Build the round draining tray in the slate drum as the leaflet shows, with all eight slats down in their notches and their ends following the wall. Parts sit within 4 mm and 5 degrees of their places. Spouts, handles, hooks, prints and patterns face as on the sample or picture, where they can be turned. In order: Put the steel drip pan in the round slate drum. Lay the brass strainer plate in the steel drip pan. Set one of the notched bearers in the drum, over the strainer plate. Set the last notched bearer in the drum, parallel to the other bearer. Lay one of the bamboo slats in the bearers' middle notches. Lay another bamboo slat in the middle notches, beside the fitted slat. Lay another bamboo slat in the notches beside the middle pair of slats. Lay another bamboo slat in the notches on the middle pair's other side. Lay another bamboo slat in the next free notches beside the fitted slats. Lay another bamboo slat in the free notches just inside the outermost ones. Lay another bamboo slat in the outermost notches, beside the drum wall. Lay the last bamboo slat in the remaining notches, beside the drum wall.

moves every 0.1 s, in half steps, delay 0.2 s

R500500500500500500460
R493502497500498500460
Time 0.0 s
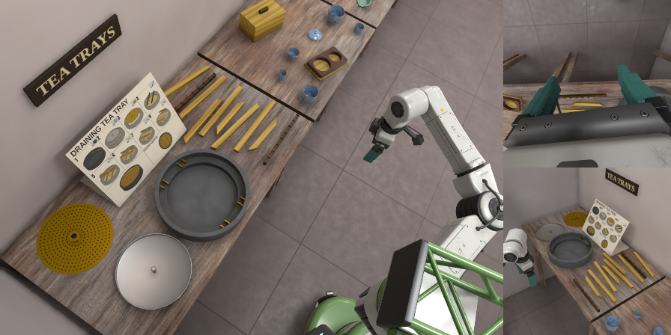C564 R627748392500600500460500409094e669701322

R481506489500494500460
R457514478500488500500
R434522467500482500500
R415528459500478500460
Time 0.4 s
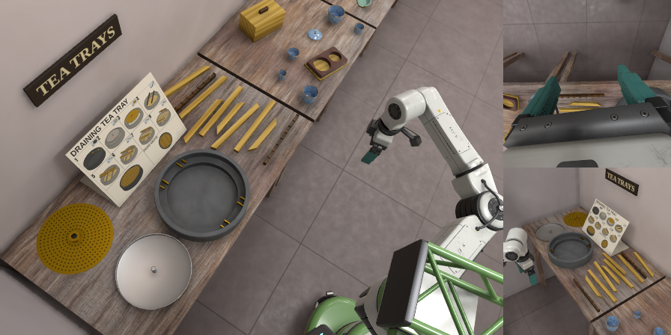C564 R624749391500600500462500407093e669701322

R407530453500476500460
R404530450500476500463
R403530451499474502500
R403530451499474502500
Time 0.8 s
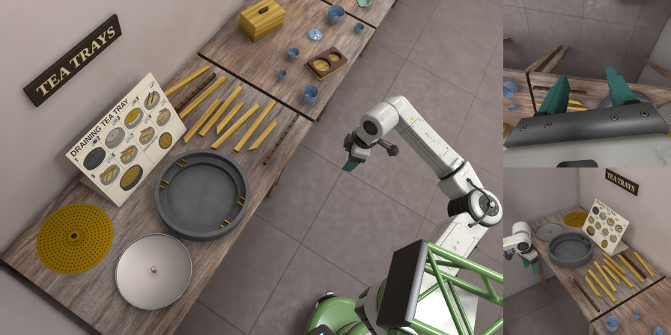C564 R605755381501600501478501402056e666705325

R403530451500474500500
R403528451500474500500
R403528451499474502500
R402530451497474501500e438526544
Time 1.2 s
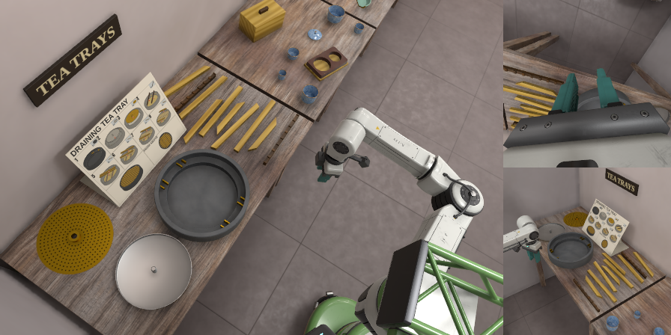C564 R584762371500600501498501400033e659709332

R402528451500474500500e429528545
R403528451500474500500e425522543
R403528451500474500500
R403530451500474500500
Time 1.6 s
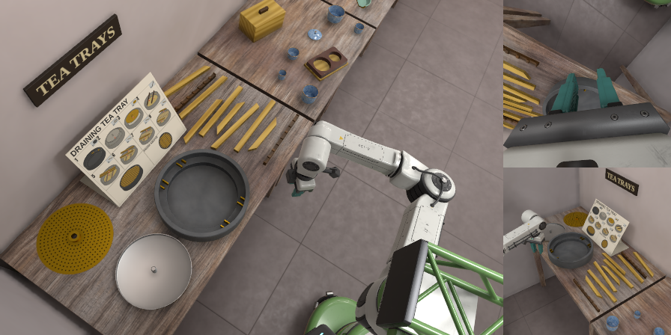C564 R563768360500600500517500402033e646714342

R403530451499476502500
R405530452499476502500
R403528451500474500500
R402528451500474500500
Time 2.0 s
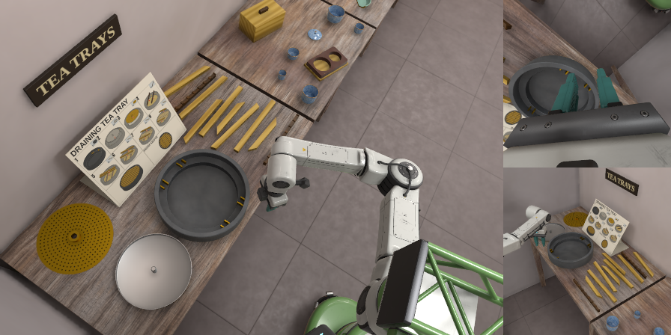C564 R542775349500600500535500407033e627717350

R403530451500474500500
R405530452499474502500
R403530451501474503500
R403530451502474501500
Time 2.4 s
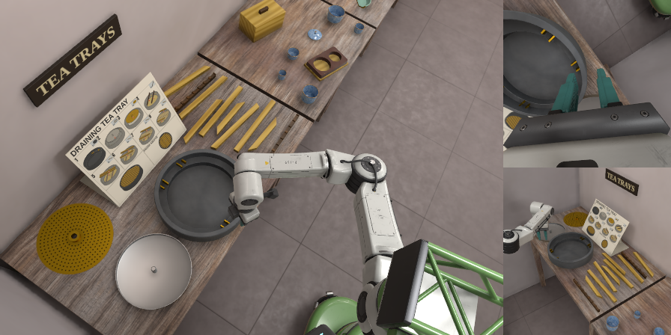C564 R521781339501600500553499415033e605721354

R405532452500474500500
R405532452499474502500
R406534450499476502500
R405534452500476500500
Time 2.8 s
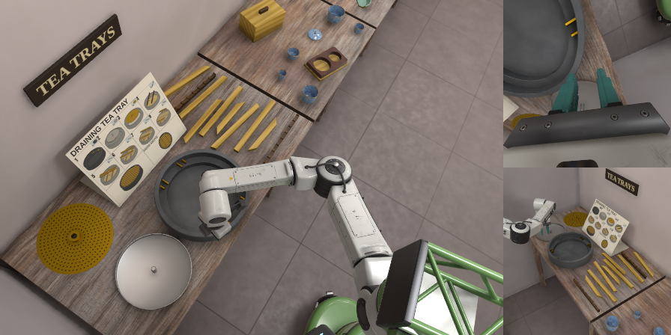C564 R500788328501600500569499427033e582724353

R405536452502474501500
R407538453501474503500
R407540453499474502500
R415540459499476502500
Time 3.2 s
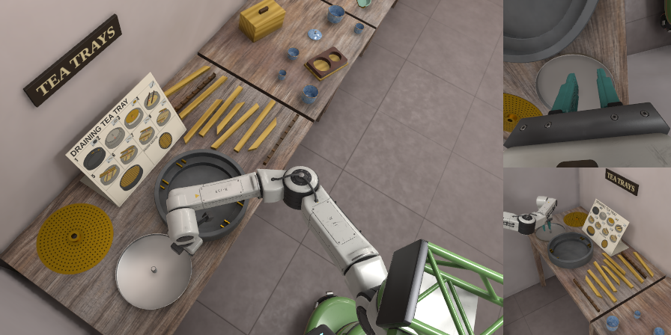C564 R480796317501600500581499442033e559726345

R426540464501480503500
R448534474501484503500
R470526484500490500500
R486514496500494500500
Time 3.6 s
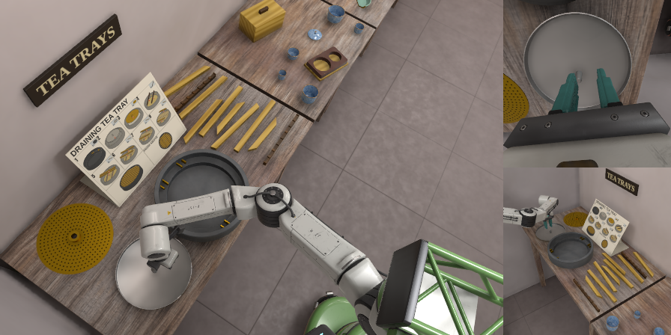C564 R463805308500600500590500456033e541729333

hold
hold
hold
R500500500
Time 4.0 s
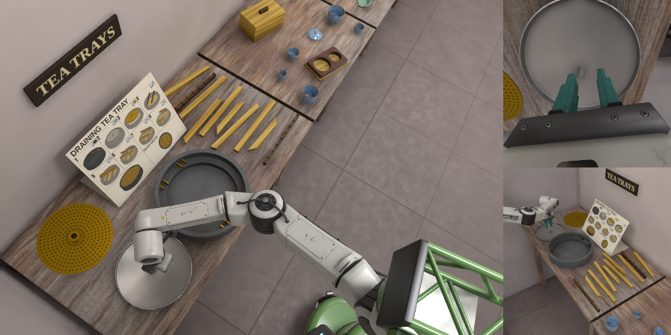C564 R460808307501600500592499460033e537731329

R498500499
R491504496
R484512493
R476532489
R476548489
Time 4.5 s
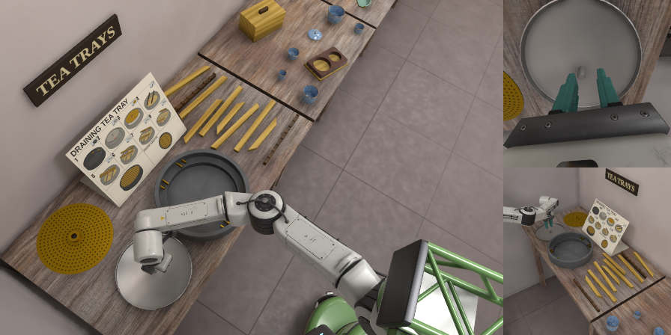C564 R459808307500600500592500460033e536731328

R485554493
R496548498
R500536500
R500522500
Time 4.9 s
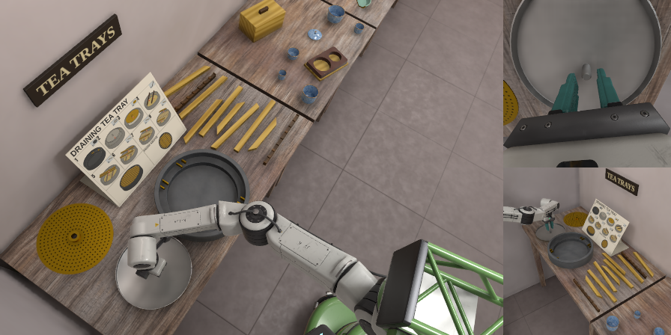C564 R454817305501600500592499460033e532735321

R502510501
hold
hold
R500498500500500500467
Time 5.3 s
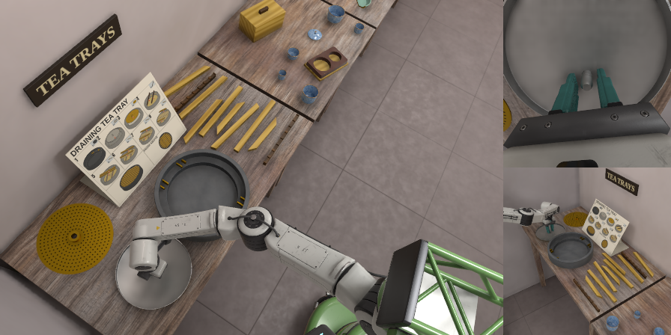C564 R455823305500600500592499460033e531738319

hold
hold
R500500500
hold
hold
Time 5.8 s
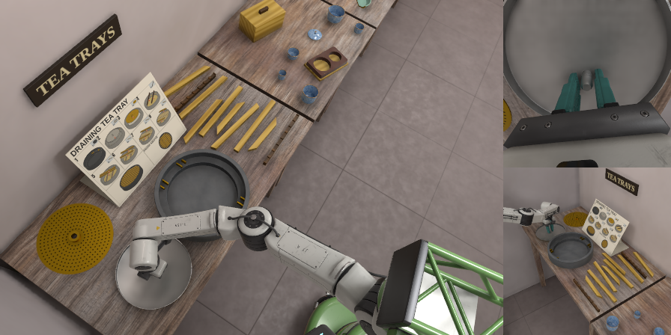C564 R455823305500600500592500460022e531738319

hold
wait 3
R500486500
R500470500
R500442500
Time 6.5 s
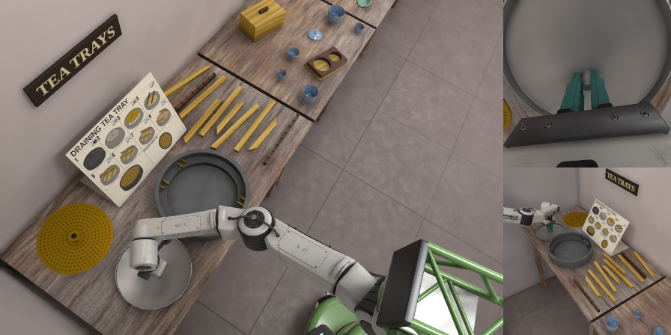C564 R455823305500600500592500460016e531738319

R502416501
R503398508
R510400518
R523424541e534474542
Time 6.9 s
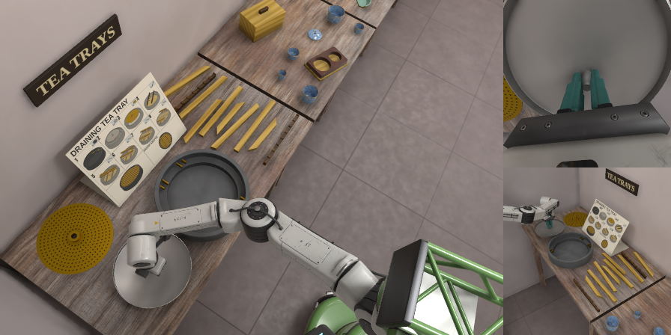C564 R455809305500600500592500460016e532732323

R537452568e546484548
R548478583500502500500
R550490589
R551496591
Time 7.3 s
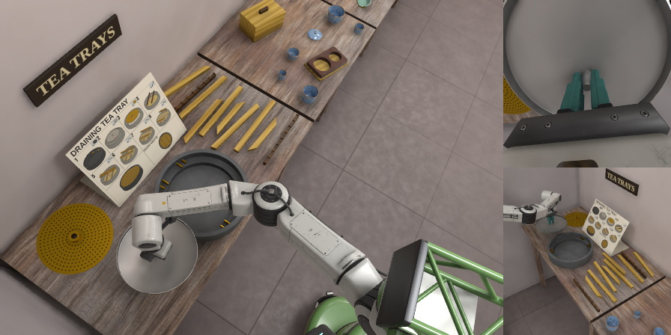C564 R461796316500600500592500460016e539726332

R552498592
R552498592500500500500
R551498591
R550498593
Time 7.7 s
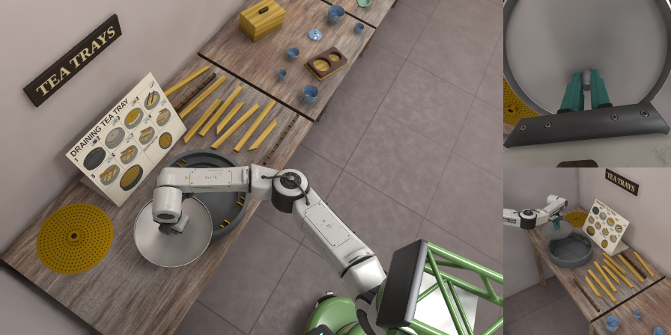C564 R472796336500600500591500460016e552724342

R551500591
R551506591
R550510587
R543516575
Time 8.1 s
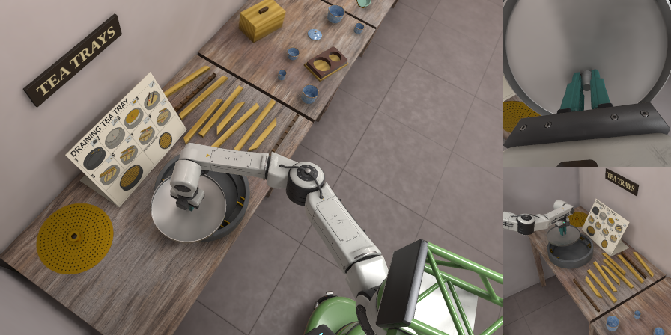C564 R482796356500600500591500460016e562724347

R534522560
R522522539
R512516521
R504506506
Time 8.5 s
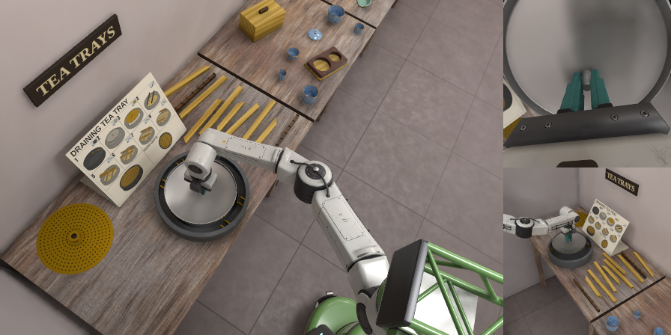C564 R491801371500600500591500460016e568725349

R502500501
hold
hold
R498508499
R498520499
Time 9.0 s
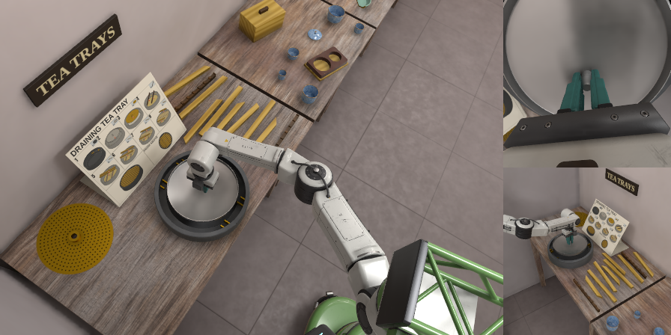C564 R492802373500600500591500459016e569726349

R499540497
R500552500
R500554500
R500546500
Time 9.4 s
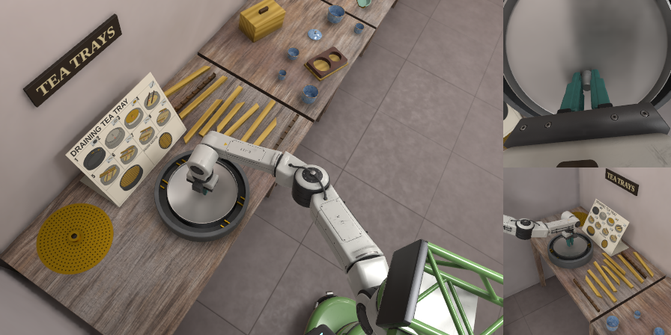C564 R492809373500600500591500459016e567729348

R501536498
R500526500
R500514500
R500510500500500500512
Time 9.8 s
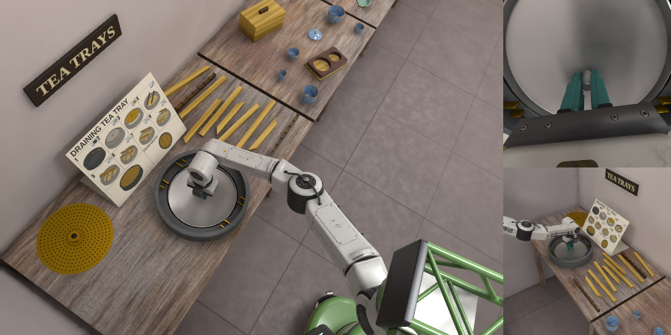C564 R492819373500600500591500459016e565734344

R500504500
hold
hold
hold
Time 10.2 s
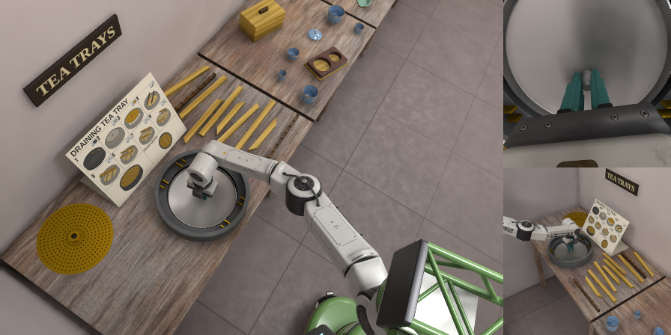C564 R491821373500600500591500459017e564735343

hold
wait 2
R500488500
R500472500
R502448501
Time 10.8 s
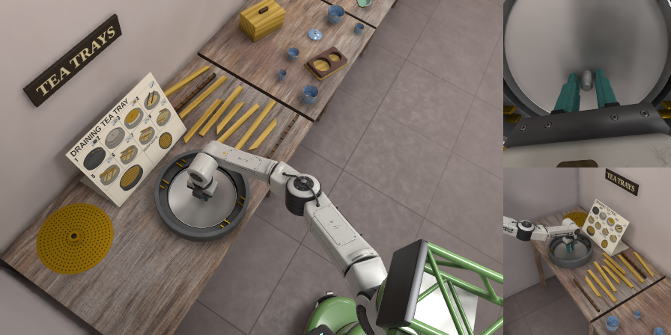C564 R491821373500600500591500459028e563735343

R503432499500500500524
R500426500
R500434500
R500452500
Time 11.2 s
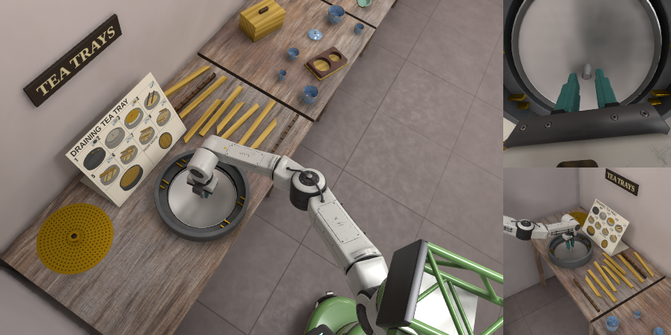C564 R492811373500600500591500459028e567730347

R500470500
R501486498
hold
hold
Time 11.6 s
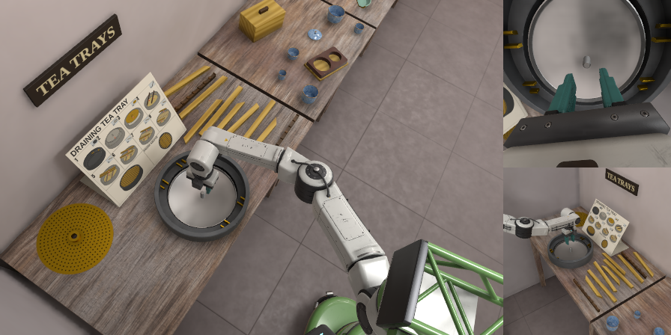C564 R492801373500600500591500459045e569725349

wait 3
B501500499
B503500498
B507501496
B511501494
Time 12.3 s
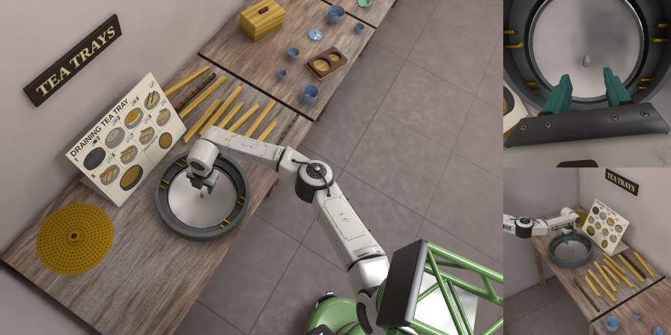C564 R492800373500600500591500459052e569725349

B515501491
B518501489
B521501487
B524501486
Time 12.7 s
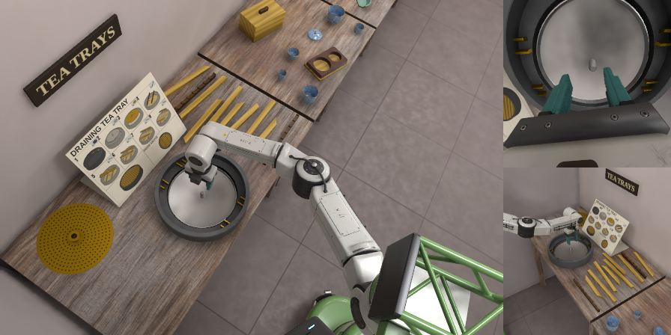C564 R490800378500600500591500458052e567725353

B527502484
B530502482
B532502481
B534501480
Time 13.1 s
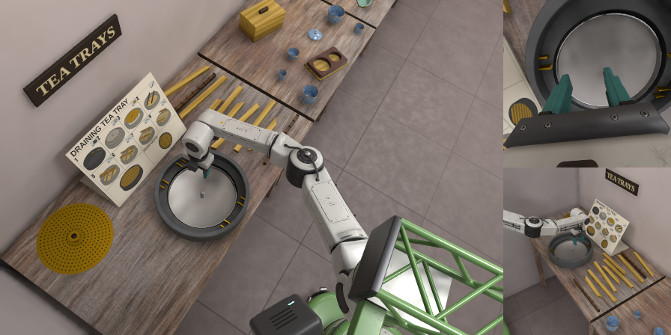C564 R487800390500600500589500454052e562725361

B535501479
B537502478
B538502478
B538502478
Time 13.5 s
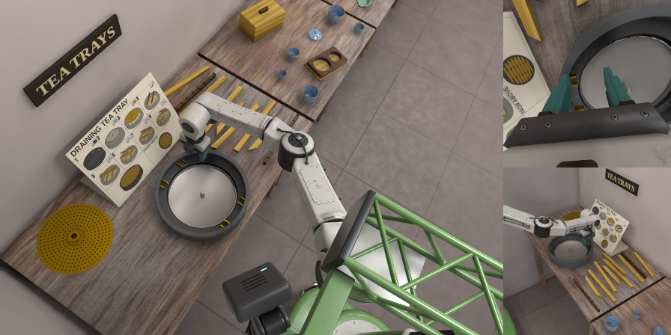C564 R483800407500600500586500448052e557725374

B537502478
B537502477
B537502478
B536502479
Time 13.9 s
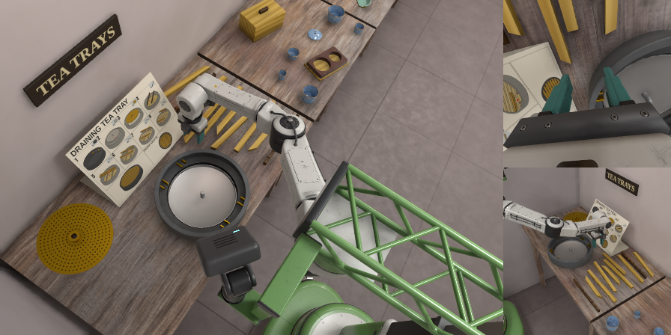C564 R480800426500600500582500442052e551725387

B534502480
B533502480
B531502481
B528501483
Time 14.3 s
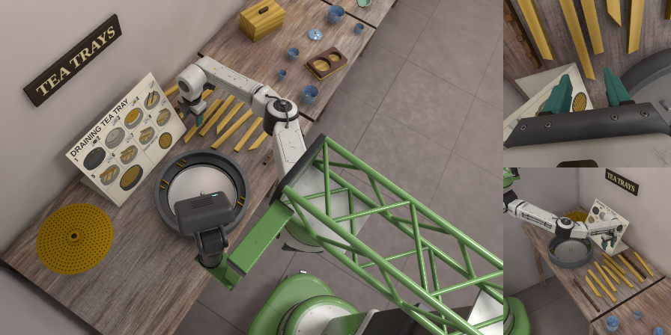C564 R479800444500600500578500437052e547725401

B525501485
B522501487
B519501489
B516501491
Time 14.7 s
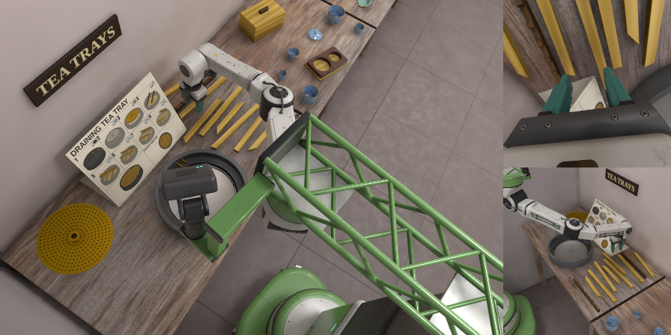C564 R479800459500600500574500433052e545725412

B513501493
B509501495
B505501497
hold
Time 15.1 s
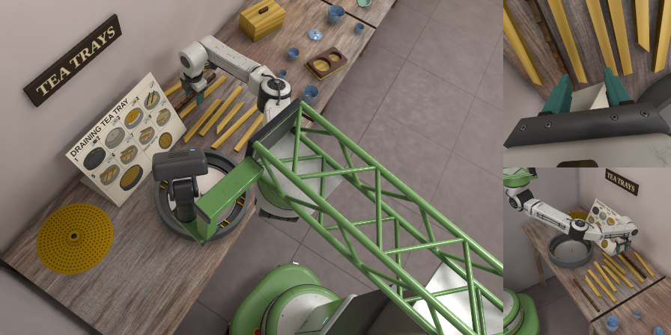C564 R479800467500600500572500431052e543725419

hold
R500488496
R496476485500498500500
R490468458500494500500
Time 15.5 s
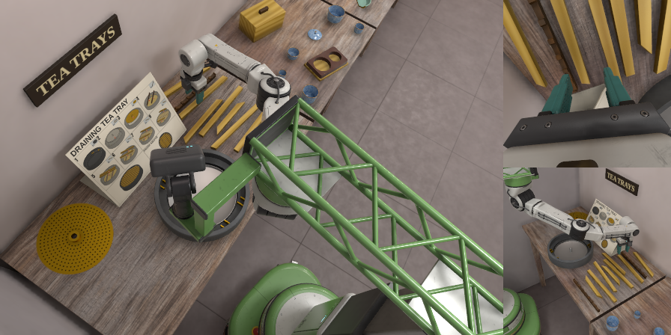C564 R479800468500600500572500430052e543725420

R484470429500492500500
R476480408500492500500
R471488399500492500500
R466496396498490499500
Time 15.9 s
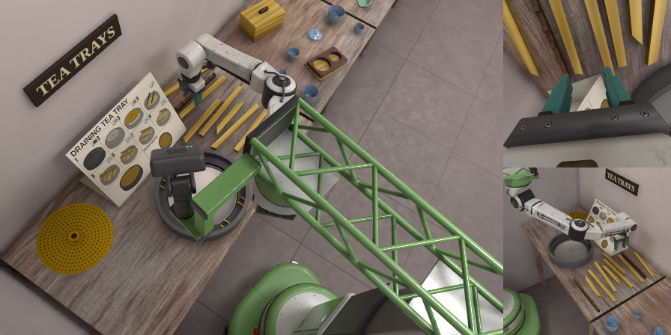C564 R477795460500600500574500433052e548722420

R466498396498490499500
R462500397498492499500
R459500398500492500500
R455500400499490502500
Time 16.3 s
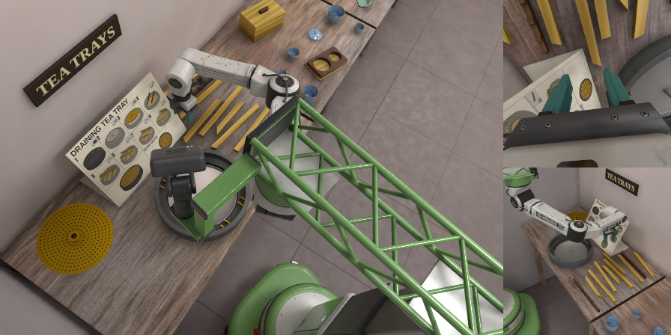C564 R470793438500600500579500438052e549722420

R455498402497490501500
R450498402498490499500e446516497
R447500403500490500500
R446500407500492500500
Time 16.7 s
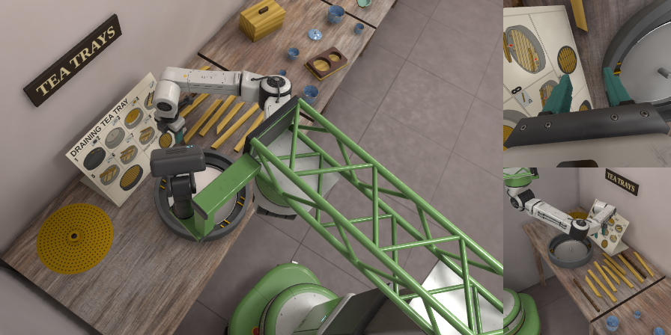C564 R461793416500600500583500444052e543724420

R445500409500492500500
R440500409500490500500
R438498410500490500500
R434500413500492500500
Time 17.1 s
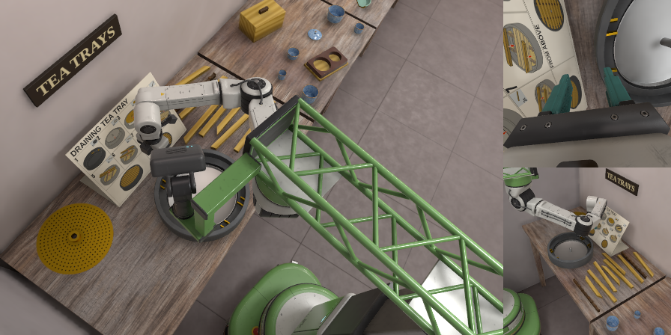C564 R449793395500600500586500449052e528727418

R433502415499492502500
R430502417499490502500
R427502420500490500500
R426506422500490500500
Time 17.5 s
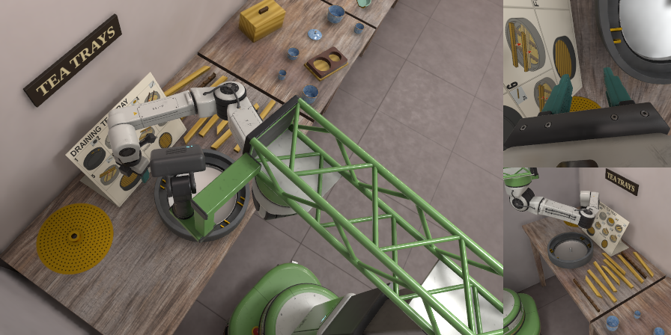C564 R435793376500600500590500456052e509728413

R426508422500490500500
R422510425499492502500
R421514428499492502500
R419518432499490502500
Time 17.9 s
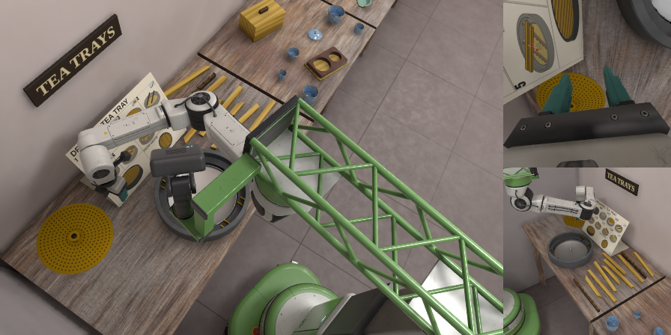C564 R419795359501600500593500462052e488728403

R418524434500490500500
R418532438500490500500
R425542444501492503500
R437548456501492503500
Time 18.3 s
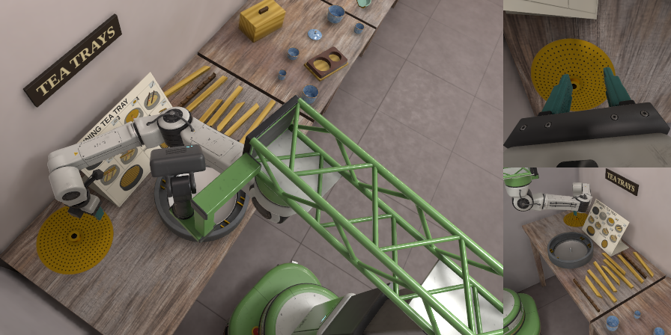C564 R401799344501600500595499469052e471729386

R451548469
R468540483499496502500
R485528493499496502500
R496514500
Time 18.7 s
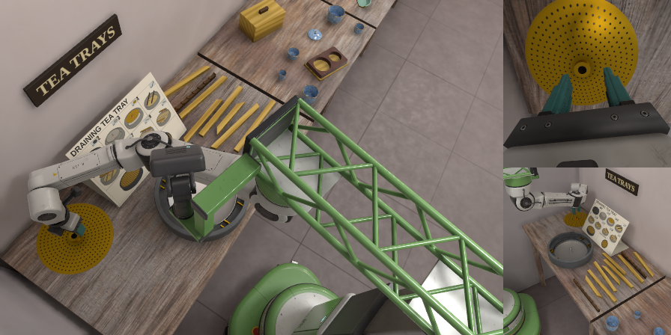C564 R388808333501600500597499474052e460731368

hold
hold
hold
hold
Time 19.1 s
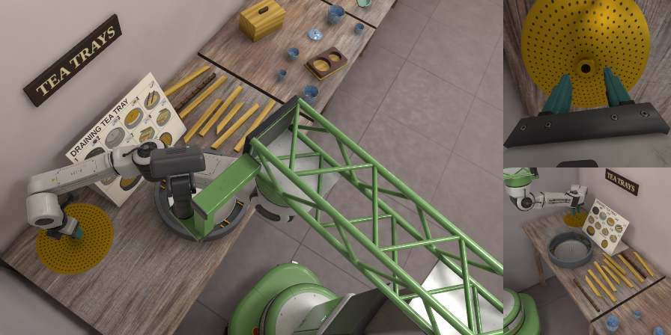C564 R386812332500600500597500476052e459733364

hold
R499498502
hold
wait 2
R498512499
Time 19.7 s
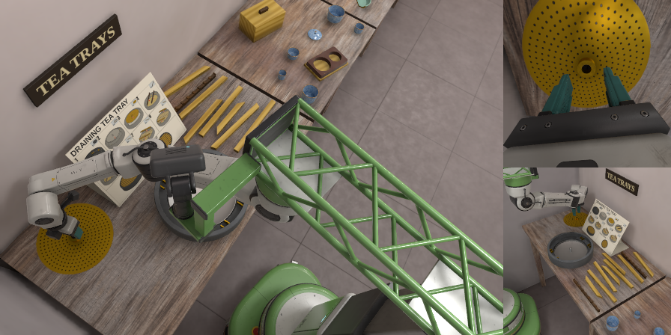C564 R386812333500600500597500476052e459733364

R496526498
R499544497
R501552498
R500544500
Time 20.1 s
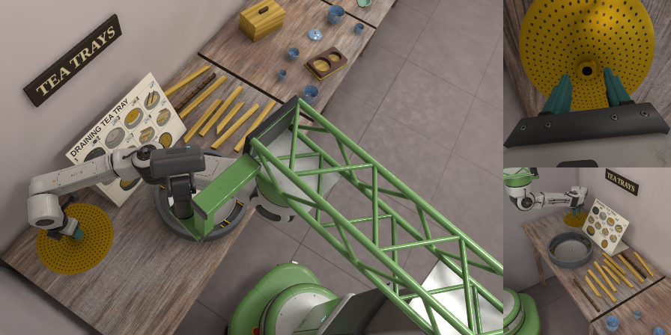C564 R385816332500600500597500476052e459734362

R500528500
R500514500
hold
hold
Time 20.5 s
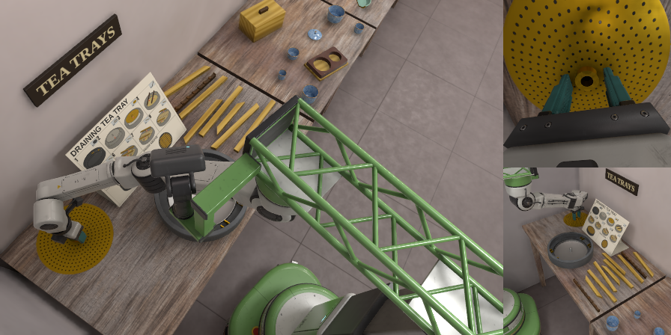C564 R385825332500600500597500476052e459738357

R501498498500500500460
R500498500500500500460
R500498500502500501460
hold
R500500500500500500460
R500500500500500500461
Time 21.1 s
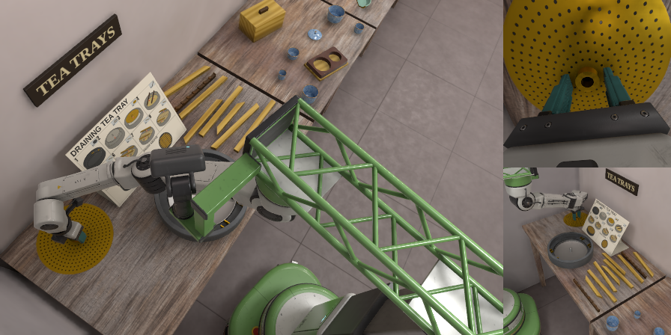C564 R385825332500600500597500476048e459738357

R500500500500500500500
hold
hold
hold
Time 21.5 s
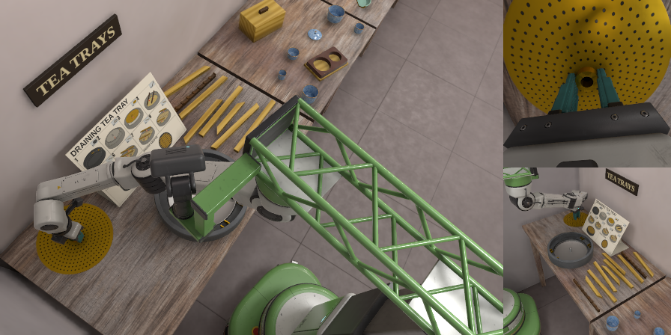C564 R385825332500600500597500475033e459738357

R500486500
R503468499
R503438499
R509416495
R527408488
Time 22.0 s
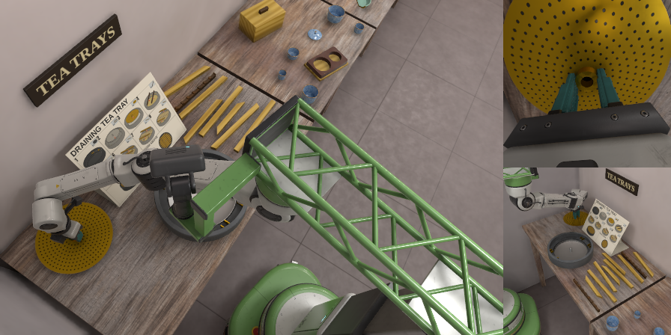C564 R385821332500600500597500476033e459737359

R551416479
R577440476e532494565
R595466475e542510563
R605486482e547514561
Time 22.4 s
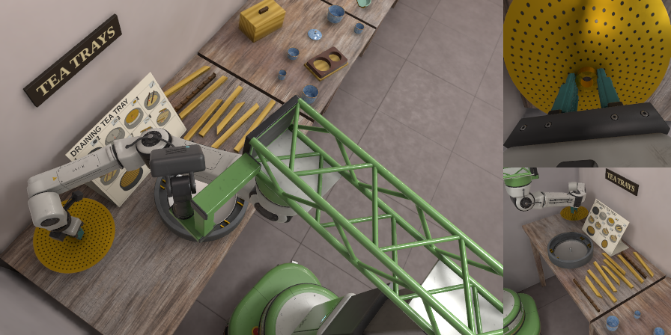C564 R393803329499600501597501476033e461730371

R607494492
R608498505
R606498518
R604498532
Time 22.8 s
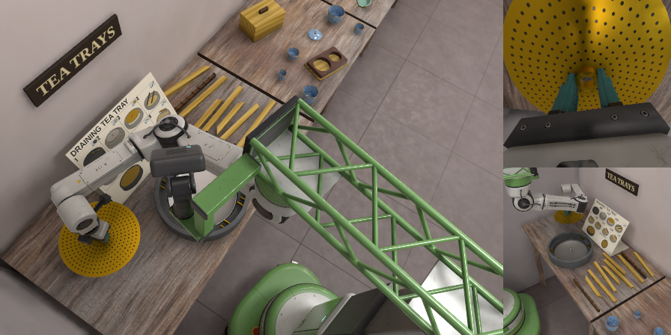C564 R415800327499600501597501476033e471732384

R600498541
R596498550
R593498556
R588498562
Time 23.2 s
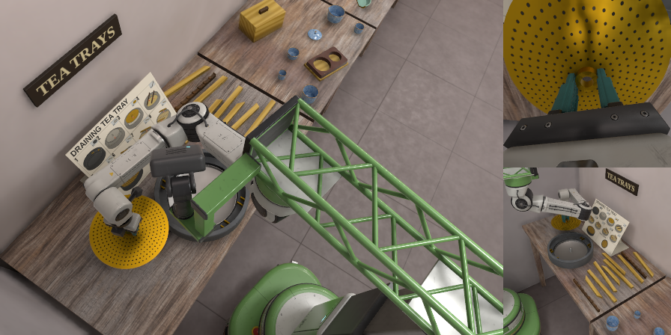C564 R437800334499600500597501476033e486734398

R586498566
R586498568
R584498567
R584498567
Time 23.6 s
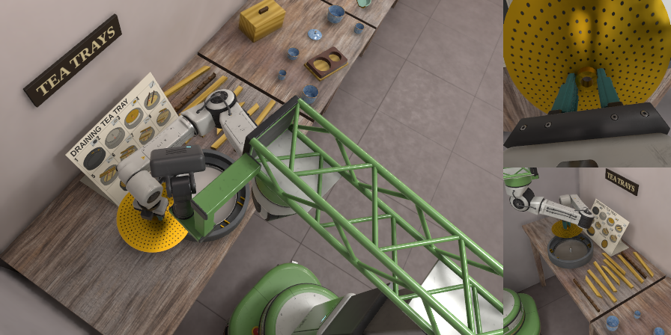C564 R456801348500600500597500476033e506733410

R585498565
R588498562
R588500558
R580504547
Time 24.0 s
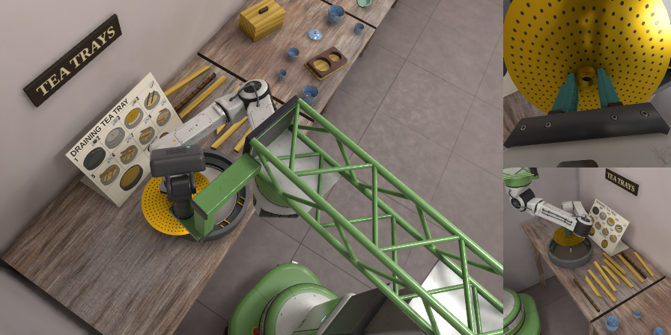C564 R474801363500600500597500476033e530728418

R566508534
R545512521
R525512512
R509506504
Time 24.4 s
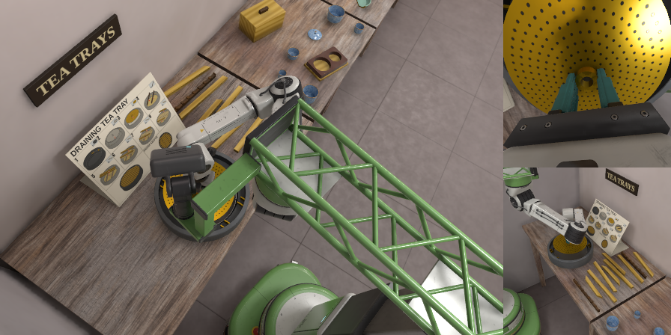C564 R490803372500600500597500476033e553723419

hold
R501496498
hold
R500498500
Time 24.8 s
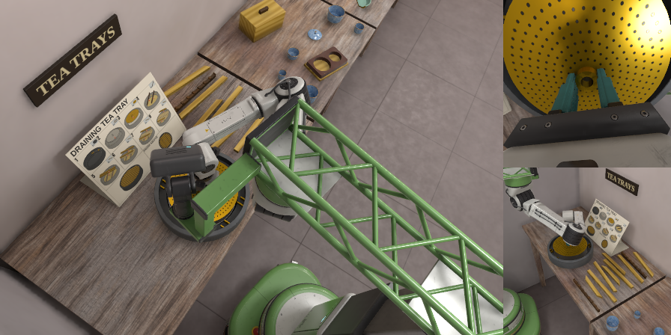C564 R492804373500600500597500476033e557722418

R499508502
R499522502
R500538500
R500546500
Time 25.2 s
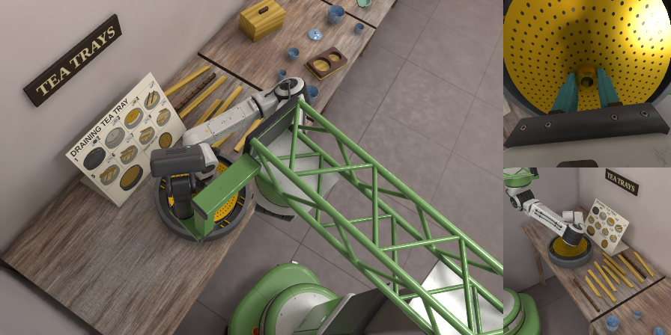C564 R492806373500600500597500476033e557723418

R500540500
R500530500
R500520500
R500514500500500500512
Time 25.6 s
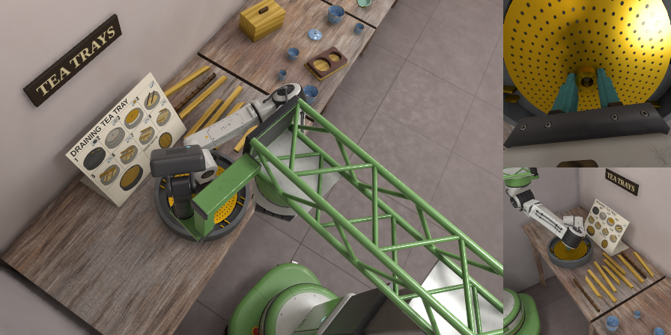C564 R492815373500600500597500476033e557728417

hold
hold
hold
hold
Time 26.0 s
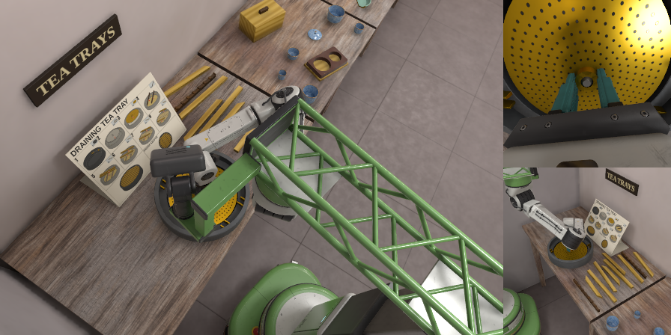C564 R492818373500600500597500476033e557731416

hold
hold
hold
R500488500
R500470500
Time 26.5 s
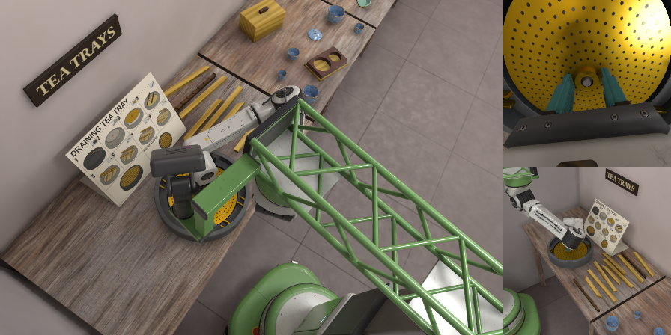C564 R492818373500600500597500476045e557730416

R502444501e504464511
R508424506500502500500e512448512
R528428521e541440506
R550448540500502500489e572434496
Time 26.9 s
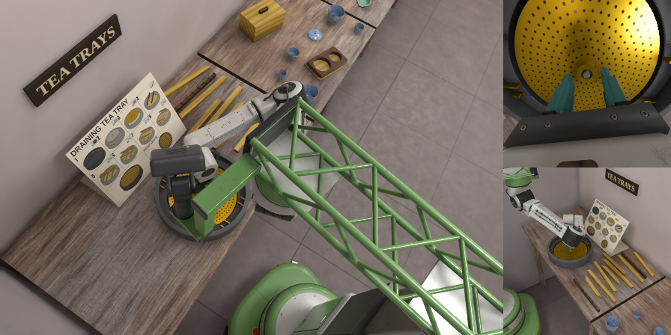C564 R492809373500600500597500476045e557727417

R567472555500504500500
R578492564500504500500
R584500567500504500500
R584500567500506500500
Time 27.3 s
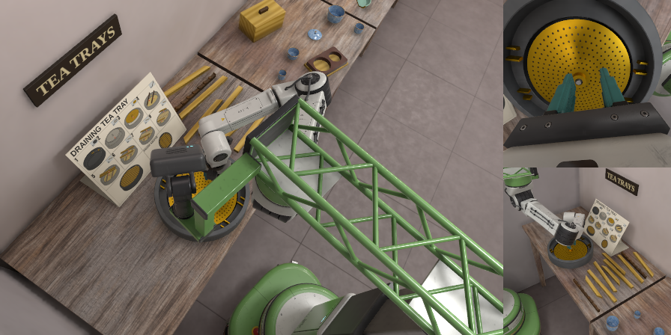C564 R504800383500600501596500473037e571713417

R581500568500508500500
R581500568500508500500
R583500569500508500500
R584500567500508500500
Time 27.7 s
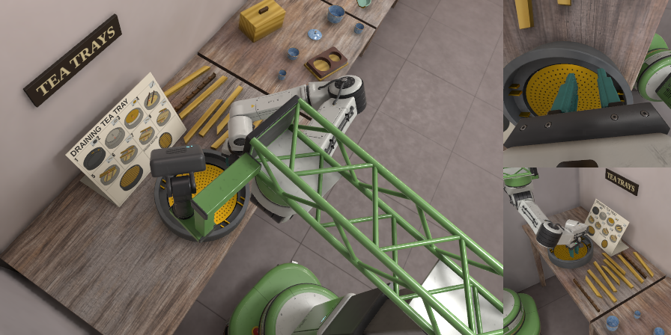C564 R522800398500600500595500469034e592703407

R581500568500510500500
R581500568500510500500
R581502568500512500500
R584504567500512500500
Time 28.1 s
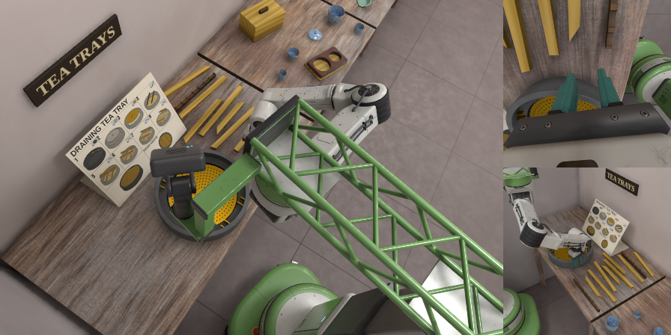C564 R539800413499600500593501462034e605696396

R582508566500514500500
R578512564501514498500
R568520558501512498500
R554524545500510500500
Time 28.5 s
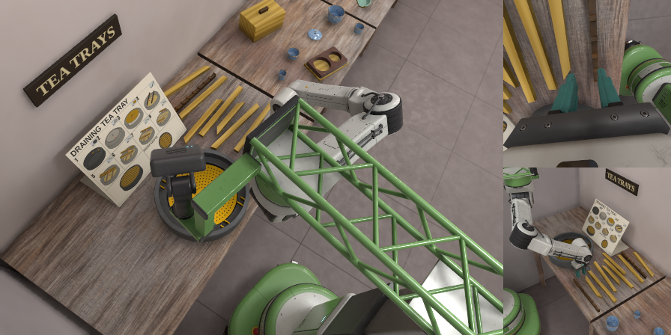C564 R557801428499600500589500453034e612695388

R536524527500508500500
R519518515
R506510505
hold
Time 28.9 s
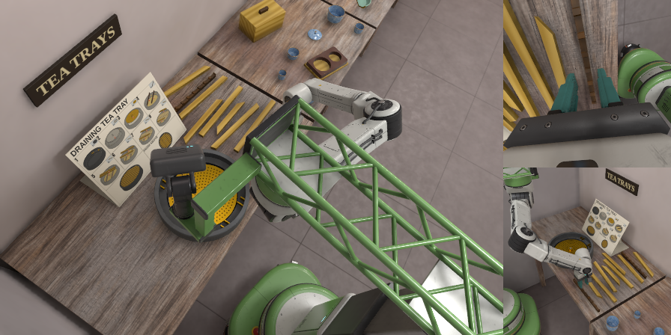C564 R567806436500600499585500447034e613700386

R500500500
R499500502500502500500
hold
hold
R503508503
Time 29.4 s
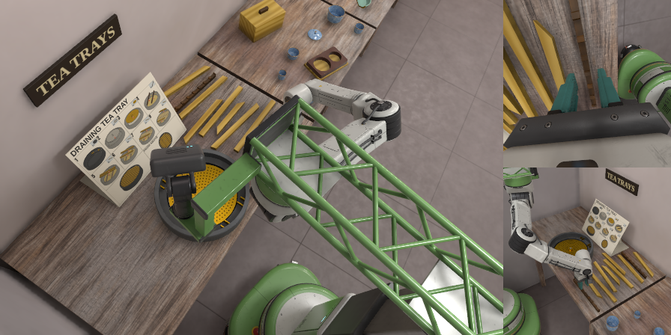C564 R568807437500600500585500447034e613701387

R505520509
R507540514
R508558517
R506562511
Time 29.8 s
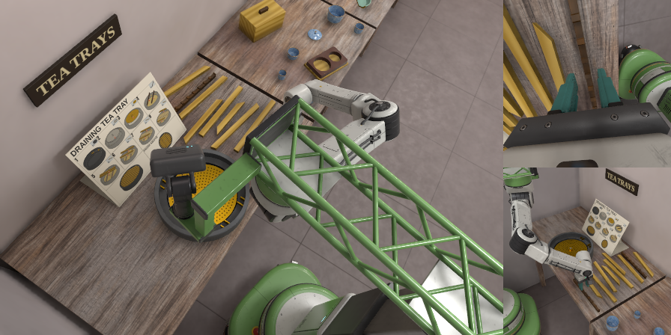C564 R568809438500600500585500447034e613703387

R501554503
R500538500
R500524500
R500510500
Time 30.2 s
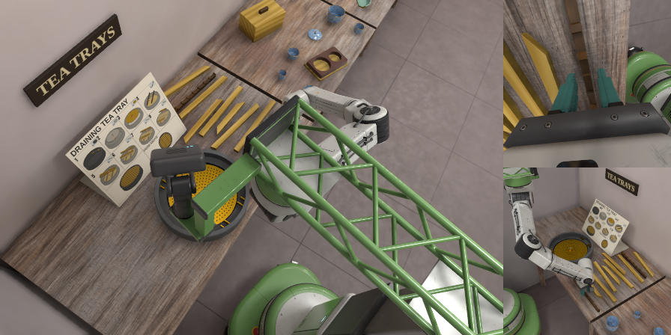C564 R569822440500600499585500447034e610712389

hold
hold
R501500498500500500466
hold
hold
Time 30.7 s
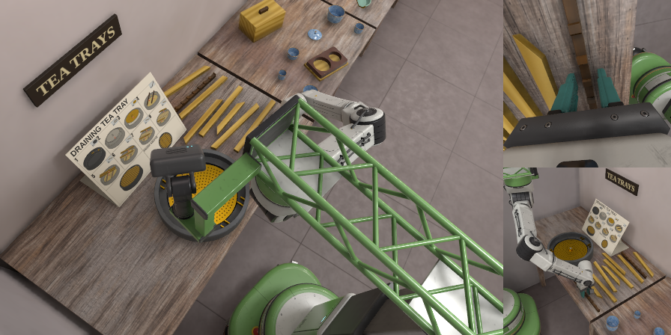C564 R569825440500600500585500447034e609715390

hold
hold
hold
hold
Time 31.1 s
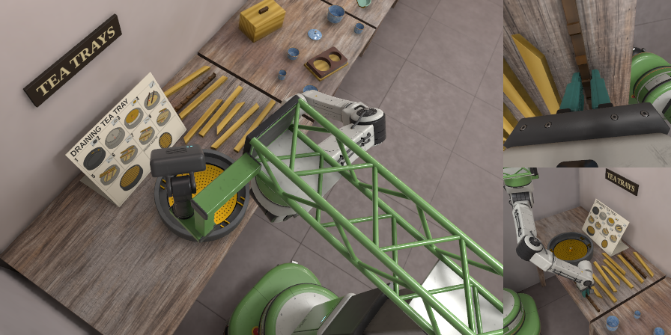C564 R569825440500600500585500447013e609715390

hold
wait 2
R500484500
R500466500500498500500
R496446498500490500500
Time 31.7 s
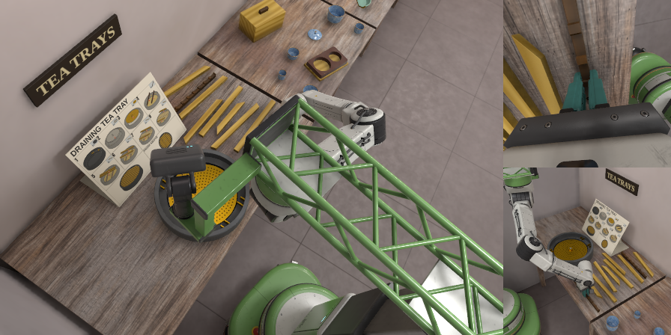C564 R569825440500600500585500447012e609715390

R489432491500478500500
R472432479500468500500
R456440467500464500500
R445454457500462500500e499468502
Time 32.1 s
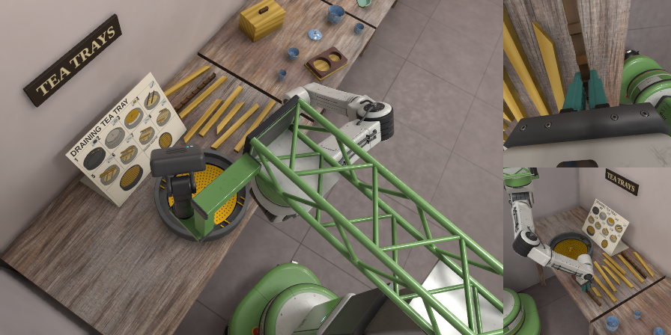C564 R568813438500600500590500457012e611706389

R440466453500462500500
R437478451499462502500
R434482448497460501500
R434486448498460499500
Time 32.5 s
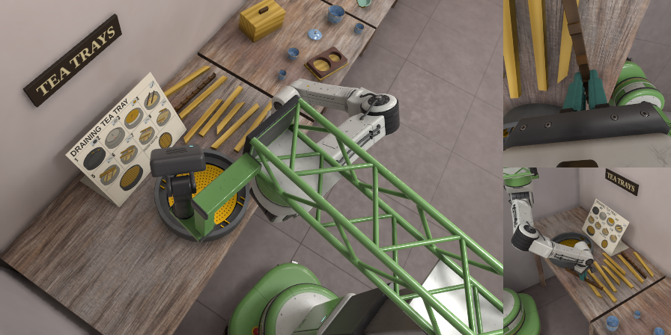C564 R555804429500600500599500484012e611698389

R434490448500462500500
R434494448500462500500
R434496448500462500500
R434498448500462500500
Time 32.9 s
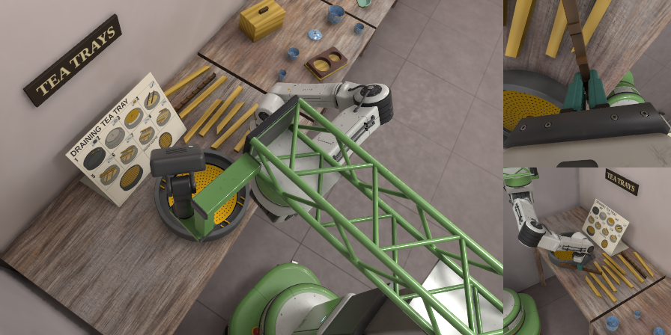C564 R541801418500600500599500513012e606695395

R434498448499462502500
R434498448499460502500
R433498450500460500500
R431500449500462500500
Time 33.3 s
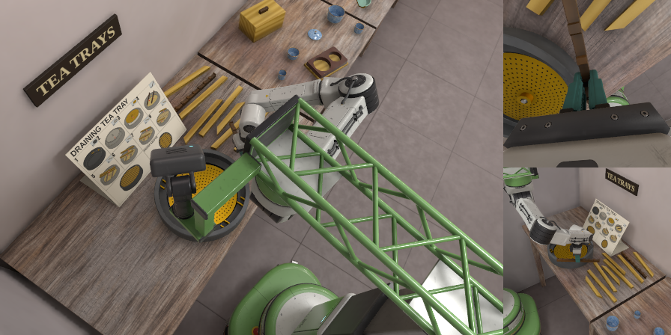C564 R527801406500600500591500541012e597696403

R432500447498462499500
R434500448500462500500
R436502449500462500500
R442508454500466500500
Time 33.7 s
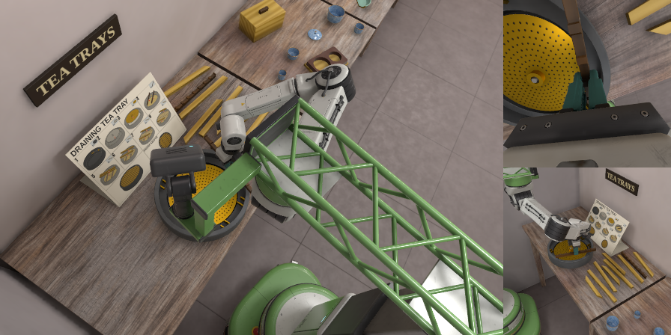C564 R512801395500600500575500566012e583699412

R451512462500472500500
R468512474500480500500
R482510487500488500500
R494506495500494500500
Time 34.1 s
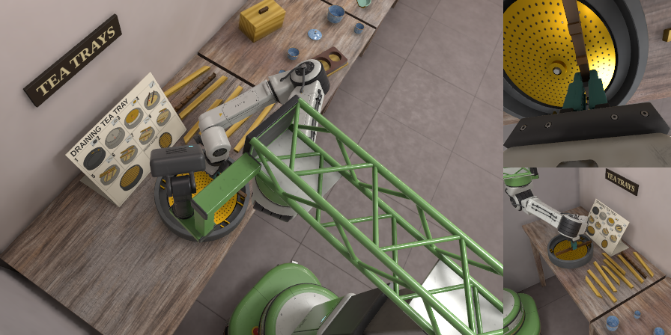C564 R501803386500600500557500582012e566704419

hold
hold
R500500500
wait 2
R500510500
R500522500
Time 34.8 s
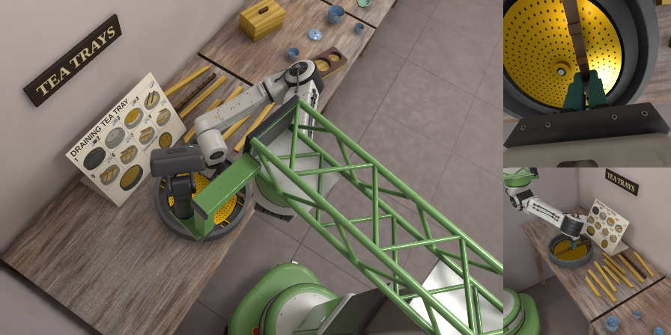C564 R499804385501600500554500584012e562706420

R500534500
R500540500
R500536500
R501528498
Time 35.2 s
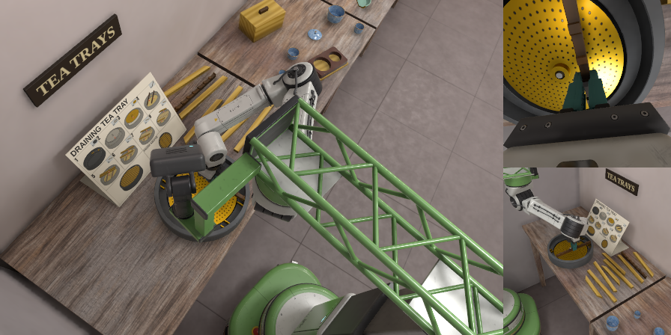C564 R499809385501600500554500584012e561709420

R500518500
R500510500500500500512
R500504500
R500502500
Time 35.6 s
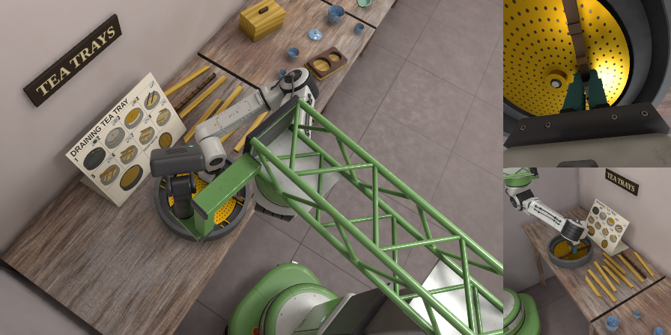C564 R499815385500600500554500584012e561714419

hold
hold
hold
hold
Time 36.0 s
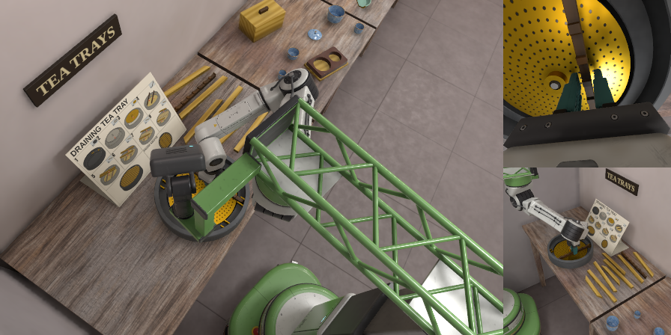C564 R499816385501600500554500584024e560714419

hold
R501490498
R501480498
R500462500
R500448500
R500444500
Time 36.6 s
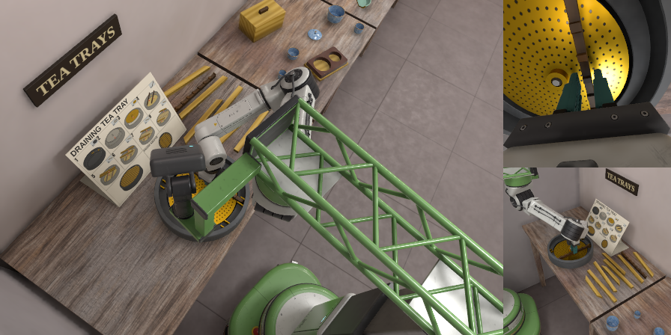C564 R499813384501600500554500584024e561713419

R500450500
R500464500
R500478500
R500490500
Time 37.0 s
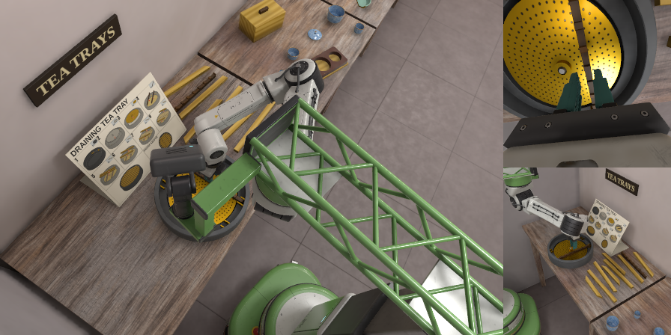C564 R499802385500600500554500584024e562705420

hold
hold
hold
B501496500
B502489500
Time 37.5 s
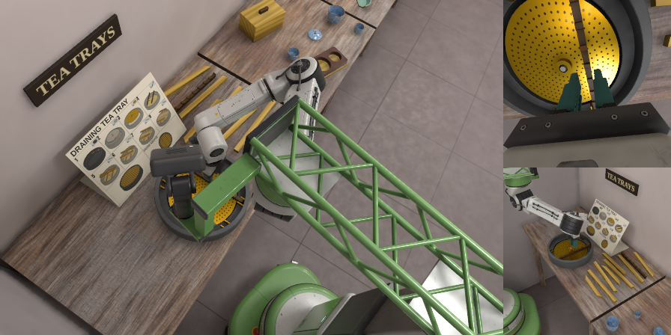C564 R499800385501600500554500584024e563703420

B504482500
B506475499
B507468499
B508462500
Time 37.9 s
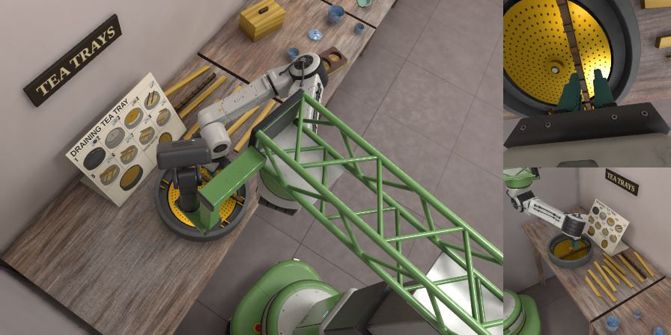C564 R502800390501600500554500584024e565703424

B509456500
B510450500
B511445499
B512442499
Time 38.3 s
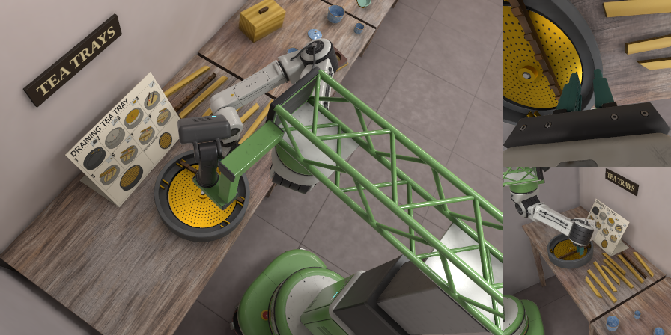C564 R512800405501600500554500584024e574703438

B513439499
B514436500
B514435500
B514434499
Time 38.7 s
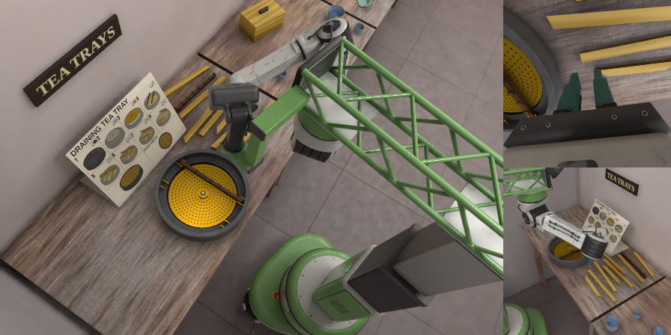C564 R527800429501600500554500584024e589703461

B514434499
B514435499
B513437499
B512440500
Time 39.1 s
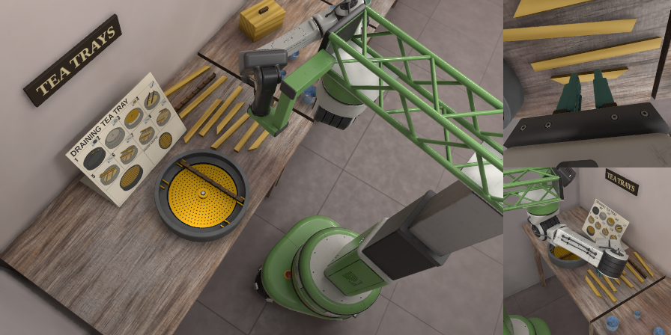C564 R543800455501600500554500584024e605703486

B512444500
B511448499
B510452499
B509458500
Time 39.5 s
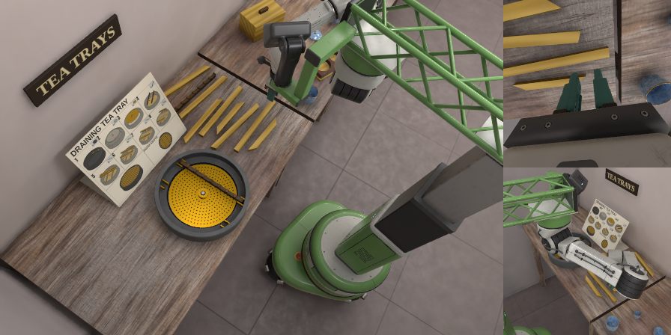C564 R558800477500600500554500584024e620703509

B507464500
B506471499
B505478499
B503485500
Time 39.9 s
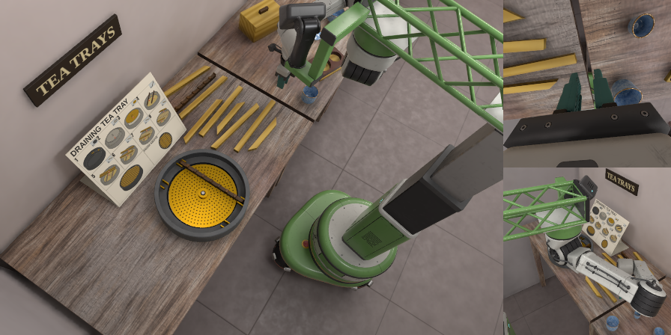C564 R568800493500600500555500584024e631703526

B501493500
hold
hold
hold
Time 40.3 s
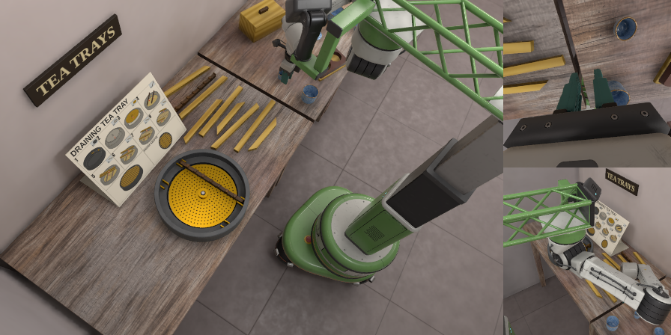C564 R571800497500600500555500584024e635703532

R498498499
R489496499500496500500
R478494499500488500500
R457494498500478500500
R434496496500470500500
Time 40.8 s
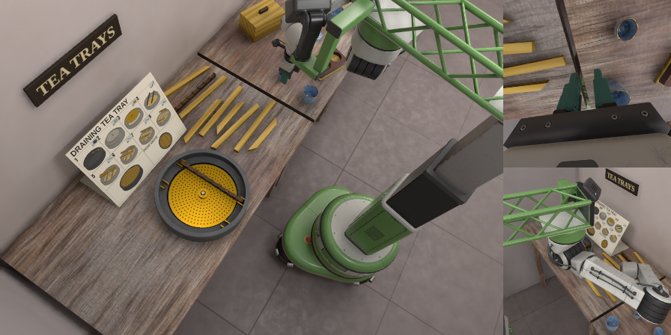C564 R570800497501600500554500584024e634703532

R420500497500466500500
R417500495500462500500
R412498495500460500500
R412498495499462502500
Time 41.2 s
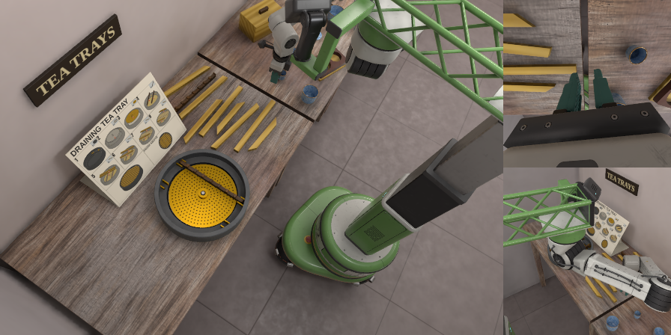C564 R558799497501600500535500594024e620703535

R412500495499462502500
R414500496500462500500
R415500494502460501500
R414500496501460503500
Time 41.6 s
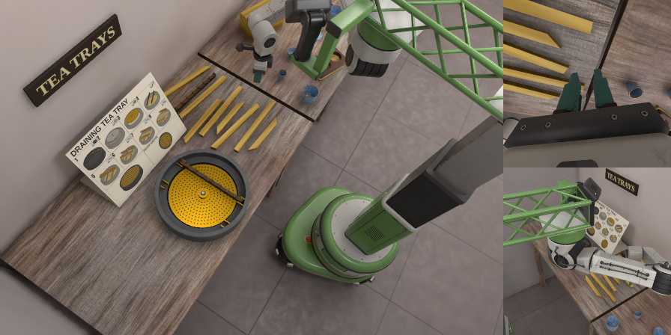C564 R539799495501600500507500600024e601704535

R412498495499462502500
R414500496500462500500
R415500494500462500500
R415502494499462502500
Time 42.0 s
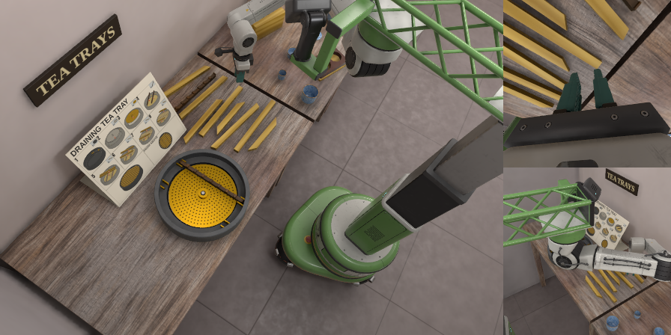C564 R520799494500600500477500597024e585706531

R414504496499460502500
R414506496502460501500
R414510496502462501500
R417514495499462502500
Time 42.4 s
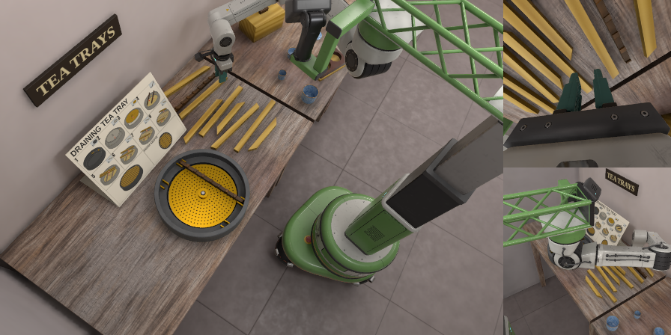C564 R501800493501600500450501587024e570709525

R428520498499466502500
R443524496500470500500
R461522498502478501500
R480518500501488503500
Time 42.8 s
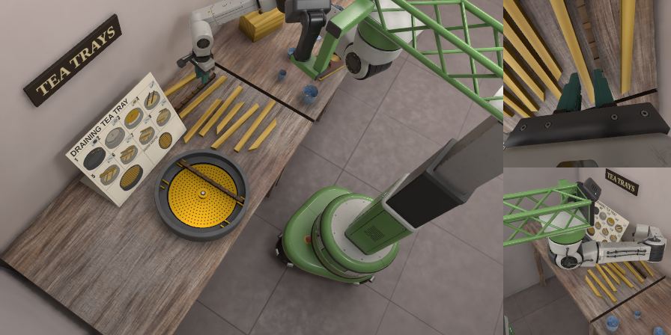C564 R483803492501600500428501570024e556714516

R493510501
hold
R501500498500500500500
R502498501
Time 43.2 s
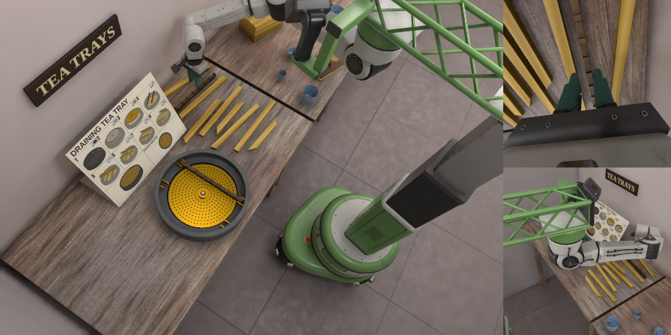C564 R478807492500600500421500561024e552717512

hold
R500500500
R497510497
R494522493
R493542490
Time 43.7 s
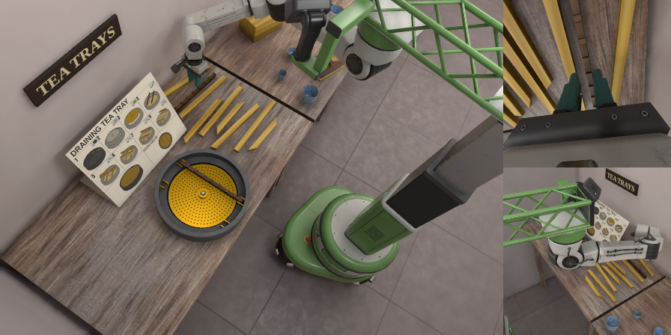C564 R478807492500600500421500561024e552717512

R493558490
R495560491
R497552497
R501538498
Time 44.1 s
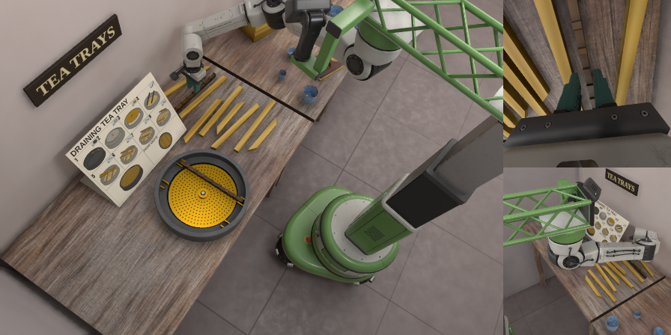C564 R476817490500600500421500561024e549723508

R502524501
R500510500
hold
hold
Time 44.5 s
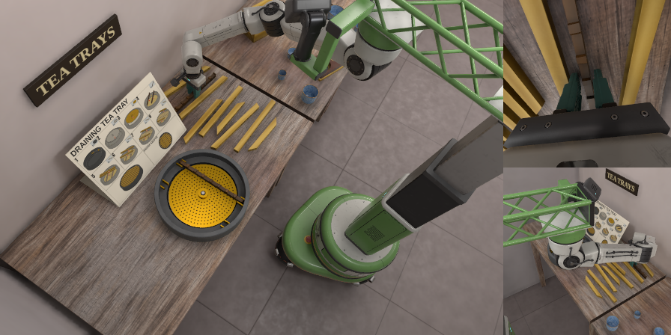C564 R476825490500600500421500561024e548728505

R500500500500500500476
hold
hold
hold
hold
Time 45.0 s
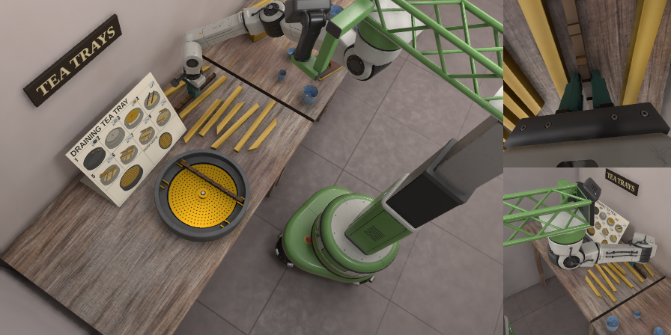C564 R476825489500600500421500561015e548729504

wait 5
R501498498
hold
hold
hold
R500486500
R500470500
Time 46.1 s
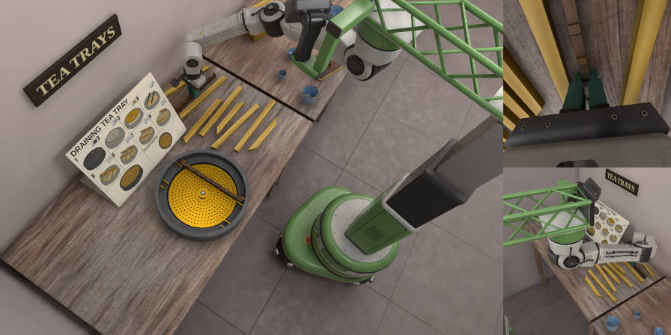C564 R476825489500600500421500561012e548729504

R503450499500508500500
R505436498500518500500
R512428492500528500500
R522430486500534500500
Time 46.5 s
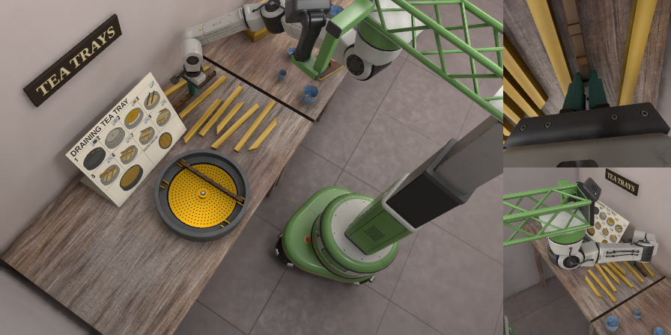C564 R476819489500600500423500563012e549725507

R537440477500538500500
R551454466498538499500
R560472455499536497500
R565486449501536498500
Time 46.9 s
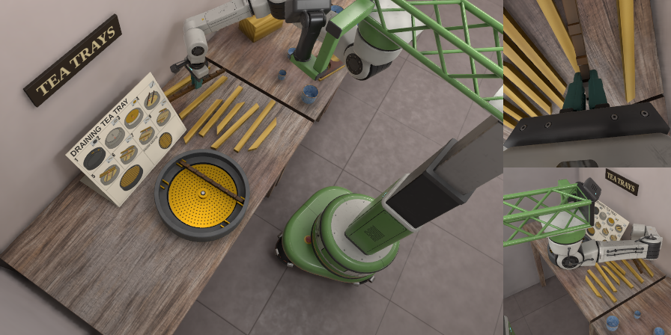C564 R481805486499600500440499580012e553715513

R564494441500538500500
R563496434500538500500
R556500425498538499500
R550500415498538499500e489512491
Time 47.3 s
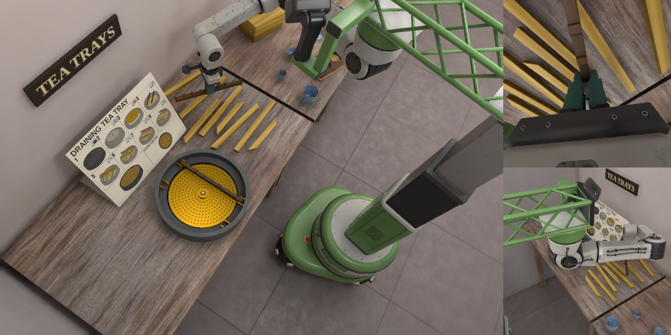C564 R495801475499600500464499593012e558710518

R541500406500538500500
R529498399501536498500
R513498394501534498500
R501500393500534500500
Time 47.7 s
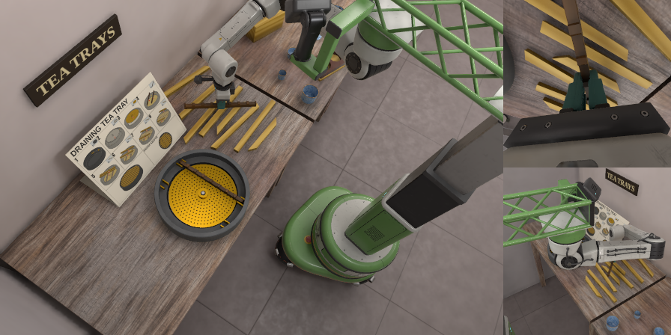C564 R506801458499600500492500600012e555711516

R487500393500532500500
R478498395500528500500
R470500396500526500500
R465500398499526502500
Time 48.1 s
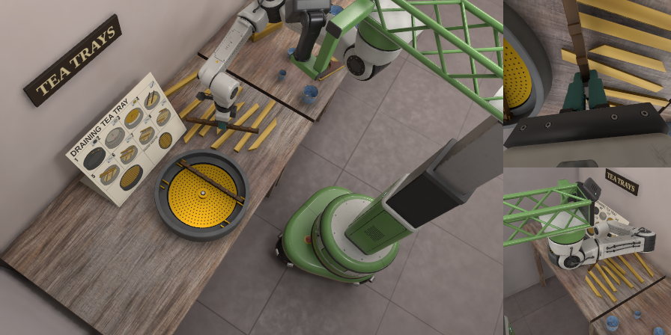C564 R506801435500600500516499599012e542715503

R460498400499524502500
R458498399499520502500
R460500400500518500500
R460500400500516500500
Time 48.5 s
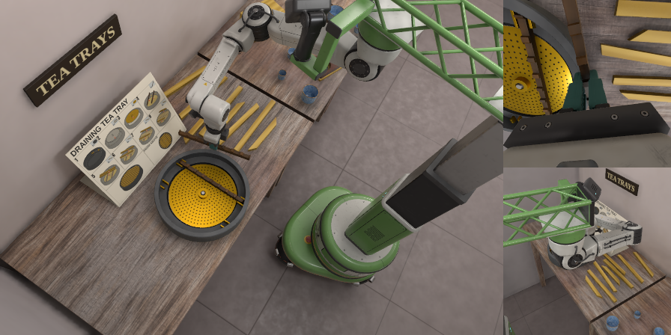C564 R499801412500600500535500594012e530718485

R460500400499514502500
R462498399499514502500
R468498397499512502500
R474502398499508502500
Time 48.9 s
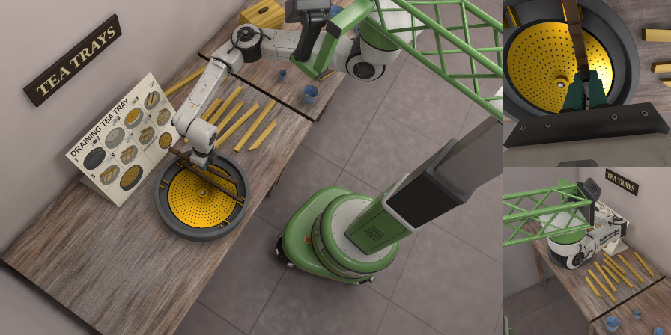C564 R490801391500600501546499589012e523721463

R484506409499506502500
R492510426
R496514452
R499514473
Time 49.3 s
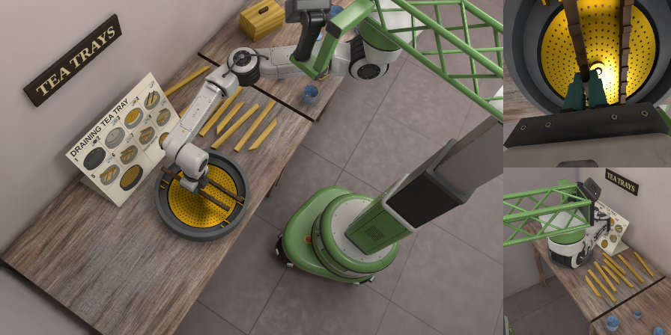C564 R485802369500600500553499585012e521722440

R501508489500502500500
hold
hold
hold
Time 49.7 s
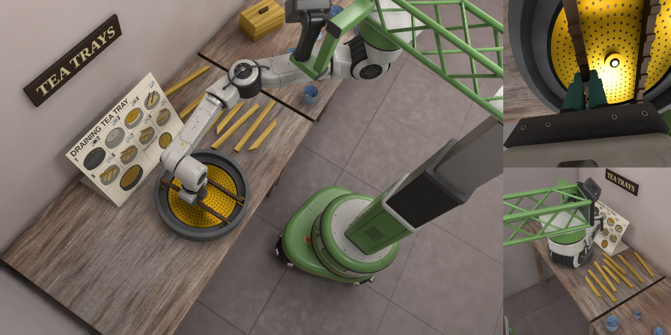C564 R485804362500600500554500584012e522724432

R499510502
R499520502500498500500
R500534500
R500540500
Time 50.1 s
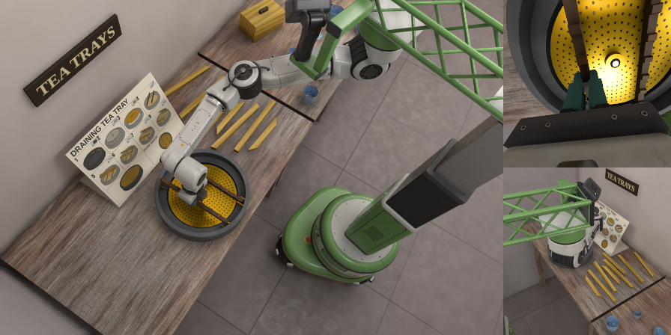C564 R485806362500600500554500584012e522724432

R500536500
R502528501
R500518500
R500512500500500500512
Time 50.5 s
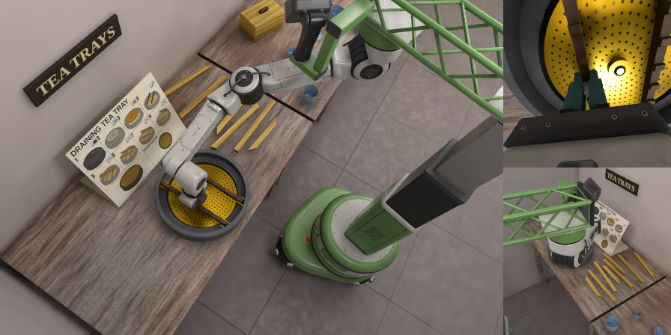C564 R485814362500600500553500585012e523728430

hold
hold
hold
hold
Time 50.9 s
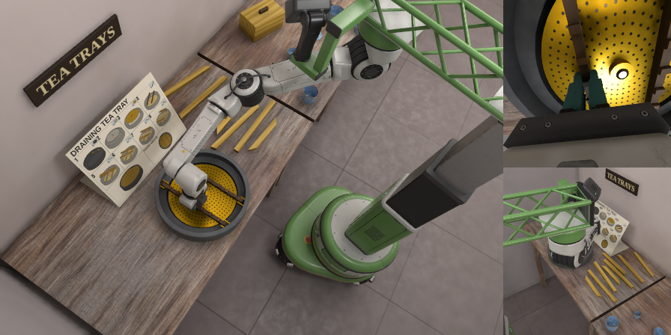C564 R485816362500600500553500585012e524730429

hold
hold
hold
R500486500
R500468500
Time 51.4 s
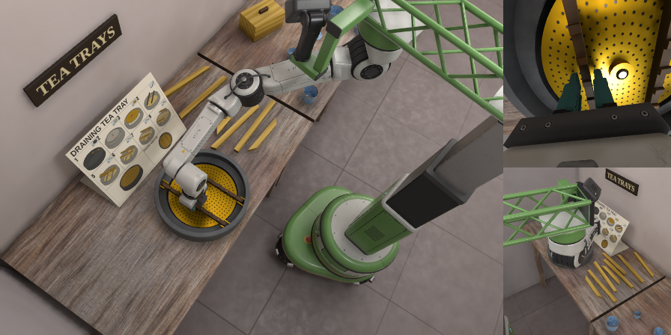C564 R485816362500600500553500585024e524730429

R500442504499498502500
R502422510500496500503
R507414534500494500500
R514422557500490500500
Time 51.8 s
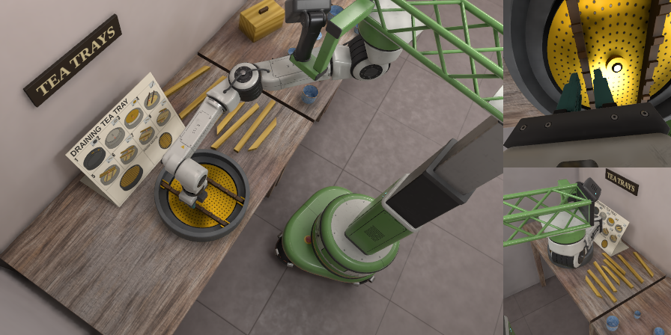C564 R485807363500600500552500585024e522726432

R519446583500488500500
R521472598499484497500
R522490605499480497500
R524498606501478498500
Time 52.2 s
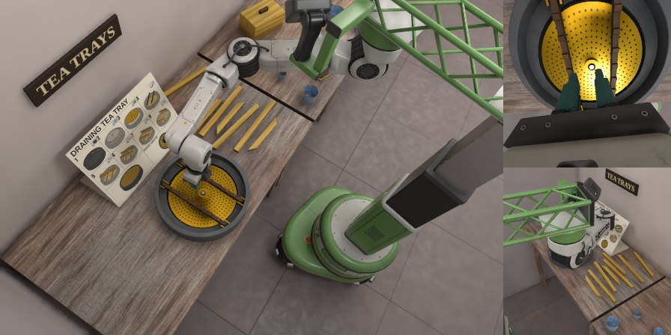C564 R488793376499600500546500589027e520717448

R526500606501474498500
R524500606500472500500
R524500606500468500500
R522500605501466498500
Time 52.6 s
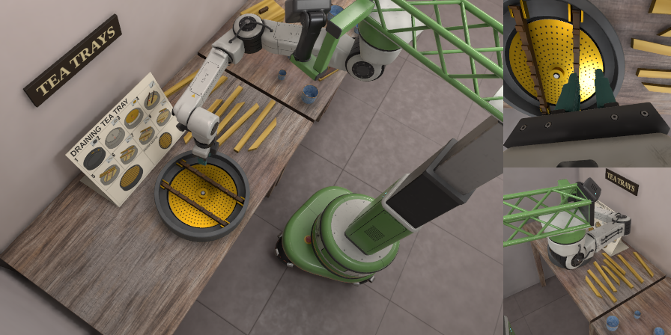C564 R493792400500600500529500596027e524715471

R521500602501464498500
R520500595500462500500
R521500589500462500500
R520502586500464500500
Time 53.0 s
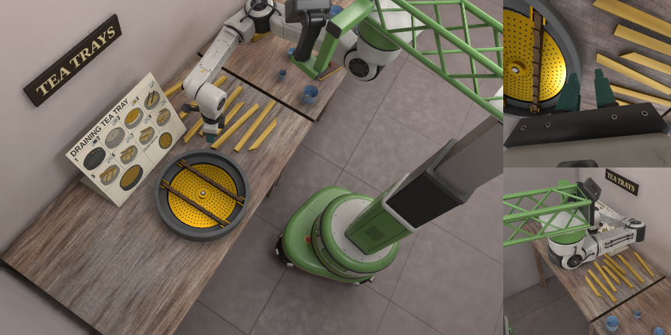C564 R497792422500600500503500600027e533713491

R518502581500464500500
R518504576503462499500
R517506574503462499500
R514506570500462500500
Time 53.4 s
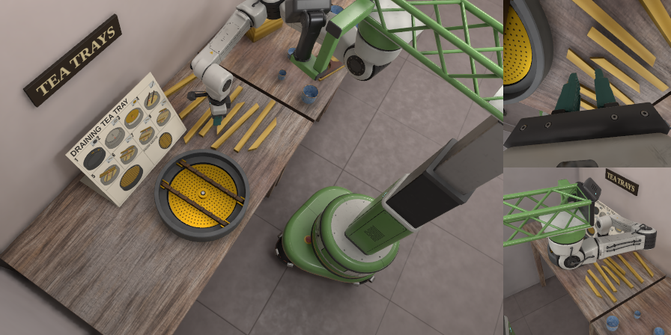C564 R501793440500600500476500597027e543710505

R515508568500462500500
R515510564500464500500
R514514561500464500500
R513518559500462500500
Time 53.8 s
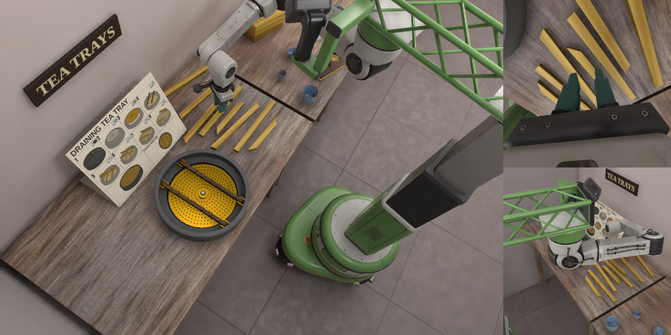C564 R504795455500600500449500586027e553708514

R512522556500462500500
R512526552500464500500
R510528542500468500500
R506526529500472500500
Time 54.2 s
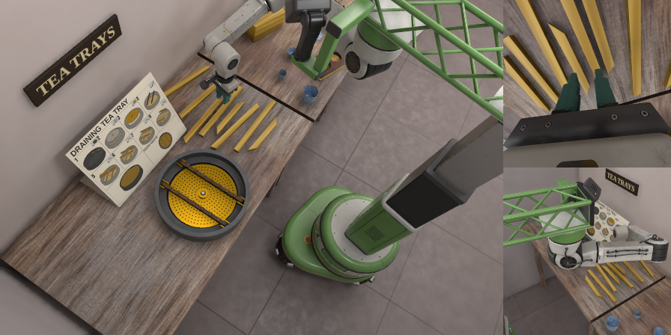C564 R507799468500600500427500569027e561708520

R504522515500480500500
R503514508500488500500
hold
R499502502
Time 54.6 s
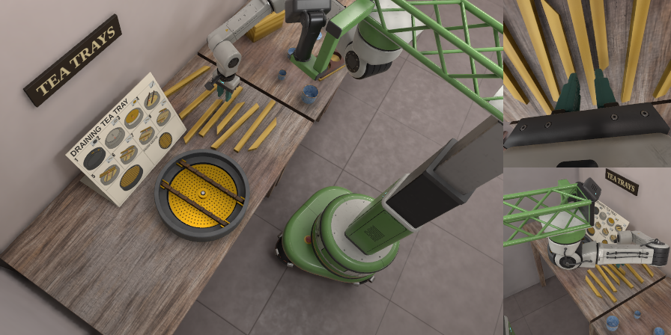C564 R508804473500600500416500554027e565710522

R500500500
hold
R501500498
R498508495
R493522490
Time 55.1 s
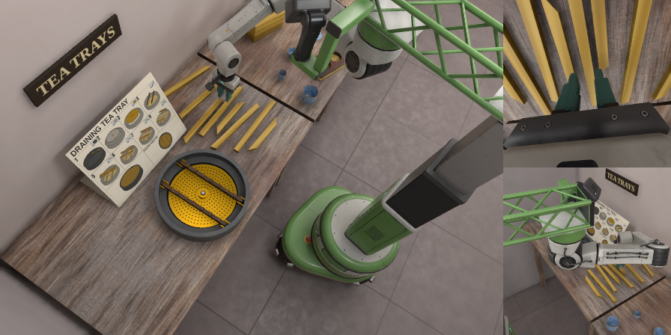C564 R508805474500600500415500553027e565711522

R491544485
R490562482
R494564489e489548482
R500556496e495540487
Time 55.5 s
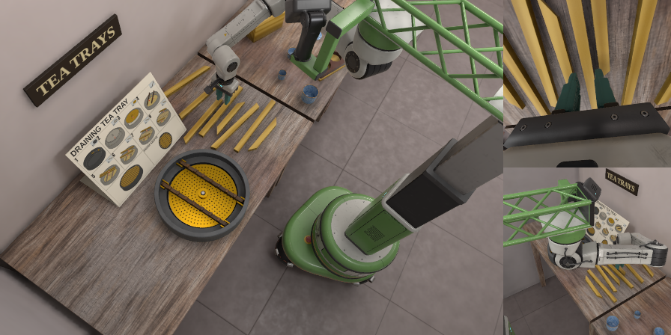C564 R507810472500600500415500553027e563714520

R500540500e498528490
R500526500e497520492
R500512500e501508498
Re500502500
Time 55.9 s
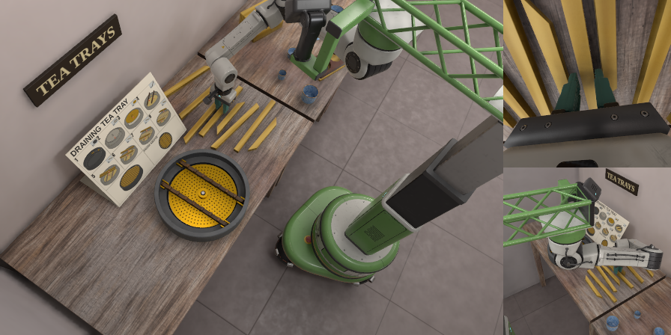C564 R506822471500600500416500554027e561723517

hold
R500498500500500500493
hold
hold
hold
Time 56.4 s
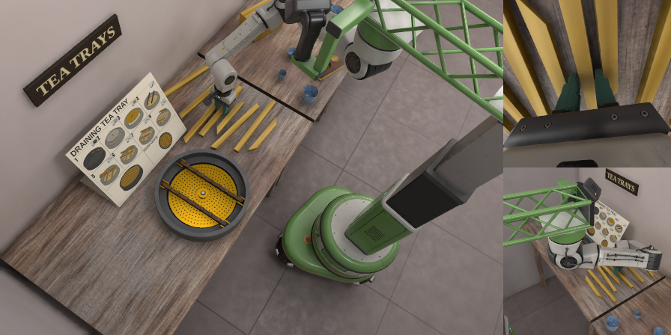C564 R506824471500600500416500554027e561724517

hold
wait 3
R500488500
R500470500
R499444497
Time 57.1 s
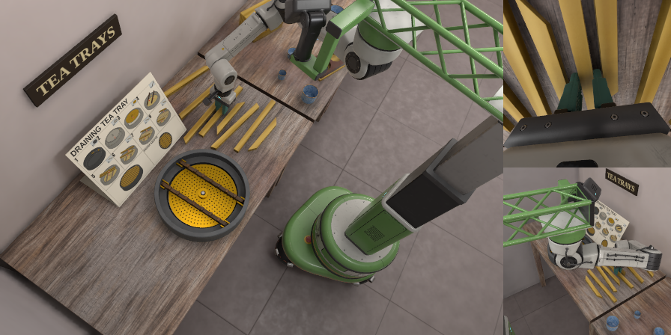C564 R506824471500600500416500554022e561724517

R498422490
R495412472
R491418448
R485442423
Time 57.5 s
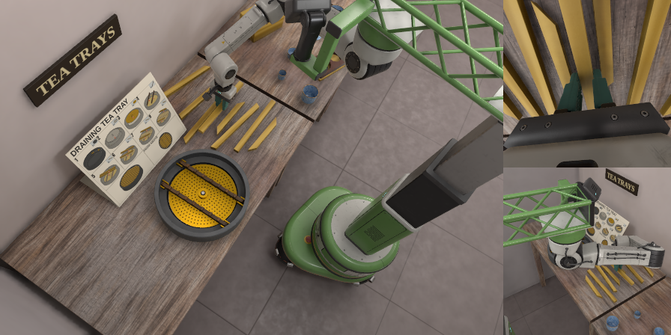C564 R506813470500600500416500554022e561717519

R482468406
R480488399
R479496396
R479500396
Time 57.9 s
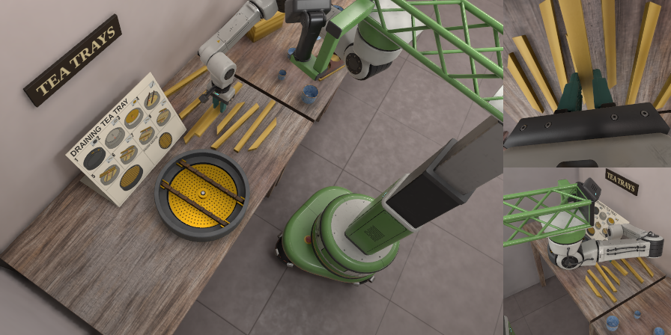C564 R503800455500600500415500553022e552710514

R479500396
R479500396
R479498396
R479498396
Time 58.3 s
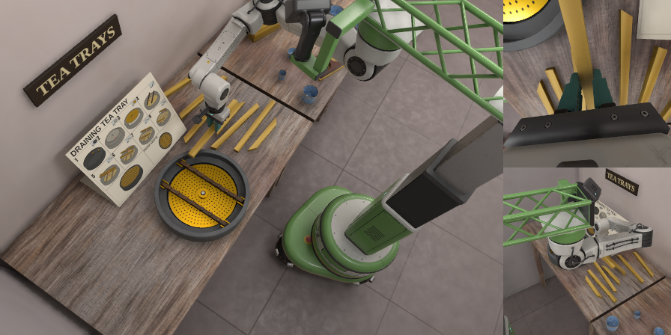C564 R499800432500600500416500554022e538713499

R481500397
R481500397
R479498396
R479500396
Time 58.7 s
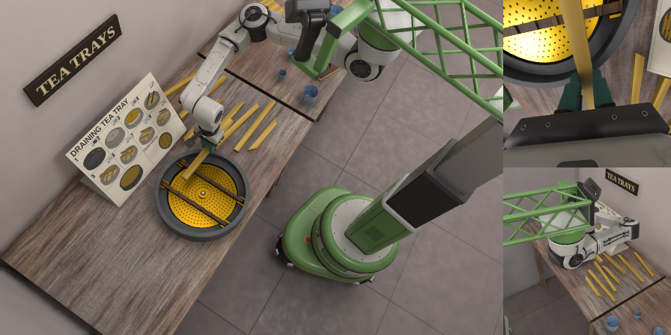C564 R495800409500600500416500554022e528715481

R480502400
R483506413
R487510428
R491514452
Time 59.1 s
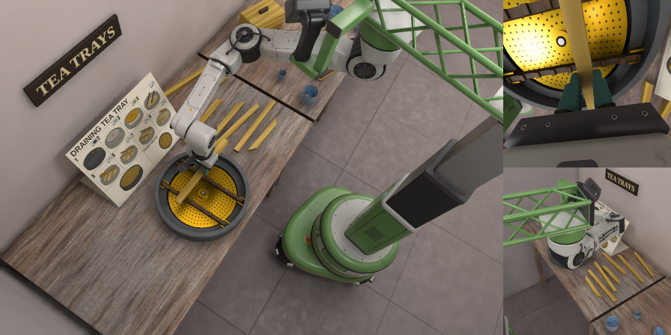C564 R490800387500600500416500554022e521717460

R495512473
R498508490
hold
hold
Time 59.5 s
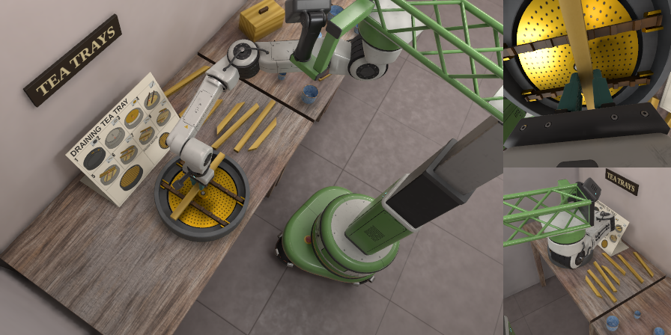C564 R488803376500600500416500554022e520720448

hold
R499508502
R499520502
R500526500
R500526500
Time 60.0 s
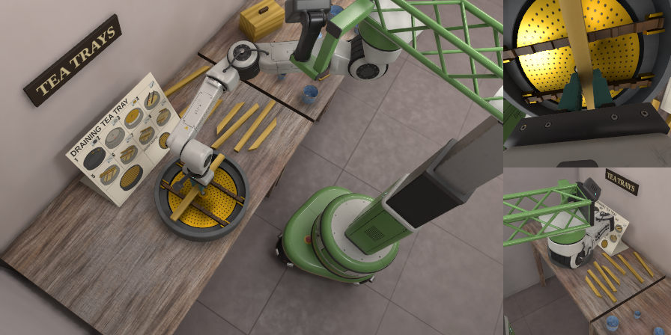C564 R488804376500600500416500553022e520720448

R502522501
R500514500500498500503
R500506500
R500502500500500500500
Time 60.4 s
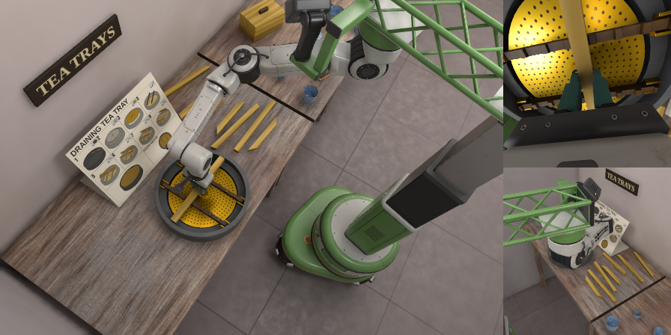C564 R488810376500600500416500554022e521724446

hold
hold
hold
hold
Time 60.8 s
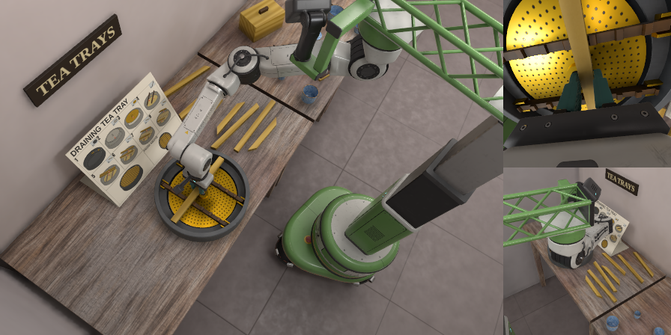C564 R488811376500600500415500553025e521724446

R500484500
R505472504
R517466525
R535470549500500500509
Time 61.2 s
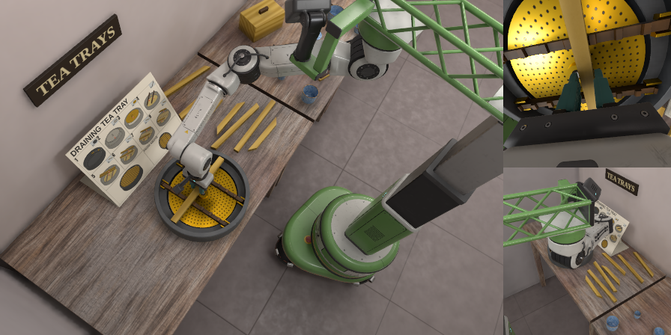C564 R488809376500600499415500553025e521724446

R549482571e511490586
R559494582
R561500587
R561498587
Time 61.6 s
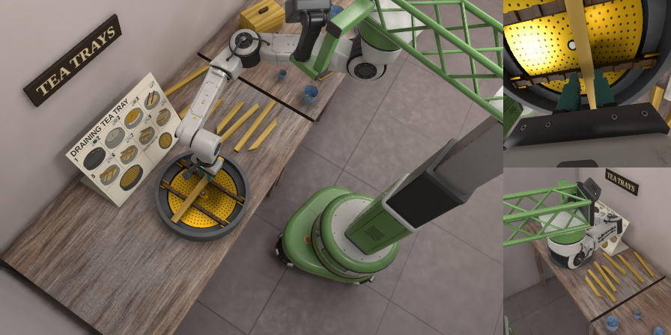C564 R496804387500600499415500553025e522720459

R561500587
R562500590
R562500590
R561498587
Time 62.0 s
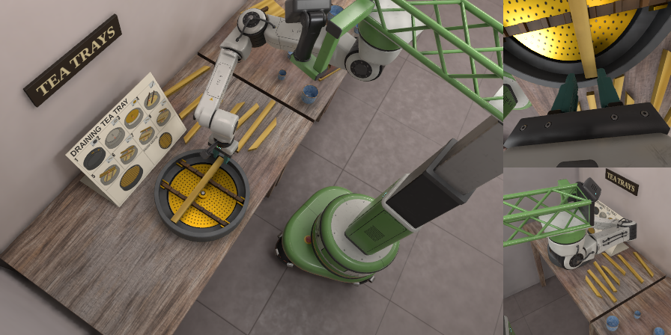C564 R509804407499600499415500553034e528718480

R561498587
R561500587
R561500587
R561498587
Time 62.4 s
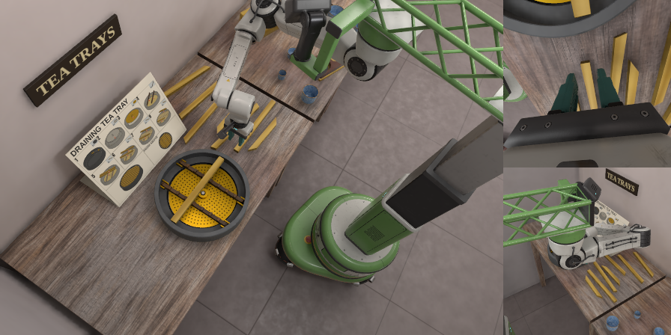C564 R522804426500600499415500553034e539714499

R561500587
R558500586
R553500577
R546500563
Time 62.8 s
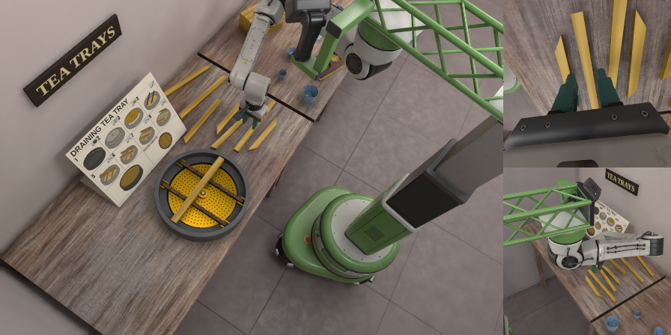C564 R535804445500600499415500553034e554710515

R531504543
R517506525
R508504510
hold
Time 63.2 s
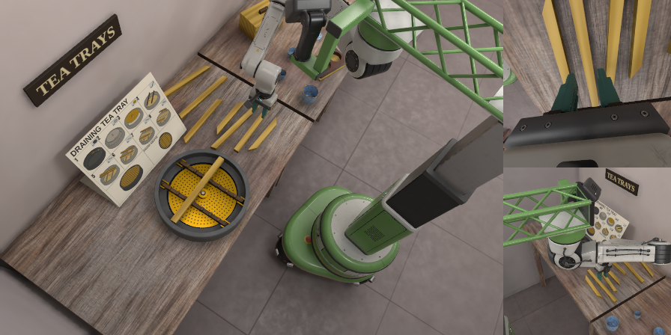C564 R544804457500600499415500553034e568705525

hold
hold
R495510496502502501500
R493522490
R491544487
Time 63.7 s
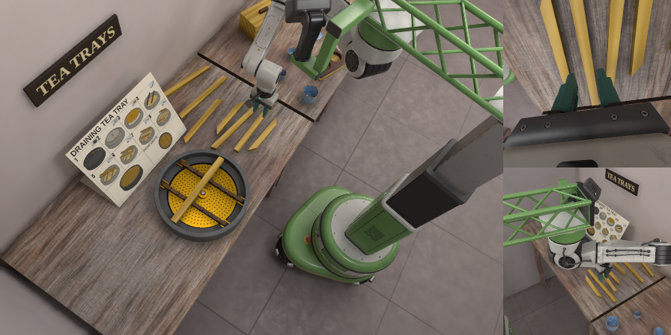C564 R544805458500600500415500553034e570705525

R489562486
R494566489
R498556495
R500540500
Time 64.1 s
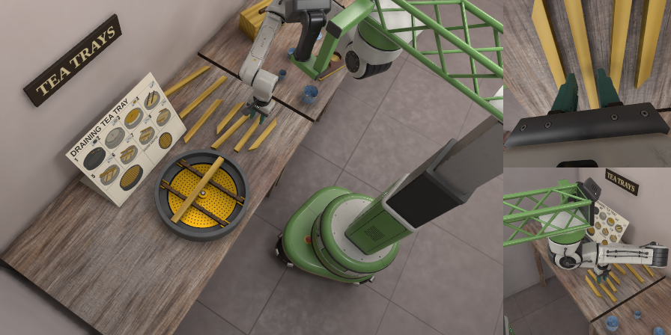C564 R542816455500600500416500554034e566713522

R500526500
R500512500
hold
hold
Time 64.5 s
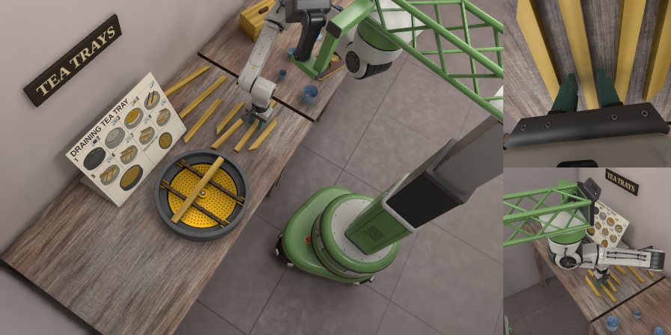C564 R542824455500600500416500554034e565720521

R500498500500500500486
hold
hold
hold
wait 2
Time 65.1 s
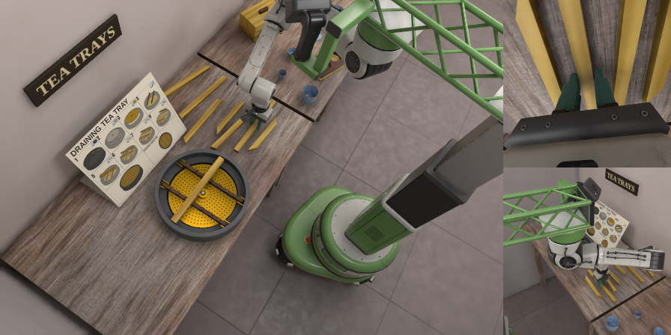C564 R542824455500600500416500554022e565720520

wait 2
R500488500
R500470500
R499444497
R497424492
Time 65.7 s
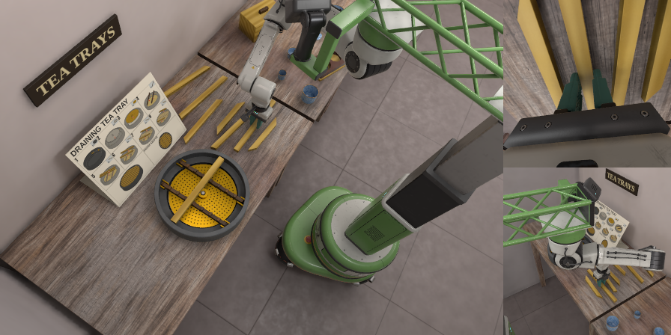C564 R542822455500600500416500554022e565720521

R487414474
R474420455
R461442432
R454468417
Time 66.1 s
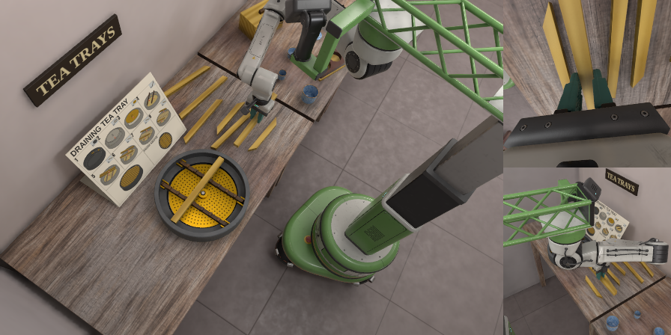C564 R540806451500600500416499554022e563710521

R449488409
R448496408
R449498409
R449500409
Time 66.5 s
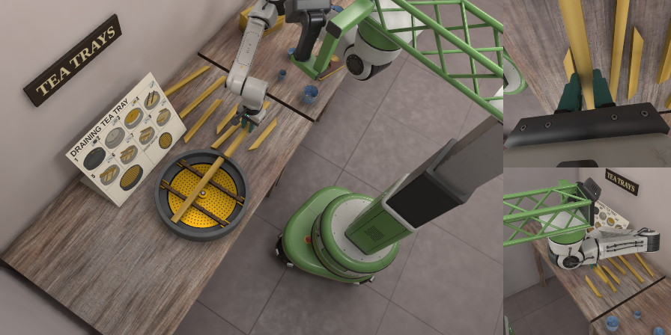C564 R530800433500600500416500554022e548710510

R449500409
R448500408
R448500408
R449500409
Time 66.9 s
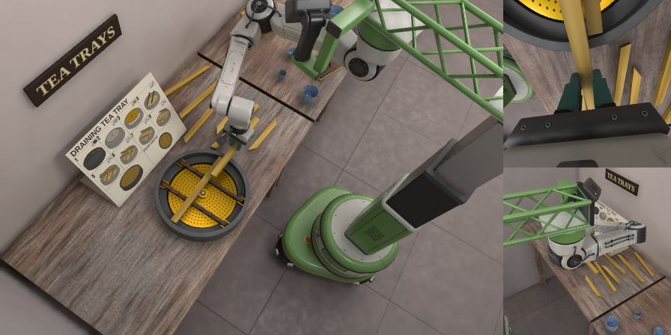C564 R519800413500600501416500554022e534714492

R449498410
R449498410
R449500409
R450502411
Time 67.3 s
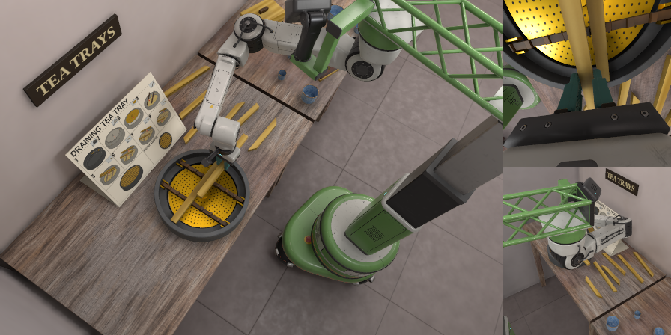C564 R508800393500600501416500554022e525717473

R454506422
R465512438
R477514459
R486514478
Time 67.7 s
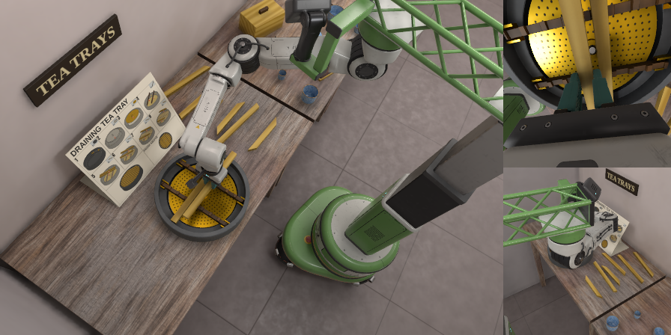C564 R498801375500600501416500554022e521719453

hold
hold
hold
R500510500
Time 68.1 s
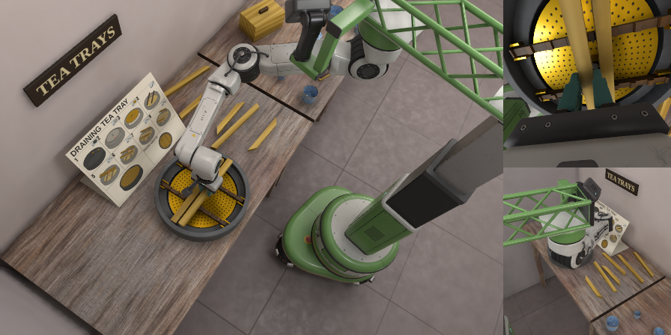C564 R495803371500600500416500554022e520721446

R500520500500498500500
R500526500
R500526500
R500520500
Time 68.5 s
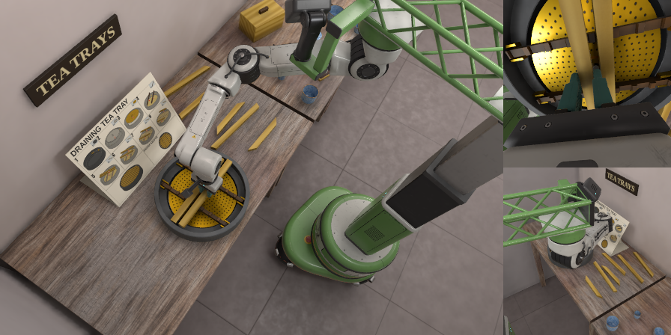C564 R495806371500600500415500553022e521722445

R500512500500500500503
R500506500
hold
hold
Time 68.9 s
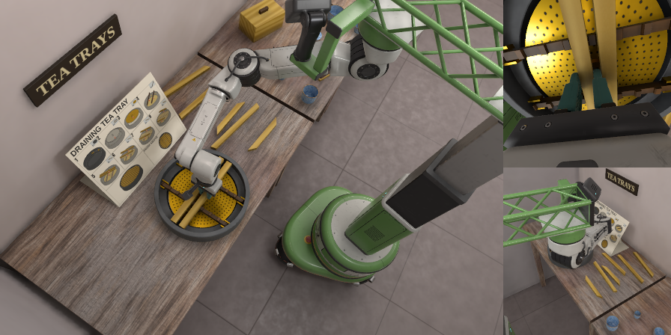C564 R495810371500600500415500553022e521725444

hold
hold
hold
R503486499
R503474503
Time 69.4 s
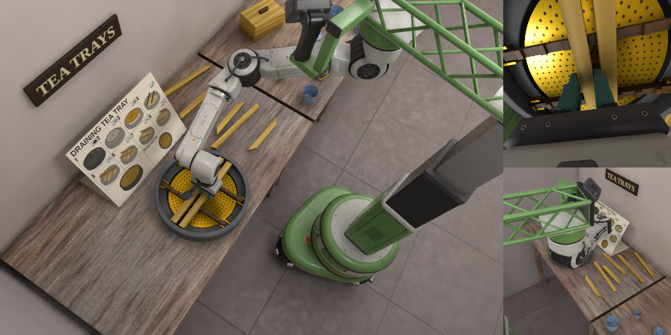C564 R495810371500600500415500553025e521725444

R509468528500502500500
R520470557500504500509
R529480581500504500500
R534494595500504500500
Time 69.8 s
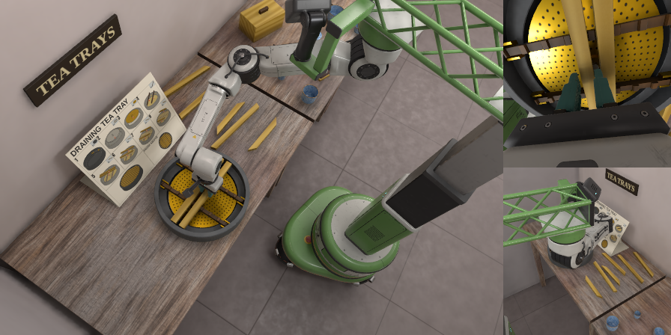C564 R496806373500600500416500554025e521722448

R535500602500504500500
R535500602501504498500
R536498600501506498500
R536498600
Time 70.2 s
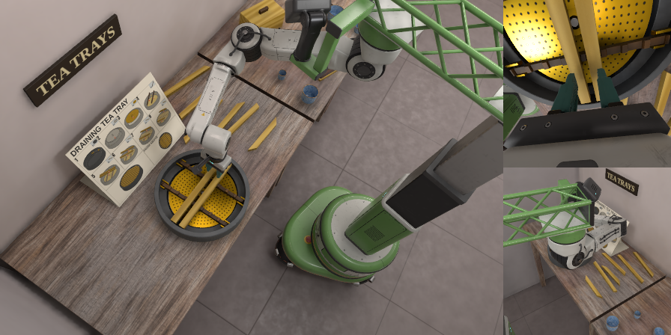C564 R503804393499600500417499556034e524719468

R535500602500504500500
R536500600501504498500
R536500600501504498500
R535500602500504500500
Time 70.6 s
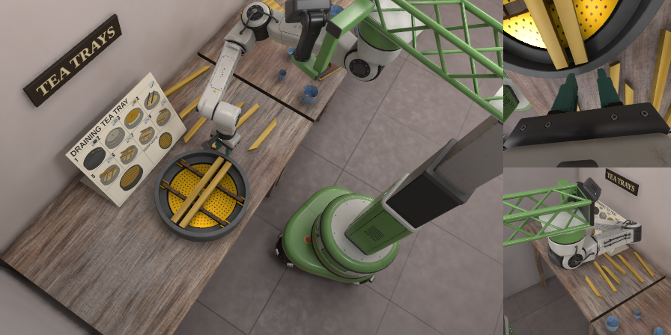C564 R510804415499600500419499559034e532716489

R535500602500506500500
R535498597e574488574
R531498587501504498500e568486562
R526502573
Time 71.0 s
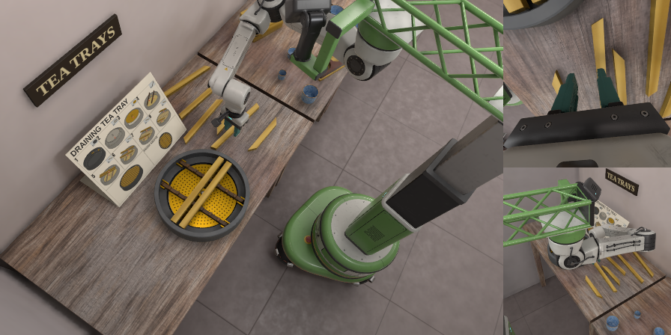C564 R518804437499600500421500562034e546713508

R517504550500502500500
R511506529500502500500
hold
R501500503
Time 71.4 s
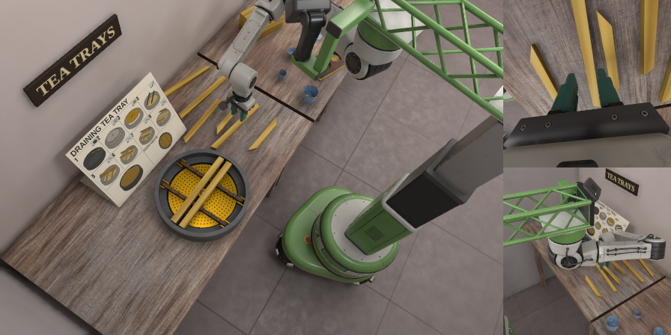C564 R523804452500600500423500563034e559710518

hold
hold
R497510497
R496524494
R494546493
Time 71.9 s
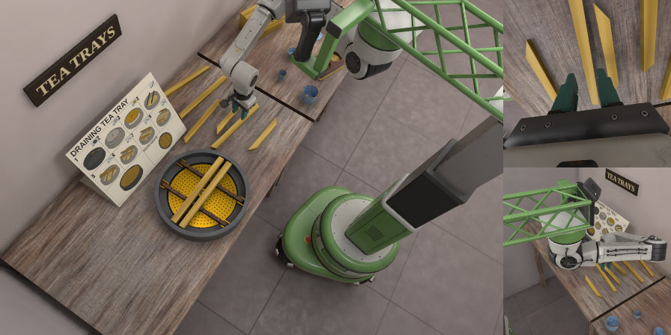C564 R524805454500600500423500564034e560710519

R493562492
R496566494
R499556497
R500540500
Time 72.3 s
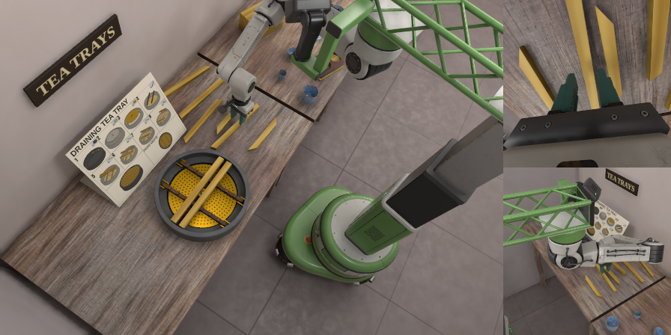C564 R522814453500600500423500564034e558717517

R500524500
R500512500
hold
hold
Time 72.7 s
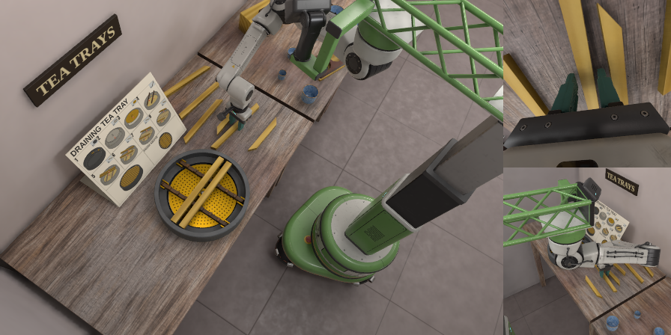C564 R522823453500600500423500564034e557723515

R500498500500500500486
hold
hold
hold
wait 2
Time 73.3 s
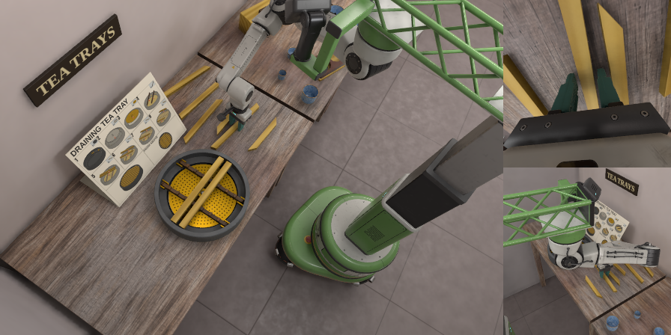C564 R522824453500600500423500564031e557723514

hold
hold
R500486500
R501468498
R500440496
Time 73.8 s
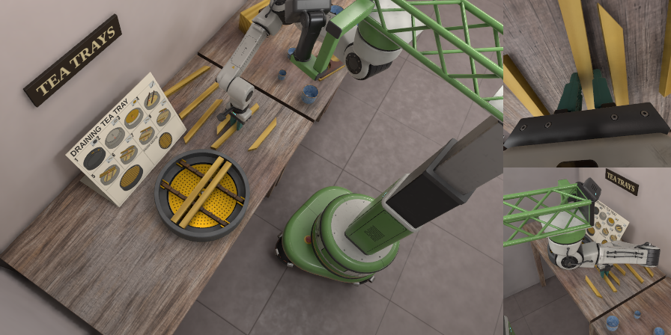C564 R522824453500600500423500564022e557723514

R495420491500498500500
R485412471500496500500
R473420448500496500500
R464446424500496500500
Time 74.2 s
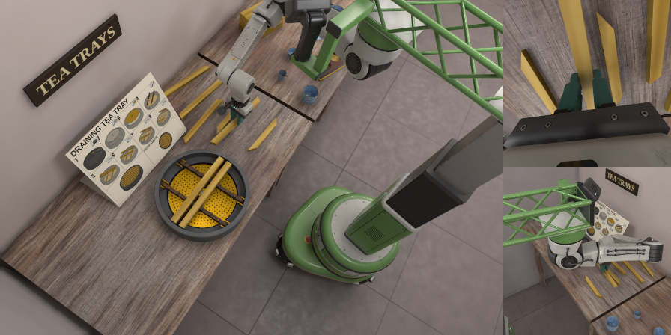C564 R521810451500600500422500563022e557716516

R463472408500496500500
R465488398500496500500
R471496394500496500500
R477500393500496500500
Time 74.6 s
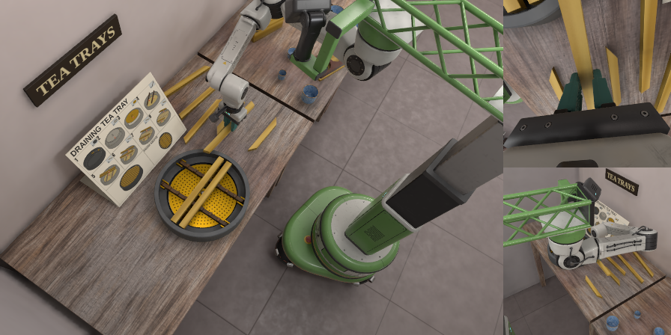C564 R514800434500600500420500561022e545711507

R478500393500496500500
R483500393500496500500
R486500392500496500500
R488498391500496500500
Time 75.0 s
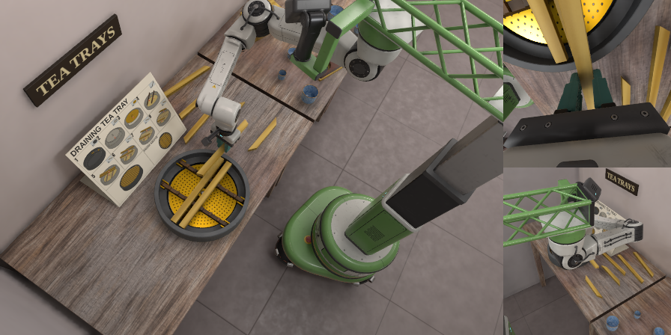C564 R509800411500600501419500558022e531714488

R487498393499496502500
R486500392499496502500
R487502395500496500500
R488506406500496500500
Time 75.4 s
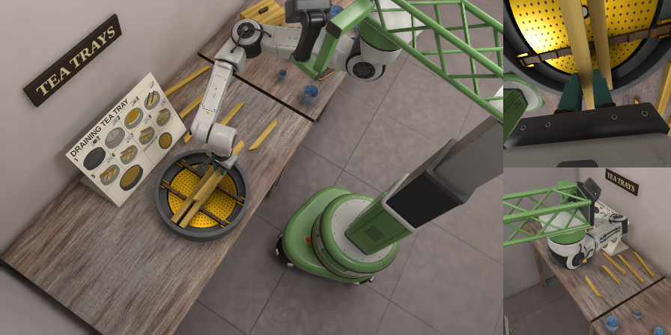C564 R506800387500600501417500556022e523717467

R487510423
R489514451499498502500
R495514473
R498508490
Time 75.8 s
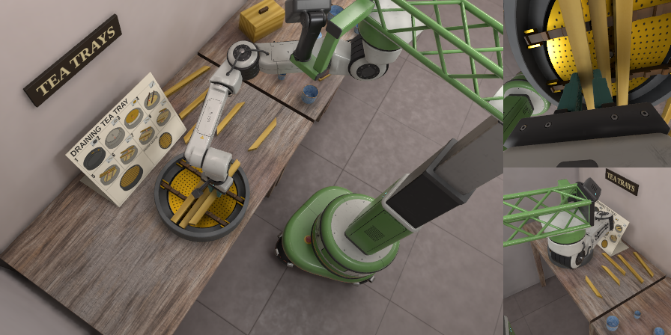C564 R503802368501600501416500554022e520719446

R499502497
hold
hold
R500510500
R499520502
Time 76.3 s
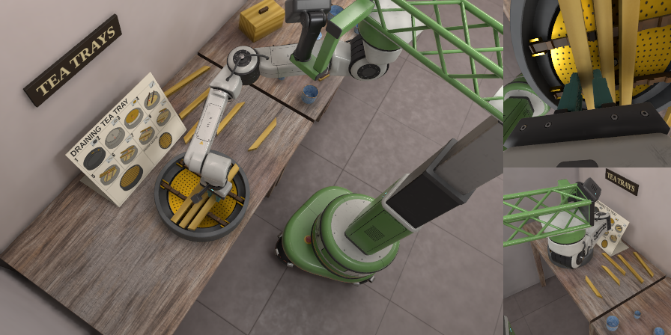C564 R503803366500600501416500554022e520721443

R499526502
R500526500498500499500
R501522498
R500514500500500500503
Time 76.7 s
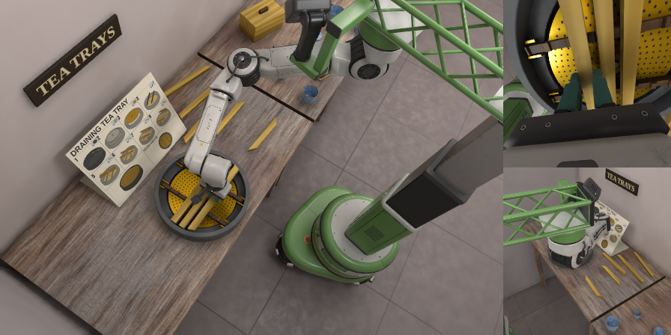C564 R503807366500600501416500553022e521723442

R500506500
hold
hold
hold
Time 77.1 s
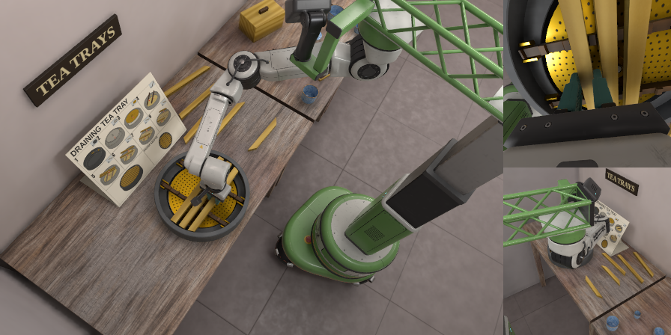C564 R503810366500600500415500553022e521725442

hold
hold
R502486501
R500474504
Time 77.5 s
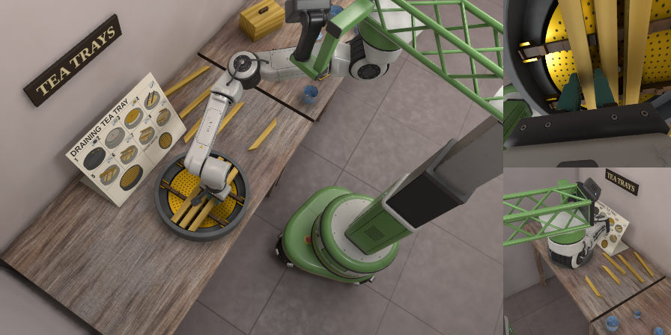C564 R503811366500600500415500553025e521725442

R496468529
R492470560500502500509
R491482588
R489492601500502500500
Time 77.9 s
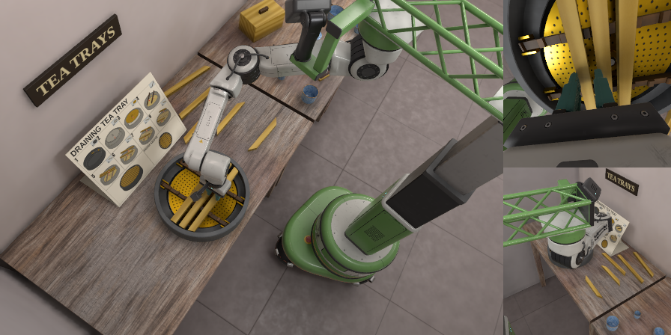C564 R502805370500600500416500554025e521722445

R489498605500504500500
R488500607
R488500607500502500500
R488500607500502500500e533498586
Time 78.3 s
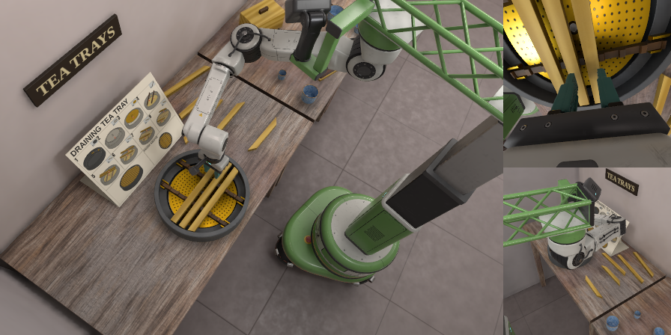C564 R500804392500600500417500556034e523719464

R488500607501504498500
R488500607
R487498606500502500500
R489498605500502500500
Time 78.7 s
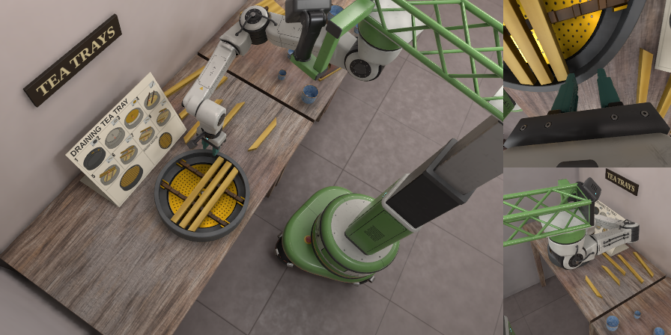C564 R497804415500600500418500557034e530718483

R489500605500504500500
R488500607
R488500609502504501500
R487500606
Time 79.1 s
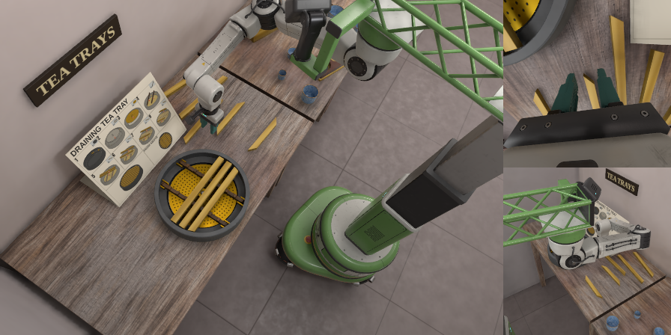C564 R494804438500600499419500559034e539716499

R487500606500502500500
R489498605500502500500
R488498607500504500500
R488500602
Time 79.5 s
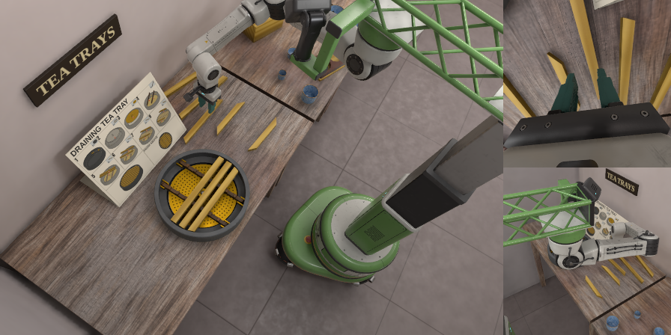C564 R491804462500600500420500560034e549714510

R489500592500502500500
R492500575
R494502552502502501500
R497506531
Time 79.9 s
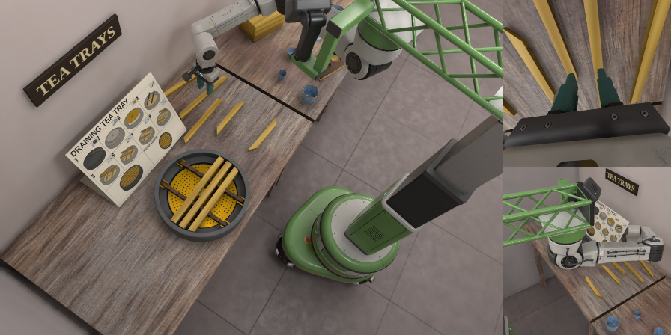C564 R489804483500600499422500562034e557714516

hold
R500502504
hold
hold
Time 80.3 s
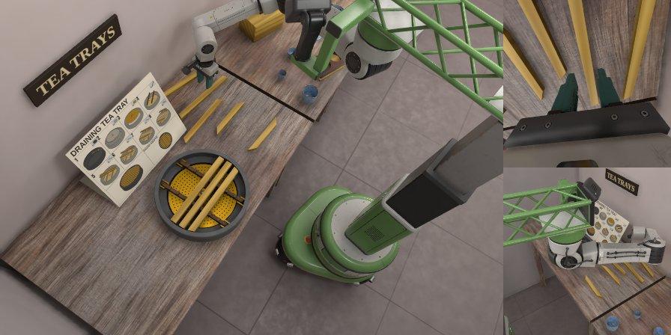C564 R488805489500600500422500563034e559715518

R498510495
R495522491
R495544491
R494562493
R496566494
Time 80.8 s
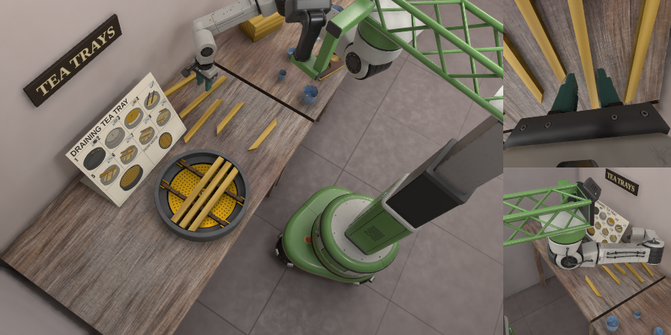C564 R487808488500600500422500562034e558716517

R497556497
R500538500500500500500
R500524500
R500512500
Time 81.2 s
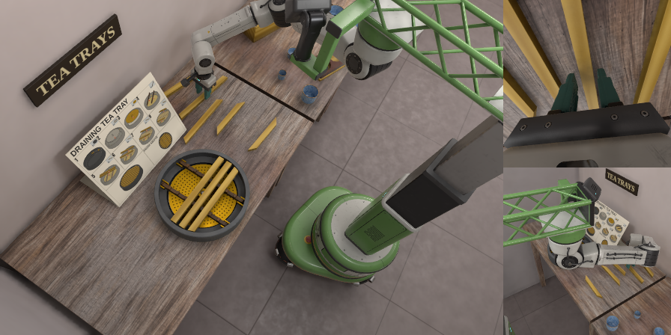C564 R487822487500600500422500563034e556724513

R502504501
hold
R500498500500500500486
hold
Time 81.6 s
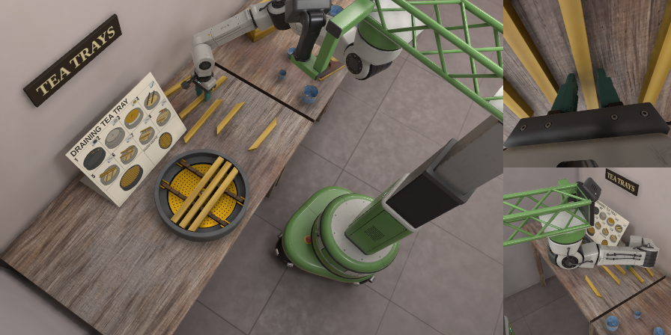C564 R486824487500600500422500563034e555727511

hold
hold
hold
hold
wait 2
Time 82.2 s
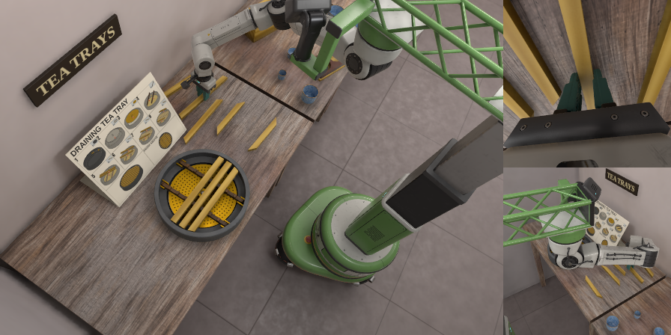C564 R486824487500600500422500562022e555727512

R500484500
R503466499
R506438496
R512416492
R532410477500498500500
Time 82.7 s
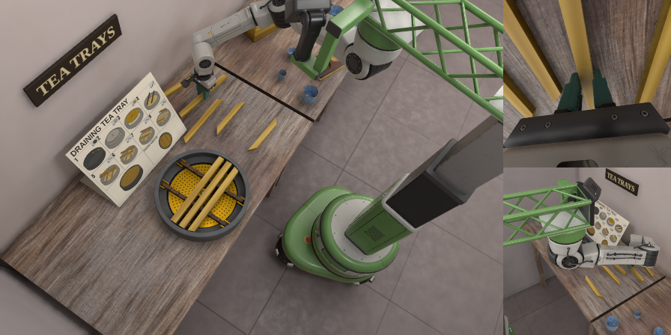C564 R487821487500600500422500563022e556724513

R552418462
R566432447500498500500e530456527
R572448434498496499500
R573462423
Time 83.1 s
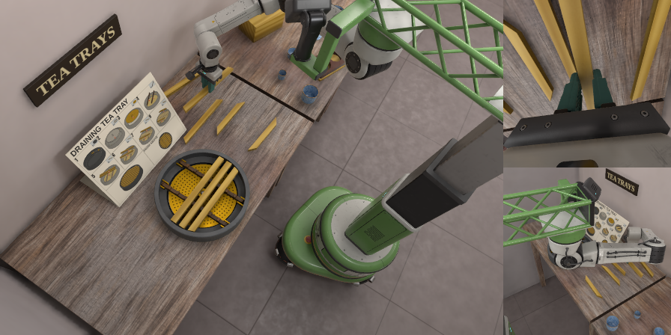C564 R493803482500600500421499562022e560712519

R566470414501498498500
R550478404501498498500
R532484396498496499500
R511488390
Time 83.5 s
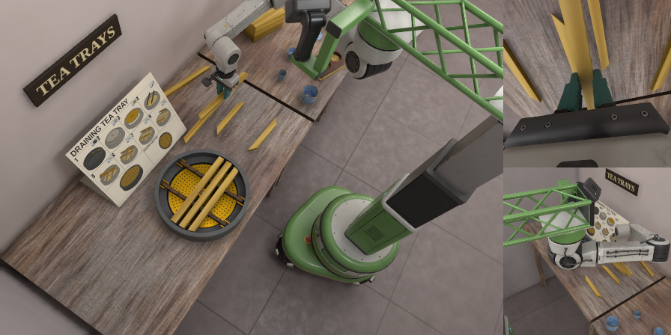C564 R508794466500600500420499560022e563706521

R491490390500498500500
R472494393501498498500
R459496398500496500500
R449498400
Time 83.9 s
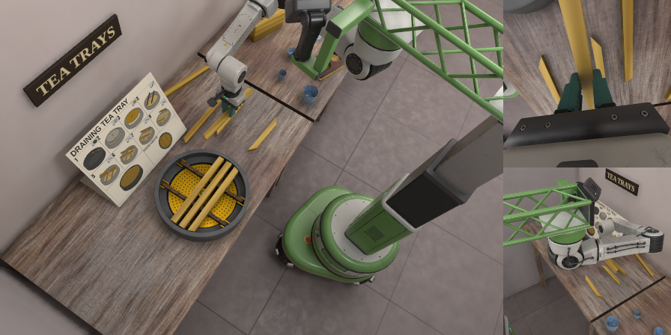C564 R512791443500600500419500559022e550706512

R443500404500498500500
R439504406498498499500
R438506410500496500500
R438508410
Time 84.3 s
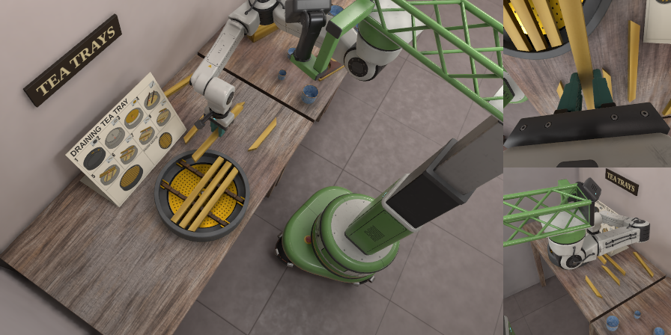C564 R501791422500600500418500557022e534709493

R439510406499498502500
R447518405499498502500
R453526406499496502500
R467534414
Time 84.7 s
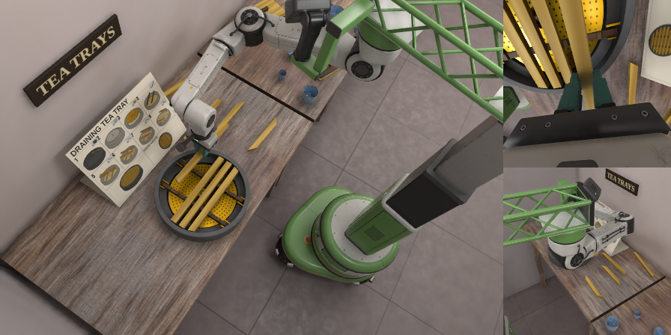C564 R488793401501600500417500555022e524712472

R481538432499498502500
R490534458
R496524480
R499512493
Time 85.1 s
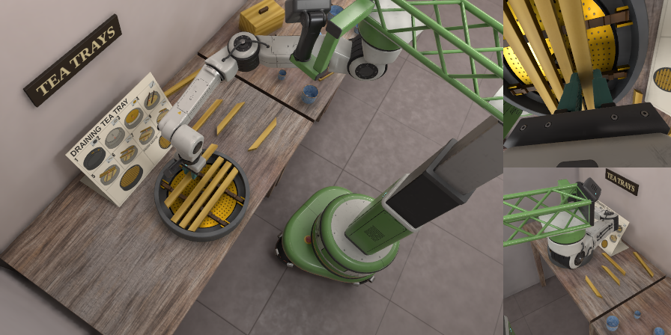C564 R481800383501600500416500554022e520718452

hold
hold
hold
R499510502
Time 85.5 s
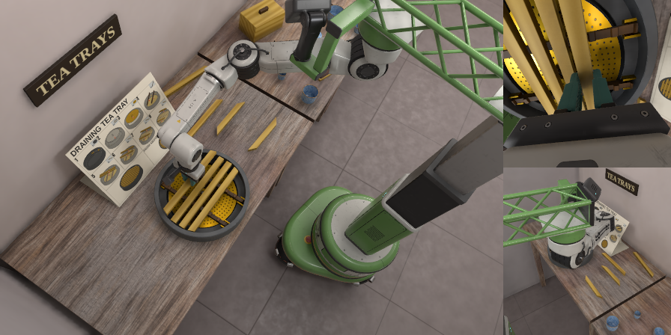C564 R480803380500600500416500554022e520720448

R499520502500498500500
R500526500
R501526498500500500500
R500522500
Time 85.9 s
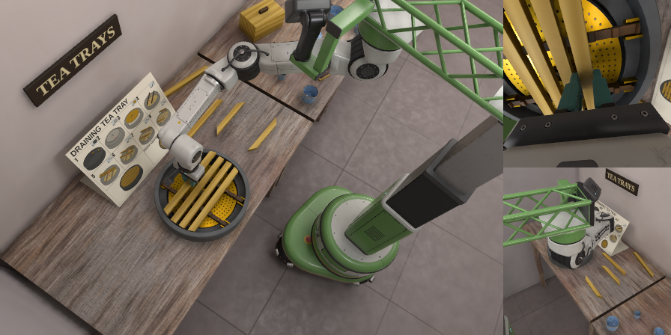C564 R480806380500600500415500553022e521721448

R500514500500500500503
R500506500
hold
hold
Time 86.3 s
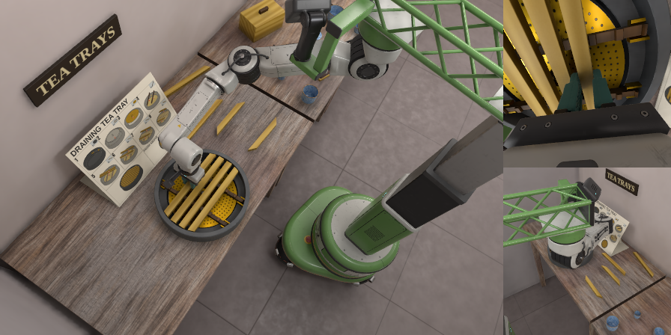C564 R480810380500600500415500553022e521724446

hold
hold
hold
R500486500
R500472504
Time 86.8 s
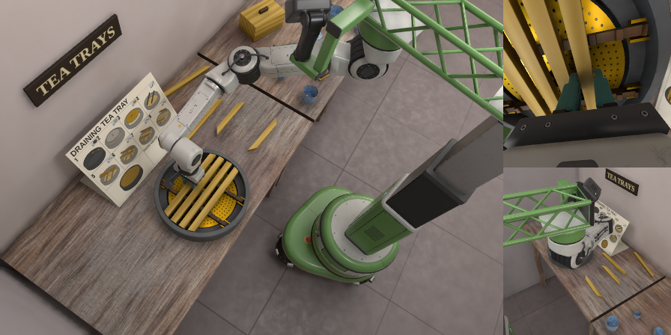C564 R480811380500600500415500553025e521724446

R504466530
R507470561500500500509
R508482587
R511494602
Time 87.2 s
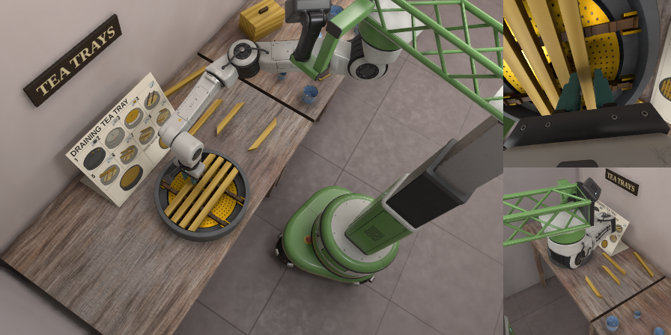C564 R481805385500600500415500553025e521721450

R513500607
R512500609
R510500608
R510500608
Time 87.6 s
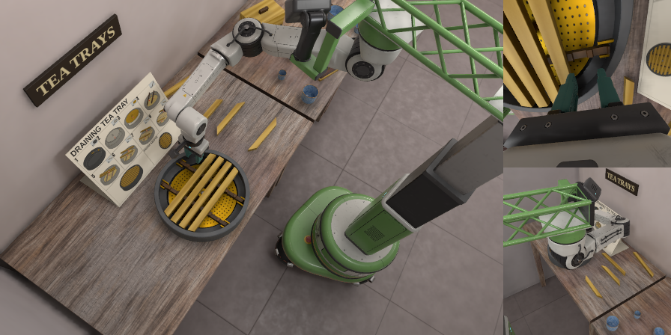C564 R483804406500600500415500553034e524718470

R511498606
R513498607500502500500
R513500607
R512500604e548500564
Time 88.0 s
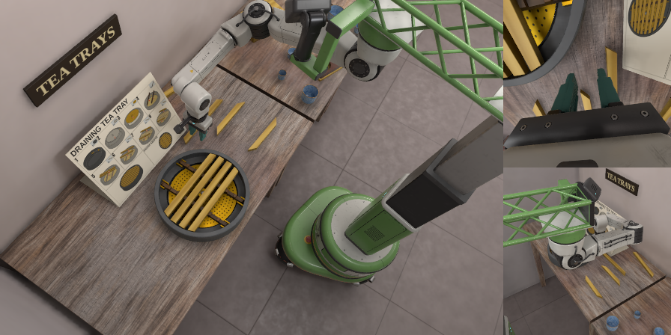C564 R485804430500600500415500553034e532717488

R508500594
R508500578
R506502553
R504506530
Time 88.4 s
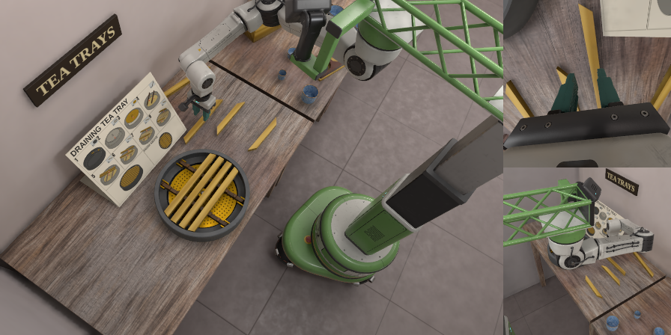C564 R487804451500600500416500554034e542716503

R500504513
hold
hold
hold
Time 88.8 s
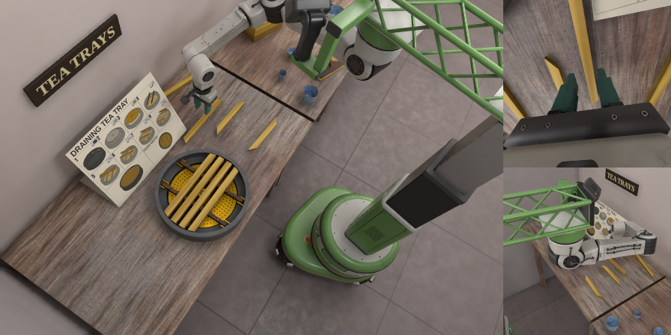C564 R487805458500600500416500554034e546716507

R500510500
R500526500
R501548498
R501562498
R501564498
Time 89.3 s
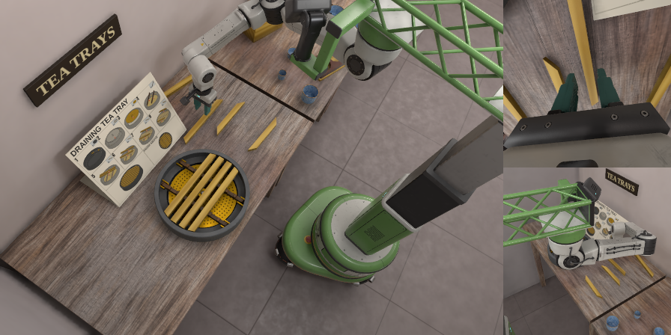C564 R487807458500600500416500554034e546717507

R502556501
R500540500
R500524500
R500510500
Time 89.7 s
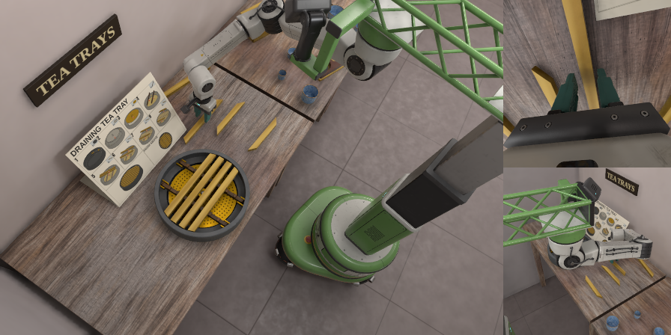C564 R487820457500600500416500554034e546725503

R500502500
hold
R500500500500500500486
hold
hold
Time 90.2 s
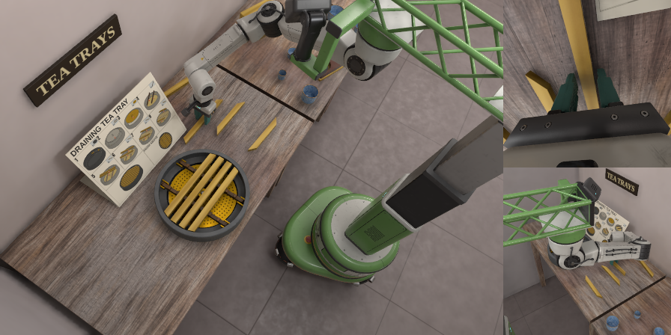C564 R487824457500600500416500554034e546727502

hold
hold
hold
hold
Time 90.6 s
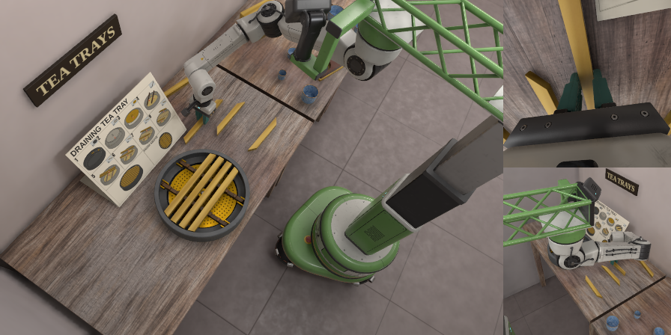C564 R487824457500600500416500554022e546727502

hold
R500486500
R500470500
R498446495
R493426486
R481422465
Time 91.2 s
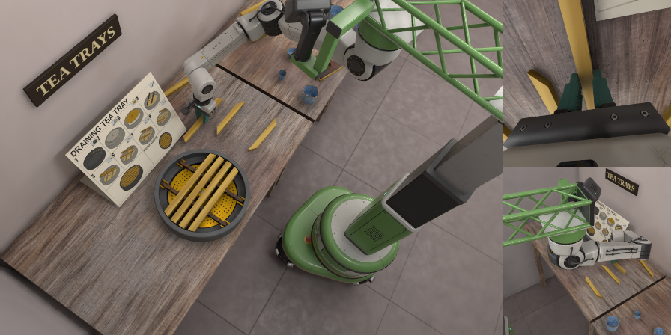C564 R487821458500600500416500554022e546725503

R469432442
R466448421
R468464411
R473478404
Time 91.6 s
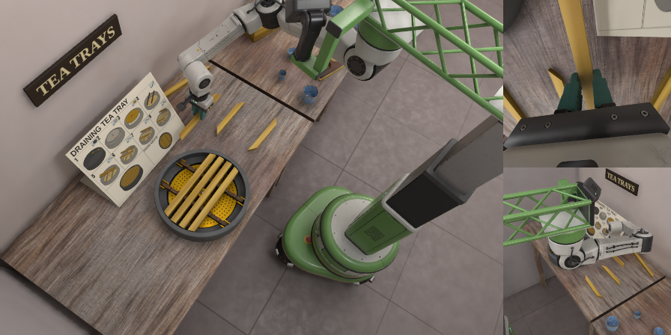C564 R483806450500600500416500554022e541717501

R478486400
R483490398
R488494396
R492498397
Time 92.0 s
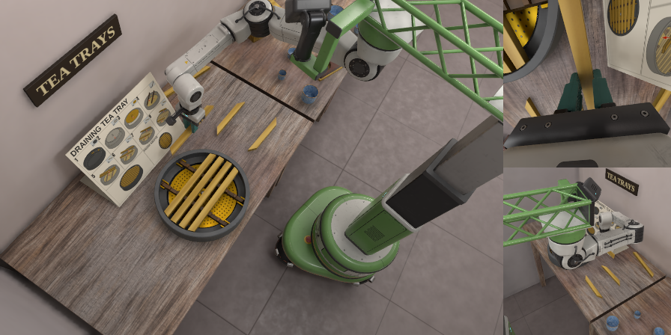C564 R477800430500600500416500554022e531715487

R492500397
R492500397
R491502399
R492508413
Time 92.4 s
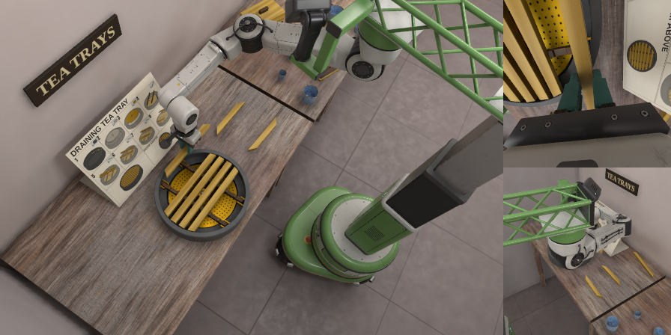C564 R475800407500600500416500554022e524716470

R492512430
R492512455
R496512476
R498508490
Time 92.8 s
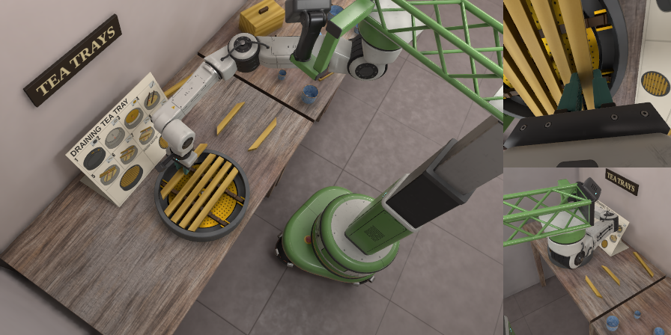C564 R474801388500600500416500554022e520719452

hold
hold
hold
R500510500
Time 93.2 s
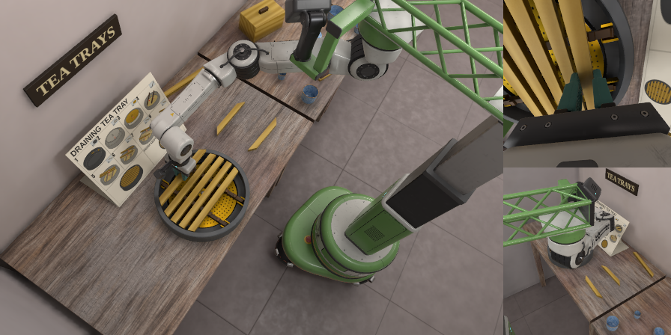C564 R473803385500600500416500554022e520720448

R500520500
R502528501
R500526500
R500522500
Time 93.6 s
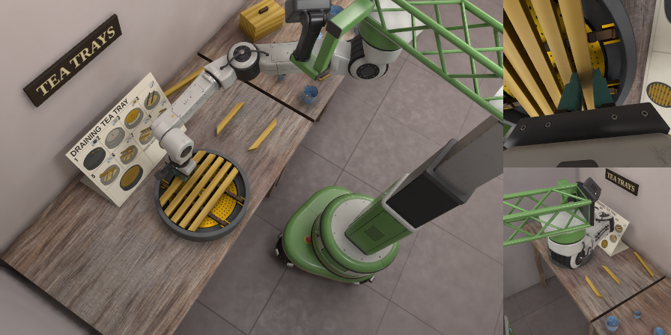C564 R473806385500600500416500554022e521721447

R500514500500500500503
hold
hold
R500500500
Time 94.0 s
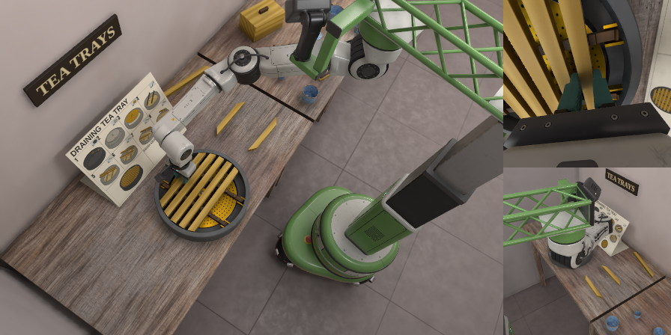C564 R473810385500600500416500554022e521724446

hold
hold
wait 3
R502486501
R502472501
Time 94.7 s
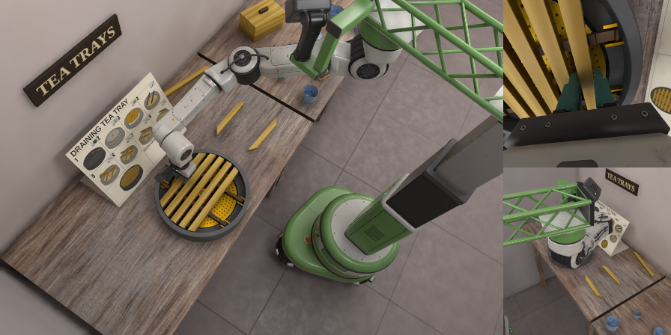C564 R473811385500600500416500554025e521724446

R502464510502512501500
R504464520503524499505
R507472534502532496500
R510482542502536496500
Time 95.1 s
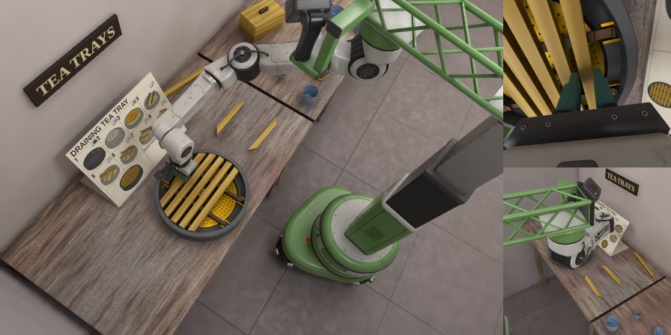C564 R473806386500600500418500557025e521721448

R511492547503538497500
R509496548503538497500
R509498548501538498500
R509498548501536498500
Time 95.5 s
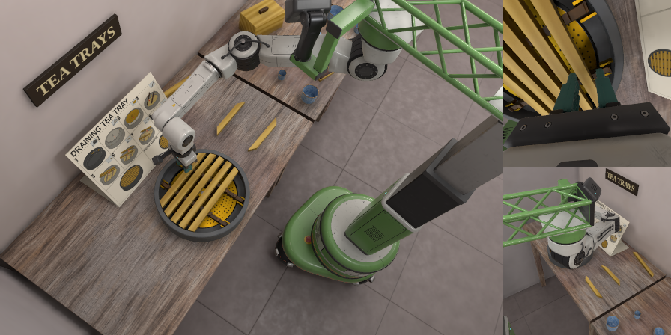C564 R475802394502600502435500576030e521718456

R509500548502536496500
R507500547502538496500
R509500548502538496500
R506498549502536496500
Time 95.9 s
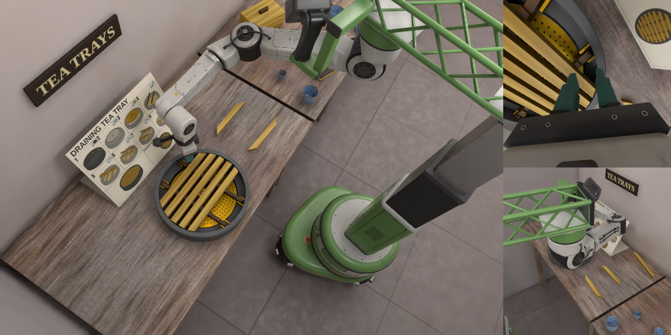C564 R476801405504600502459500591030e523718465

R506498549502536496500
R506498549502538496500
R504500548499538497500
R505500546499538497500e519510540
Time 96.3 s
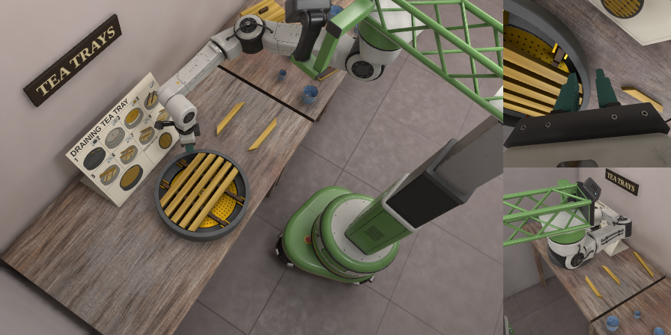C564 R478801415507600501486500599030e525718474

R505500546500538496500
R503498547500536496500
R502498549499536497500
R503500547499538497500
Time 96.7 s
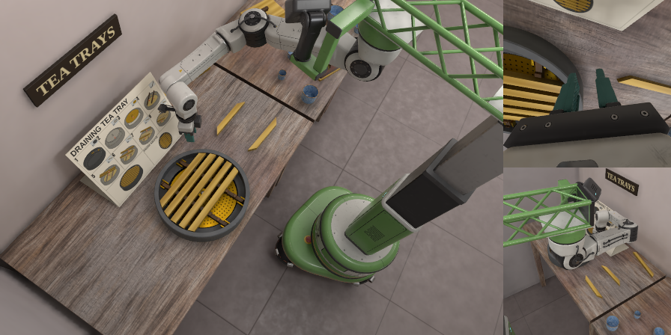C564 R479801426510600499515500599030e529719482

R503500546499538497500
R501500547499536497500
R500500548499536497500
R499500546499538497500
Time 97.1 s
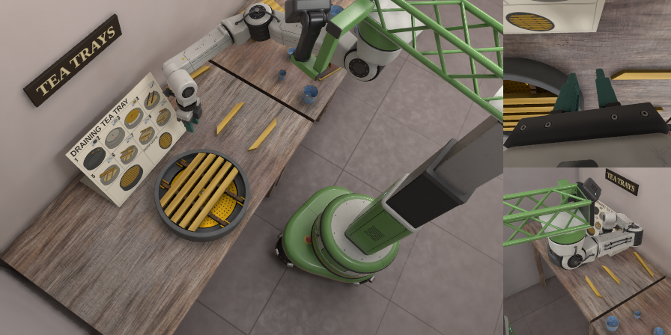C564 R479801436511599495542500591030e533720490

R499498546499538497500
R498498548499538497500
R498500548499538497500
R496500547496536498500
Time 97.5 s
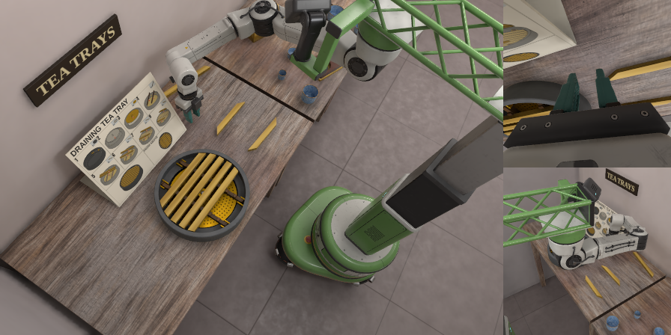C564 R479801446511599491565500576030e538720496

R496498547496536498500
R496498547498538499500
R494498546498538499500
R494500548496538498500
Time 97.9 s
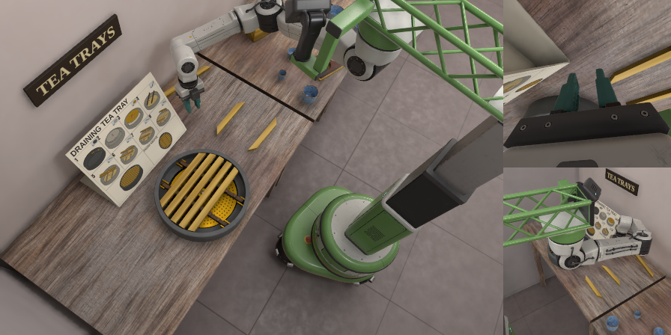C564 R478801457509599486584500555030e543721502

R494500548496536498500
R494500548498536499500
R492498547498538499500
R493498545498538499500
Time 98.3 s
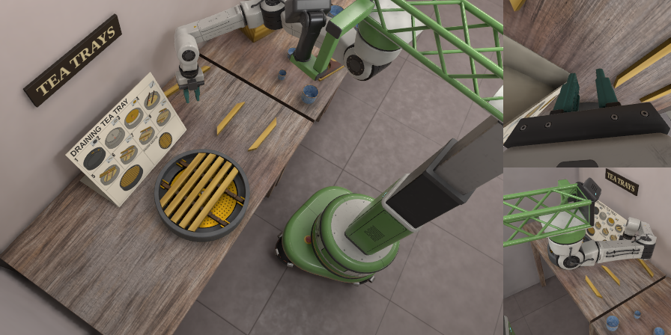C564 R477801467506598482596500529030e548722506

R492500547497538501500
R490500546497536501500
R489500548497536501500
R489498548497538501500
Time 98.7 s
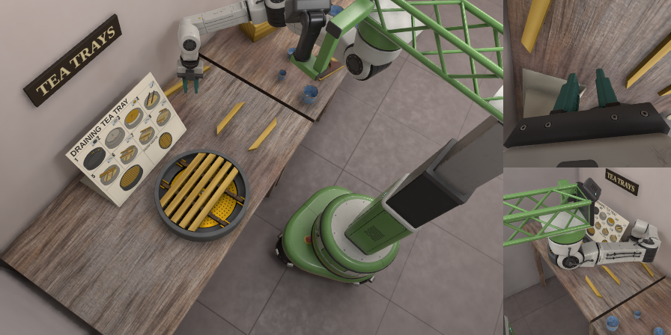C564 R475801477500598479600500500030e552723510

R489498548497538501500
R489498548497538501500
R487500547497538501500
R485502546497536501500
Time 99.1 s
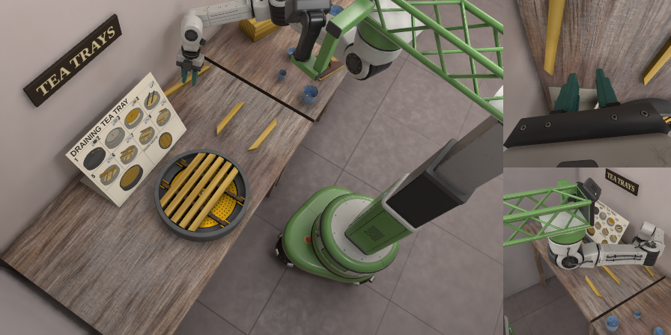C564 R472801487494597478596500473030e555723513

R487504547497536501500
R487506547497536503500
R488508541498534504500
R490512531499528502500
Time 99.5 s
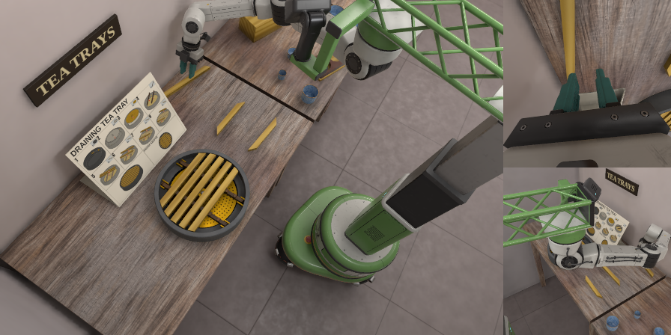C564 R469802498487597478585499447030e557724514

R493510521499518502500
R497508512500512500500
R498504504
hold
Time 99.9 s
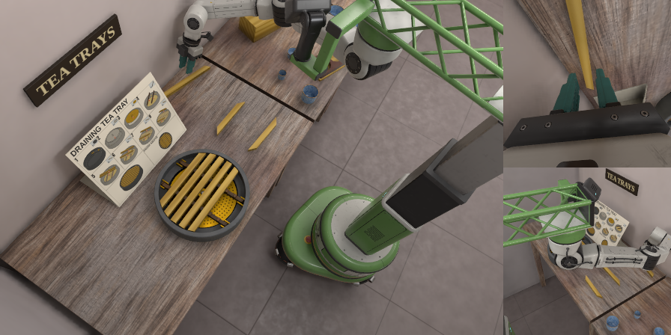C564 R467804505481596480572500431030e558726514

hold
hold
R500510500
R500524500
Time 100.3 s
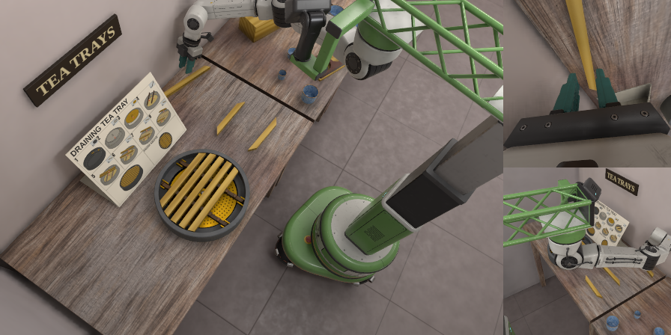C564 R467805505481596481570500429030e558726514

R501546498
R503562499
R502564501
R500556500
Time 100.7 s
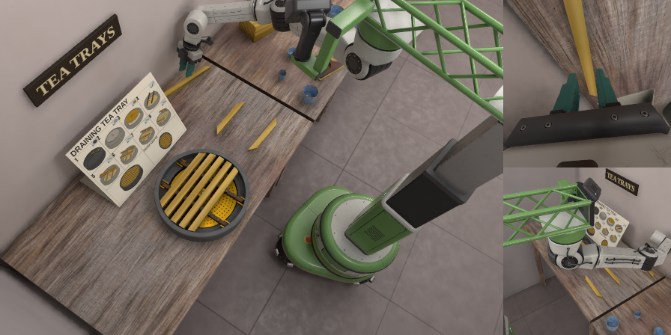C564 R467812505481596481570500429030e557729512

R500540500
R500524500
R500512500
hold
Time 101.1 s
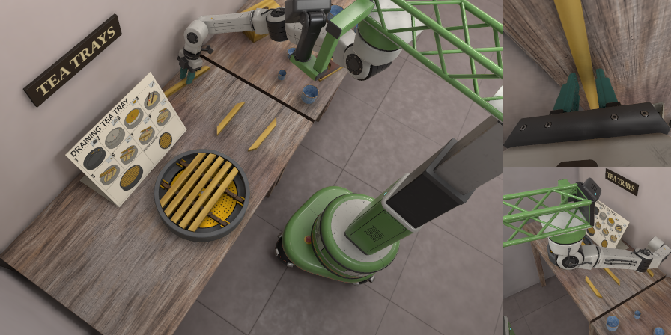C564 R467823505481596481570500429030e555736507

hold
R501498498499500502490
hold
R502498501500500500500
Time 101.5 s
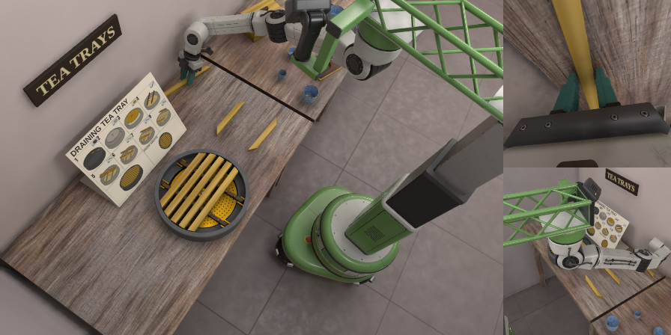C564 R467824505481596481570500429030e554737506

hold
hold
hold
R500486500
R501466498
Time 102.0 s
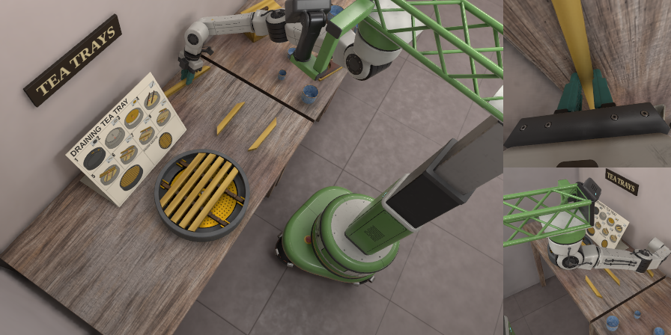C564 R467824505480596480570500429022e555737506

R507438494500498500500
R518420484500494500500
R542422466500490500500
R563438443500484500500
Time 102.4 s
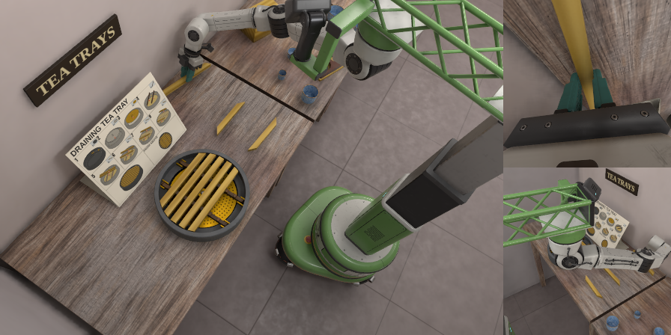C564 R467817505481596480571500429022e557733510

R573456428500480500500e556478541
R573468417498476499500
R568478408498472499500
R564486404499468497500
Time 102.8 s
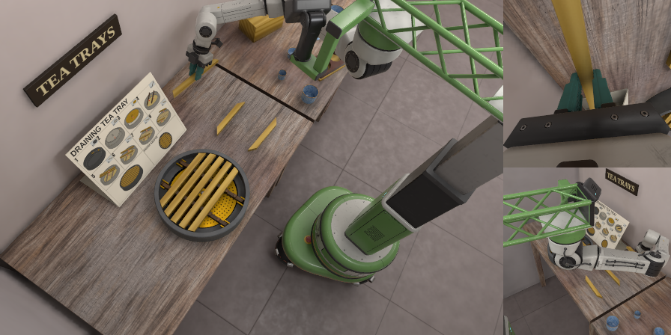C564 R479803494482596479578501437022e568725521

R556492402499464497500
R547494403498460499500
R537496405498460499500
R530498410500460500500
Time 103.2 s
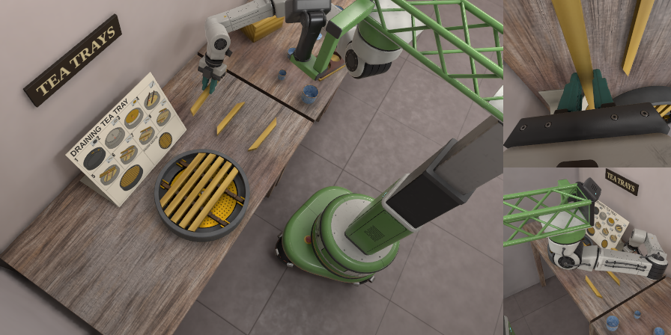C564 R493800474488596476590500457022e572722524

R525500417500460500500
R521500421500462500500
R514500425498462499500
R514498427498462499500
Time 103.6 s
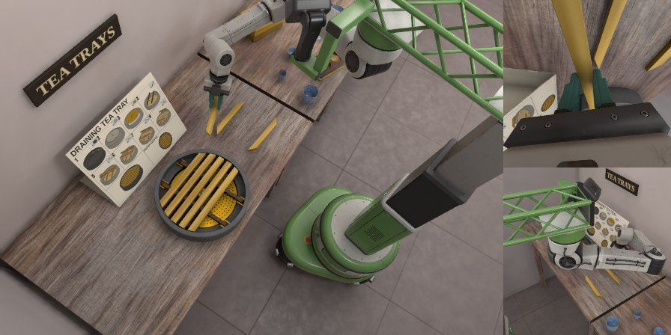C564 R500799455496596473599500486022e566722520

R512498431500462500500
R510498434500462500500
R506500439500462500500
R505500441500462500500
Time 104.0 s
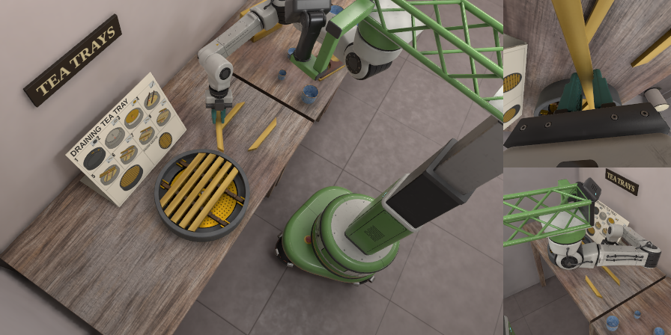C564 R503799439504596473599500514022e556723514

R505498441500462500500
R504498443500460500500
R503500444500460500500
R504500447500462500500
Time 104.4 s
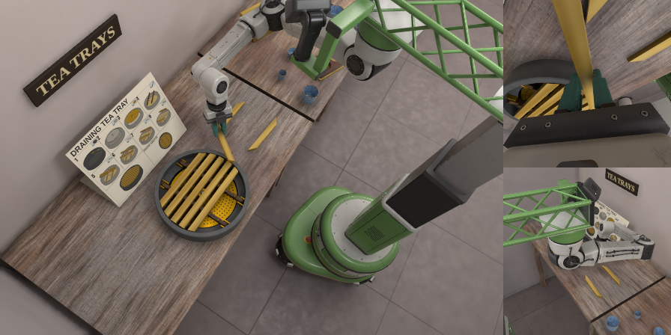C564 R505799426512596475591500542022e546723505

R504498449500462500500
R503498451500462500500
R502498452500462500500
R502498452500462500500
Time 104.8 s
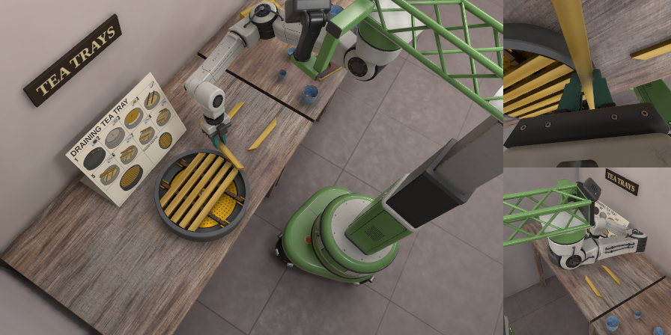C564 R506799414519596480574500567022e537723494

R502498452500462500500
R503500455500462500500
R502500457500462500500
R502500457497462501500
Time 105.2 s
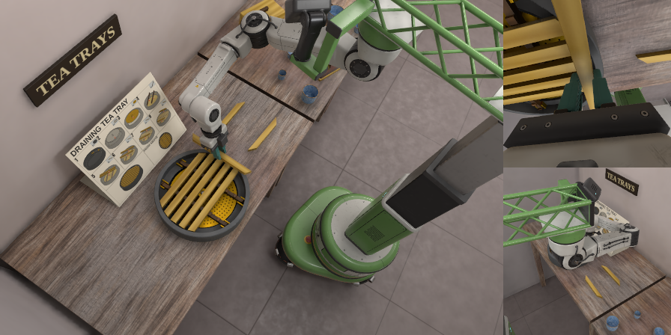C564 R506799404524596486552499585022e530723483

R502500457500462500500
R504500458500462500500
R504498458500462500500
R502498461500462500500
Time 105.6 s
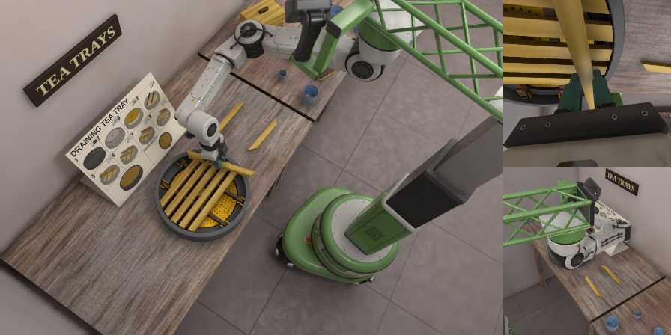C564 R506800395527596493525500597022e525722471

R502498461500462500500
R504500462500462500500
R504500462499462502500
R503498464499462502500
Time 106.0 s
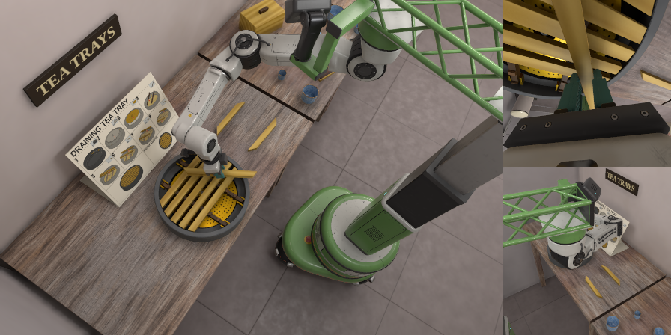C564 R507799386528596501497500600022e522722459

R503498464500462500500
R501500463500462500500
R503500464500462500500
R505500465500462500500
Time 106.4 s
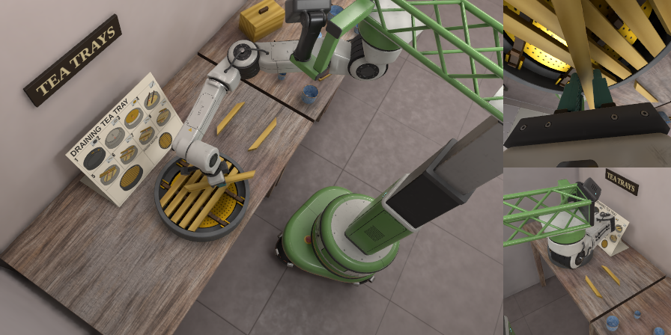C564 R508799378526596509468500595022e520720447

R505502465500462500500
R507504466500462500500
R506504468500460500500
R505506469500462500500
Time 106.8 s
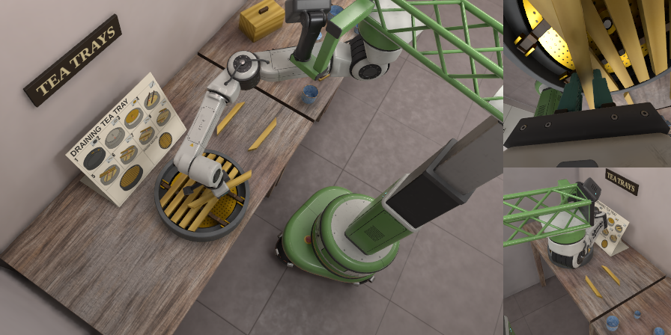C564 R509800370523596516442500582022e520720436

R506508472499466502500
R504510477499472502500
R502508486500480500500
R502506495500488500500
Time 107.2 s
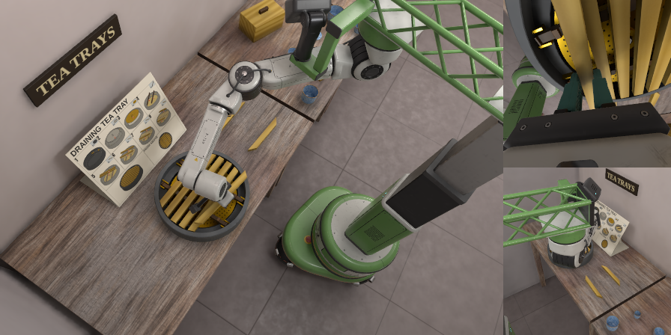C564 R510801364517596522422500562022e521719426

R501504498500494500500
hold
hold
hold
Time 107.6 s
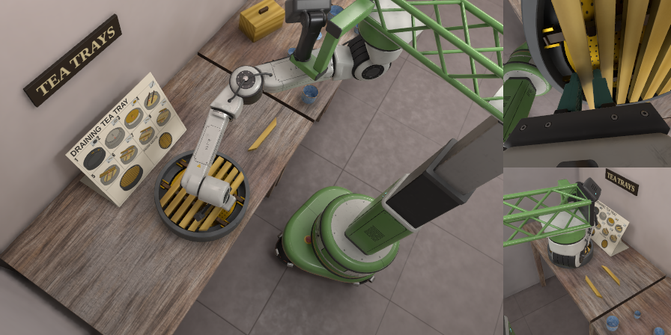C564 R510803361514596523415500553022e522720423

R502510501
R500520500
R500526500
R500526500
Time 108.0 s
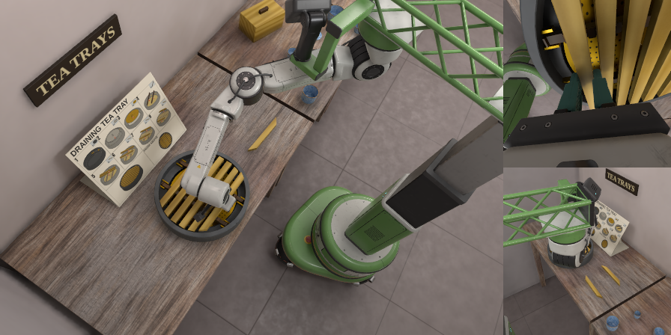C564 R510805362515596524415500553022e522720423

R500522500
R500514500500500500503
R500506500
hold
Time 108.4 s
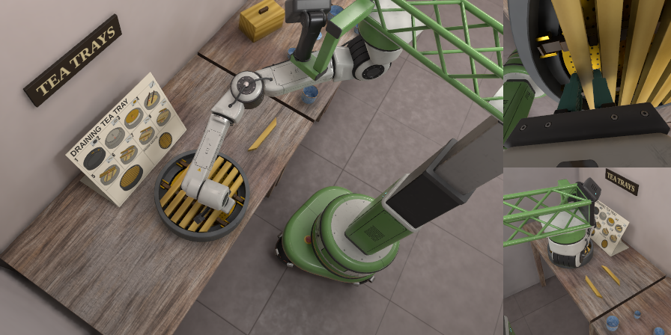C564 R510810362515596524415500553022e523723422

hold
hold
hold
R500488500
R503474503
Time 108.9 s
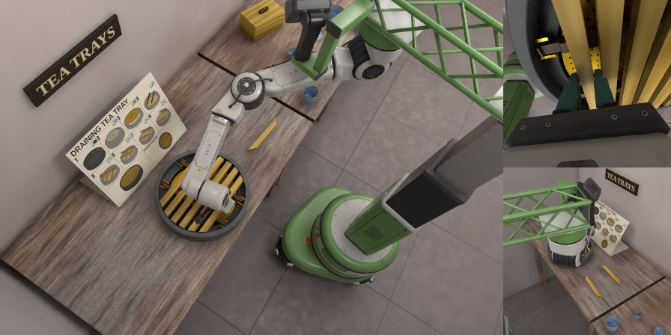C564 R510810362515596524415500553025e523724422

R511460520497500501500
R521456540495500502509
R532466565494502504500
R544484582494502504500
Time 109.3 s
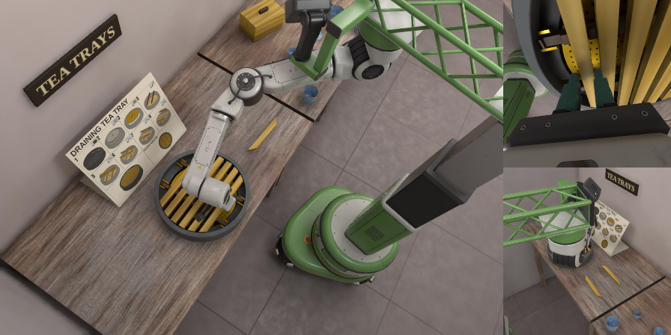C564 R511806363514596523415500553025e522721425

R547496590494502504500e500496615
R546500591494502504500
R546500591494502504500
R547500590494502504500
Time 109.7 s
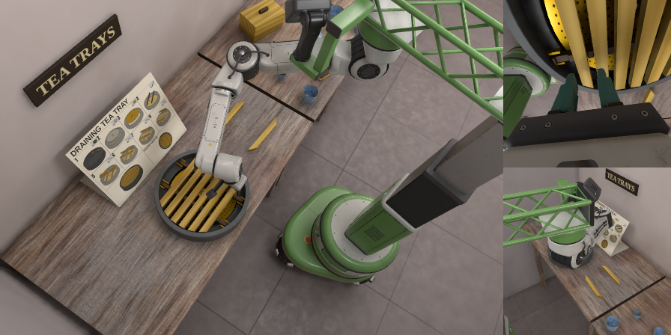C564 R519801380511598518416500554034e520717447

R547500590494502504500
R547500590492502503500
R546500591494502504500
R547500590494502504500
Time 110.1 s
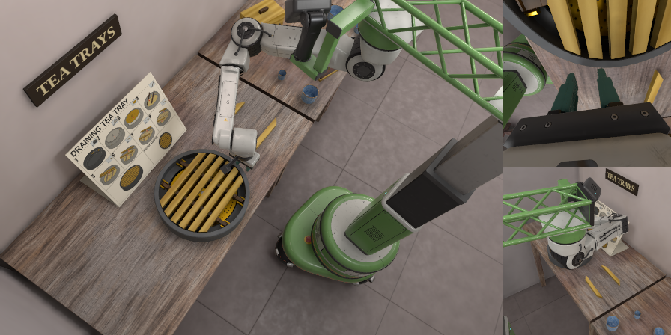C564 R529801399508599512417499556034e523715470

R547500590494502504500
R547500590494502504500
R545500589494502504500
R544502586494502504500
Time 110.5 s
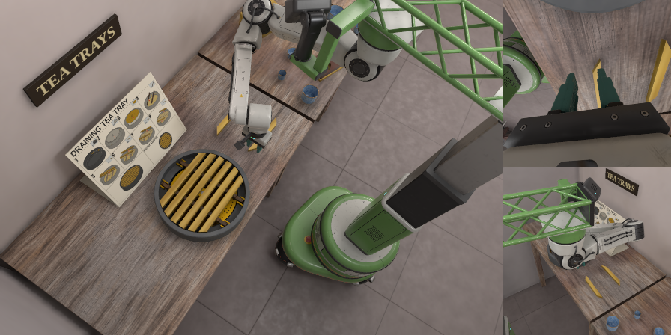C564 R539801419504600507418500557034e533712492

R540506576494502504500
R532510561496502505500
R521514540
R512514523498500499500
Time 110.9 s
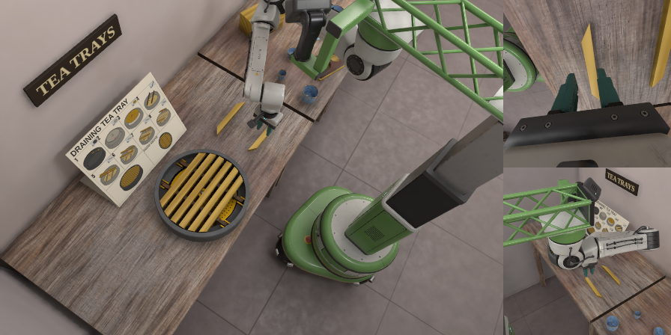C564 R548802437501600502419500558034e549708511

R504508511498500499500
R501502503
hold
hold
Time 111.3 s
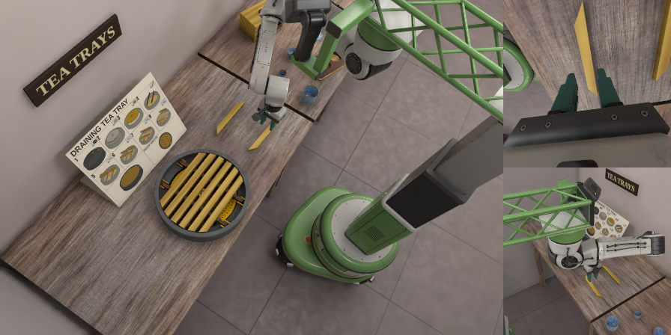C564 R551805444500600500419500558034e556707517

R500510500
R500524500
R501546498
R498562499
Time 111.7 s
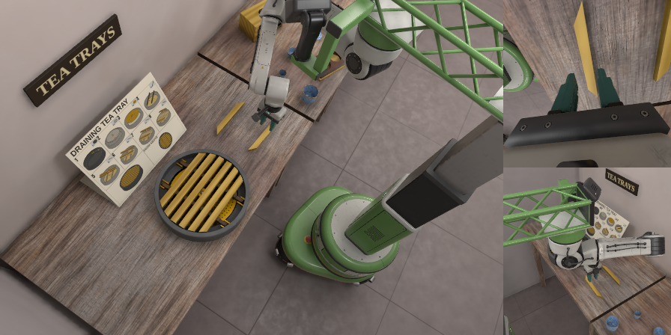C564 R551806444500600500419500559034e556708517

R500564500
R500556500
R500540500
R500524500
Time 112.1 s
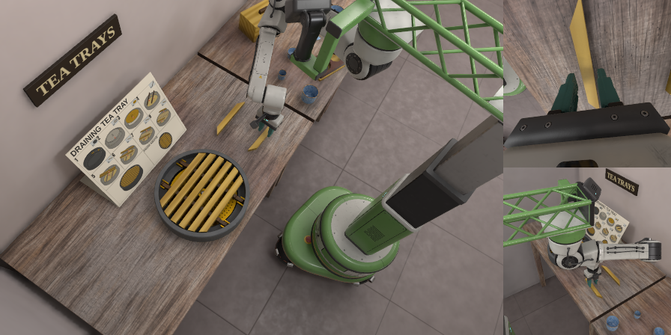C564 R551819444500600500419500559034e556717515

R501510498
hold
hold
R500498500502500501486
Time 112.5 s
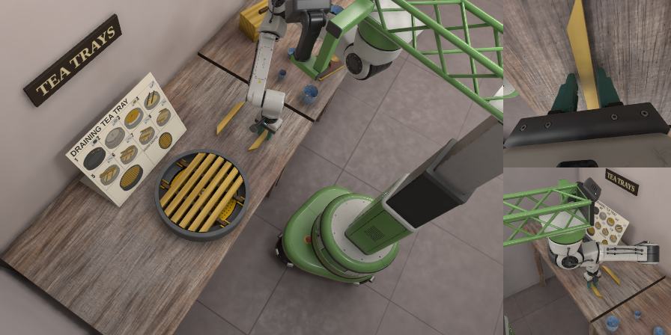C564 R551824443500600500419500558034e556721514

hold
R500500500500500500500
hold
hold
hold
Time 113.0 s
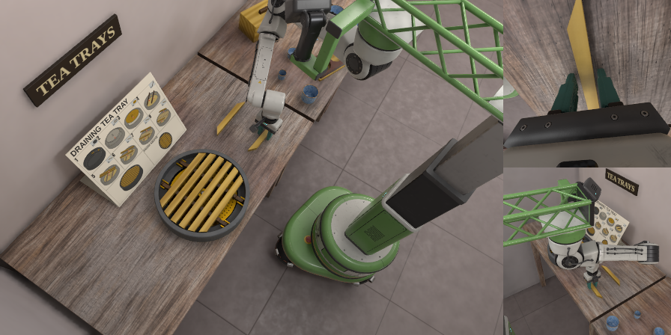C564 R551824443500600500419500558034e556722514

hold
hold
R500486500
R501468498
R500442491
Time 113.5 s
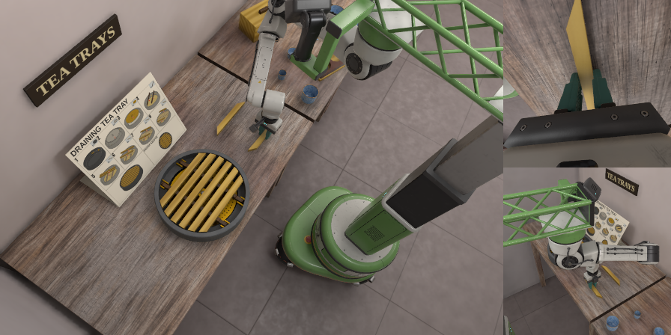C564 R551824443500600500419500559022e556722514

R499424478
R493424448500498500500
R487436422
R480454405500498500500
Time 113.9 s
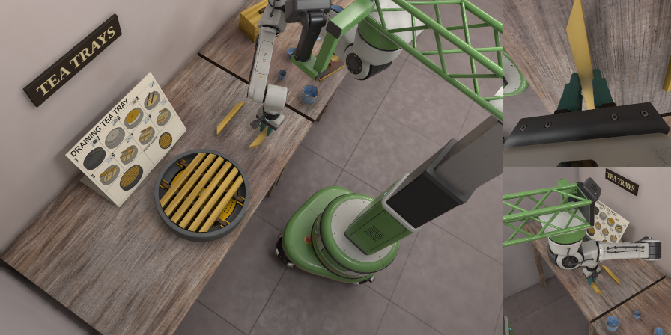C564 R551812441500600500419500559022e554715514

R476470399500498500500e423514414
R468480397
R463486397500498500500
R458492399
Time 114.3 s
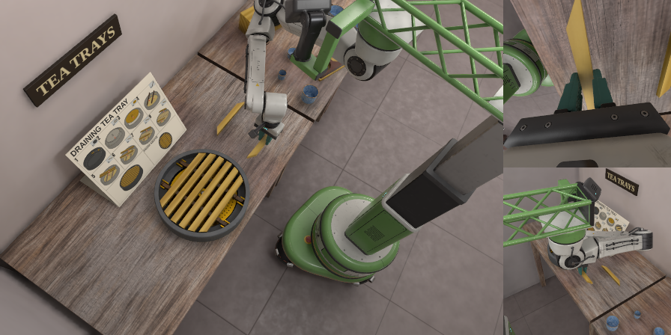C564 R547802422500600500418500557022e540716500

R455494400500498500500
R453496401
R450498402499498502500
R450500402
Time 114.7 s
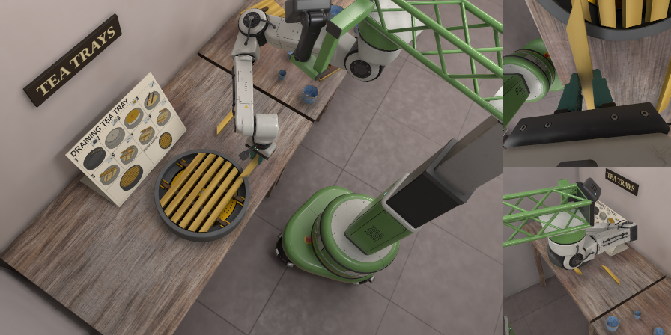C564 R539800400500600501417500556022e528719479

R450500402500498500500
R450500402
R451502405497498501500
R459508415
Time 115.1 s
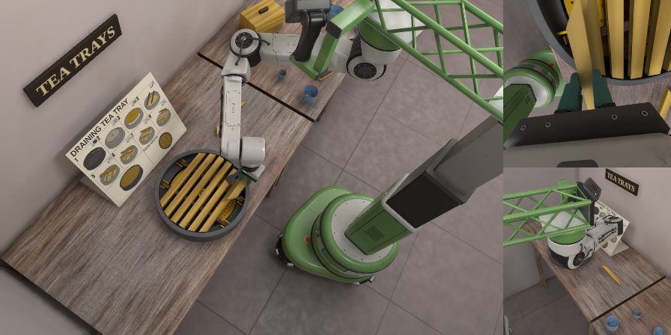C564 R528800379501600501417500555022e522721458

R468512430499498502500
R480514453
R487514474
R493508490
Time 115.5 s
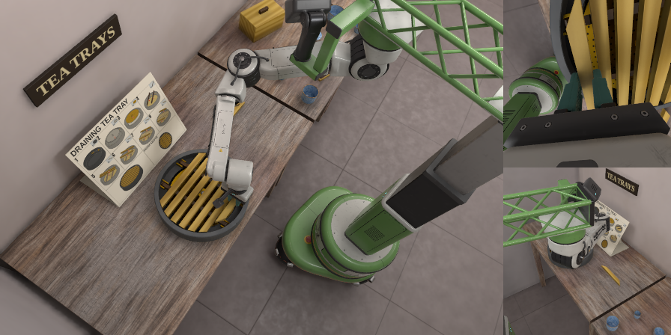C564 R519801360501600501416500554022e521723440

R497502497
hold
hold
R501510503
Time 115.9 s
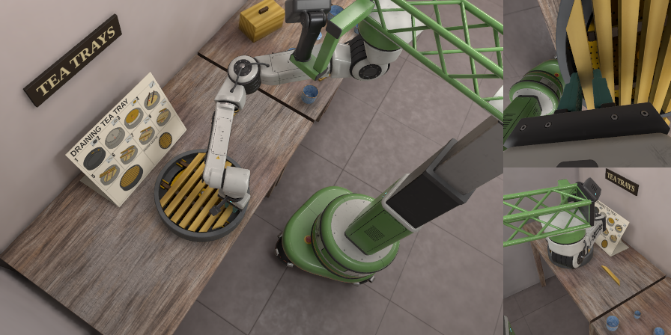C564 R518803357500600501416500554022e521724436

R501520503
R500526500
R501526498
R502522501
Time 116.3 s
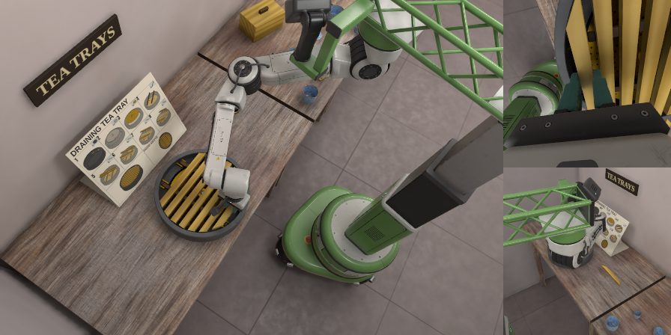C564 R518805357500600501416500554022e521725436

R499516502
R500508500
hold
hold
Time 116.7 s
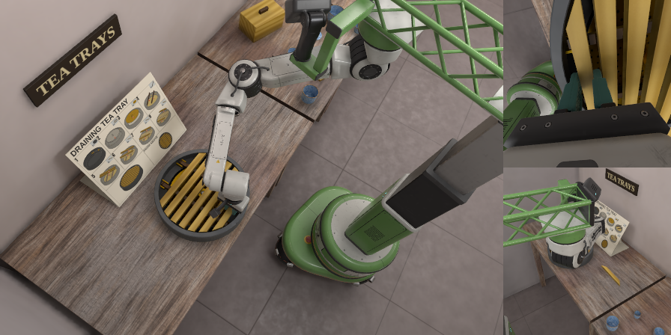C564 R517810357500600501416500554022e522727435

R500500500500498500503
hold
hold
hold
hold
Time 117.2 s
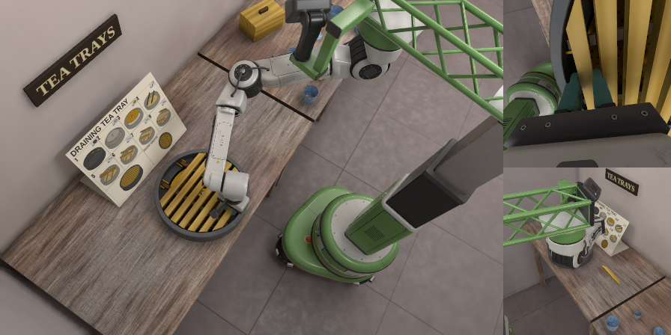C564 R517810357500600501415500553024e522727435

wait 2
R503486499
R502472505
R499466535
R497472569500502500509
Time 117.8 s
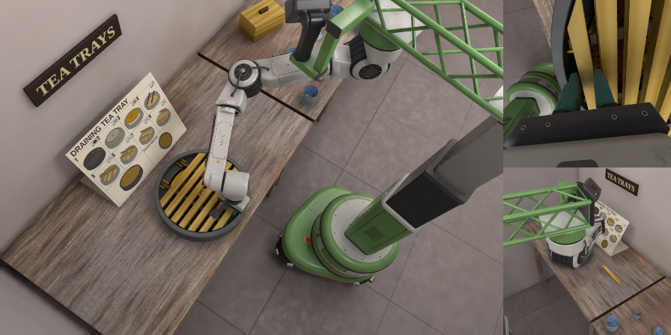C564 R518809357500600500415500553025e522727435

R496484595
R497494607
R498498611
R499500612
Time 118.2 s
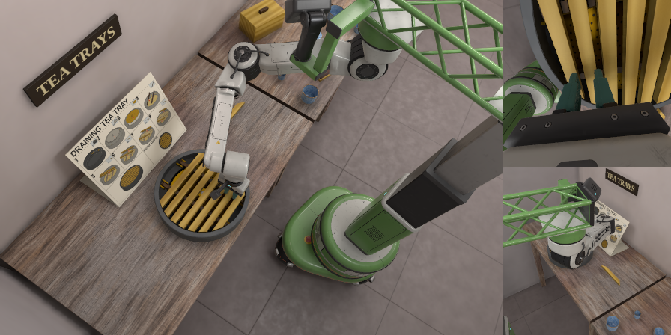C564 R517804373500600500416500554025e521723449

R499500614
R497500613500502500500
R498500611
R499500612
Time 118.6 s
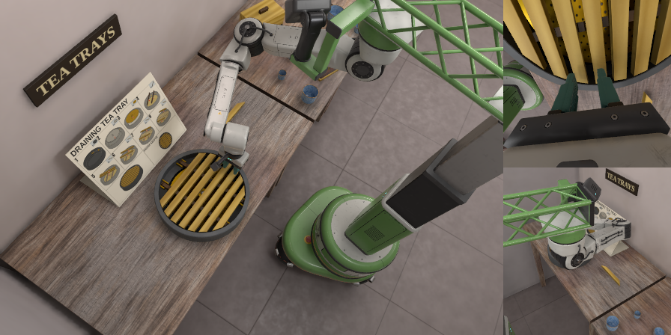C564 R516804397500600500416500554034e525720472

R499500614
R498500611e560488589
R498500611
R498498611
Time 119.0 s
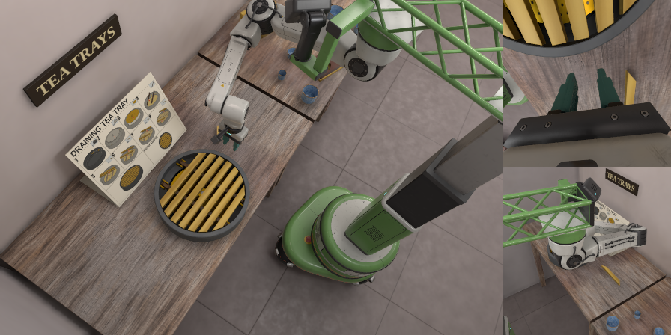C564 R516804422499600500416500554034e535717494

R497498613500502500500
R498500609
R498500600
R497502582
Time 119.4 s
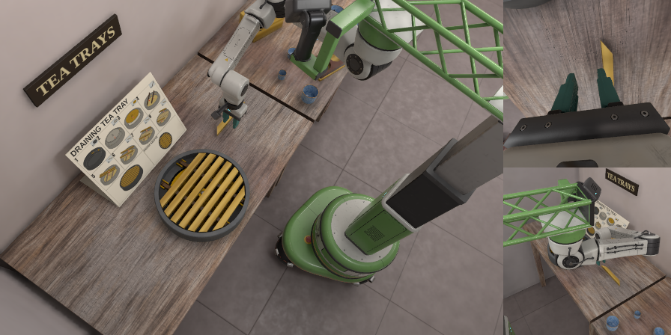C564 R515804446499600500417500555034e550713511

R498504558
R499506535
R500504515
hold
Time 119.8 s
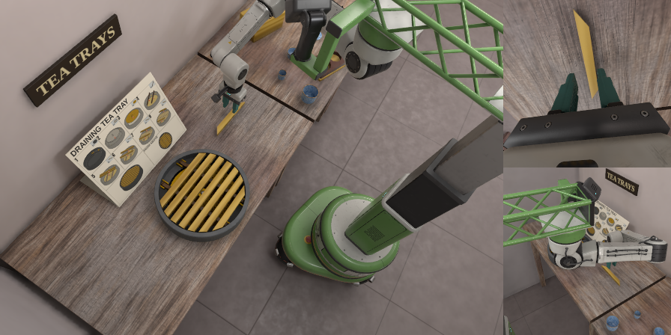C564 R515805462500600500417500555034e561710520

hold
R501510498
R501524498
R501546498
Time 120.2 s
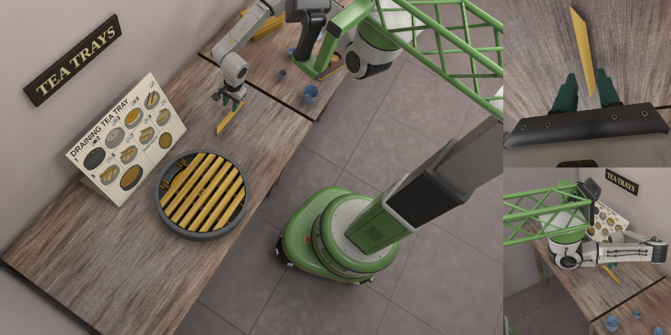C564 R515805463500600500417500555034e562710520

R500562500
R500564500
R500554500
R500538500500500500500
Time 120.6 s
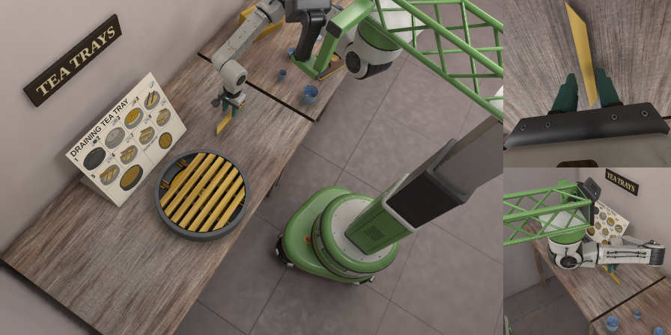C564 R515816463500600500417500555034e561716519

R501524498
R500512500
hold
hold
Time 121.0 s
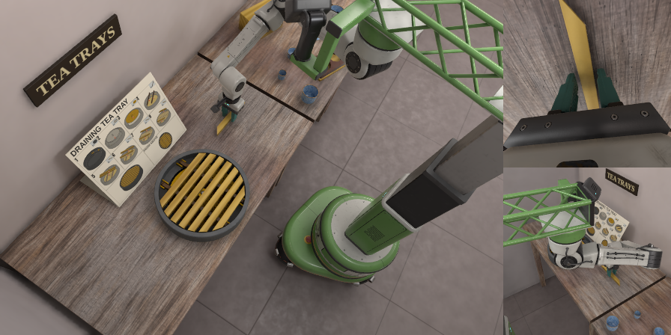C564 R515824463500600500417500555034e560722517

R500498500500500500486
hold
hold
hold
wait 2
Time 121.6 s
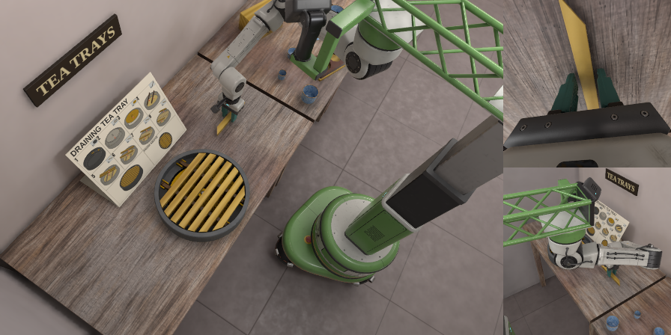C564 R515824463500600500417500555030e560722517

hold
hold
R500486500
R501470498
R498446495
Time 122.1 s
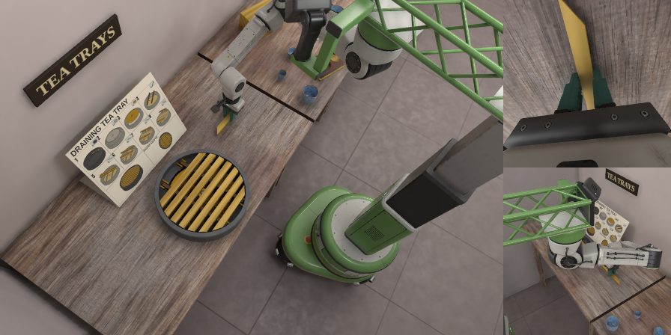C564 R515824463500600500417500555022e560722517

R491428487
R475424464
R461434440
R451452425
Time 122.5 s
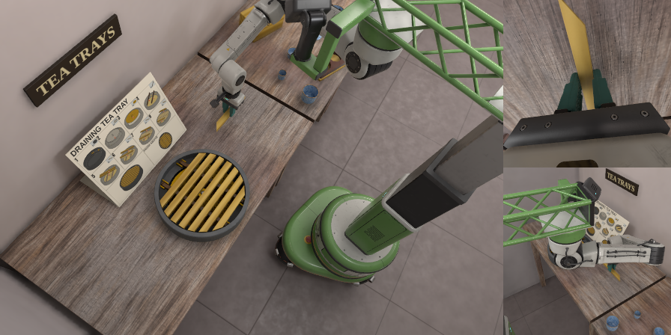C564 R513811461500600500417500555022e560716518

R444466420
R442478414
R441484413500498500500
R441490413
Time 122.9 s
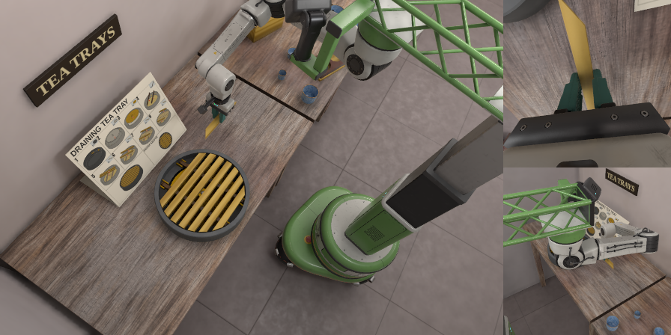C564 R502802444500600500417500555022e547711509

R441494413
R442496414
R441498413
R441500413
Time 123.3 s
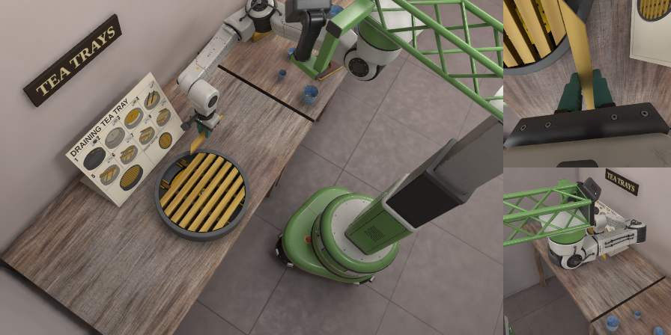C564 R489800425500600500416500554022e534713492

R441500413500498500500
R442500414
R443502417
R450506427
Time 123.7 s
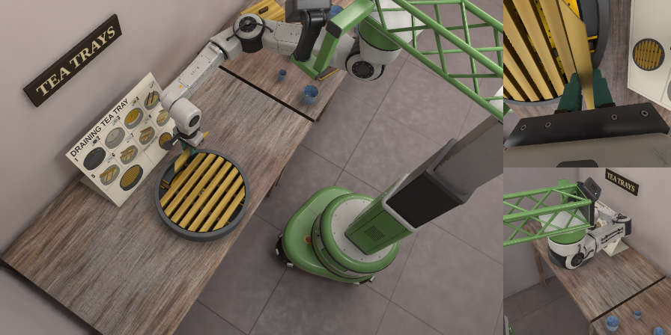C564 R476800406501600500416501554022e524716472

R459510440
R472514461
R485514480
R494508493
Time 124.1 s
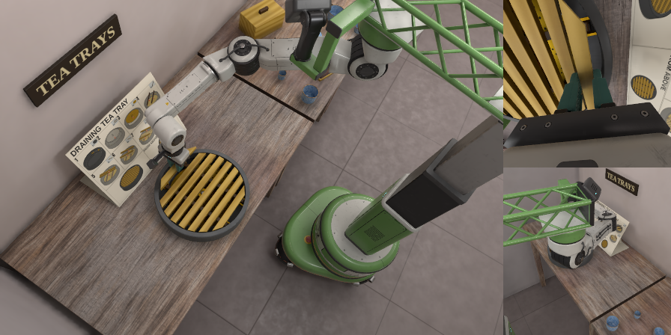C564 R467801391501600500416501554022e520719451

hold
hold
hold
R499510502
R499522502499498502500
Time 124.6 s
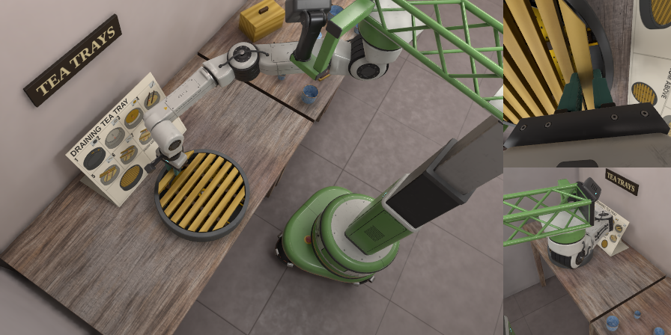C564 R465803390501600500416501554022e520720446

R499528502
R500526500500500500500
R500522500
R500514500
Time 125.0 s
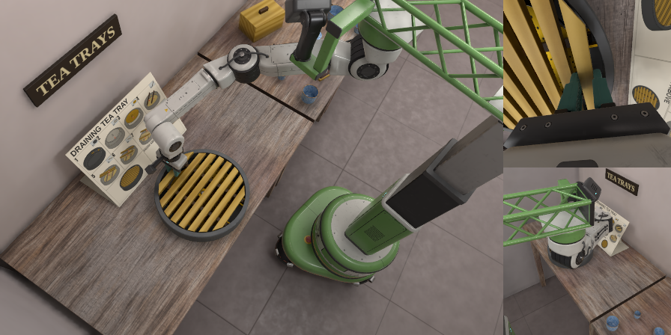C564 R465807390500600499415500553022e521722446

R500506500
hold
hold
R500500500500500500503
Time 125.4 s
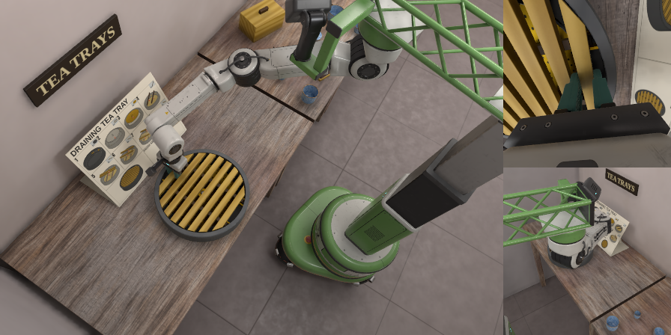C564 R465810390500600500415500553022e521724444

hold
hold
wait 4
R502486501
R502470501
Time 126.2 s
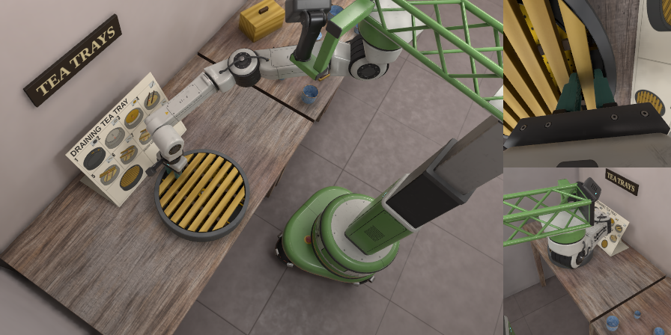C564 R465811390500600500415500553025e521724444

R500442500
R501418498500500500540
R508402497500500500540
R516396494500500500540
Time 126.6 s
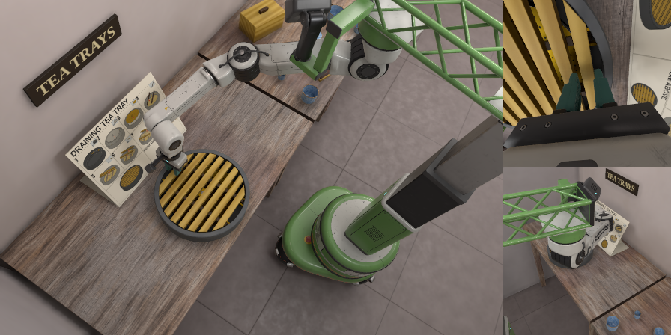C564 R465802390500600500415500553025e520721446

R530400487500500500540
R545414479501500498540
R559450472501500498540
R563482472500500500540
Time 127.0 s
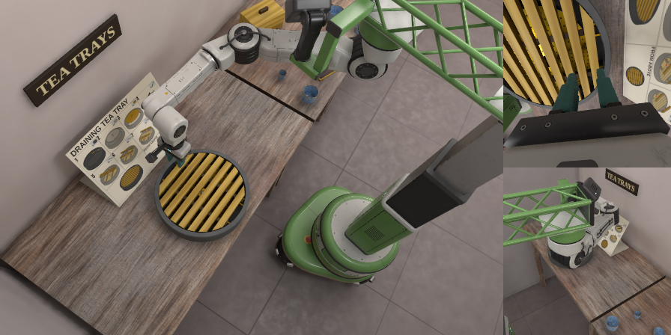C564 R470780388499600499415500553036e519708453

R549502479500500500540
R528504486501500498535
R514504493
R505502498
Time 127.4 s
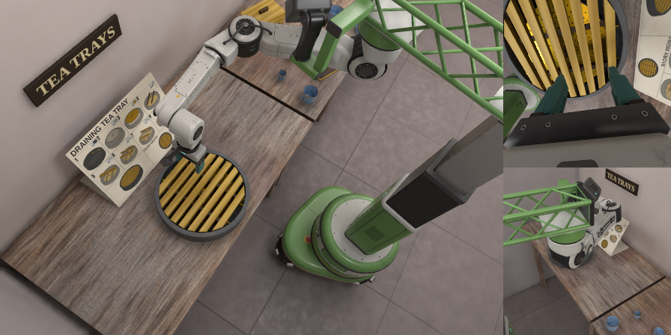C564 R481777383499600500415500553072e519703455

hold
hold
hold
hold
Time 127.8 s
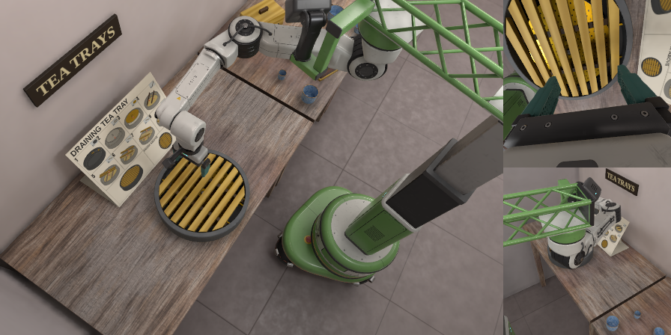C564 R482777382500600500415500553094e519703455

hold
hold
hold
hold
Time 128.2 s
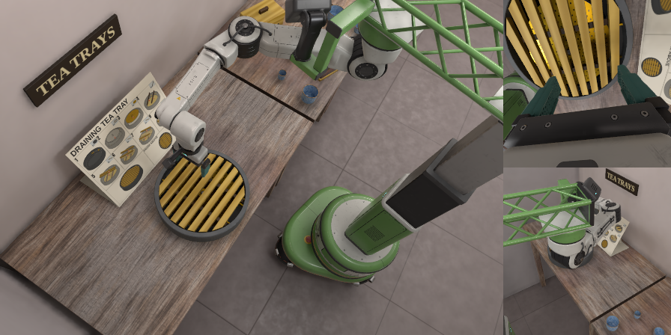C564 R482777382500600500415500553094e519703455

hold
hold
hold
hold
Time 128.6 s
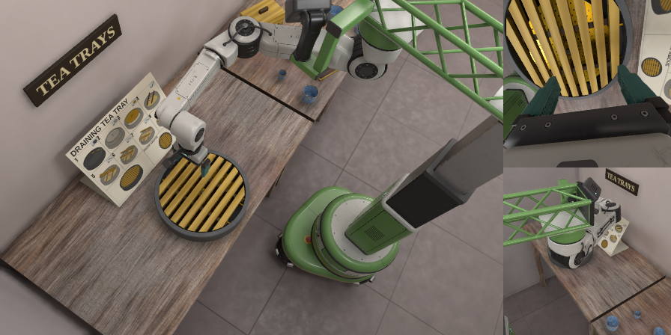C564 R482777382500600500415500553094e519703455

done
